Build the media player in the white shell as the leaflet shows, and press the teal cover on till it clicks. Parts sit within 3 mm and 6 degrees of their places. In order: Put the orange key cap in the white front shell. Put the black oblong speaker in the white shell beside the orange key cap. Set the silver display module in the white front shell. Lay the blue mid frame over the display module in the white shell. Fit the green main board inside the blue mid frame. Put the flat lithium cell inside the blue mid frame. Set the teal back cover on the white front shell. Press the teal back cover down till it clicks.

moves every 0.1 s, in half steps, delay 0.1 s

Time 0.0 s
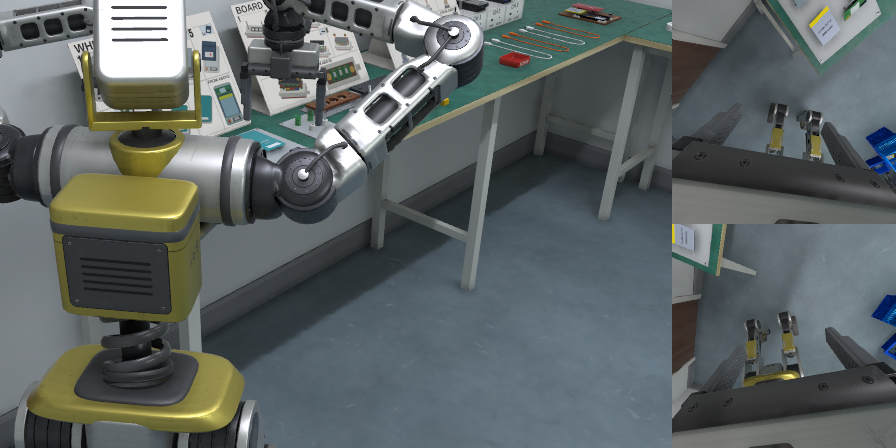C528 R484625586500600500600500491110e548582555 L409644616500600500600500491110e344601589

hold
B500500498
B500500494
B500500488
B500500481
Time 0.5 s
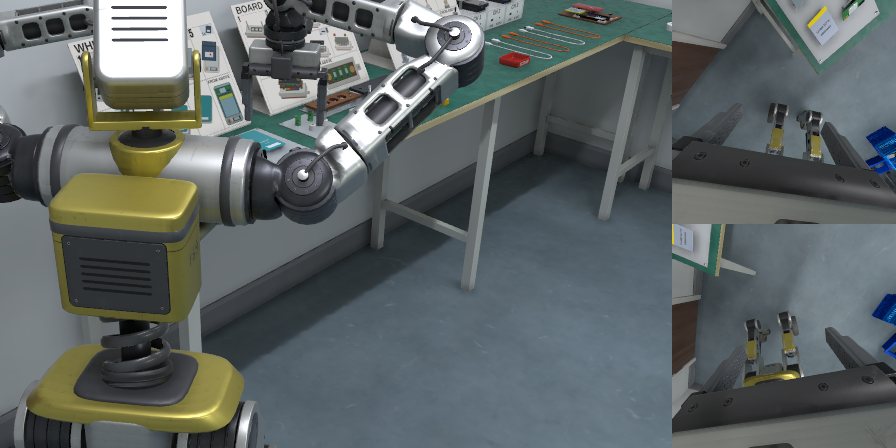C528 R485625586500600500599500489110e549582553 L411644617500600500599500490110e345601591

B500500474
L502500500 B500500468
B500500462
B500500457
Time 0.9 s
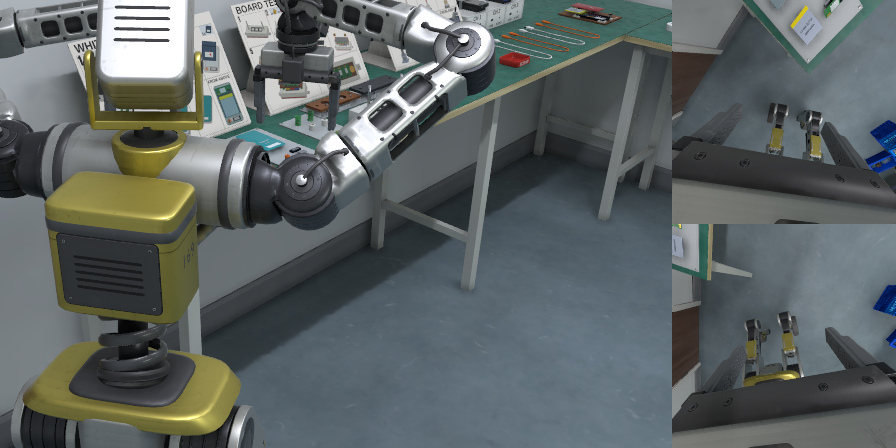C528 R490625582500600500598500482110e551582546 L419644619500600500598500482110e350601597

R502500500 B500500451
B500500446
B501500441
R500500498 B501500437
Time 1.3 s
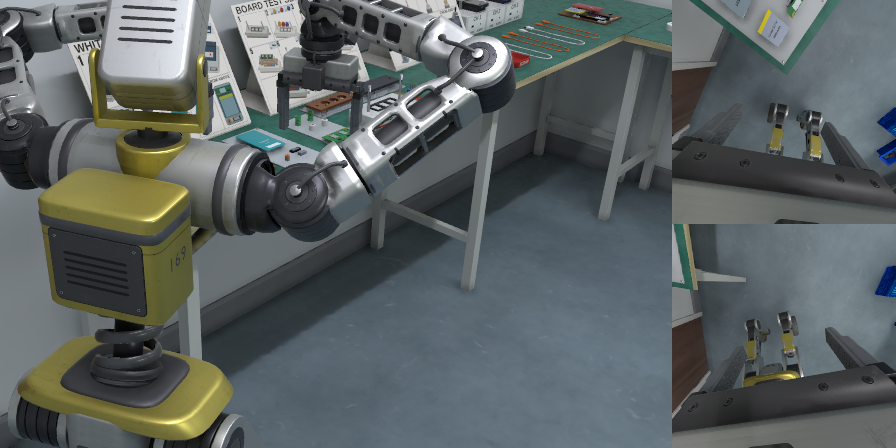C528 R500625573500600500594500467110e554583530 L435644621500600500595500467110e363601608

B500500432
L502500500 B500500428
B500500425
B500500422
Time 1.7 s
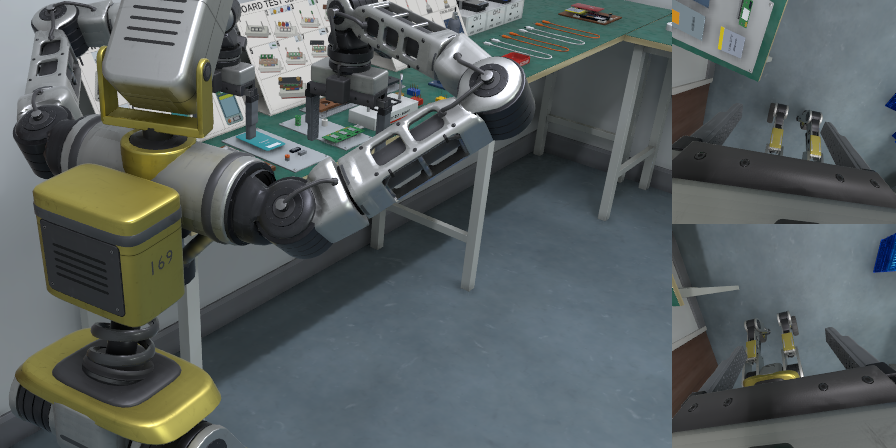C528 R511625559500600500586500448110e555583507 L458644619500600500586500449110e384601622

B500500420
B500500418
B501500416
B501500414
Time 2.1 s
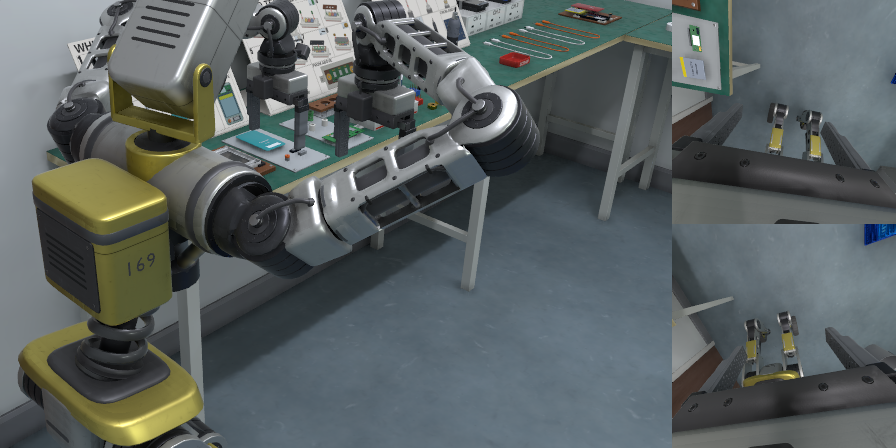C528 R521625538500600500568500427110e548583472 L486644610500600500569500427110e419601634

B500500414
B500500414
B500500414
B500500415
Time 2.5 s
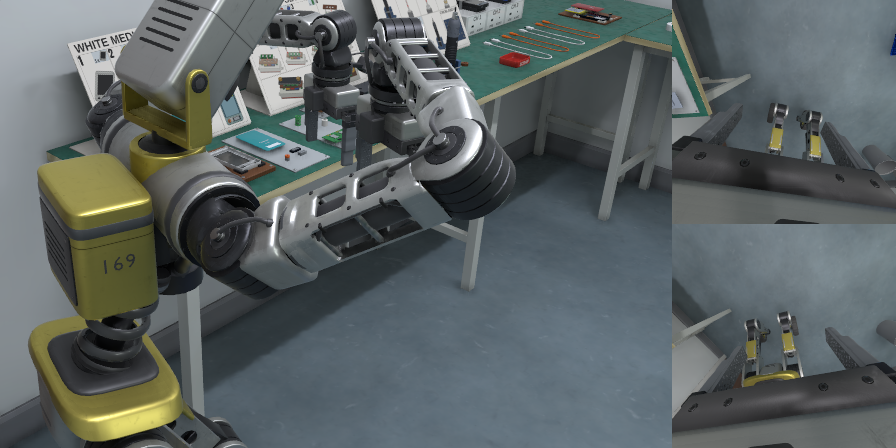C528 R524625519500600500550500413110e538583452 L506644597500600500550500414110e442601636

B500500416
B501500418
B501500420
B500500423
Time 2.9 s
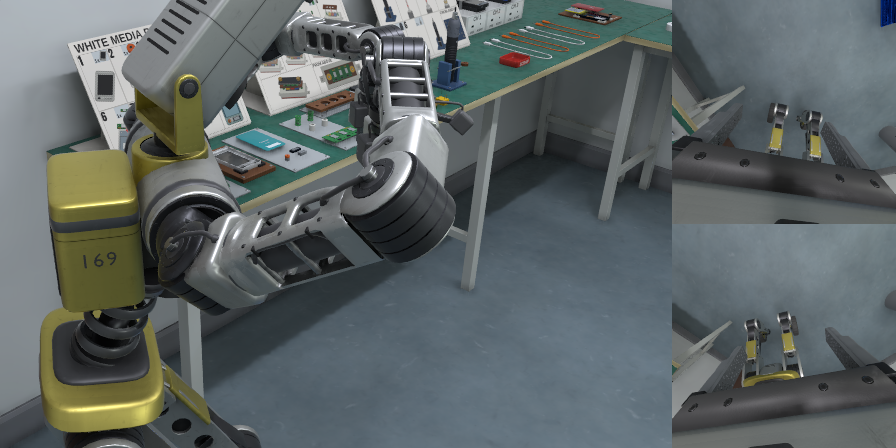C528 R523625496500600500524500403110e514583425 L527644576500600500525500403110e480601629

B500500426
B500500429
B500500433
B500500438
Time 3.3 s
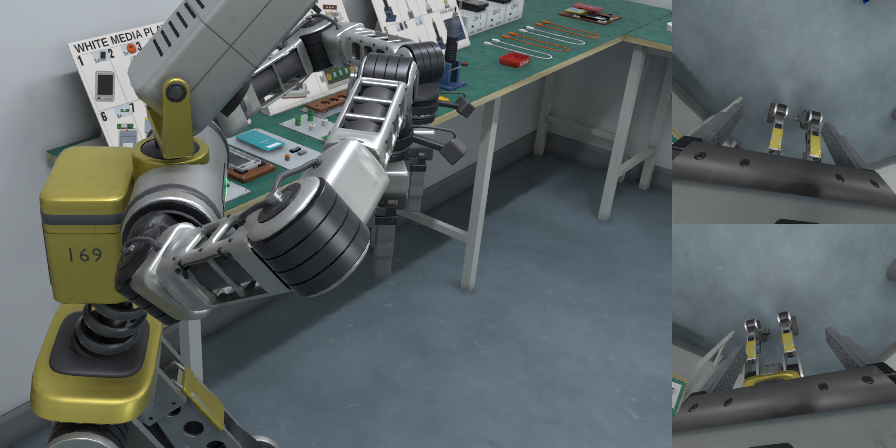C528 R518625480500600500505500400110e499583414 L537644558500600500506500400110e498601621

B500500443
B500500448
L500500502 B501500453
B501500458
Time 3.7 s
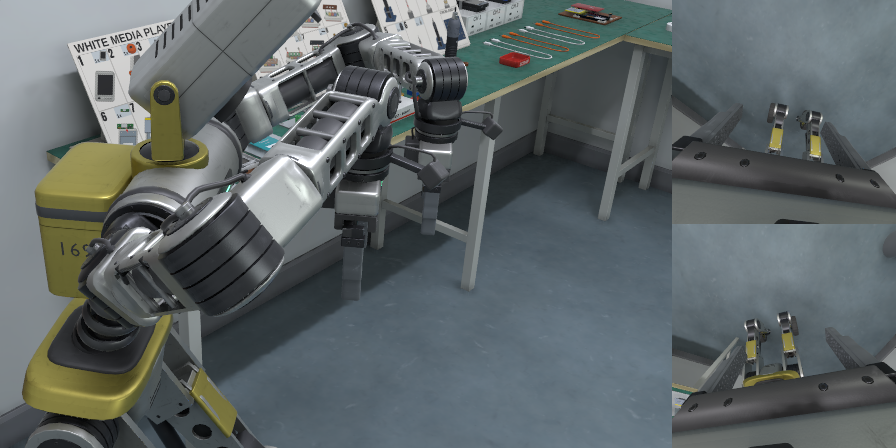C528 R510625466500600500487500401110e477583404 L543644539500600500487500401110e519601606

B500500464
B500500470
R500500502 B500500476
B500500482
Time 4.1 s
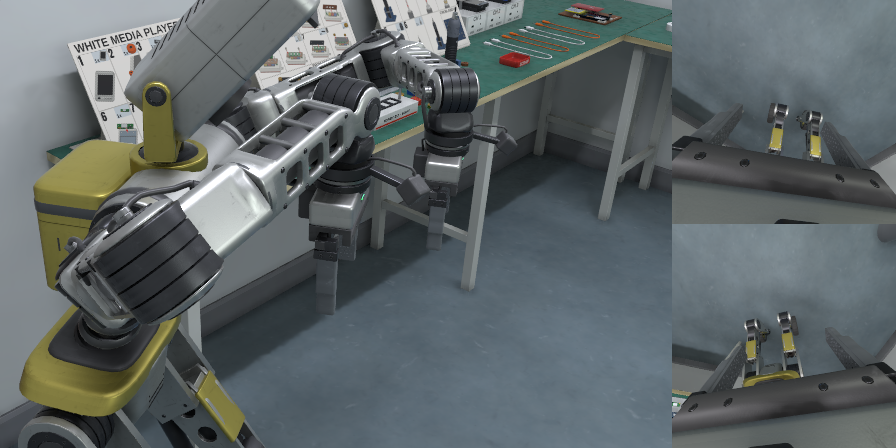C528 R506625460500600500478500402110e466583401 L546644530500600500478500402110e527601598

L500500502 B500500489
hold
B502500502
B506500508
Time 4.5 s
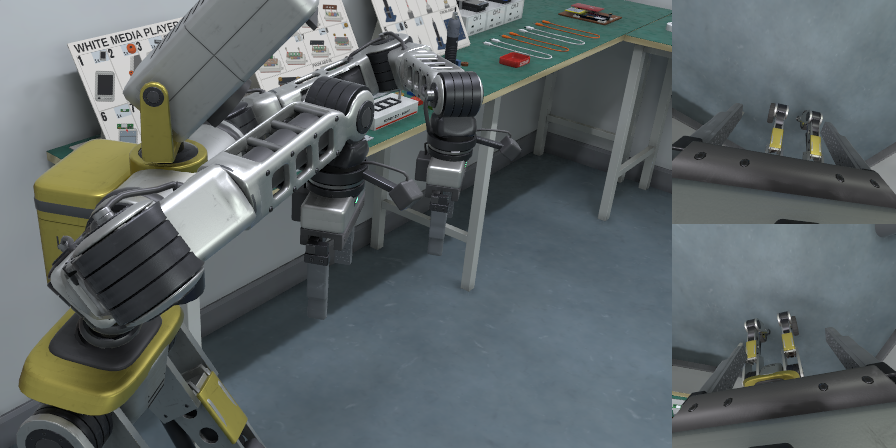C528 R505625459500600500476500403110e464583400 L546644528500600500476500403110e529601597

R502500500 B510500514
B515500520
L500500502 B520500526
B524501532
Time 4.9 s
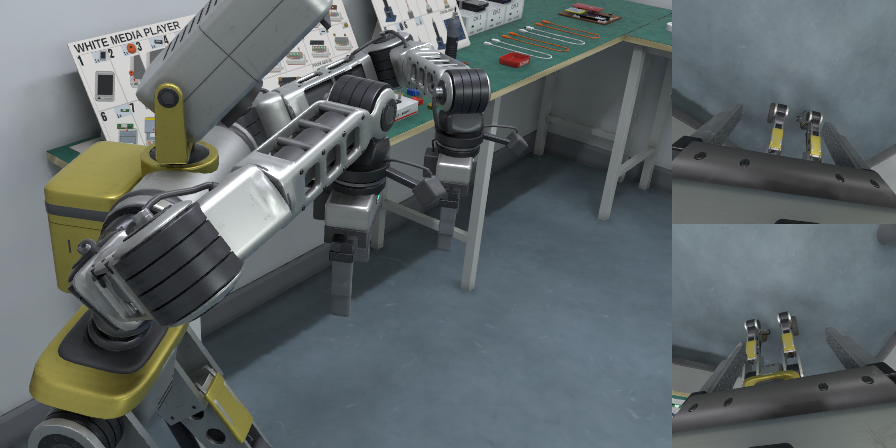C528 R514625461500600500482500402110e477583400 L551644533500600500482500402110e530601601

B528501538
R500500502 B532501544
B537502549
B540502554
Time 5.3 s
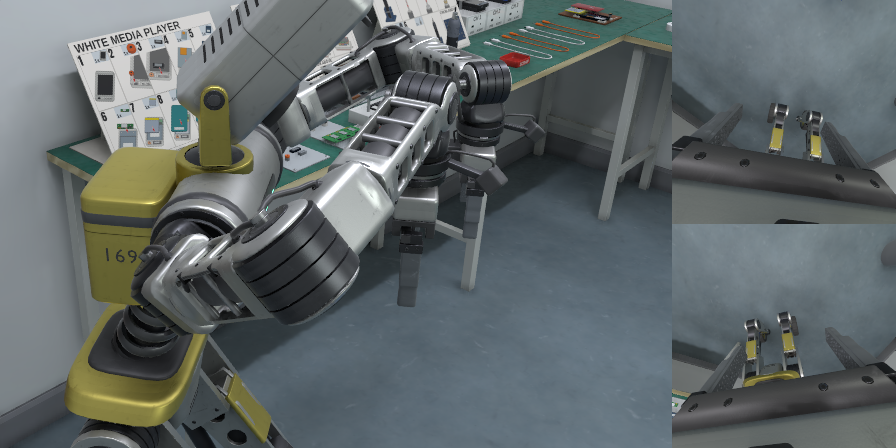C528 R533625469500600500494500400110e504582404 L561644544500600500495500400110e531601609

R502500502 L500502502 B543502559
B546503564
B550503567
B553503571
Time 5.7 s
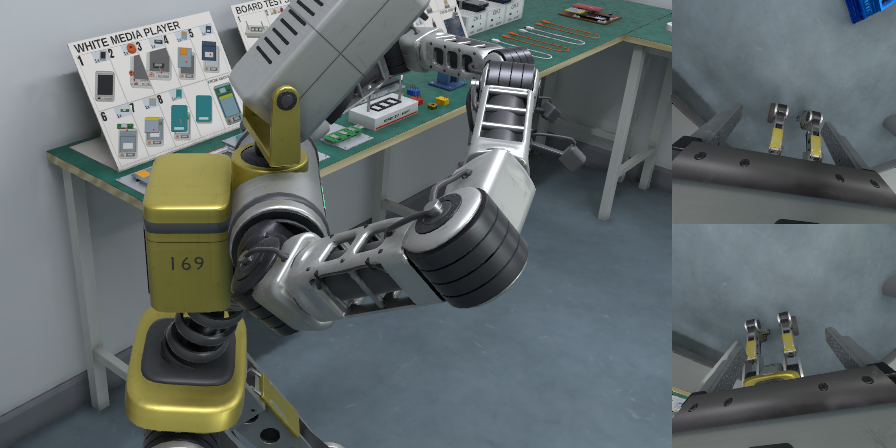C528 R556625482500600500510500401110e533582411 L571644561500600500511500401110e532601618

B555504574
B557505577
B559505580
R500500502 L500500502 B560504583
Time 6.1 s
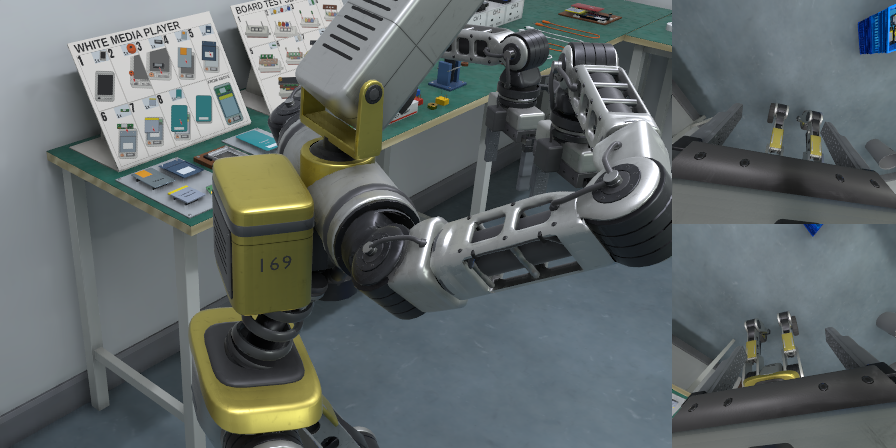C528 R588625509500600500535500406110e588582438 L582644590500600500536500407110e529601637

B562504584
B563505585
B563505586
B563505587
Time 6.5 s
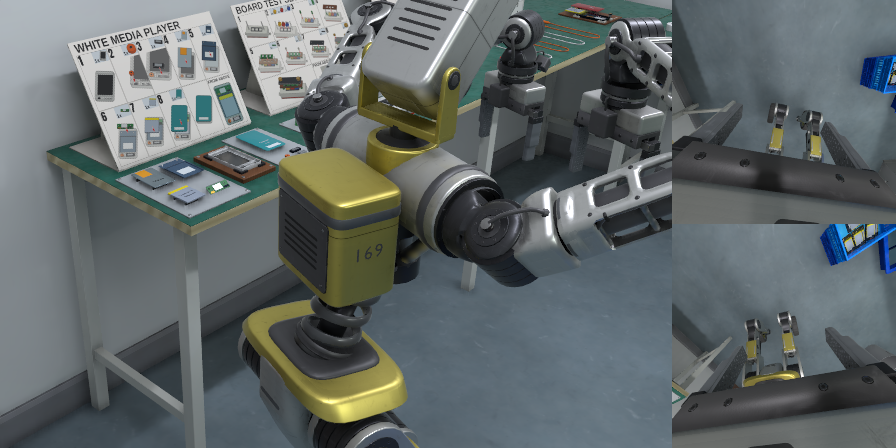C528 R611625544500600500558500418110e629582475 L585644620500600500558500419110e522601652

B564505586
B564505585
B562505585
B561505584
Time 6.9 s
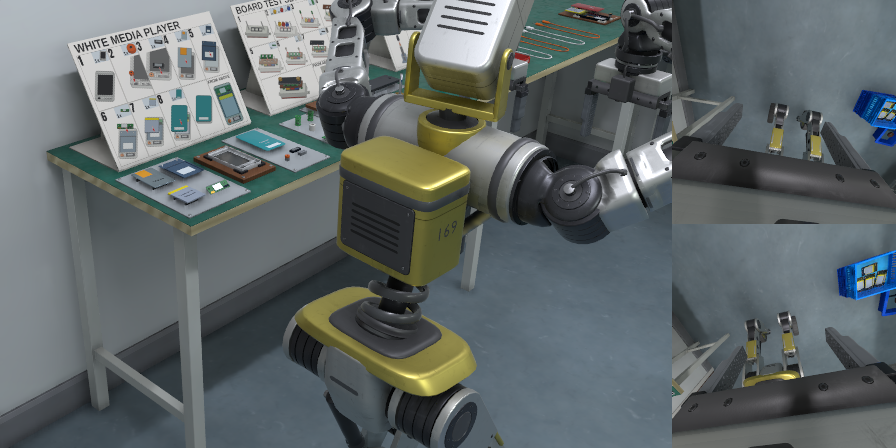C528 R625625584500600500577500436110e660582521 L580644651500600500577500436110e511601665

B560505582
B559504579
B556504576
B554504573
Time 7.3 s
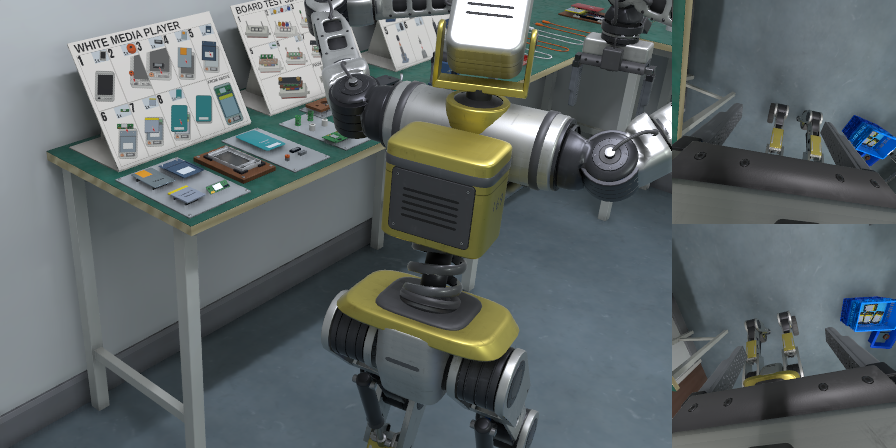C528 R628625622500600500590500456110e677582570 L569644677500600500590500456110e498601675

B551504570
B549503567
B546502562
B542502557
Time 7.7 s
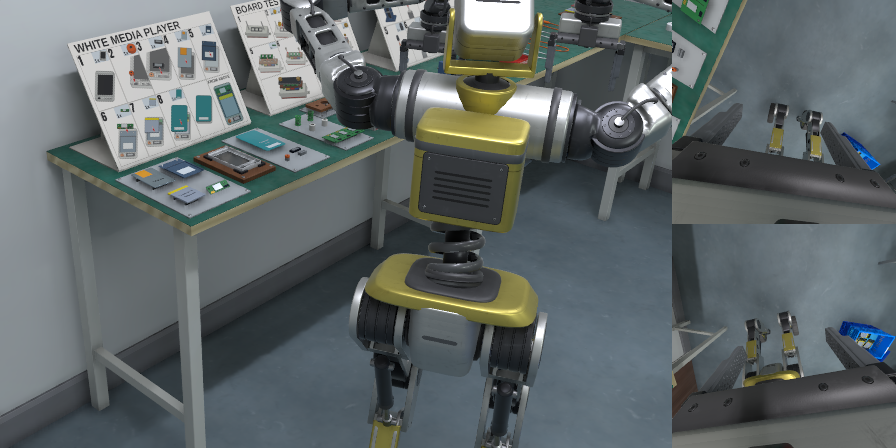C528 R624625655500600500597500475110e682582614 L555644696500600500597500475110e486601680

B538502553
B535502548
R500500498 B531501542
L502500500 B527500536
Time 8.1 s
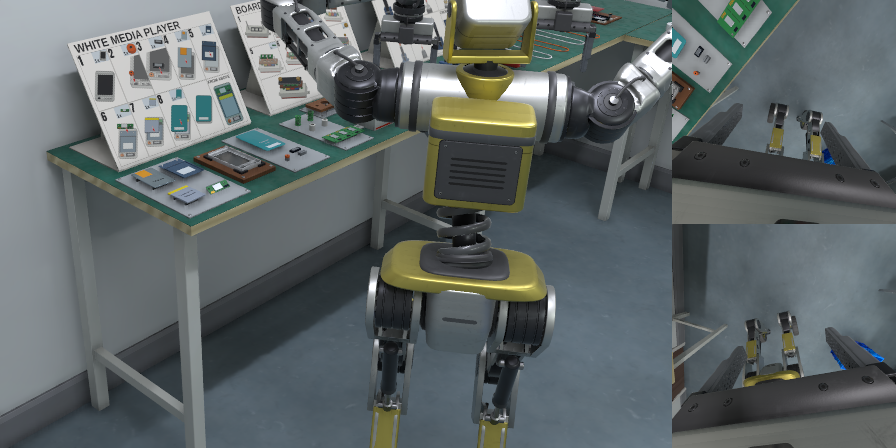C528 R617625675500600500599500488110e680582639 L543644707500600500599500488110e478601682

B523500531
B519501525
L500500500 B514501519
B509500512
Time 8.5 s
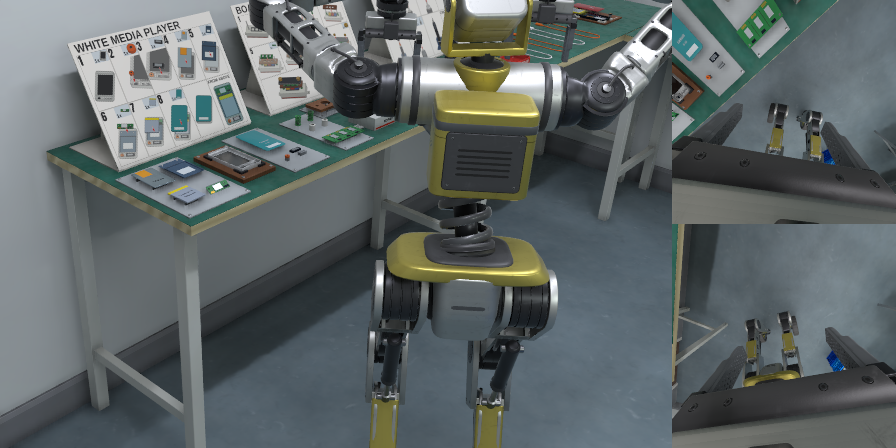C528 R611625689500600500600500497110e677582662 L535644715500600500600500497110e471601683

R502500498 B504500506
L502500500
hold
hold
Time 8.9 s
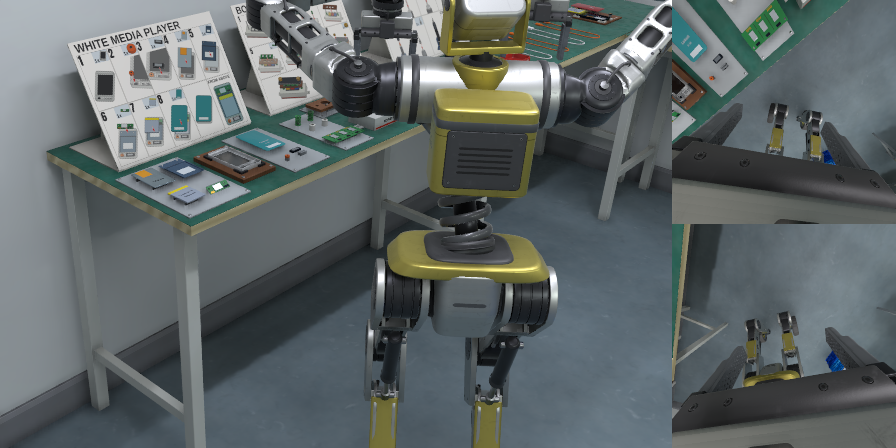C528 R610625690500600500600500498110e677583664 L534644715500600500600500498110e470601683

hold
hold
L498500500500500500460
L490504499500500500460
L475508497500498500460
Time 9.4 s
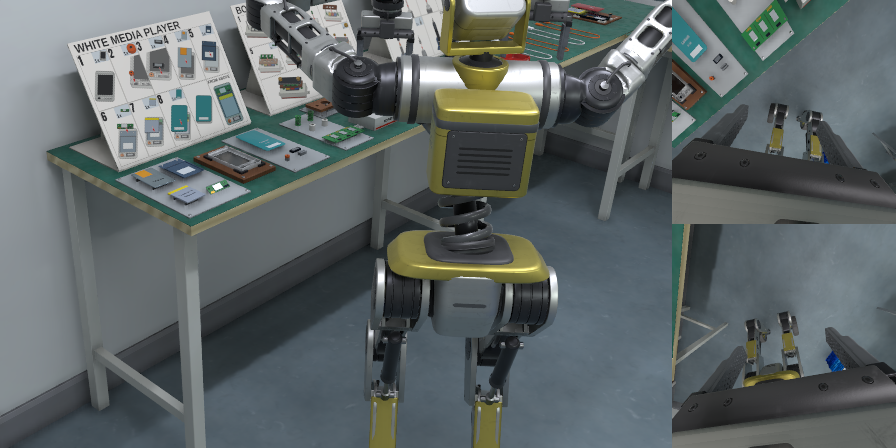C528 R610625690500600500600500498110e677583664 L533645715500600500600500498070e470602683

L457516495500494500460
L443522494500490500467
L427532492500480500500
L414542489500472500500
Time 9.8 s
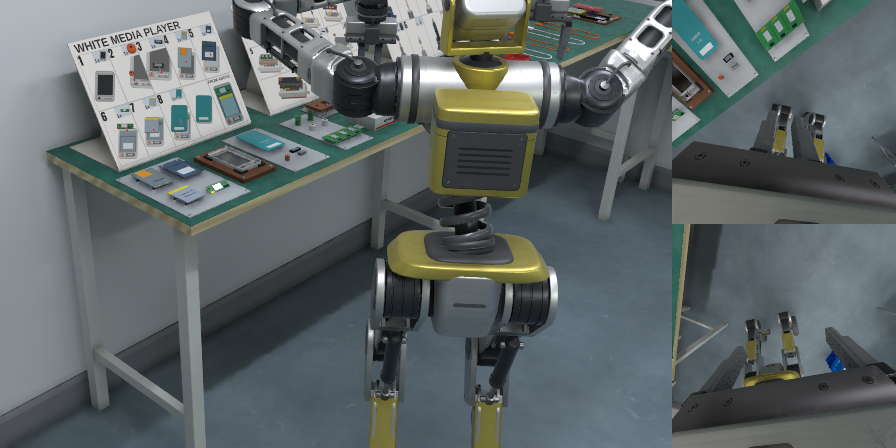C528 R610625690500600500600500498110e677583664 L524648714500600500600500504022e464604679

L410548490500466500500
L412552490500460500500
L414556489500456502500
L417560491500454502500
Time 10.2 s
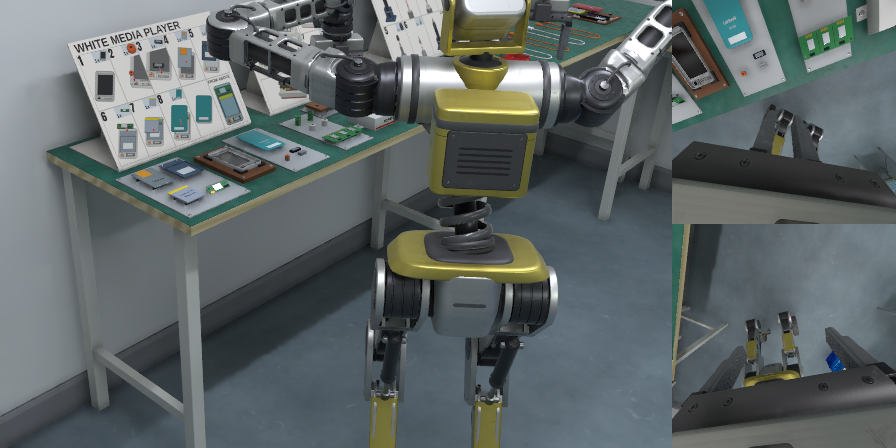C528 R610625690500600500600500498110e677583664 L505659712501600500595499531022e452612666

L420562491500452500500
L424568490500452500500
L433574491500454500500
L441578494500460502500
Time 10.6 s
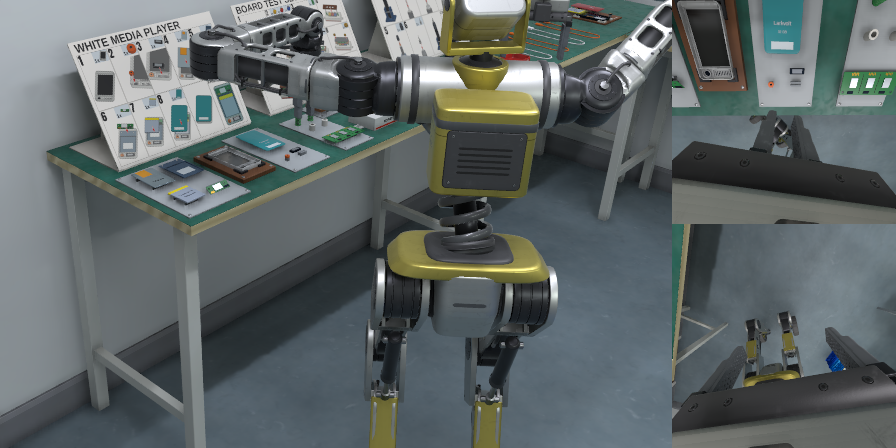C528 R610625690500600500600500498110e677583664 L488673710501600500578500562022e446619653

L459570496500472502500
L477556496500484500500
L492532499500492500500
L498512500
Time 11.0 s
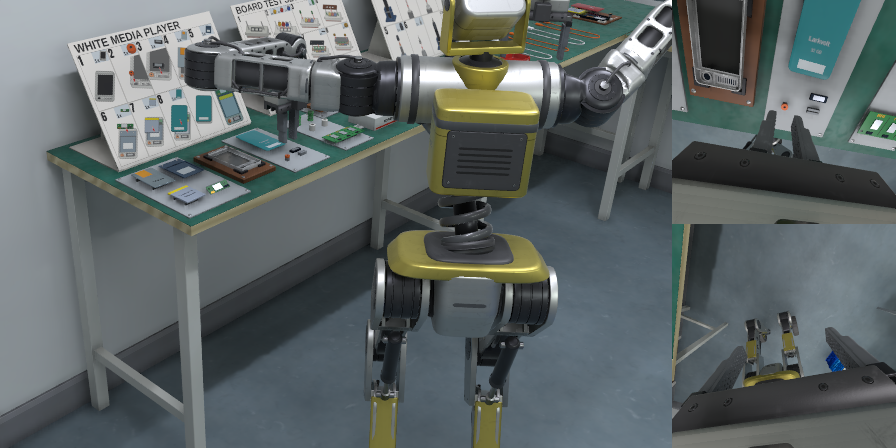C528 R610625690500600500600500498110e677583664 L480687709500600500565500576022e444623648

L500502502
hold
L500500500
hold
L500502500
Re500500500 L500514500e500494502
L500530502
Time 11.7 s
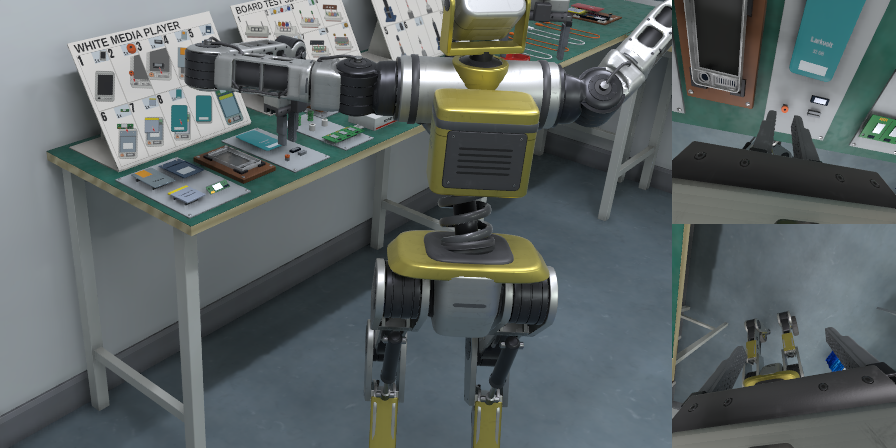C528 R610625690500600500600500498110e677583664 L480688709500600500565500576022e444623648

L500534504
L502532502
L502524500
L500516500
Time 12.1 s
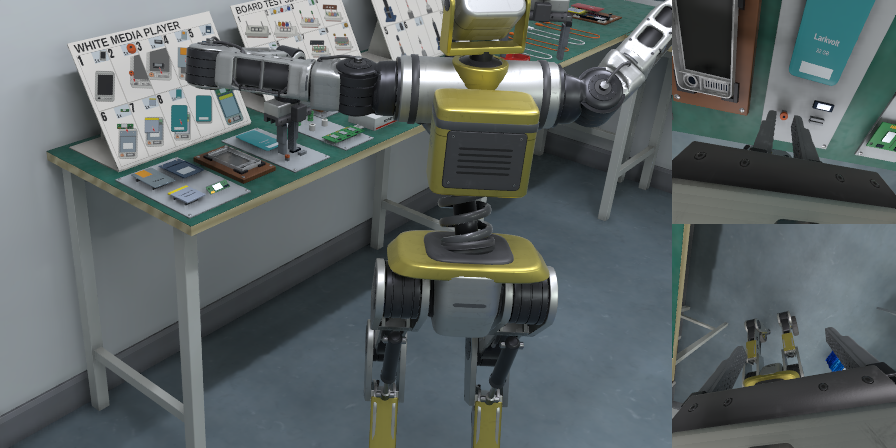C528 R610625690500600500600500498110e677583664 L481695709500600500565500576022e444623650

hold
L500502500
L500500500500500500487
hold
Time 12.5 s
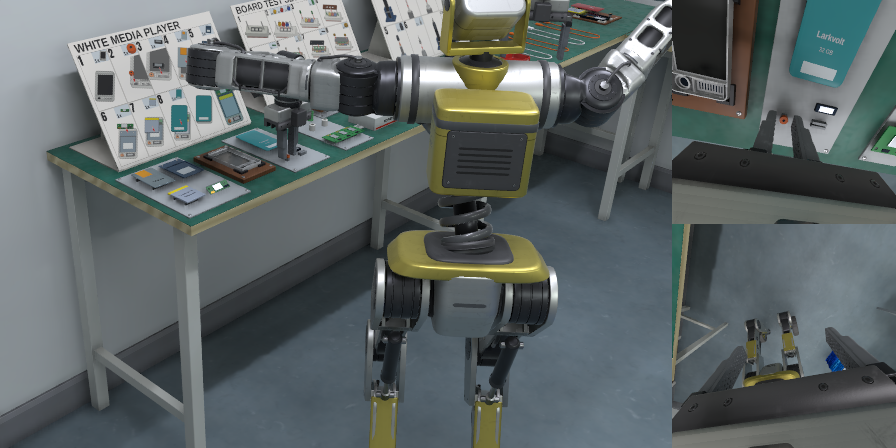C528 R610625690500600500600500498110e677583664 L481696709500600500565500576022e444624650

hold
hold
L500498500
L498490498500500500497
L495478494
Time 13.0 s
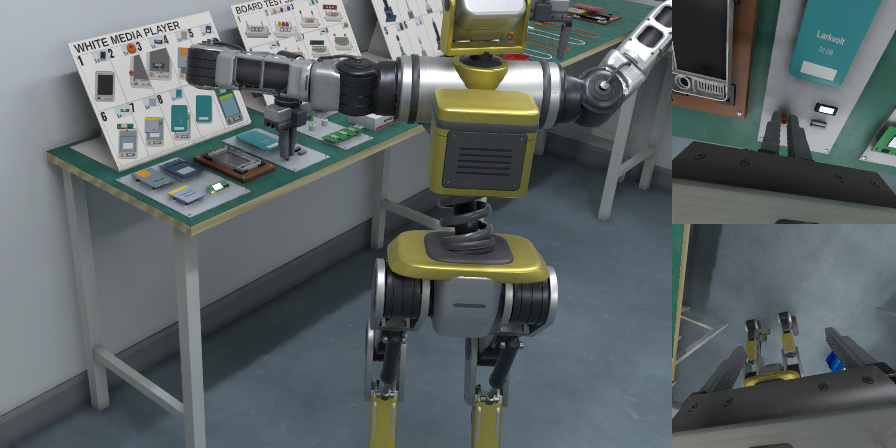C528 R610625690500600500600500498110e677583664 L480696709500600500565500576010e444623650

L484466486
L469462475
L449466459
L435476445
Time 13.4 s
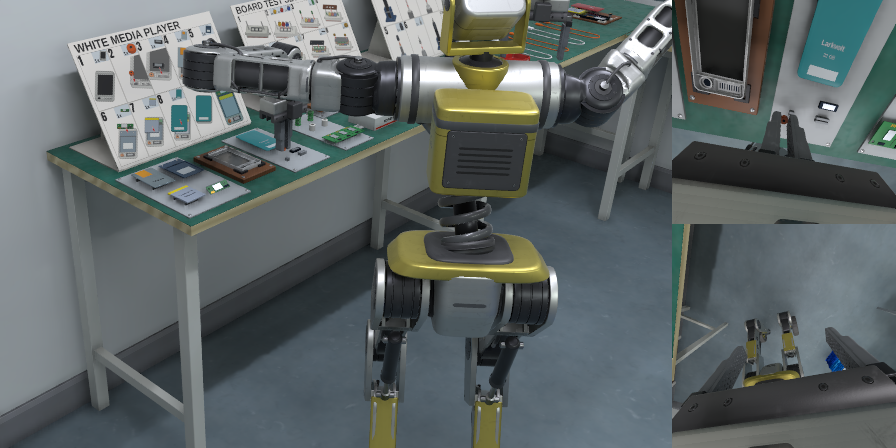C528 R610625690500600500600500498110e677583664 L476689705500600500565500576010e442623640

L427490440
L429506441
L440518450
L456524465
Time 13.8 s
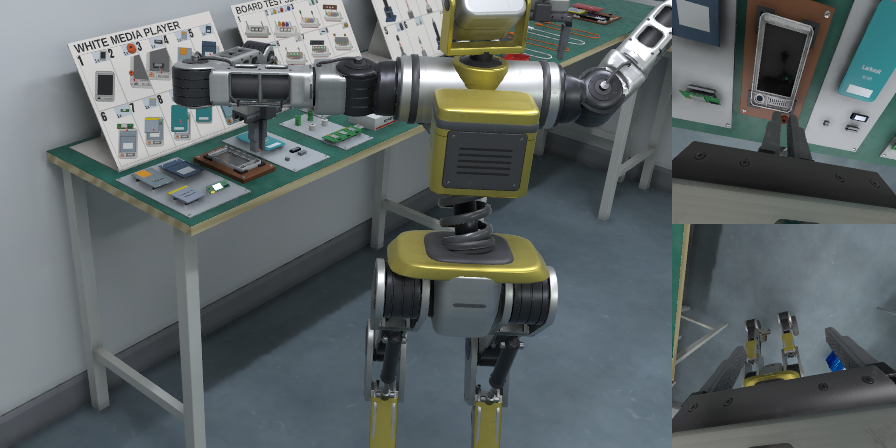C528 R610625690500600500600500498110e677583664 L461688693500600500565500576010e441625623

L473524479
L489520489
L498512498
L500506500
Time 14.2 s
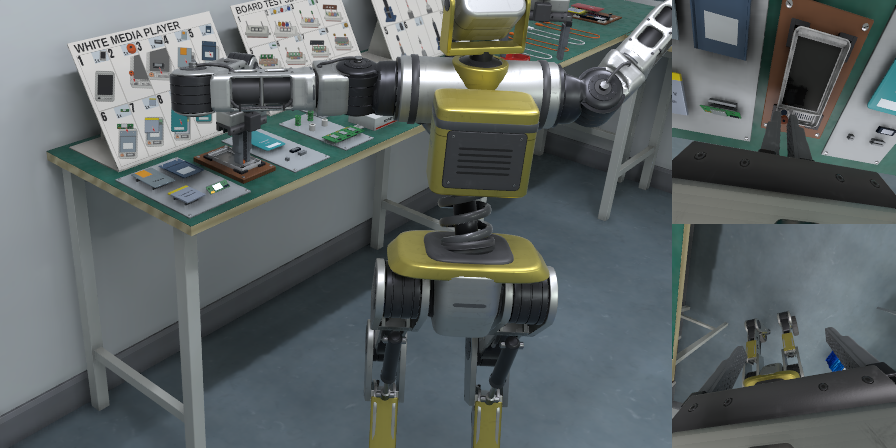C528 R610625690500600500600500498110e677583664 L456692689500600500565500576010e442625620

hold
hold
hold
L500502502
L498504502
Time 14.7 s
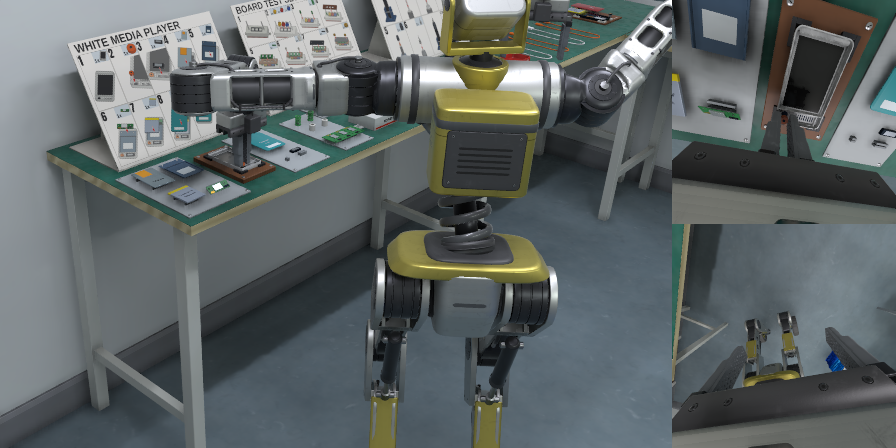C528 R610625690500600500600500498110e677583664 L456693689500600500565500576010e442625620

L498506500
L500506500
hold
L500502502
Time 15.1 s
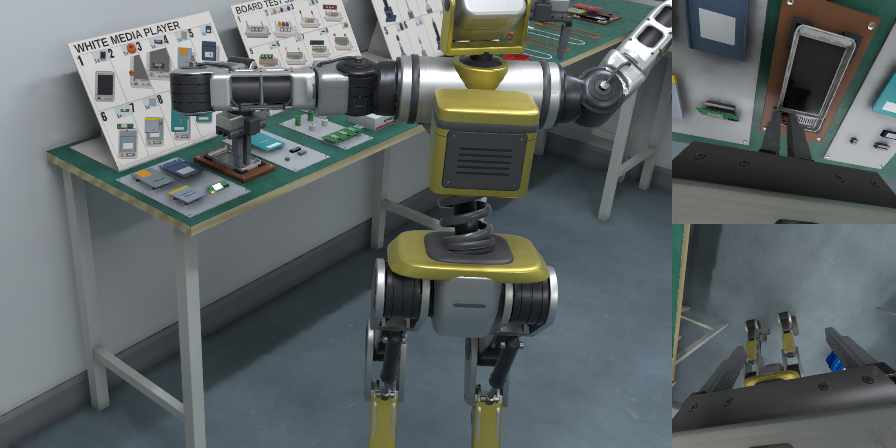C528 R610625690500600500600500498110e677583664 L456694689500600500565500576010e442625620

hold
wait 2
L500500498500500500509
hold
L500500500
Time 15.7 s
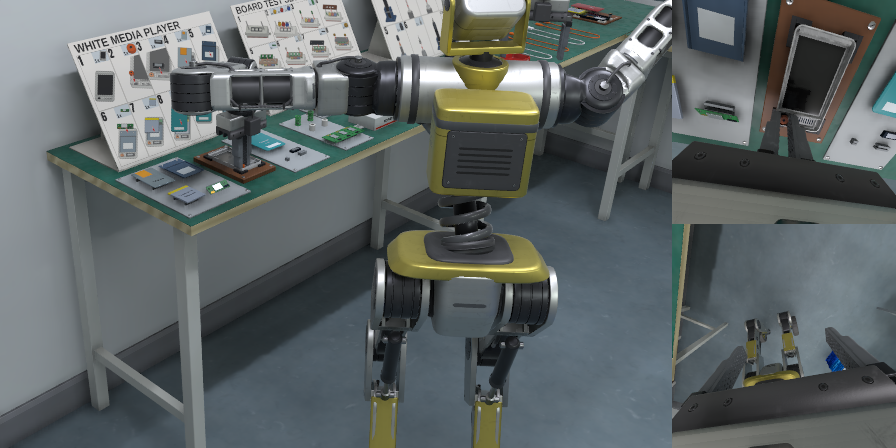C528 R610625690500600500600500498110e677583664 L456694689500600500565500576019e442625620

hold
L502494502
L504484504
L512474515
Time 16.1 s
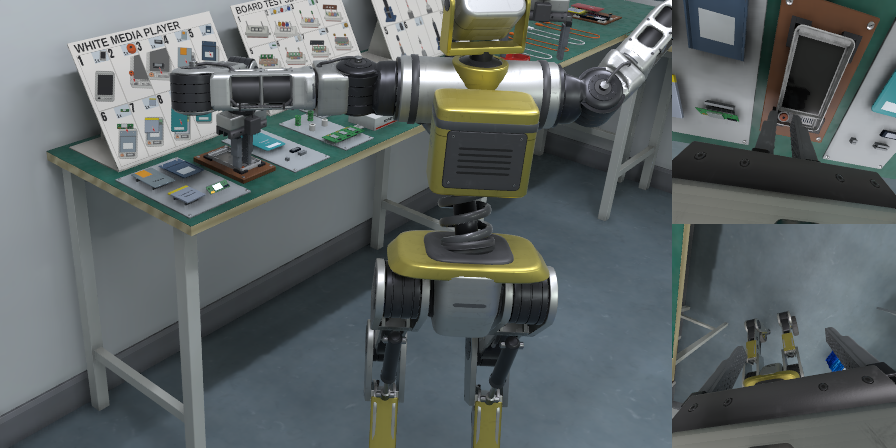C528 R610625690500600500600500498110e677583664 L456693690500600500565500576019e442625620

L526468531
L540468550500500500520
L553474564
L563482574
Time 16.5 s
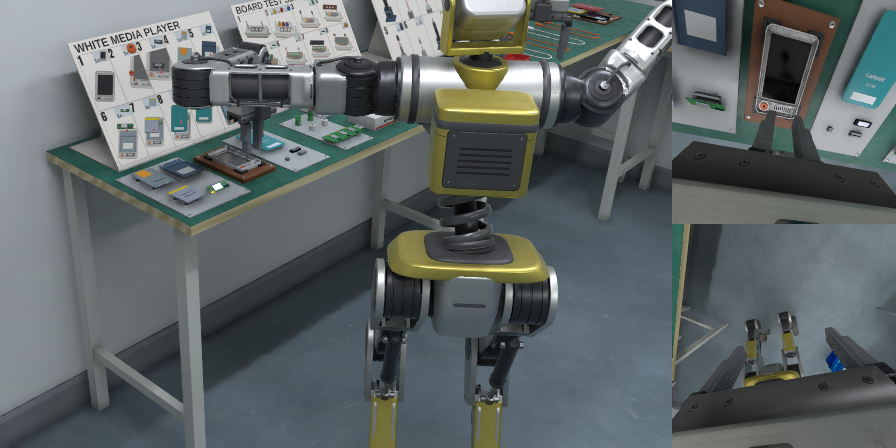C528 R610625690500600500600500498110e677583664 L464686699500600500565500576039e441624632

L565488577500498500500
Re500500500 L565496579e519484599
L565506579e527484598
L556514570e529488583
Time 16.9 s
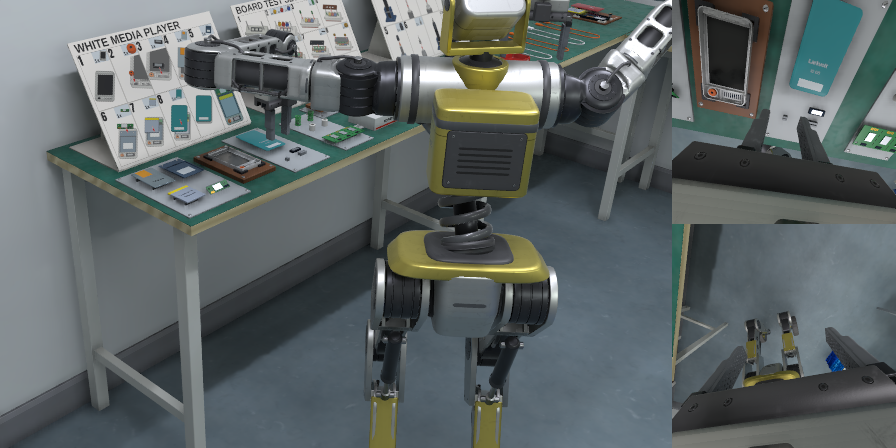C528 R610625690500600500600500498110e677582664 L478685716500600500564501577039e446621653

L544524549
L525522529
L509514513
hold
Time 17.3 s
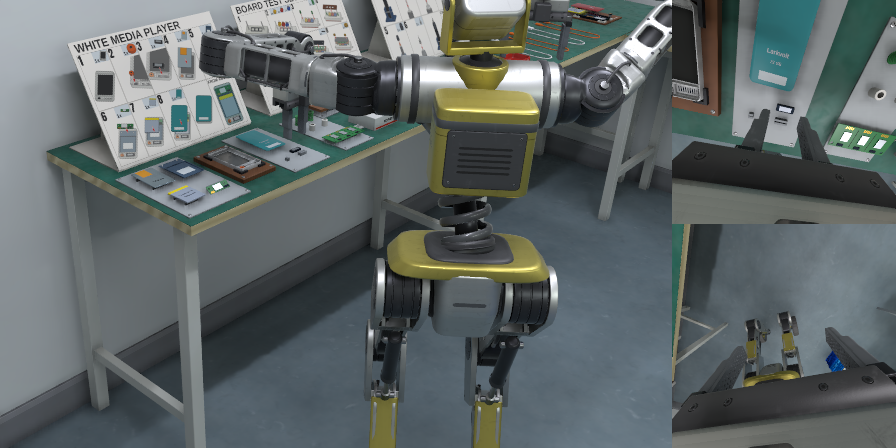C528 R610625690500600500600500498110e677582664 L485690724500600500564501577039e450621663

L500502500
hold
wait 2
L500514498
L500528498
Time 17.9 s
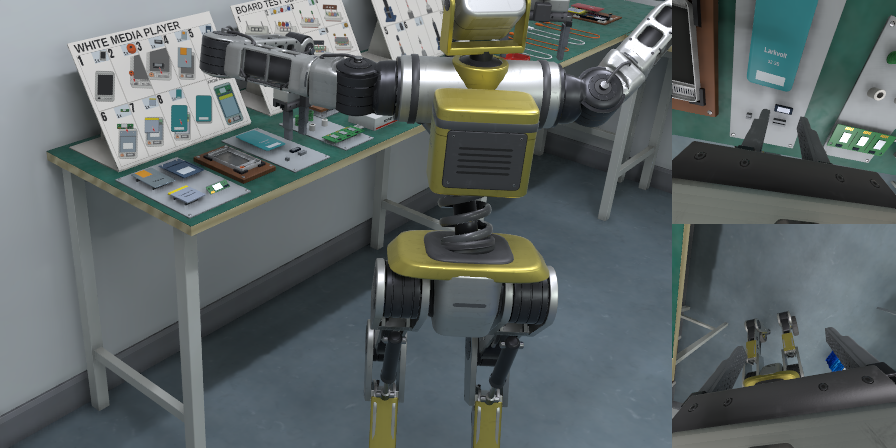C528 R610625690500600500600500498110e677582664 L485690724500600500564500577039e450621663

L500536498
L500532500502502500500
L500524500
L500514500
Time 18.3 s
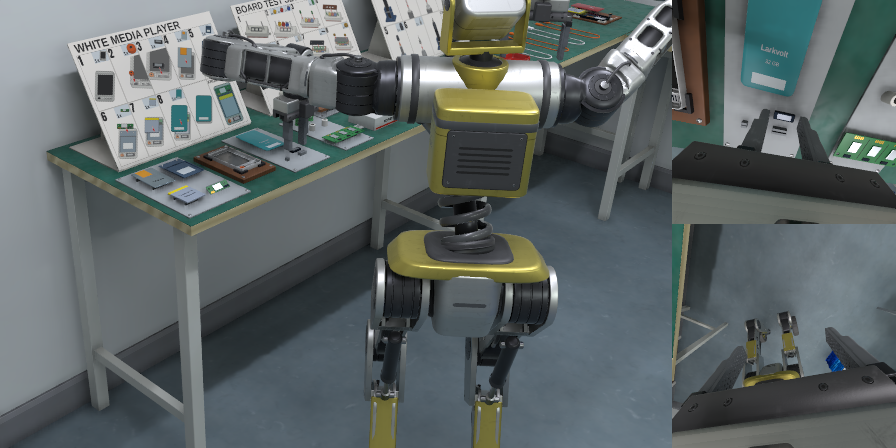C528 R610625690500600500600500498110e677582664 L485697723500600500565500576039e450624663

L500508500
hold
hold
L500498500500500500487
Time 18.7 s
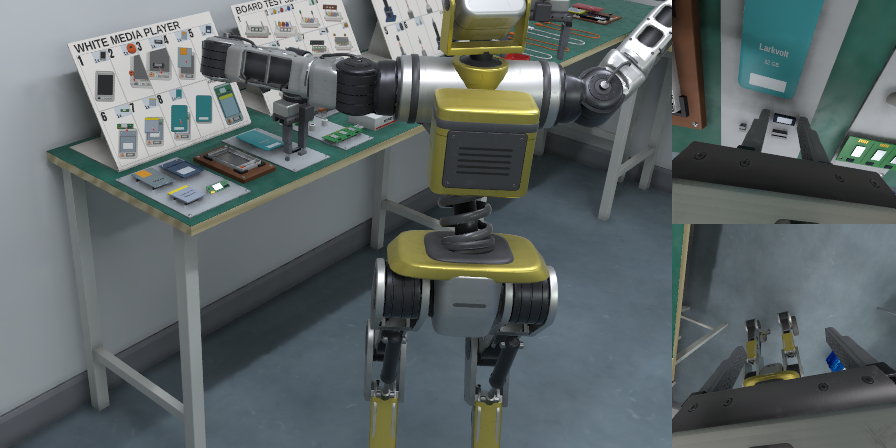C528 R610625690500600500600500498110e677582664 L485699723500600501565500576039e450624663

hold
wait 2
L500498500500500500496
L500490498
L498480496
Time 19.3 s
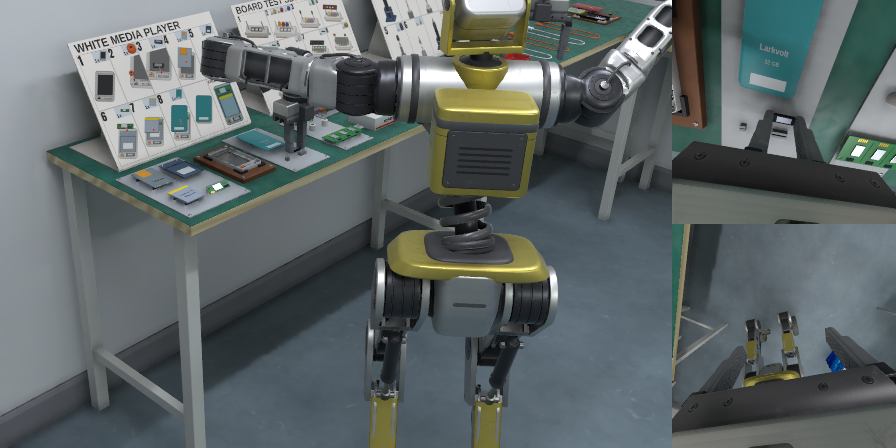C528 R610625690500600500600500498110e677582664 L485698723500600500565500576029e450624663

L489470487
L477466472
L465466456
L454470445
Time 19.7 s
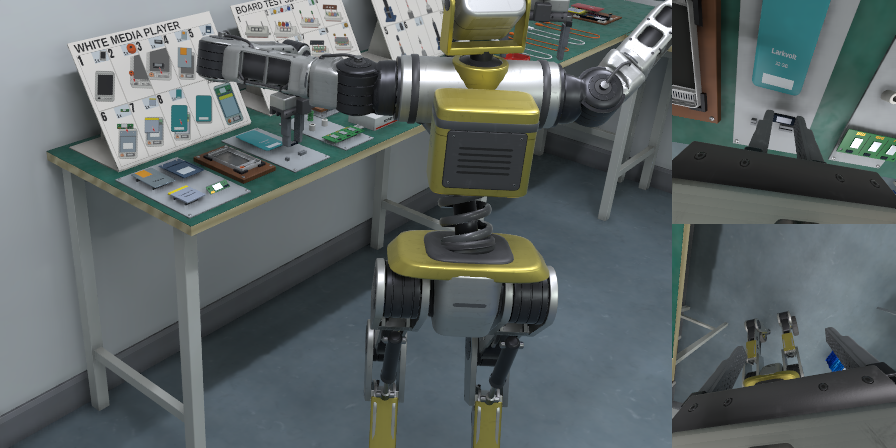C528 R610625690500600500600500498110e677582664 L481692719500600501565499576029e446622655

L447478438
L444488434
L444500434
L447508436
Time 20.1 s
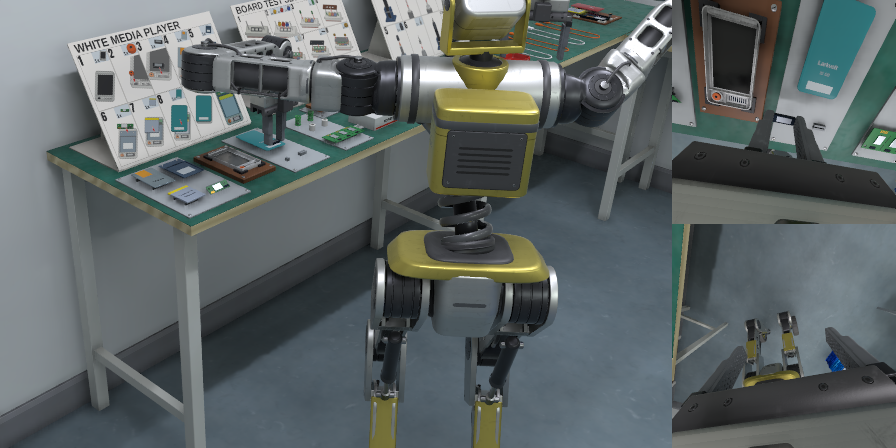C528 R610625690500600500600500498110e677582664 L470688706500600501565499576029e442624637

L456516447
L468520461
L481520478
L491518489
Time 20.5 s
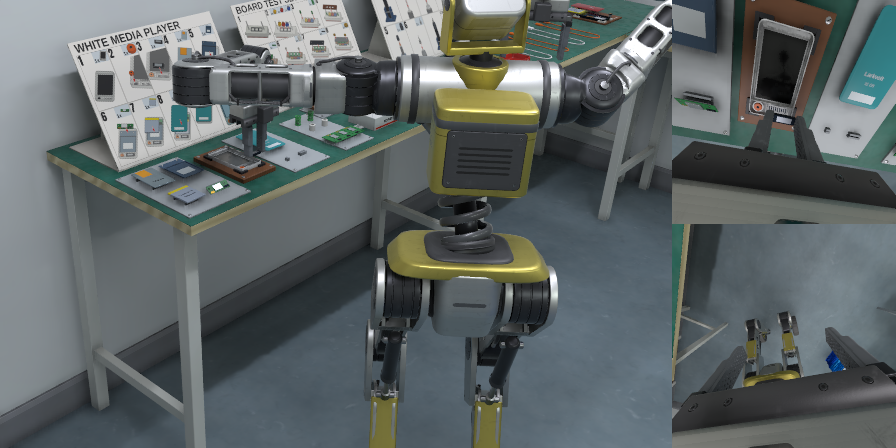C528 R610625690500600500600500498110e677582664 L462690696500600501565499576029e441624628

L498512496
hold
hold
hold
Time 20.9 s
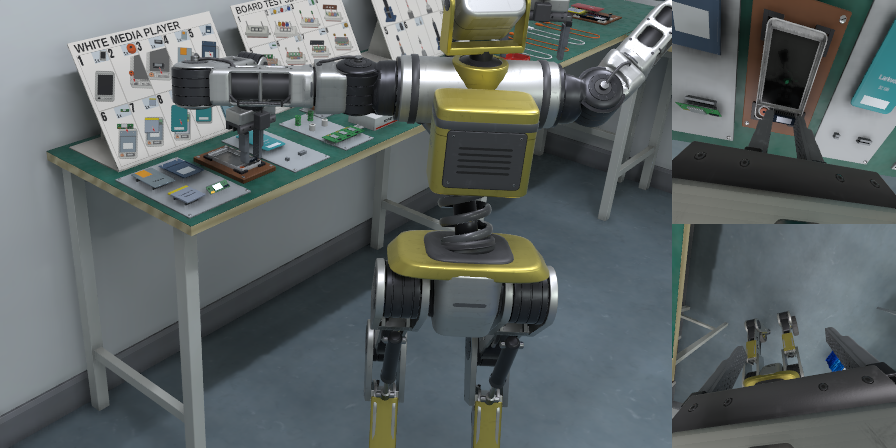C528 R610625690500600500600500498110e677582664 L461693695500600501565500576029e441625626

L500502500
L500506500
L500508500
L500506500
hold
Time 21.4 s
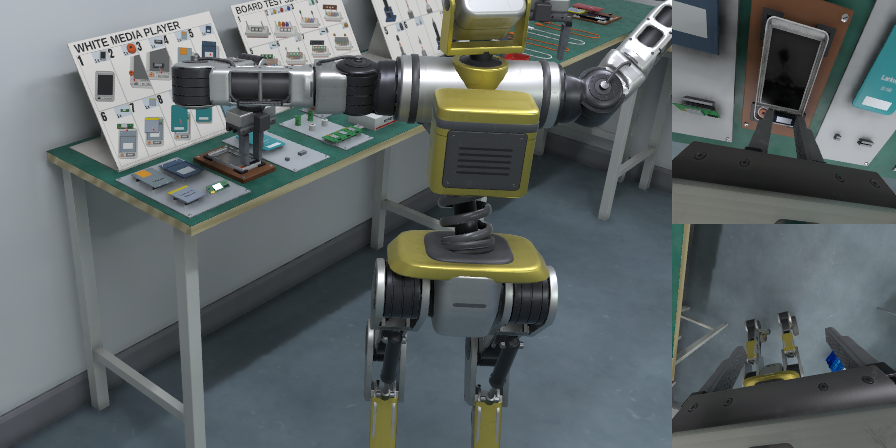C528 R610625690500600500600500498110e677582664 L461694695500600501565500576029e441625627

L500502500
hold
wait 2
L500500500500500500510
L500500500500500500508
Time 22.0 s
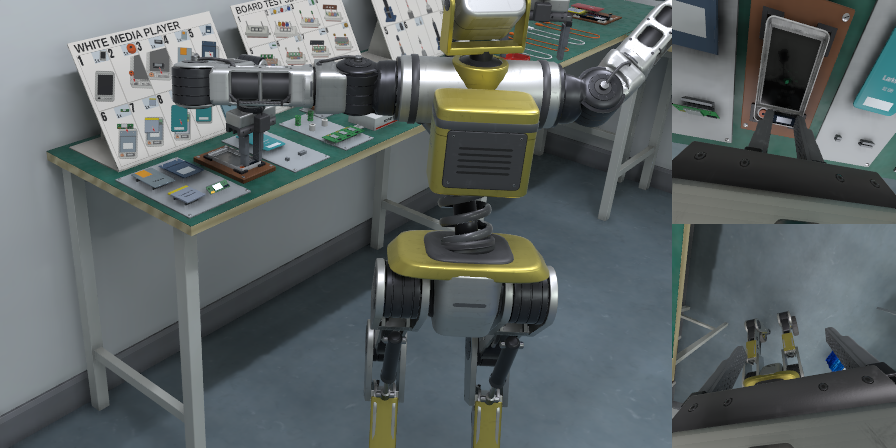C528 R610625690500600500600500498110e677582664 L461694695500600501565500576037e441625627

hold
hold
L500494500
L496484496
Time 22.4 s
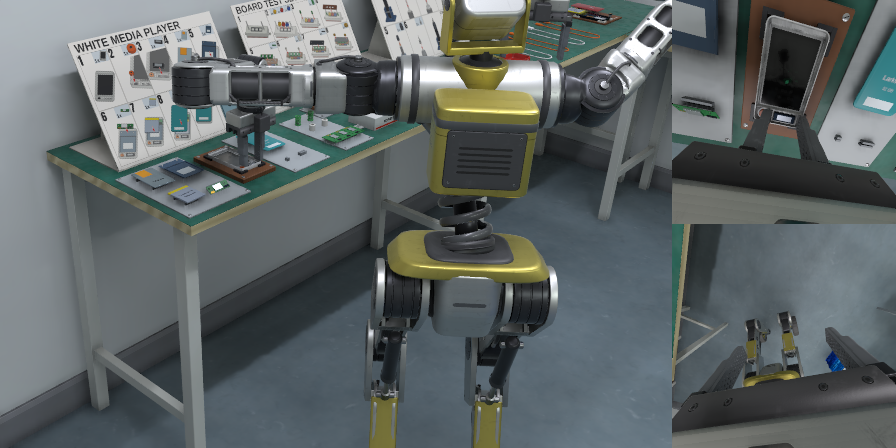C528 R610625690500600500600500498110e677582664 L461694695500600500565500576037e441625627

L483476490
L468472481500502502500e504508465
L449470472502502502529e505512453
L431474459502504504500e508512443
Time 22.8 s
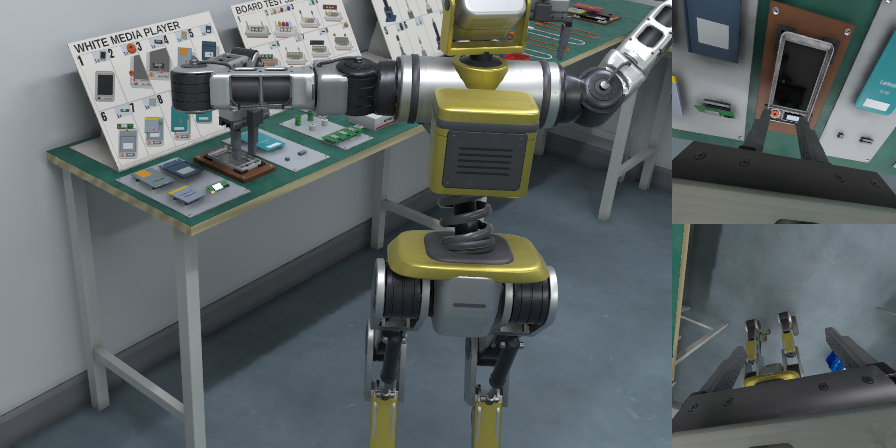C528 R610625690500600500600500498110e677582664 L456689692499600501566500575038e441625623

L420480453502504504500e511510438
L418486451502504504500e513510440
L416492451502504504500e514508448
L416498449502504504500e515510454
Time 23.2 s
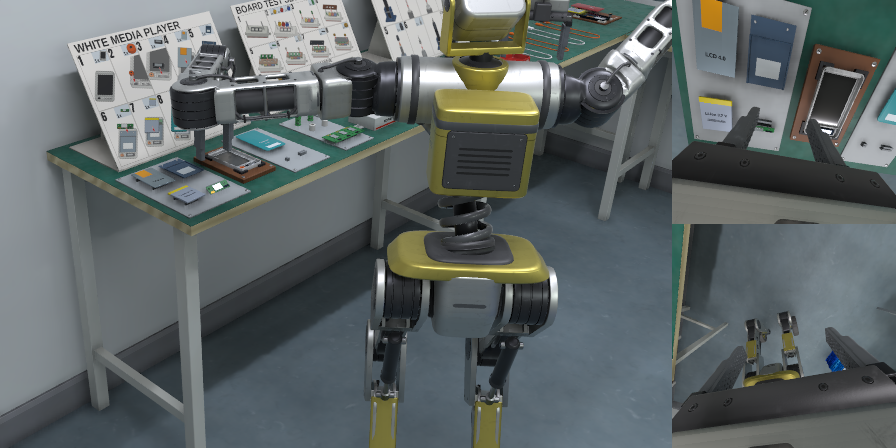C528 R610625690500600500600500498110e677583664 L437685681497600504568500573066e444628607

L416502451503502506500
L418508451503502506500
L427514456502504504500
L444522468
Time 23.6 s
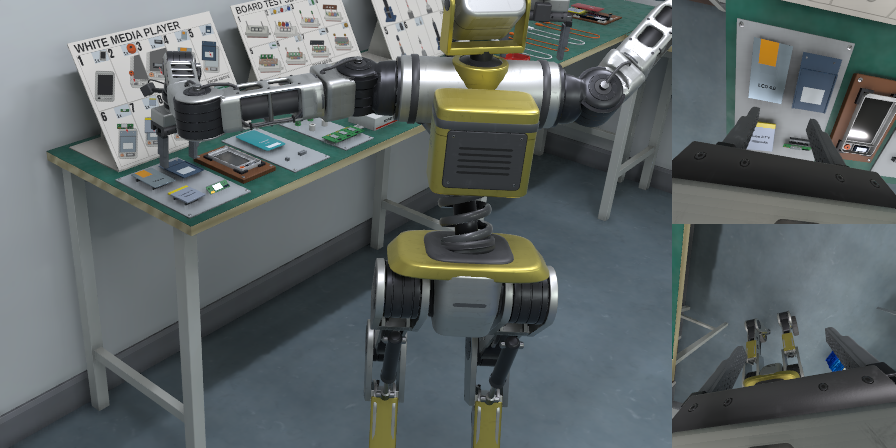C528 R610625690500600500600500498110e677582664 L419687670494600506570500572066e447629600

L468522481500502502500
L487514491500500502500
hold
hold
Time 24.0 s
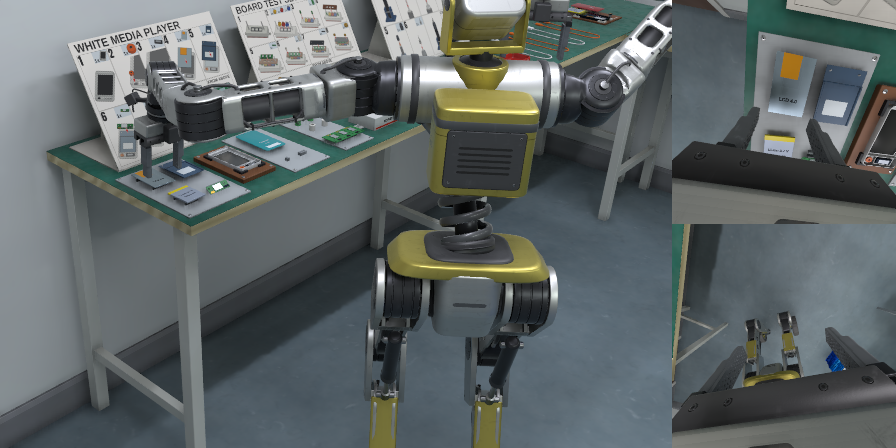C528 R610625690500600500600500498110e677582664 L415690668493600506570500571066e448629599

hold
L500512504500498500500e500510502
L503526506500494500500
L502530504
L502528502500496500500
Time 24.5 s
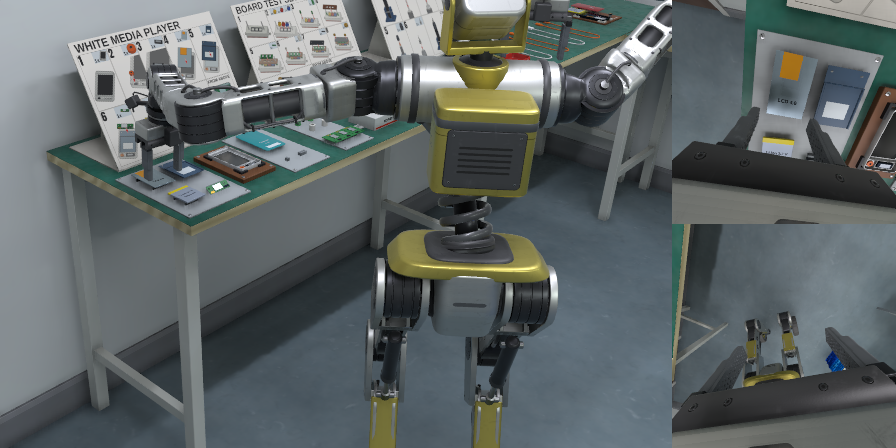C528 R610625690500600500600500498110e677582664 L415692668493600506569500573066e447630599

L500520500
L500512500
L500506500
hold
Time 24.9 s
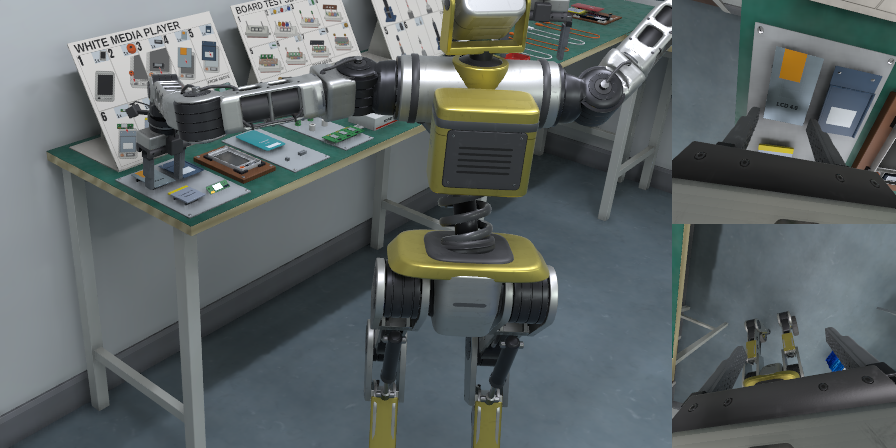C528 R610625690500600500600500498110e677582664 L416697669493600506567500574066e447630600

hold
L500500500500500500486
hold
hold
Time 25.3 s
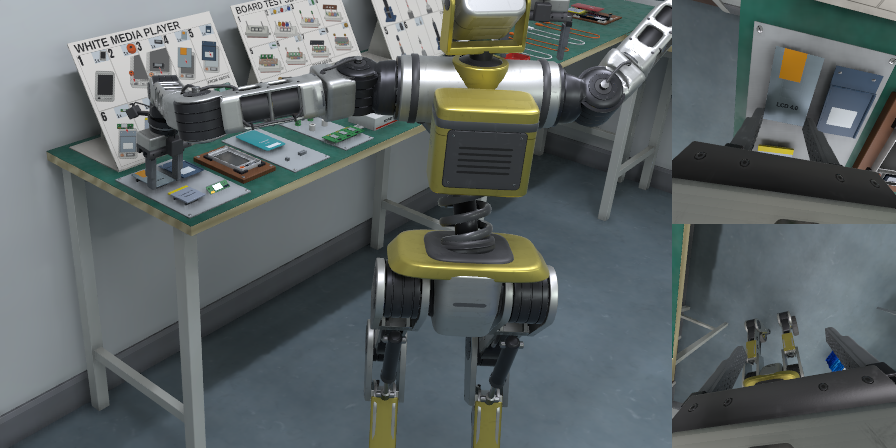C528 R610625690500600500600500498110e677582664 L415697669493600506567500574055e447630600

hold
L500498502500500500496
L504488504
L509476507
L524468515
L541464528498498498500
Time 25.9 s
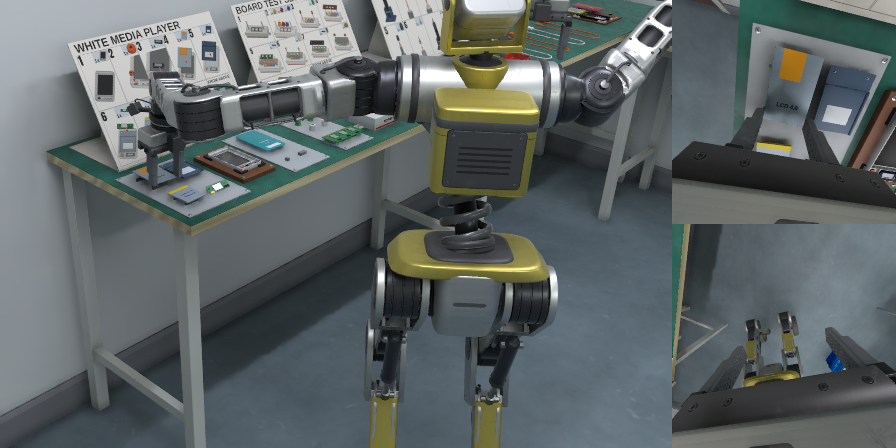C528 R610625690500600500600500498110e677582664 L417694670493600506567500574055e447629600

L563466541498498496500e491502525
L578472554495498494500
L585480559495498494500
L589490561
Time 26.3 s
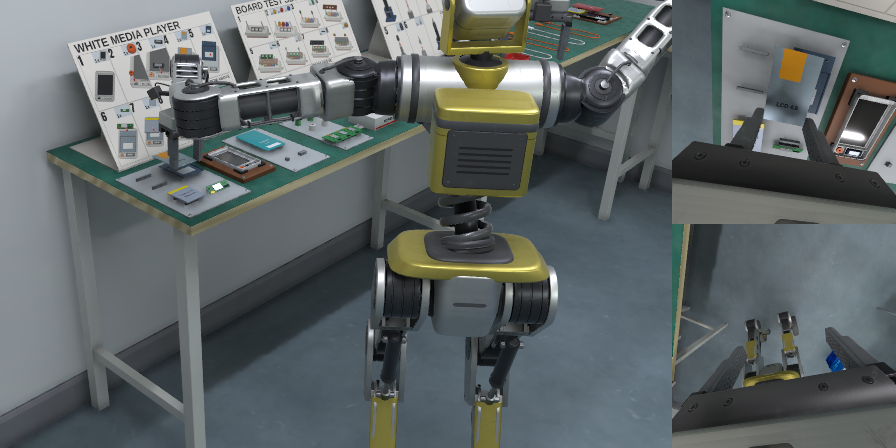C528 R610625690500600500600500498110e677582664 L429688678495600504566500575055e445629605

L589500561497498494500
L587506557497498494500
L572514548498500496500
L557520538498500496500
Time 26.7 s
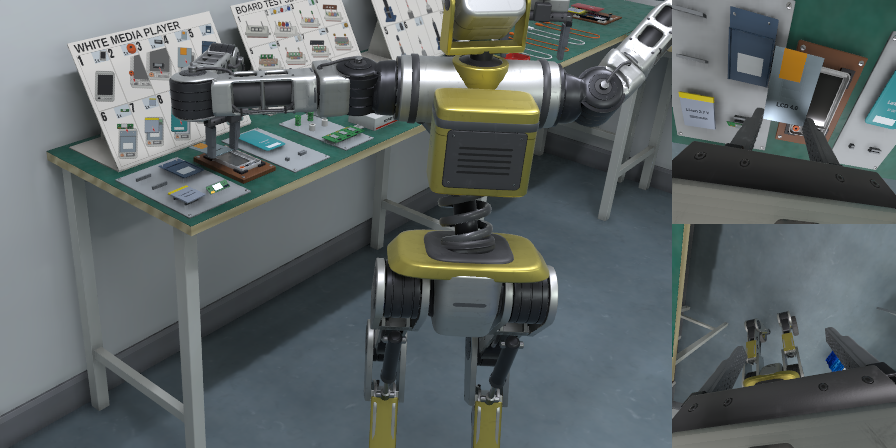C528 R610625690500600500600500498110e677582664 L450687692498600501565500576055e442625621

L535520522
L515518510
L504510504
L500504502
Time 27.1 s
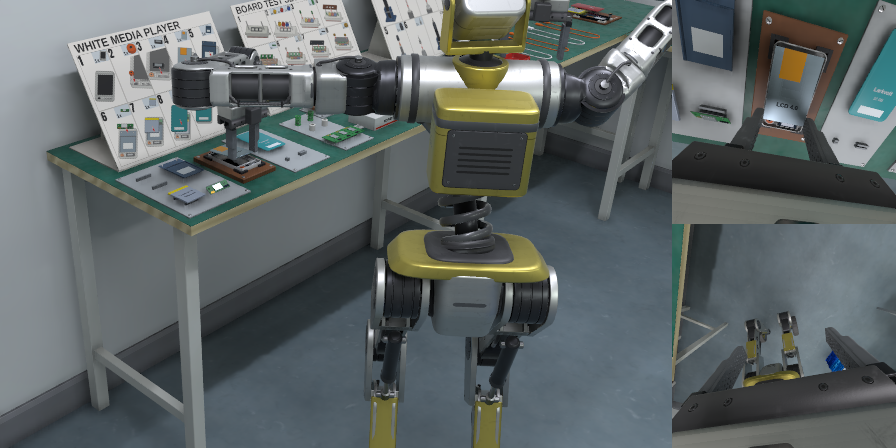C528 R610625690500600500600500498110e677582664 L456691696500600500565500576055e441625626

hold
hold
hold
L500504498
L502508498
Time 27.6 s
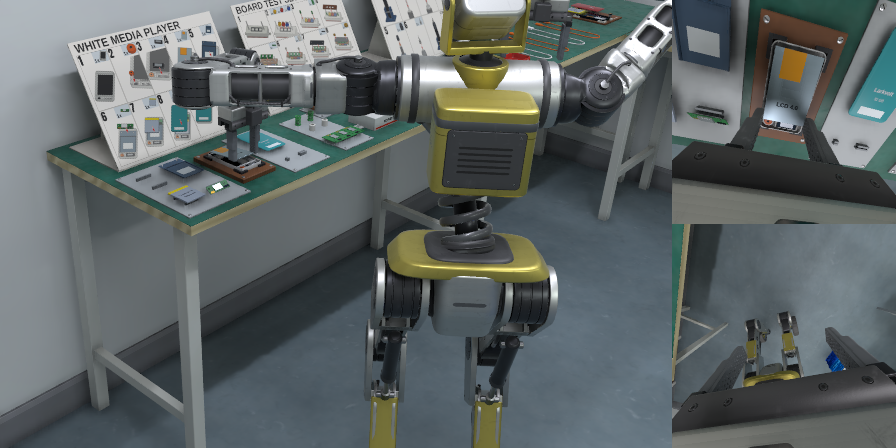C528 R610625690500600500600500498110e677582664 L456692696500600500565500576055e441625627

L502510498
L500510500
L500508502
L498506502
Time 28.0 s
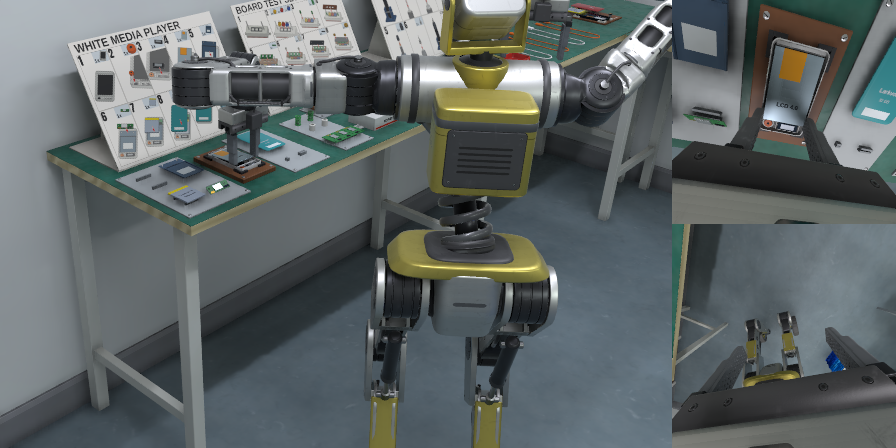C528 R610625690500600500600500498110e677582664 L456694696500600500565500576055e441625627

L498504502
hold
L500502500
hold
hold
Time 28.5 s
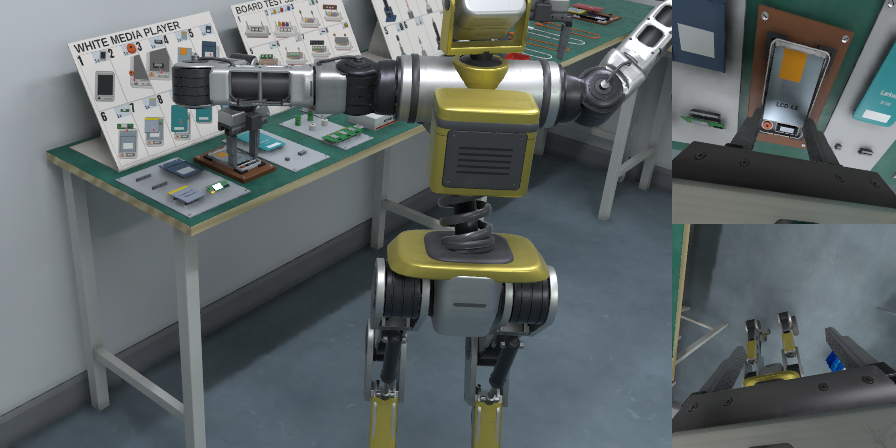C528 R610625690500600500600500498110e677582664 L456695696500600500565500576055e441625627

hold
L500500500500500500510
L500500500500500500508
hold
hold
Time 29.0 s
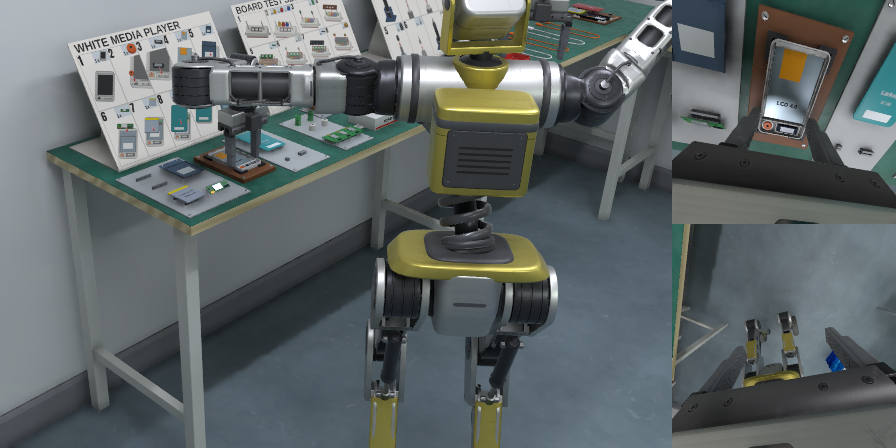C528 R610625690500600500600500498110e677582664 L456695696500600500565500576063e441625627

L498494500
L496482498
L481470496
L461464492e504508479
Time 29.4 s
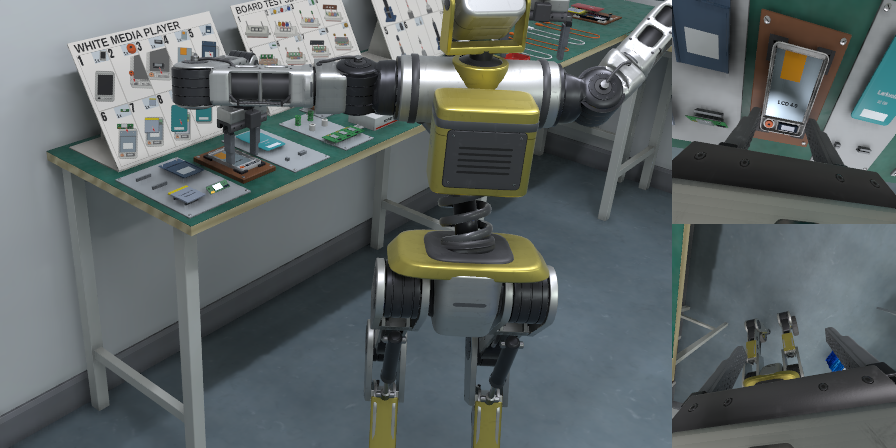C528 R610625690500600500600500498110e677582664 L454691696500600500565500576063e441625626

L436466487500500500507e501510474
L413472481e503508473
L399484477498498500500e502504478
L395498476e502502484
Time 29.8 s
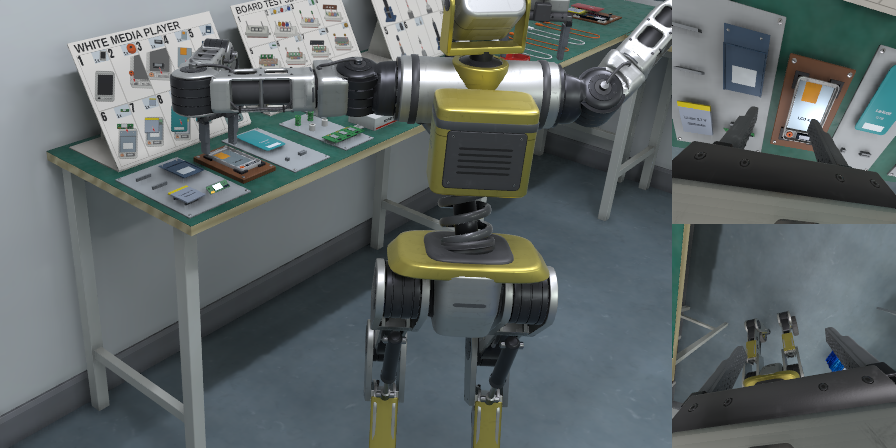C528 R610625690500600500600500498110e677582664 L437685692500600500565500576070e442626620

L407512478e501502494
L430522486
L459524492
L484516498
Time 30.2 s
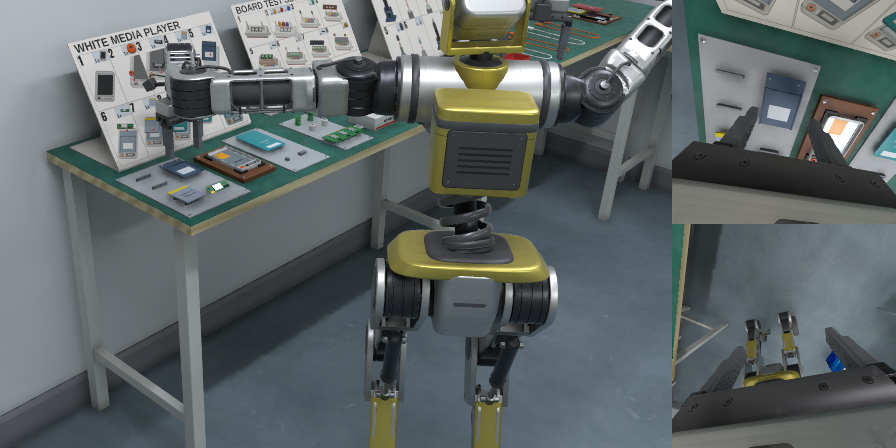C528 R610625690500600500600500498110e677582664 L422689689500600500565500576070e442626620

hold
L500502500
hold
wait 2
L500512500
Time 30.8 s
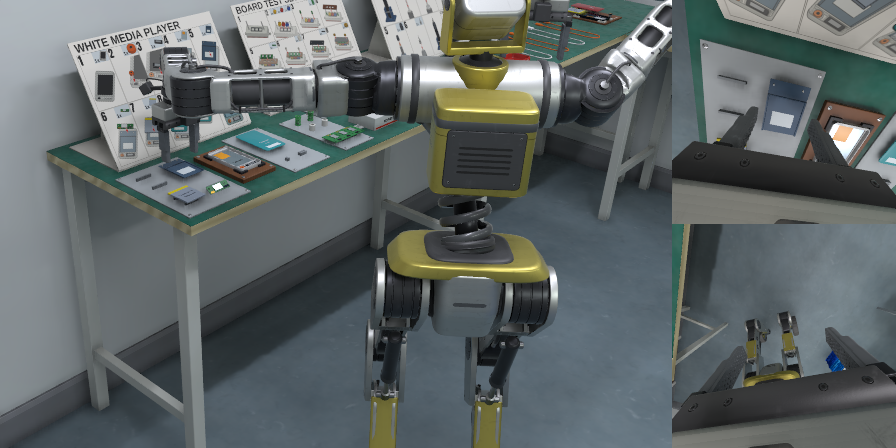C528 R610625690500600500600500498110e677582664 L421690689500600500565500576070e442626620

L500524500
L500528500
L502524500
L502518500
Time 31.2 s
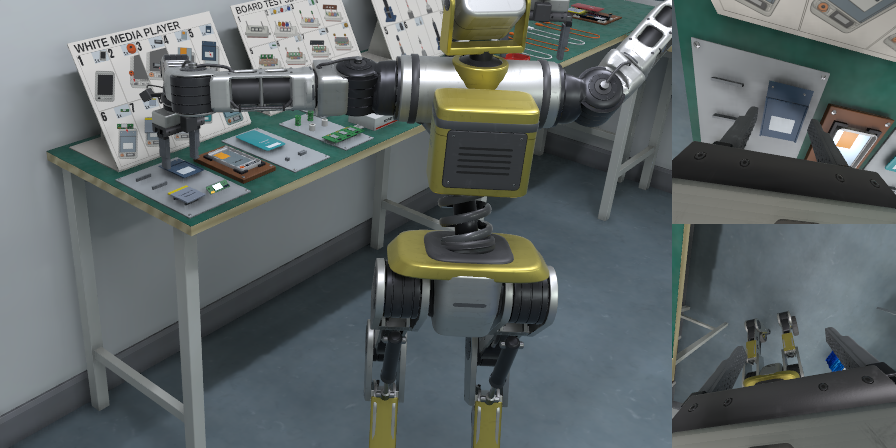C528 R610625690500600500600500498110e677582664 L421695689500600500565500576070e442626621

L500512502
hold
L500502500
hold
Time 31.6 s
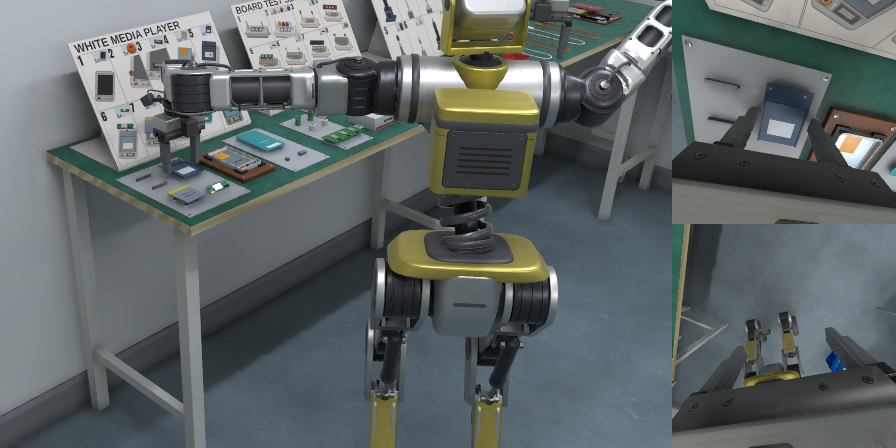C528 R610625690500600500600500498110e677582664 L422697689500600500565500576070e442626622

L500500498500500500486
hold
hold
hold
L500494502
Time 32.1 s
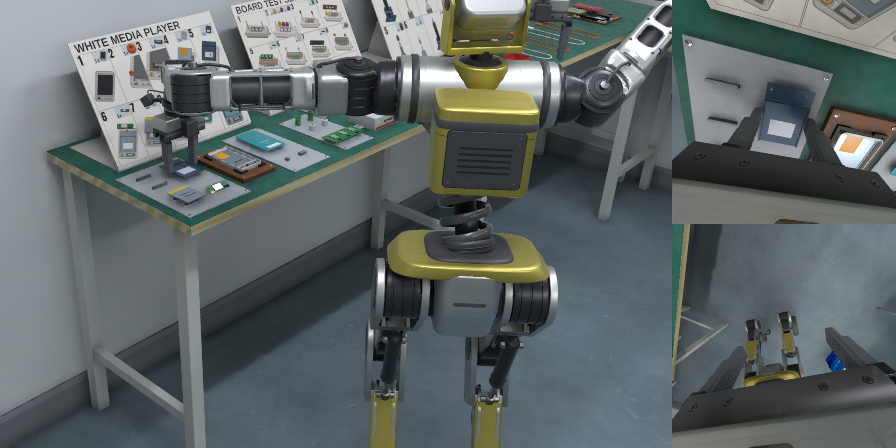C528 R610625690500600500600500498110e677582664 L422697689500600500565500576059e442626621

L502484502500500500496
L511472507
L525464511
L545462523
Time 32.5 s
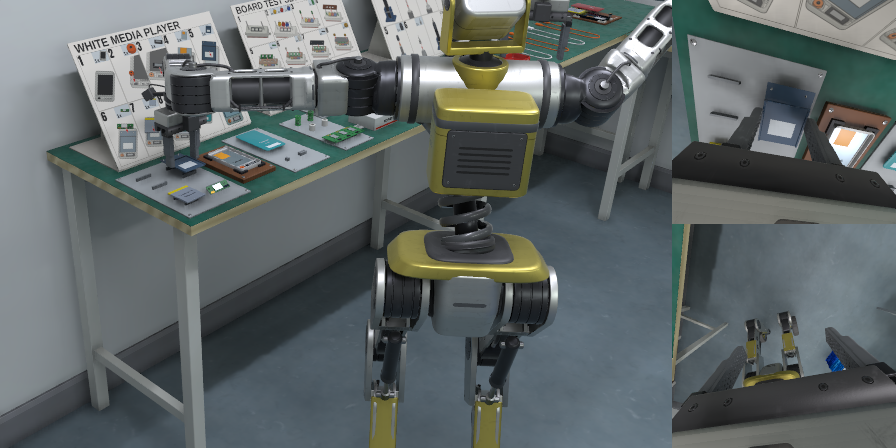C528 R610625690500600500600500498110e677582664 L424691690500600500565500576059e442626621

L564468533
L579482540
L583498541
L575512538
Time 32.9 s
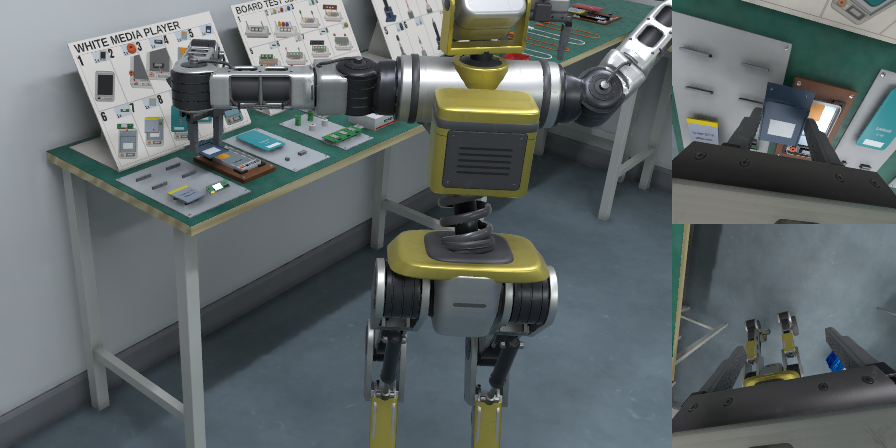C528 R610625690500600500600500498110e677582664 L437687697499600500565501576059e441625624

L558522530
L538526518
L519522508
L506516503
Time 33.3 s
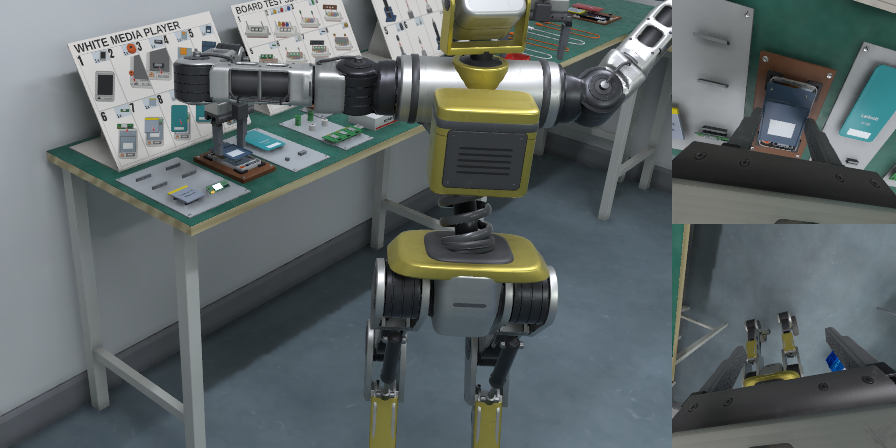C528 R610625690500600500600500498110e677582664 L448691702500600499565501576059e441624631

hold
L500502502
hold
hold
hold
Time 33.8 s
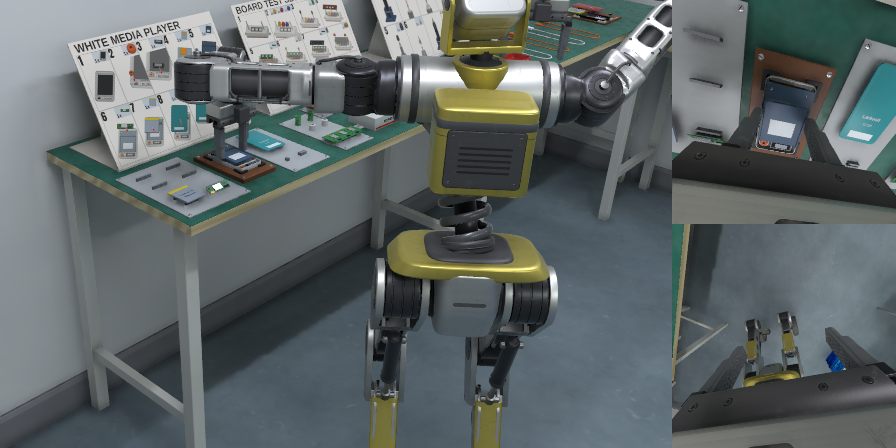C528 R610625690500600500600500498110e677582664 L449693702500600500565500576059e441624632

L500502498
L500506498
L500508500
L500506500
hold
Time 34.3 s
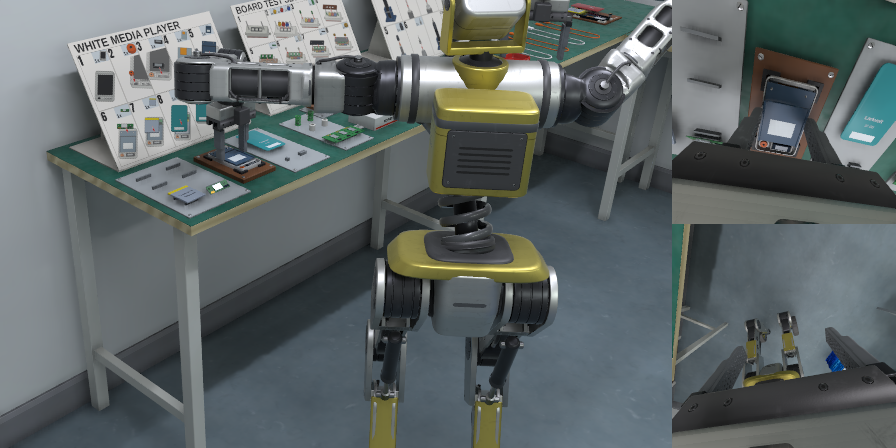C528 R610625690500600500600500498110e677582664 L449694702500600500565500576059e441624633

L500502500502502500500
hold
L500500500500500500500
hold
hold
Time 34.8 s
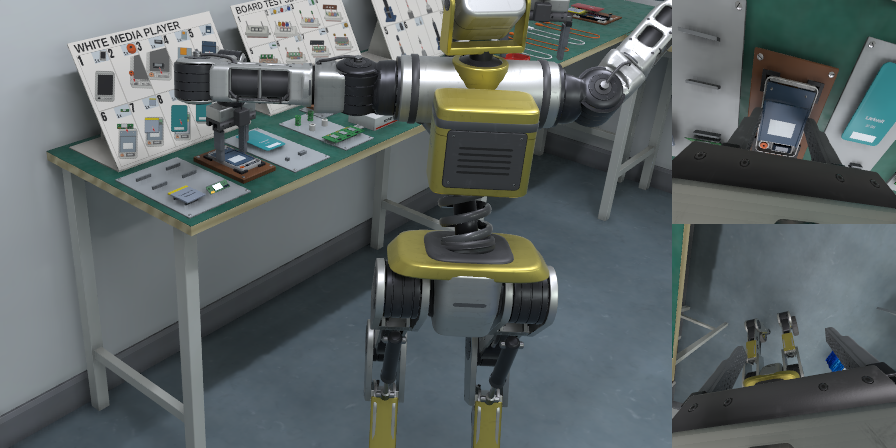C528 R610625690500600500600500498110e677582664 L449694702500600500565500576059e441624632

L500500500500500500510
L500500500500500500507
hold
hold
L500494498
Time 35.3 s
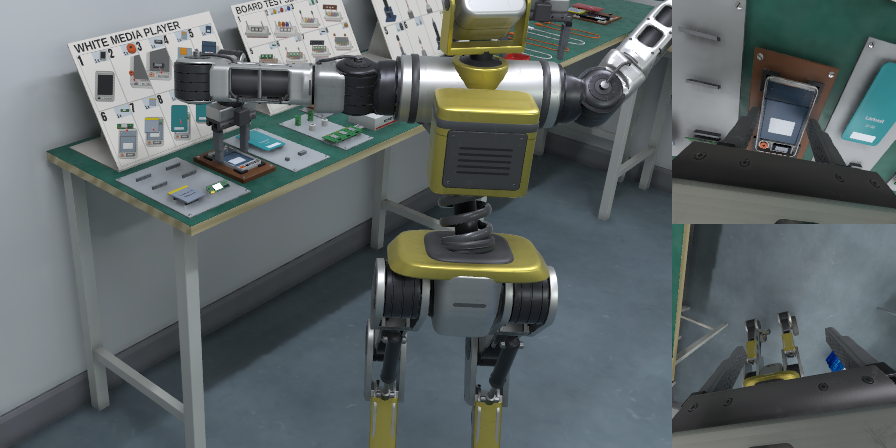C528 R610625690500600500600500498110e677582664 L449694702500600500565500576066e441624632

L499482494
L498472482
L496466460
L493466436500500500465e506518429
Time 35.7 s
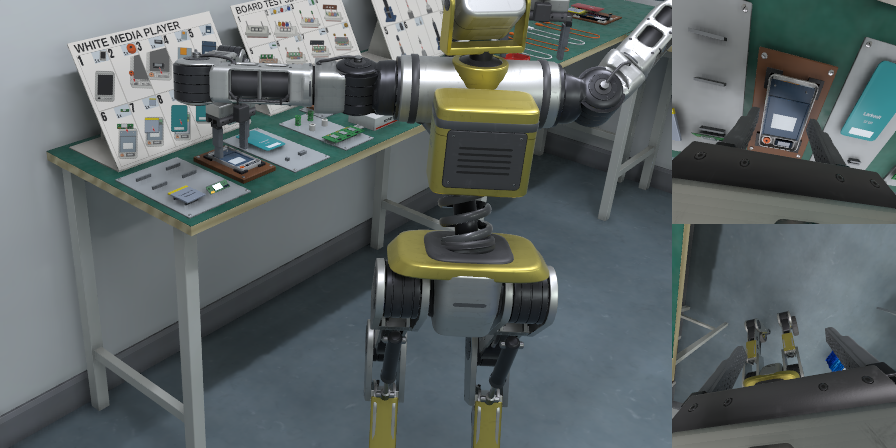C528 R610625690500600500600500498110e677582664 L449690699500600500565500576066e441624627

L490472413e510522408
L491484398e519522397
L490498392e528518392
L492512406
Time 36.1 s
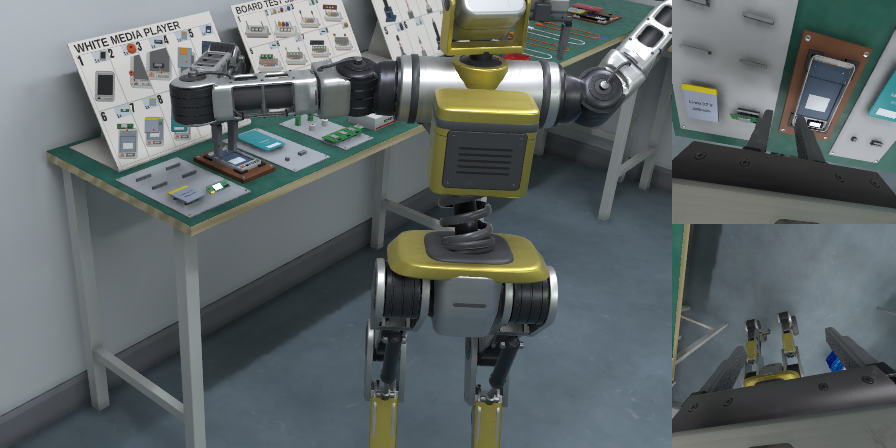C528 R610625690500600500600500498110e677583664 L447685680500600501565500576031e445629605

L492524432
L496524460
L498514482
L500506496
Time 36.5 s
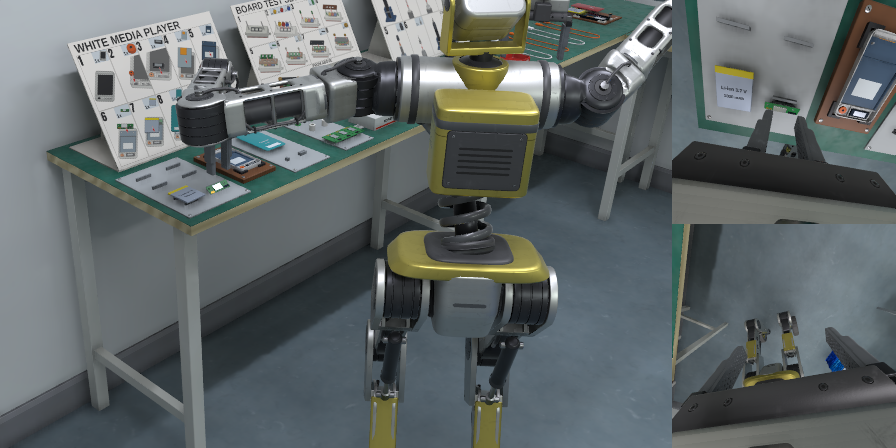C528 R610625690500600500600500498110e677583664 L445689668500600500565500576031e449630596

hold
hold
hold
L498500500505498506495
L498500500509498513500
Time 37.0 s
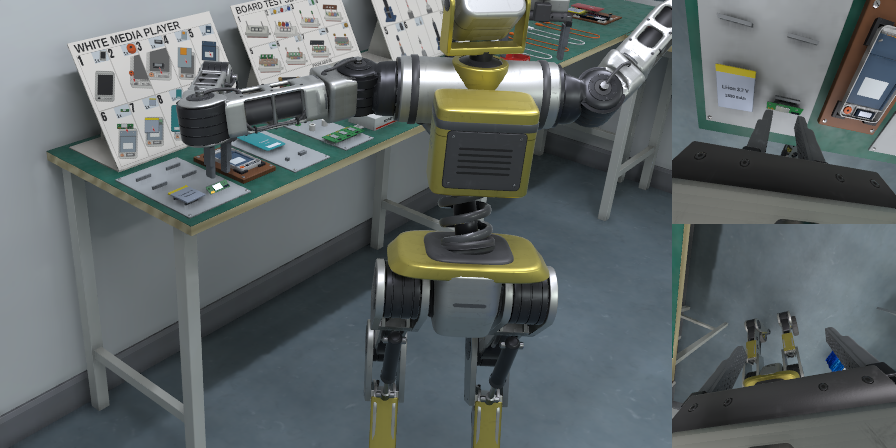C528 R610625690500600500600500498110e677583664 L445690668500600501565500576031e449630595

L500502498516500520500e520510464
L500504498523500526500
L498506500528500531500
L498506500528500535500
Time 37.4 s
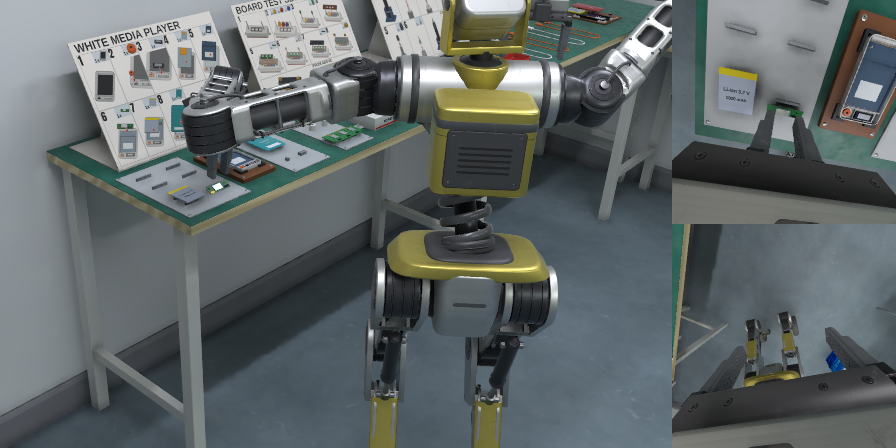C528 R610625690500600500600500498110e677582664 L445690667483598514565500576026e455631586

L498508500530500535500
L498508500530500533500e535496454
L500510500523500526500e523490469
L500512500514500517500e511492487
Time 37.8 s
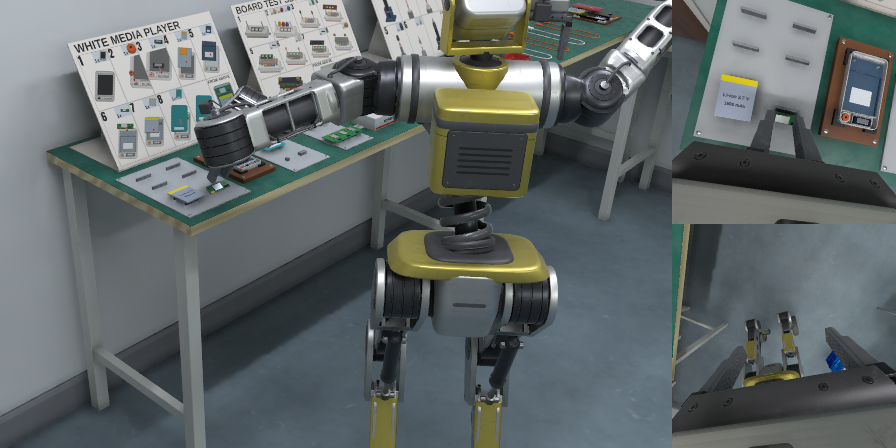C528 R610625690500600500600500498110e677583664 L445692667461585534564500576026e461631578

L500516500507500509500e502496498
L500520500e493492507
L500518500e489488509
L500514500e489486509
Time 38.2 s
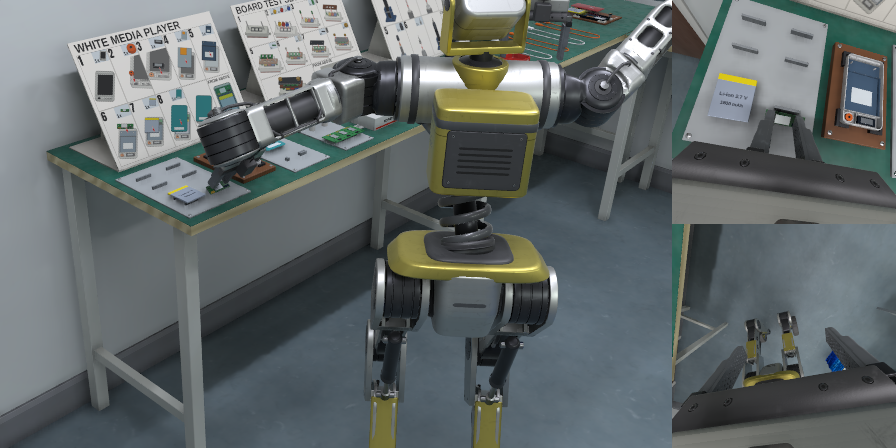C528 R610625690500600500600500498110e677583664 L445696667456581538565500576026e460629579

L500508500e491488509
L498504500500500500491e493488509
Le496492502
L500500500
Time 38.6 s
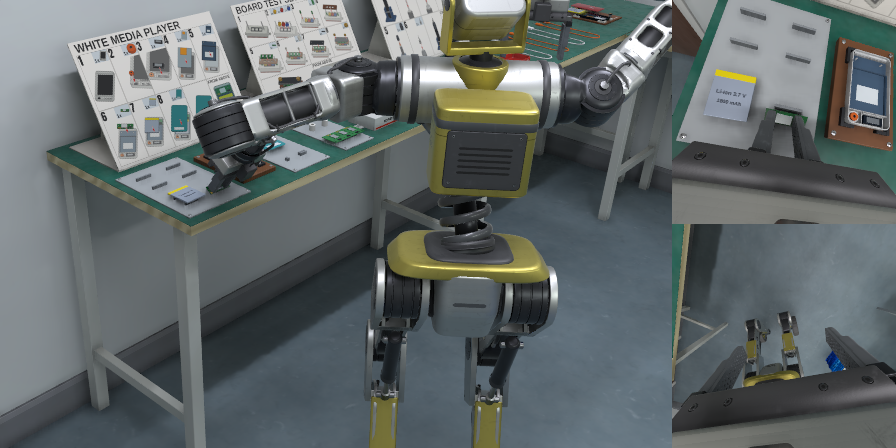C528 R610625690500600500600500498110e677582664 L445697667456581538565500576021e459627580

hold
L500498500498500498496
L498490502
L499480508498500498500
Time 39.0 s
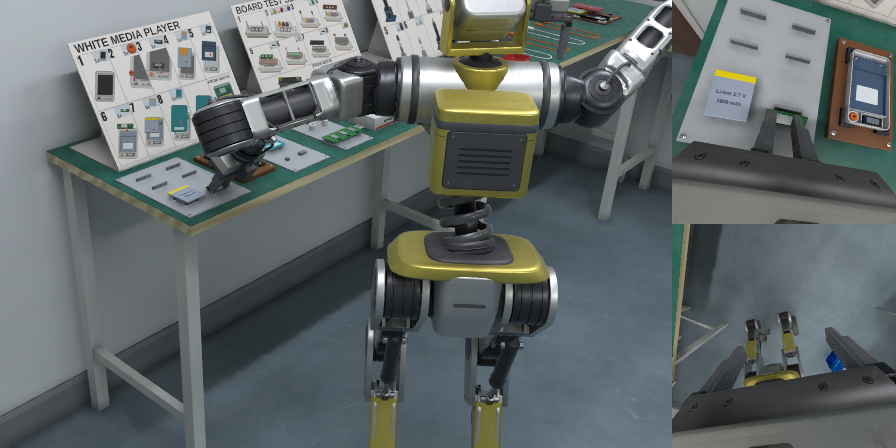C528 R610625690500600500600500498110e677583664 L445697667456582537565500576021e459626580

L498470522495500492500
L496464539489500487500
L495468561482500480500e448498574
L494474577477500474500e441508603
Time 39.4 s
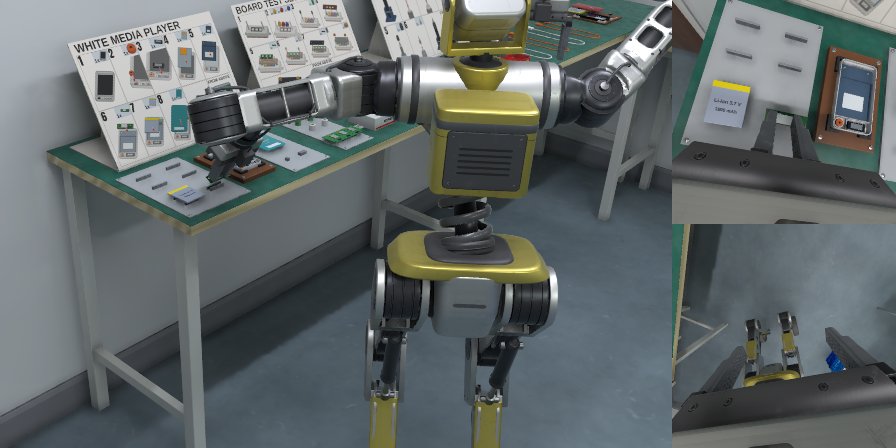C528 R610625690500600500600500498110e677583664 L444690673462587532565500576021e452624590

L494482587475500471500e443504619
L496490591474500469500e454500626
L496500591474500469500e468500628
L496508587477500470500
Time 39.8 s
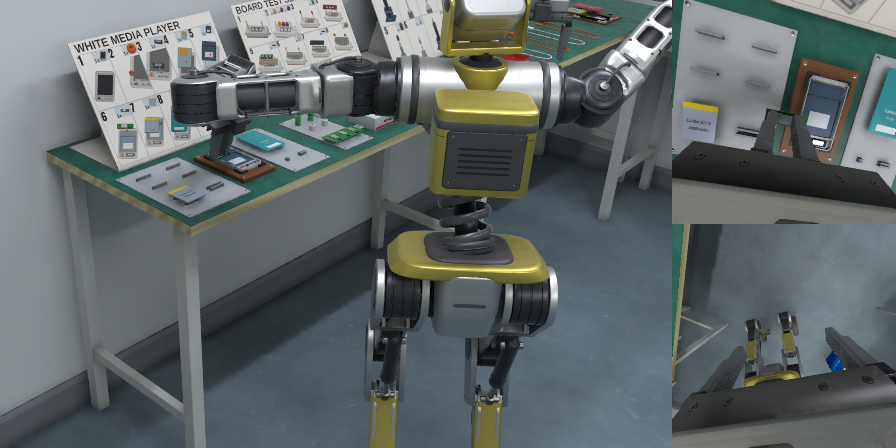C528 R610625690500600500600500498110e677583664 L443687692483597515565500576021e442624617

L496518573481500476500
L498522553486500483500
L497522530491500491500
L498518514495500494500
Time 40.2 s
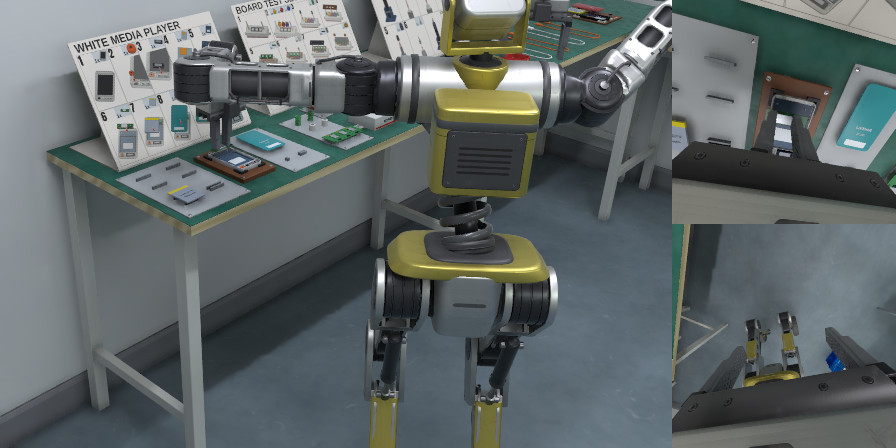C528 R610625690500600500600500498110e677582664 L442691706499600501565500576021e442624635

L499510506
L498504502
hold
hold
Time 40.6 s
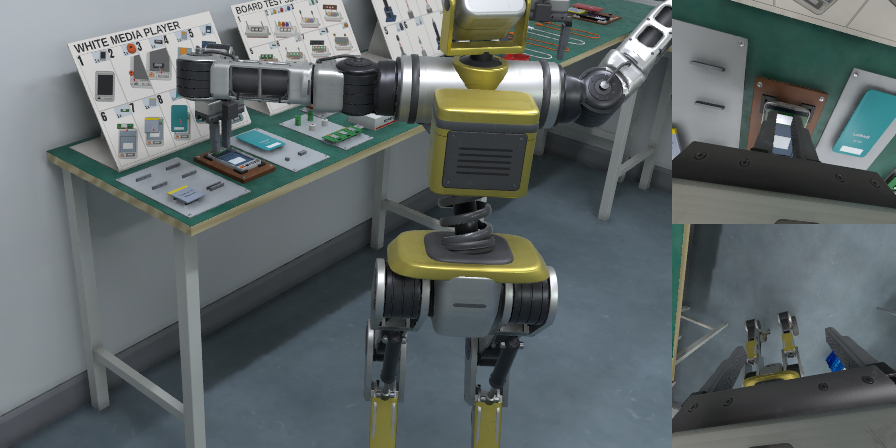C528 R610625690500600500600500498110e677583664 L442693707500600500565500576021e442624637

hold
L500502500
L500506500
L500508500
L500506500
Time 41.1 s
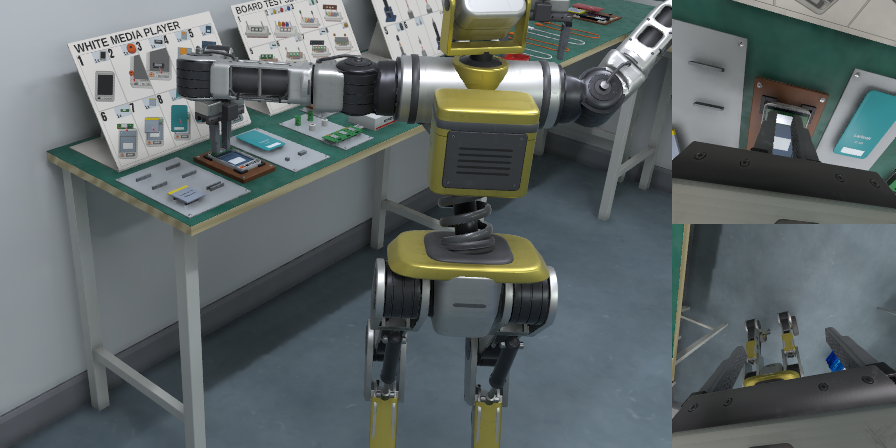C528 R610625690500600500600500498110e677583664 L442694707500600500565500576021e442624637

L500504500
L500504500
L500504500
hold
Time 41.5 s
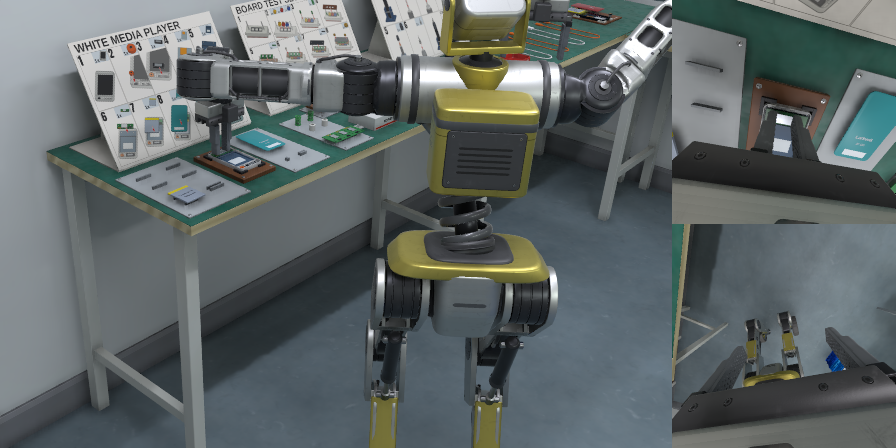C528 R610625690500600500600500498110e677583664 L442695707500600500565500576021e442624637

hold
hold
L500500500500500500510
L500500500500500500505
hold
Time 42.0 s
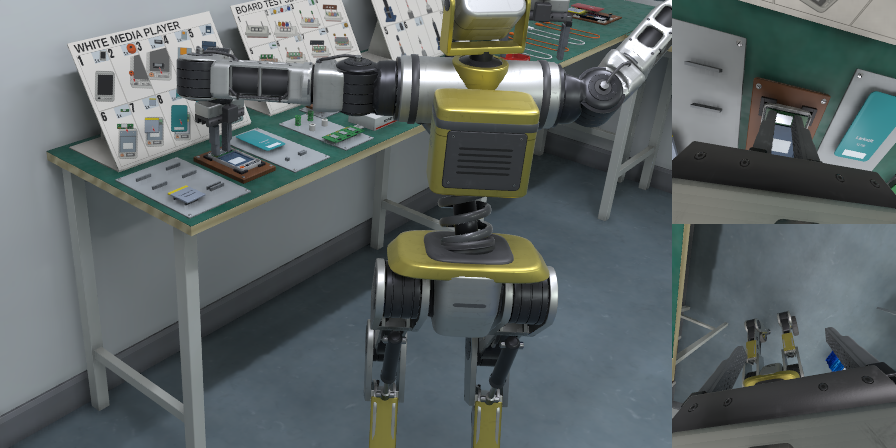C528 R610625690500600500600500498110e677583664 L442695707500600500565500576026e442624637

hold
L500494498
L499484494
L496476480
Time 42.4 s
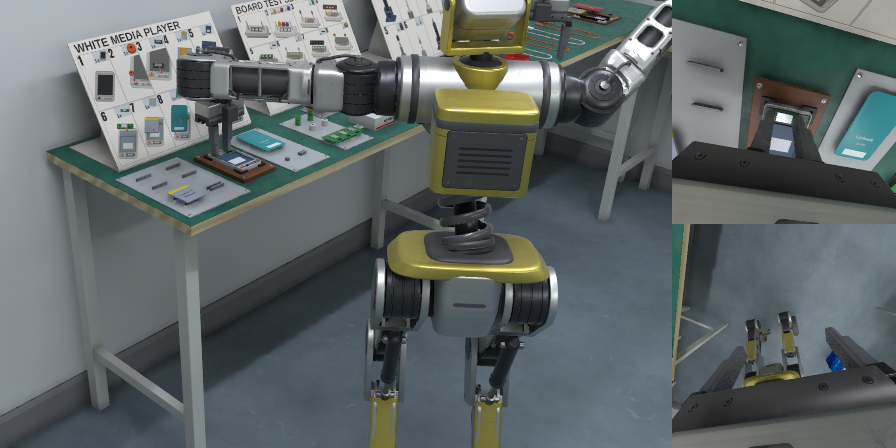C528 R610625690500600500600500498110e677583664 L442693707500600500565500576026e442624636

L490470463
L486470443500498500537
L483474423
L480480412e508504411
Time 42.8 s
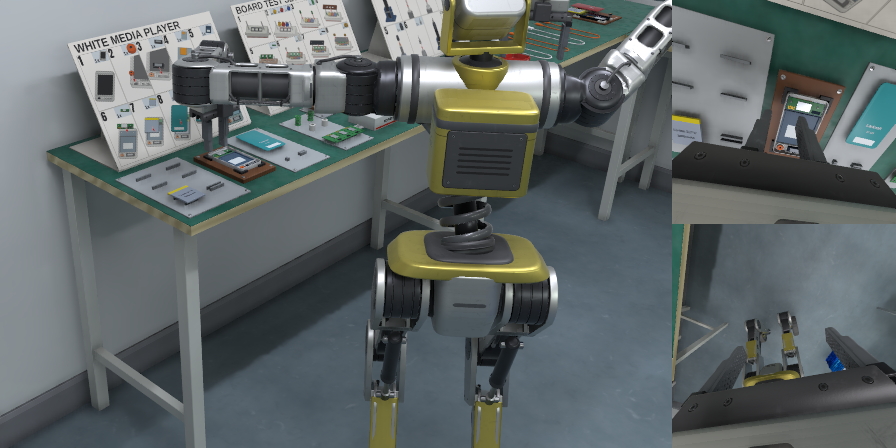C528 R610625690500600500600500498110e677583664 L439687695500600500564500577063e441624624

L477486406e514508408
L477492406500498500500e520508409
L479496406e525504415
L479502406498498500500e529500418
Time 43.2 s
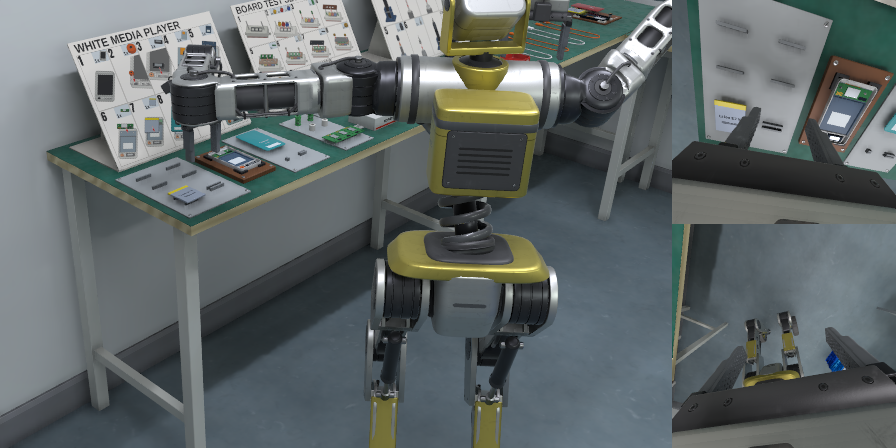C528 R610625690500600500600500498110e677582664 L434685675500600501564499577063e445625604

L477508406498498500500e534504424
L481514418
L487522437
L492522463
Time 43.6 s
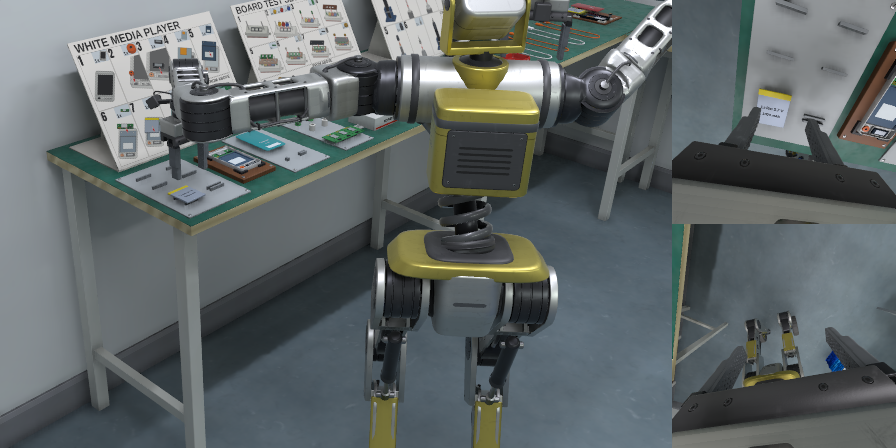C528 R610625690500600500600500498110e677582664 L431688658500600500563500578063e452625589

L494512485
L498504496
hold
hold
L500512502500498500500
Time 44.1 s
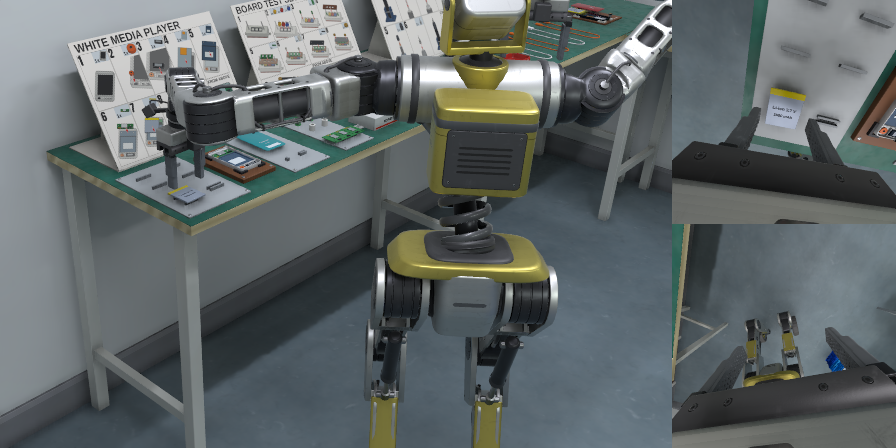C528 R610625690500600500600500498110e677582664 L430690656500600500563500578063e453625588

L500524502
L498530500
L500526500
L500518500e498510504
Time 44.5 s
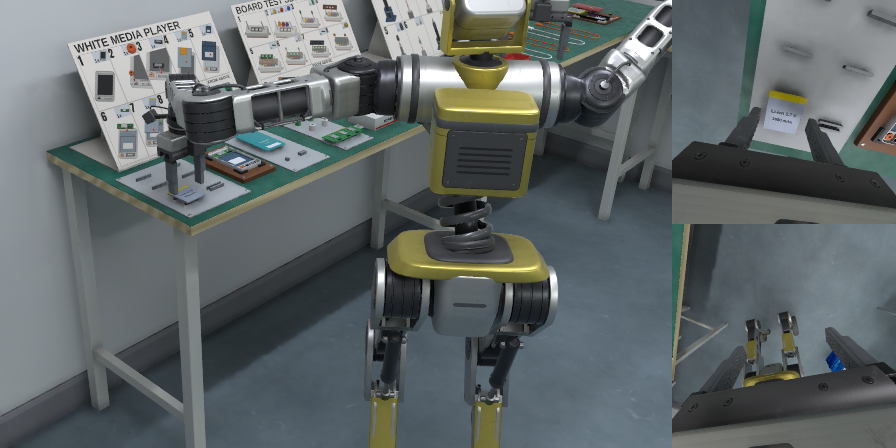C528 R610625690500600500600500498110e677582664 L430695656500600500562500578063e452625589

L500512500
hold
L500502500
hold
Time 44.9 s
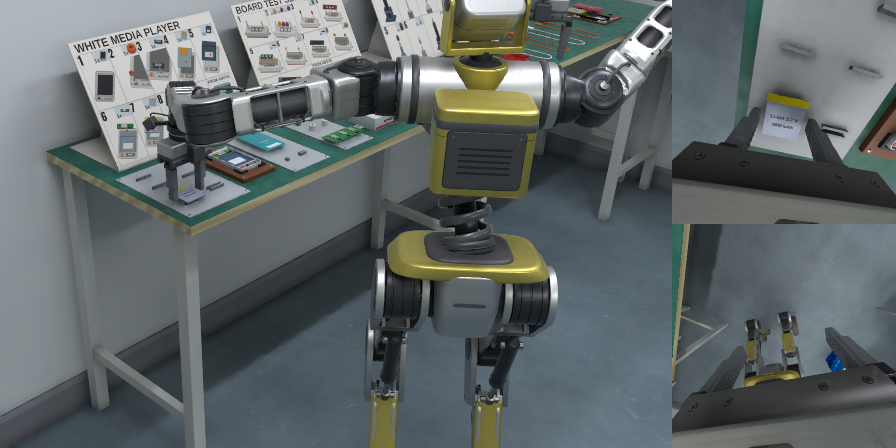C528 R610625690500600500600500498110e677583664 L430697656500600500562500578063e452627589

L500500500500500500486
hold
hold
hold
L500494502500500500496
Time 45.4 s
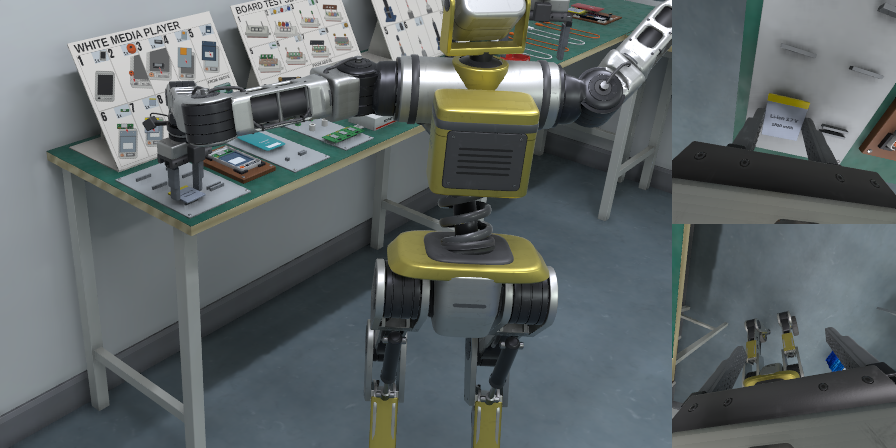C528 R610625690500600500600500498110e677583664 L430697656500600500562500578052e452627589

L503482506
L510472519
L518466536
L529466559
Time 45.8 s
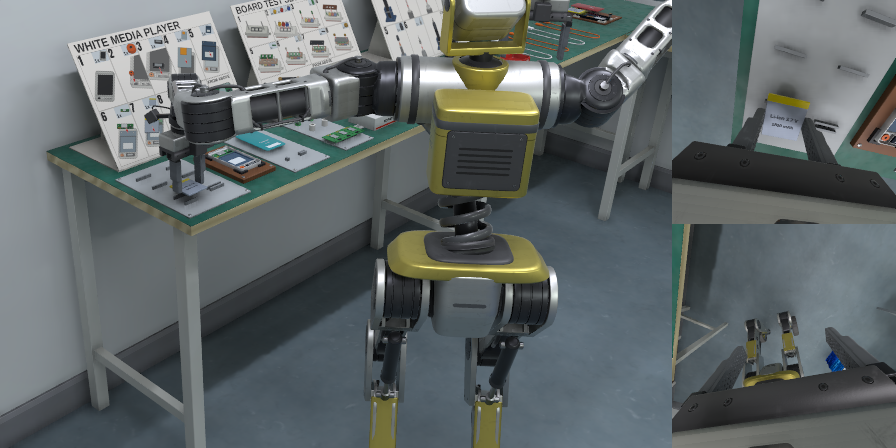C528 R610625690500600500600500498110e677583664 L432691660500600500562500578052e451626591

L537472578500502500500e470502560
L542480592e466502578
L545488598500502500500e468498590
L547498597500502500500e474500593
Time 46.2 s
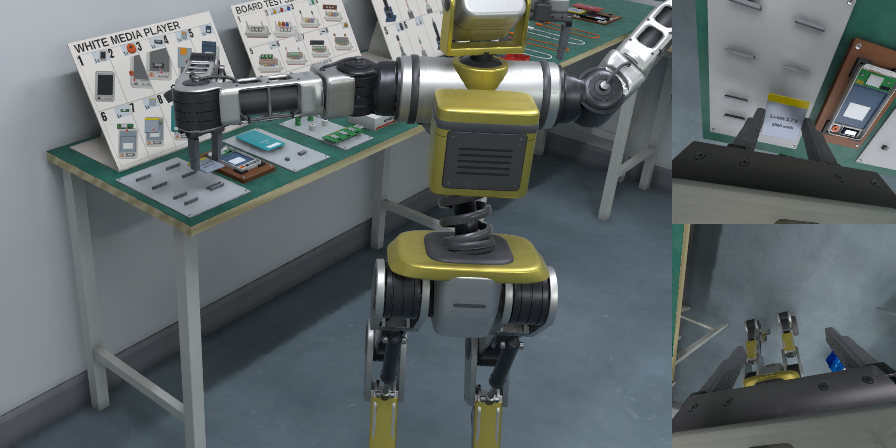C528 R610625690500600500600500498110e677582664 L440687678500600499563501577052e444625607

L547508597502504500500
L542514588
L534520569
L523522548
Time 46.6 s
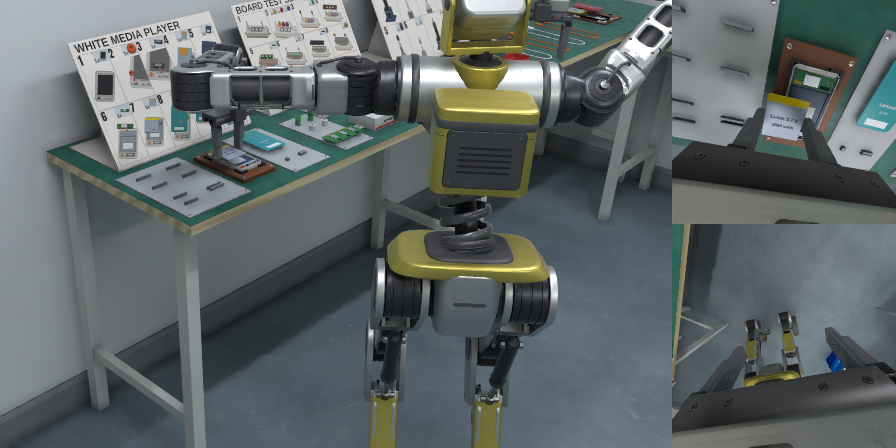C528 R610625690500600500600500498110e677582664 L449690697500600500564500576052e441624626

L513520525
L505514511
L500508504
hold
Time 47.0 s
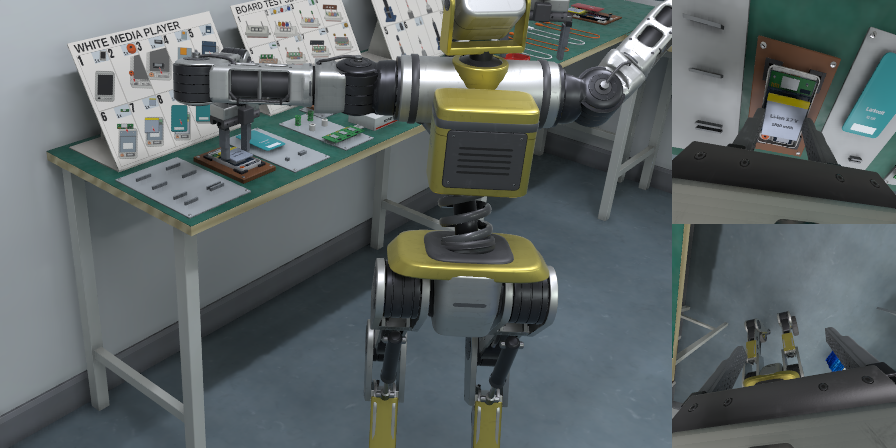C528 R610625690500600500600500498110e677582664 L451693700500600500565500576052e441624630

hold
hold
L500502498
L500504498500502500500
L500506498
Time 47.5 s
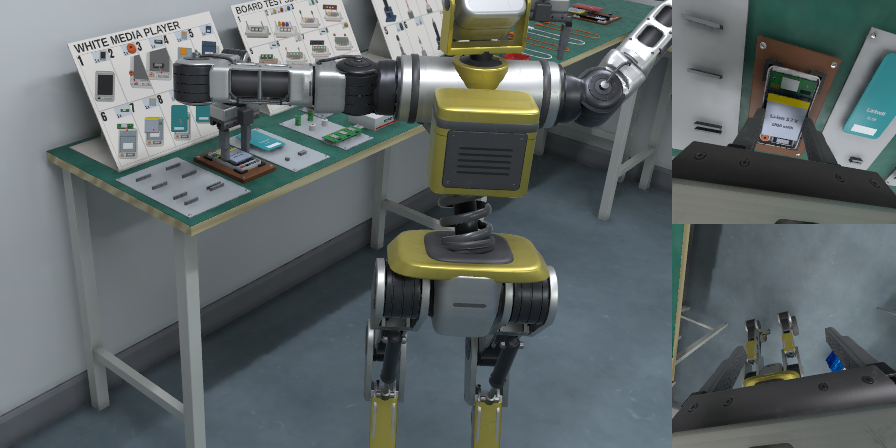C528 R610625690500600500600500498110e677582664 L451693700500600500565500576052e441624630

L500506500
hold
L500502502
hold
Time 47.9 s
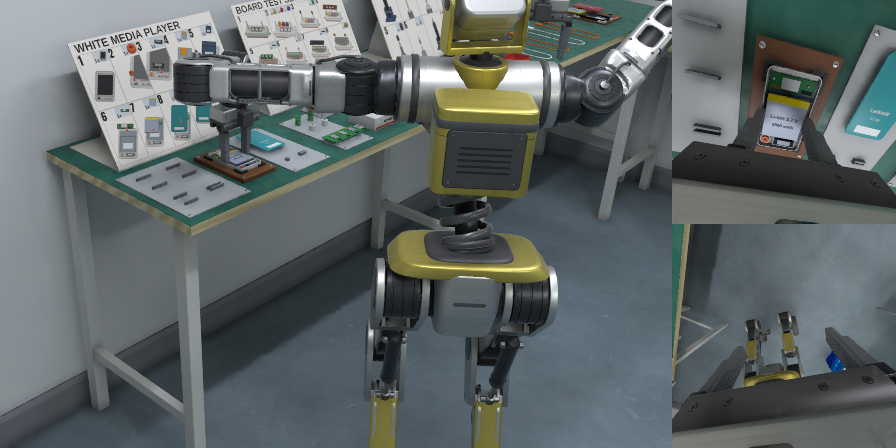C528 R610625690500600500600500498110e677582664 L451694700500600500565500576052e441624630

hold
hold
L500500500500500500510
L500500500500500500508
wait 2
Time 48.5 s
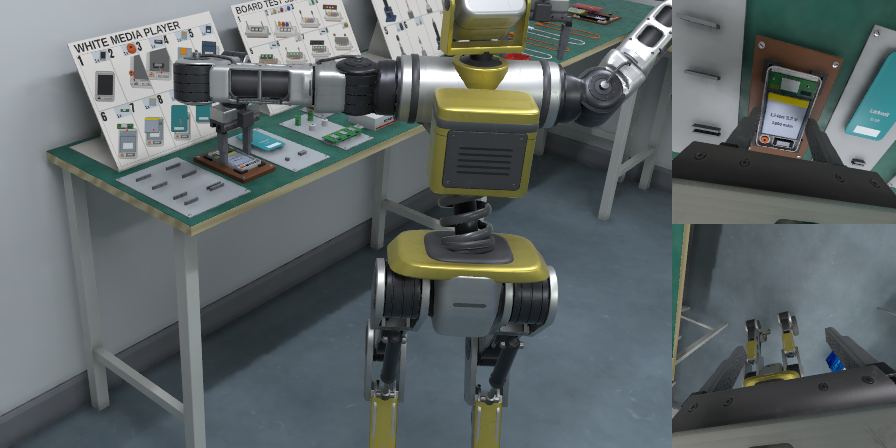C528 R610625690500600500600500498110e677582664 L451694700500600500565500576060e441624631

L502494502
L502482504
L506470517
L512464537
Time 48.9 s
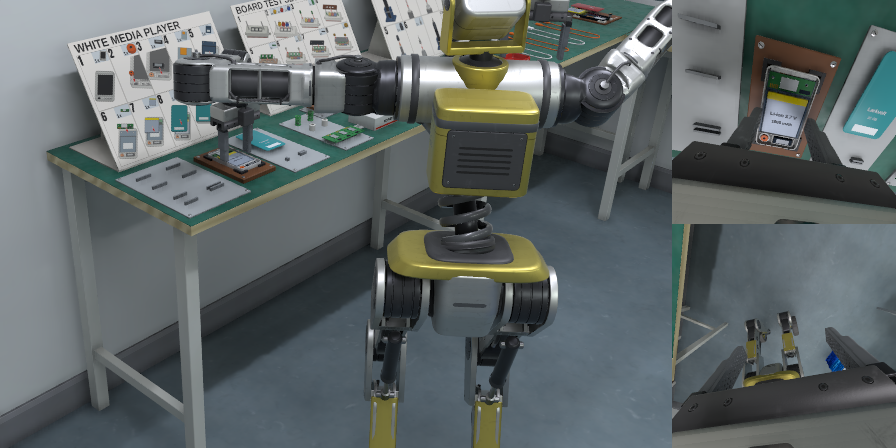C528 R610625690500600500600500498110e677582664 L451692701500600500565500576060e441624632

L521466560498500500516
L529472583
L535484597
L537498600
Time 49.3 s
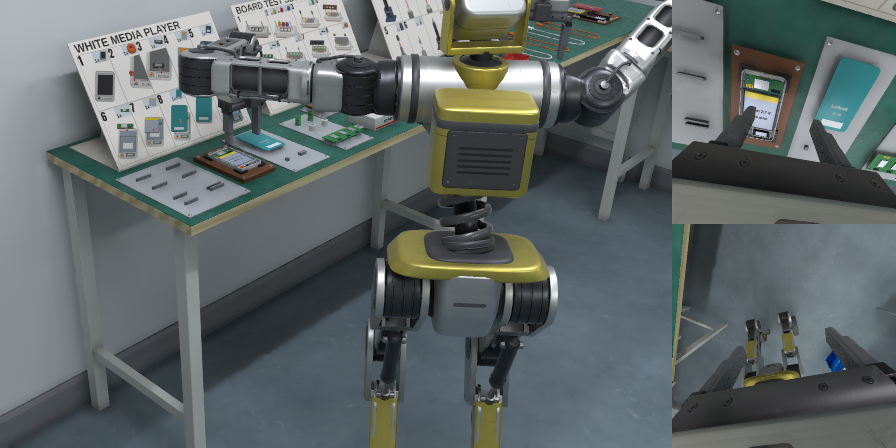C528 R610625690500600500600500498110e677582664 L456685716500600499565501576076e444623648

L532512587
L523524564
L512524539
L504516518502500500500
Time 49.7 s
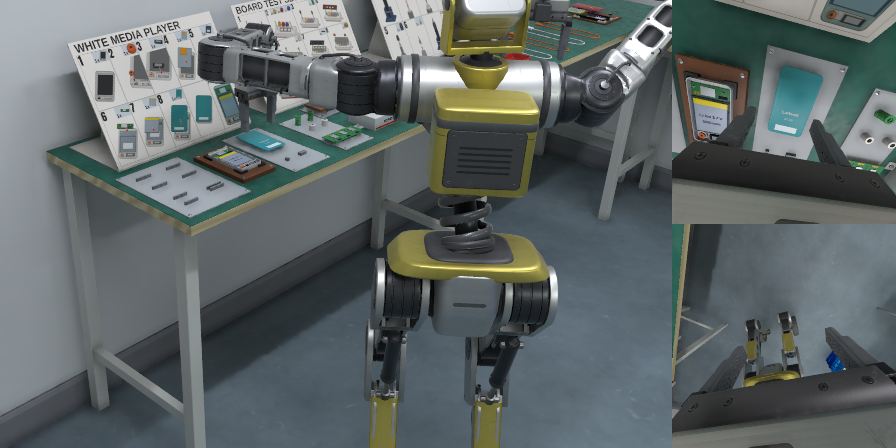C528 R610625690500600500600500498110e677582664 L462688732500600499565501576076e450624663

hold
hold
hold
hold
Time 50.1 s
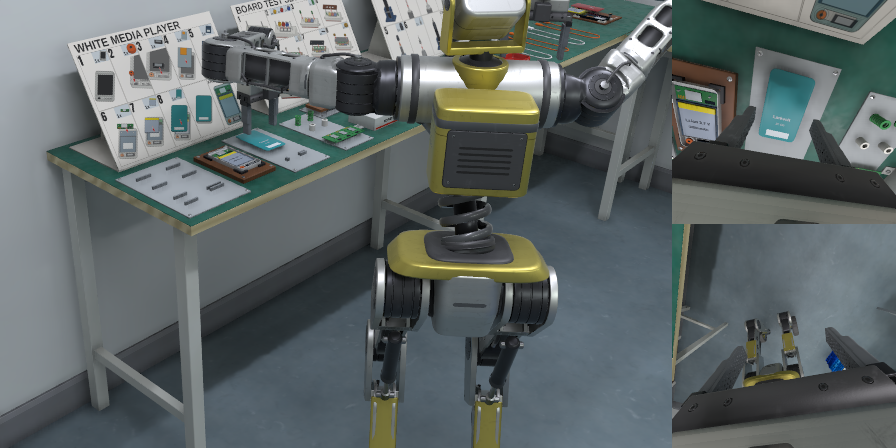C528 R610625690500600500600500498110e677582664 L463690733500600500565500576076e450624663

L500512500500502500500
L502526498500504500500e500500504
L502532498
L502526500500502500500
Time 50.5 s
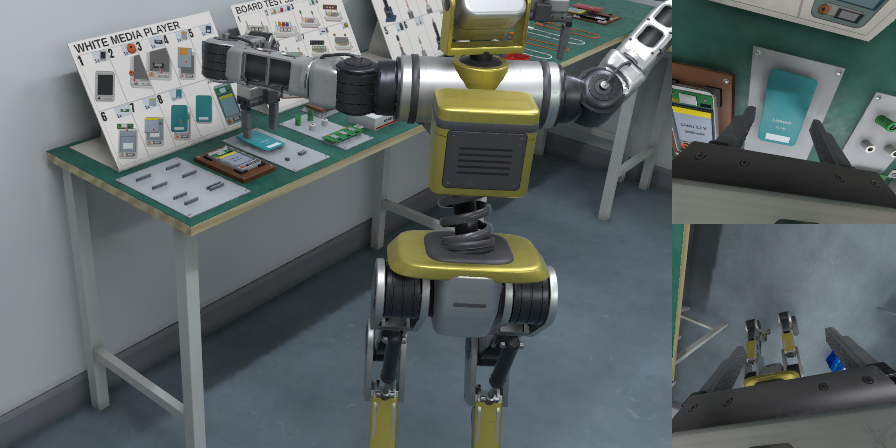C528 R610625690500600500600500498110e677583664 L463694733500600500566500575076e450624664

L500520500
L500514500
hold
L500502500
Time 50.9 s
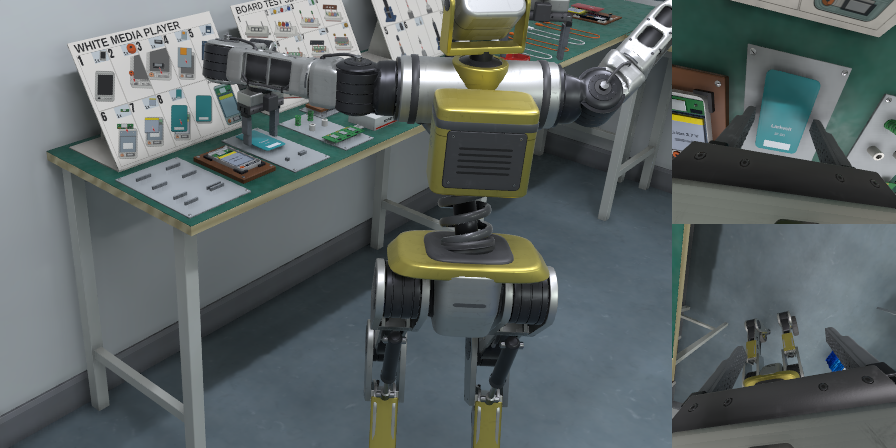C528 R610625690500600500600500498110e677583664 L463697733500600499567500574076e451625664

L500500500500500500486
hold
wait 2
L500498500500500500497
L498488498
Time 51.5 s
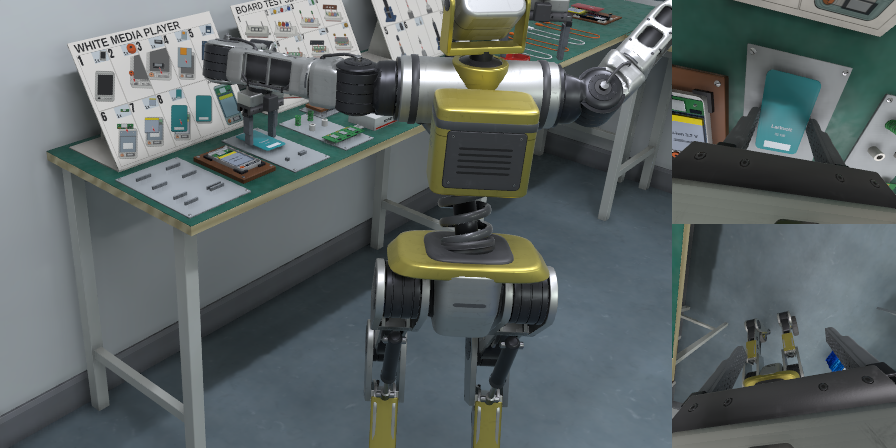C528 R610625690500600500600500498110e677583664 L463697733500600499567501574065e451625664

L497476492
L491466477
L483460460
L475464436500498498500
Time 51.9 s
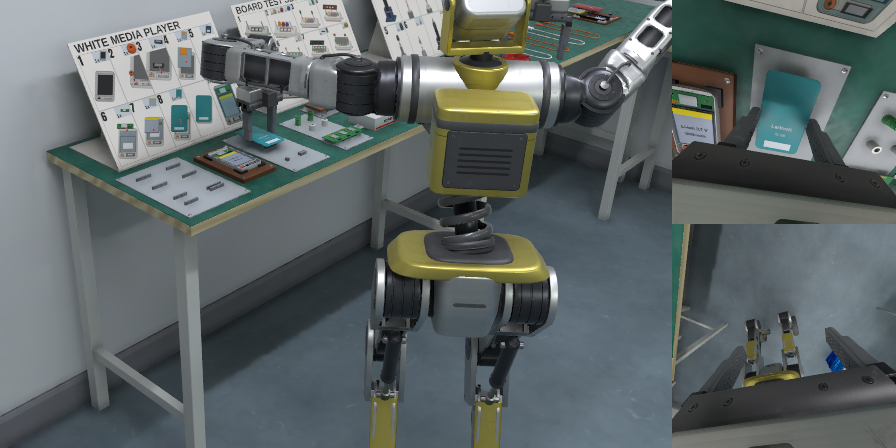C528 R610625690500600500600500498110e677583664 L462693731500600500567500574065e449624662

L467474417
L464488407500498500500
L464502407
L471516423498498500500
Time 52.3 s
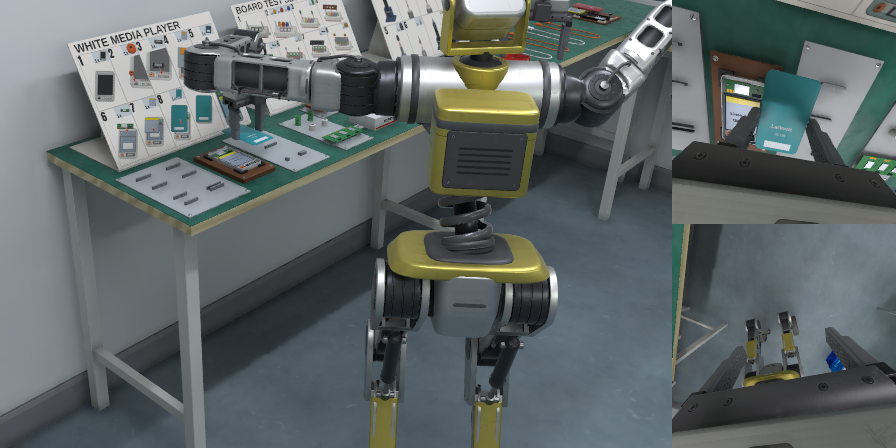C528 R610625690500600500600500498110e677583664 L455687712500600500566500575065e442624639

L477524442
L486524465
L494520485500498500500
L500512496
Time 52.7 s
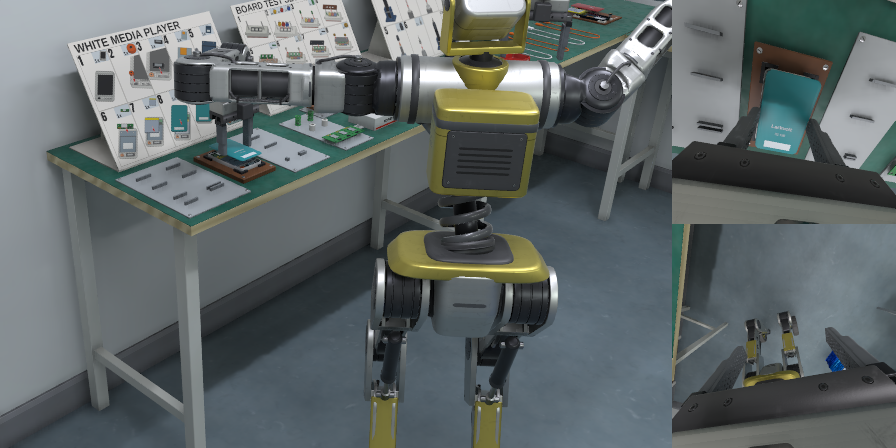C528 R610625690500600500600500498110e677583664 L450691701500600500565500576065e441624631

hold
L500500500
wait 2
L500502500
L498506500
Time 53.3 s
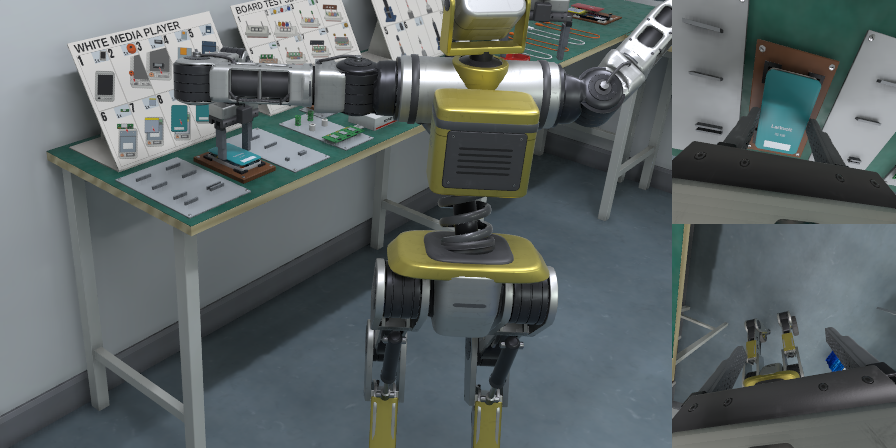C528 R610625690500600500600500498110e677583664 L451693701500600500565500576065e441624631

L498508500
L500506500
hold
L500502500
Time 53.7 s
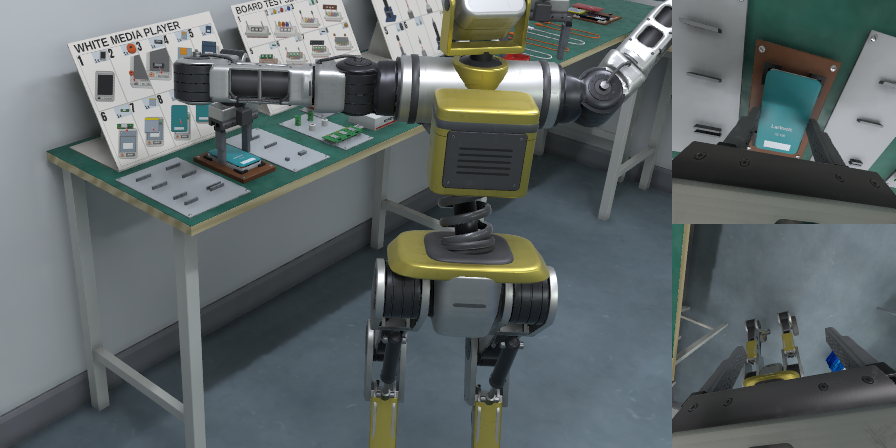C528 R610625690500600500600500498110e677583664 L450694701500600500565500576065e441624631

hold
hold
hold
L500500500500500500510
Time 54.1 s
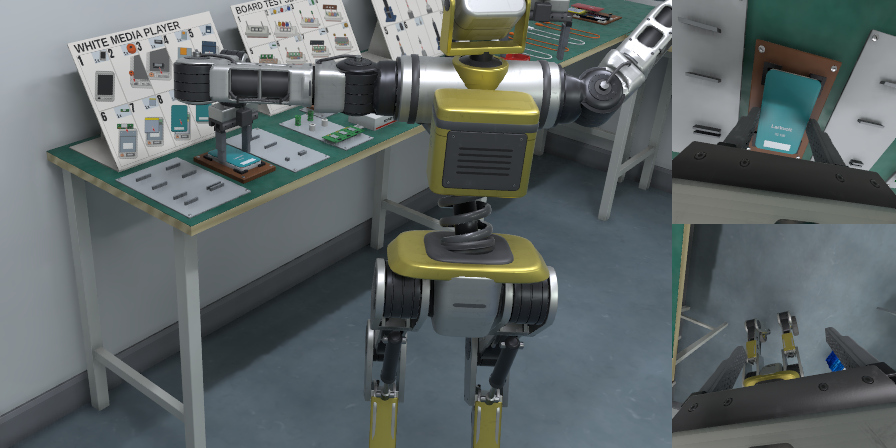C528 R610625690500600500600500498110e677583664 L450694701500600500565500576065e441624631

L500500500500500500509
hold
hold
L500496500
L500490500
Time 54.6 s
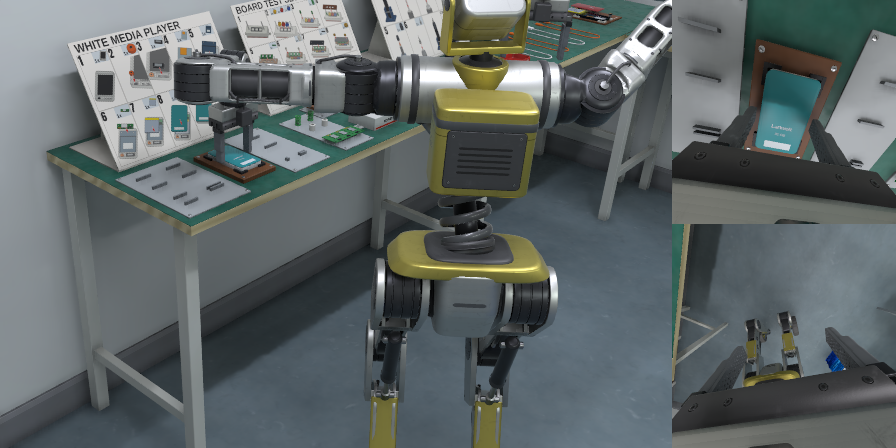C528 R610625690500600500600500498110e677583664 L450694701500600500565500576074e441624631

L500488500
hold
hold
L500500500500500500460
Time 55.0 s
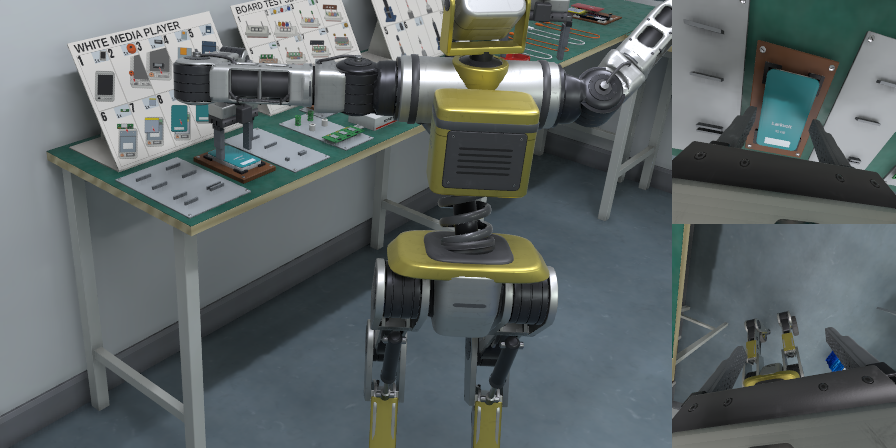C528 R610625690500600500600500498110e677583664 L450692701500600500565500576074e441624631

hold
hold
hold
hold
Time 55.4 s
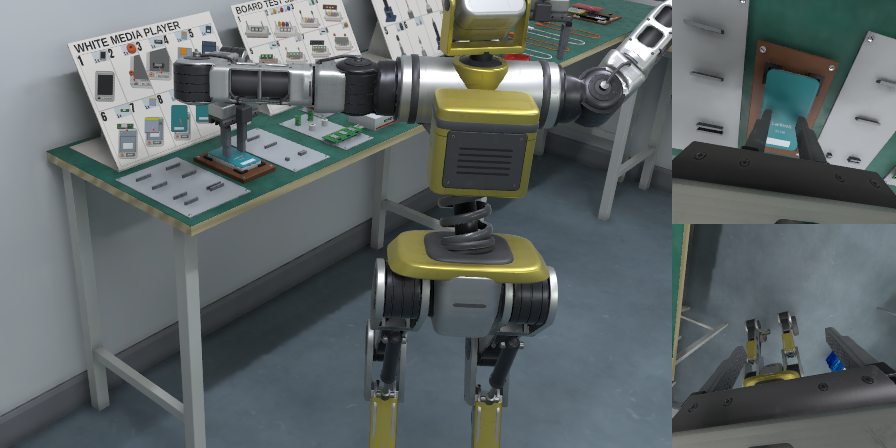C528 R610625690500600500600500498110e677583664 L450692701500600500565500576034e441624631

L500506500
L500510500
L500512500
L500512500
L500514498
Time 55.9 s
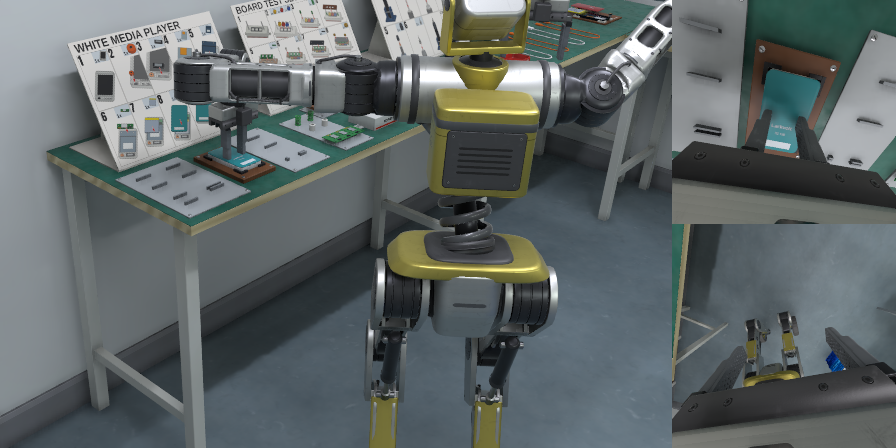C528 R610625690500600500600500498110e677582664 L450694701500600500565500576034e441624631

L500518498
L500524498
L500528498
L500528498
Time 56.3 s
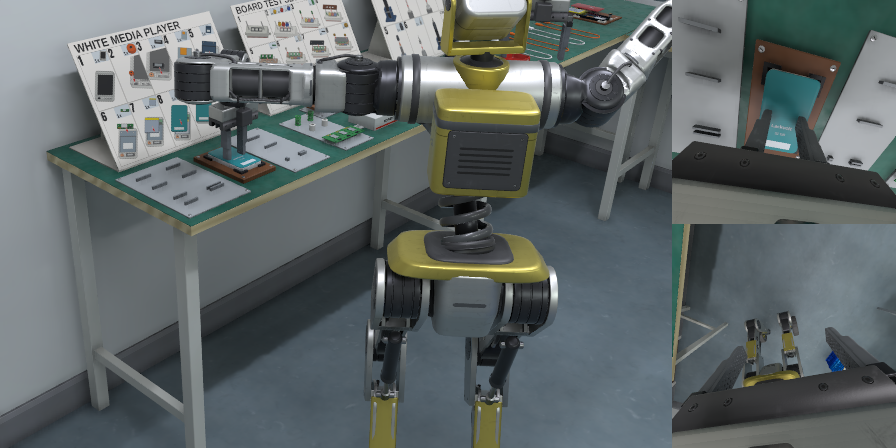C528 R611625690500600500600500498110e677582664 L450694701500600501565500576034e441624631

L500530498
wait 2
L500508498
L500488498
L502470498
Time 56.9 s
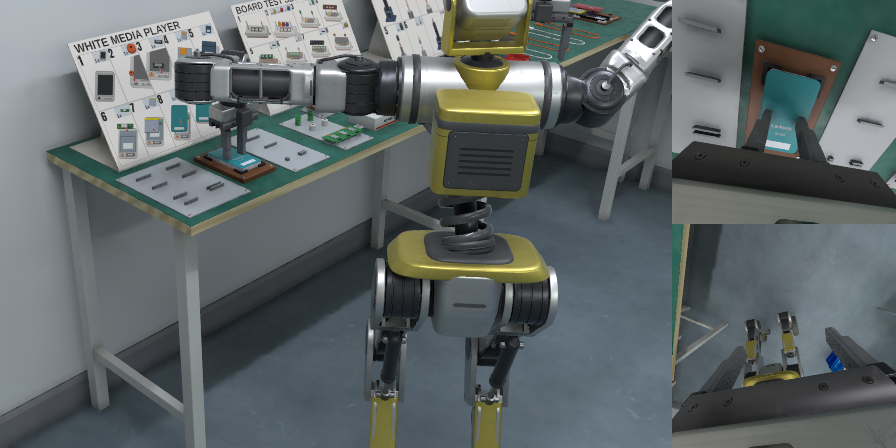C528 R611625690500600500600500498110e677583664 L450694701500600500565500576034e441624631

L504452498500500500540
L506444495500500500540
L509440493500500500540
L511444491500500500540
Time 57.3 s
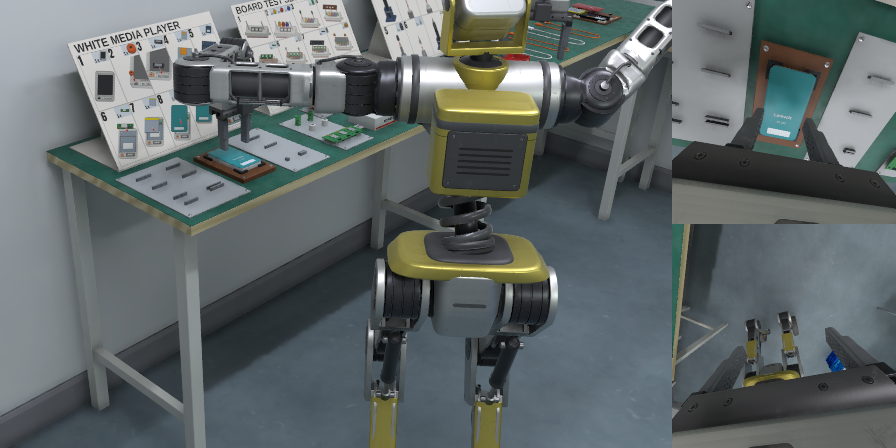C528 R610625690500600500600500498110e677583664 L451685700500600500565500576070e441624630

L511456491
L507472493
L504482498
hold
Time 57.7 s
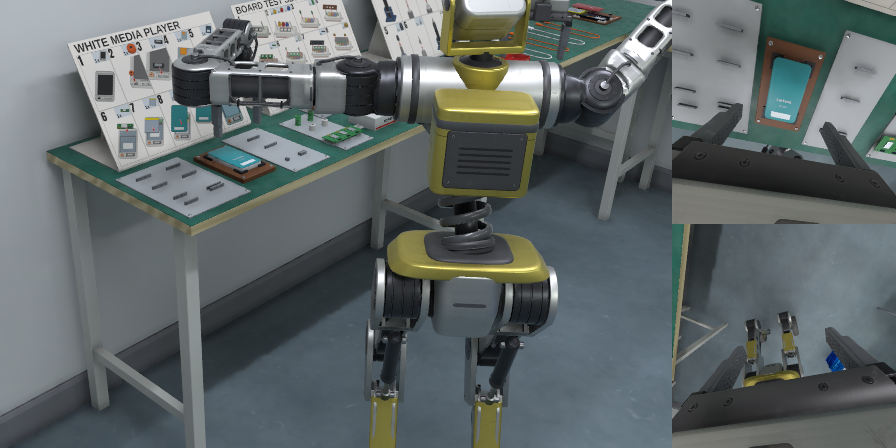C528 R610625690500600500600500498110e677582664 L453675698500600500565500576110e441623628

hold
hold
hold
hold
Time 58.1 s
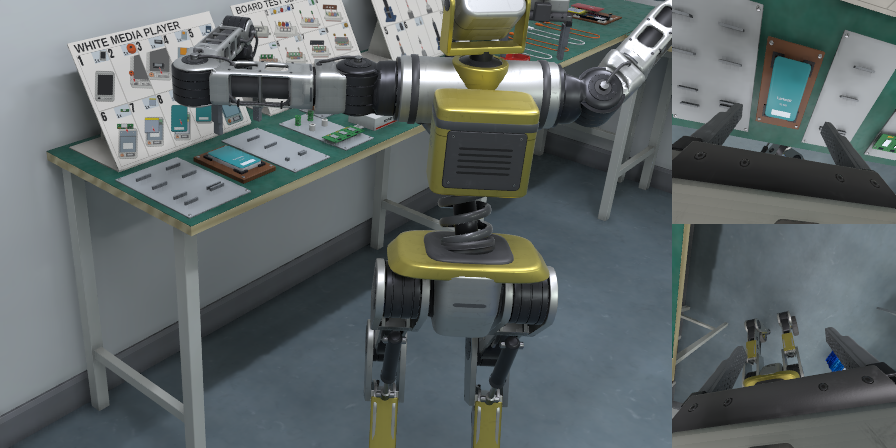C528 R610625690500600500600500498110e677582664 L453675699500600500565500576110e441623628

hold
hold
hold
hold
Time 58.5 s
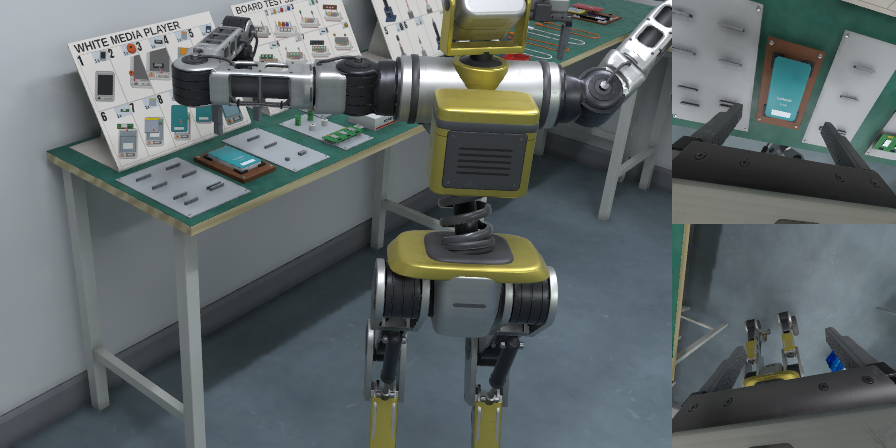C528 R610625690500600500600500498110e677583664 L453675699500600500565500576110e441623628

hold
hold
hold
hold
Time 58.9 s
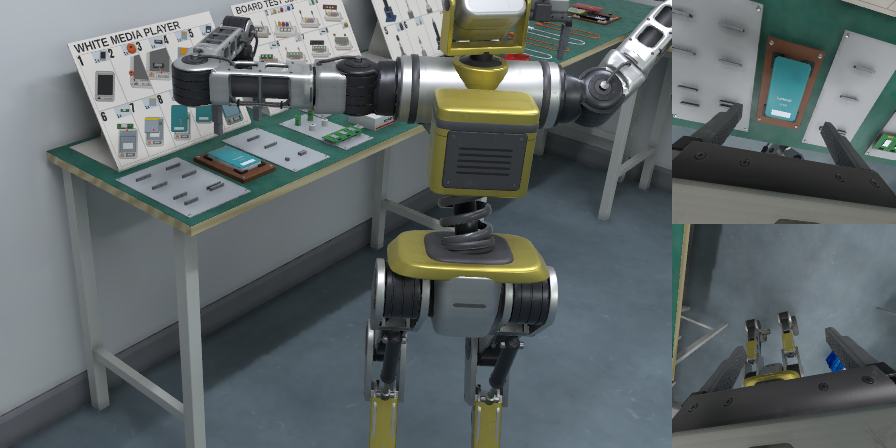C528 R610625690500600500600500498110e677583664 L453675699500600500565500576110e441623628

done
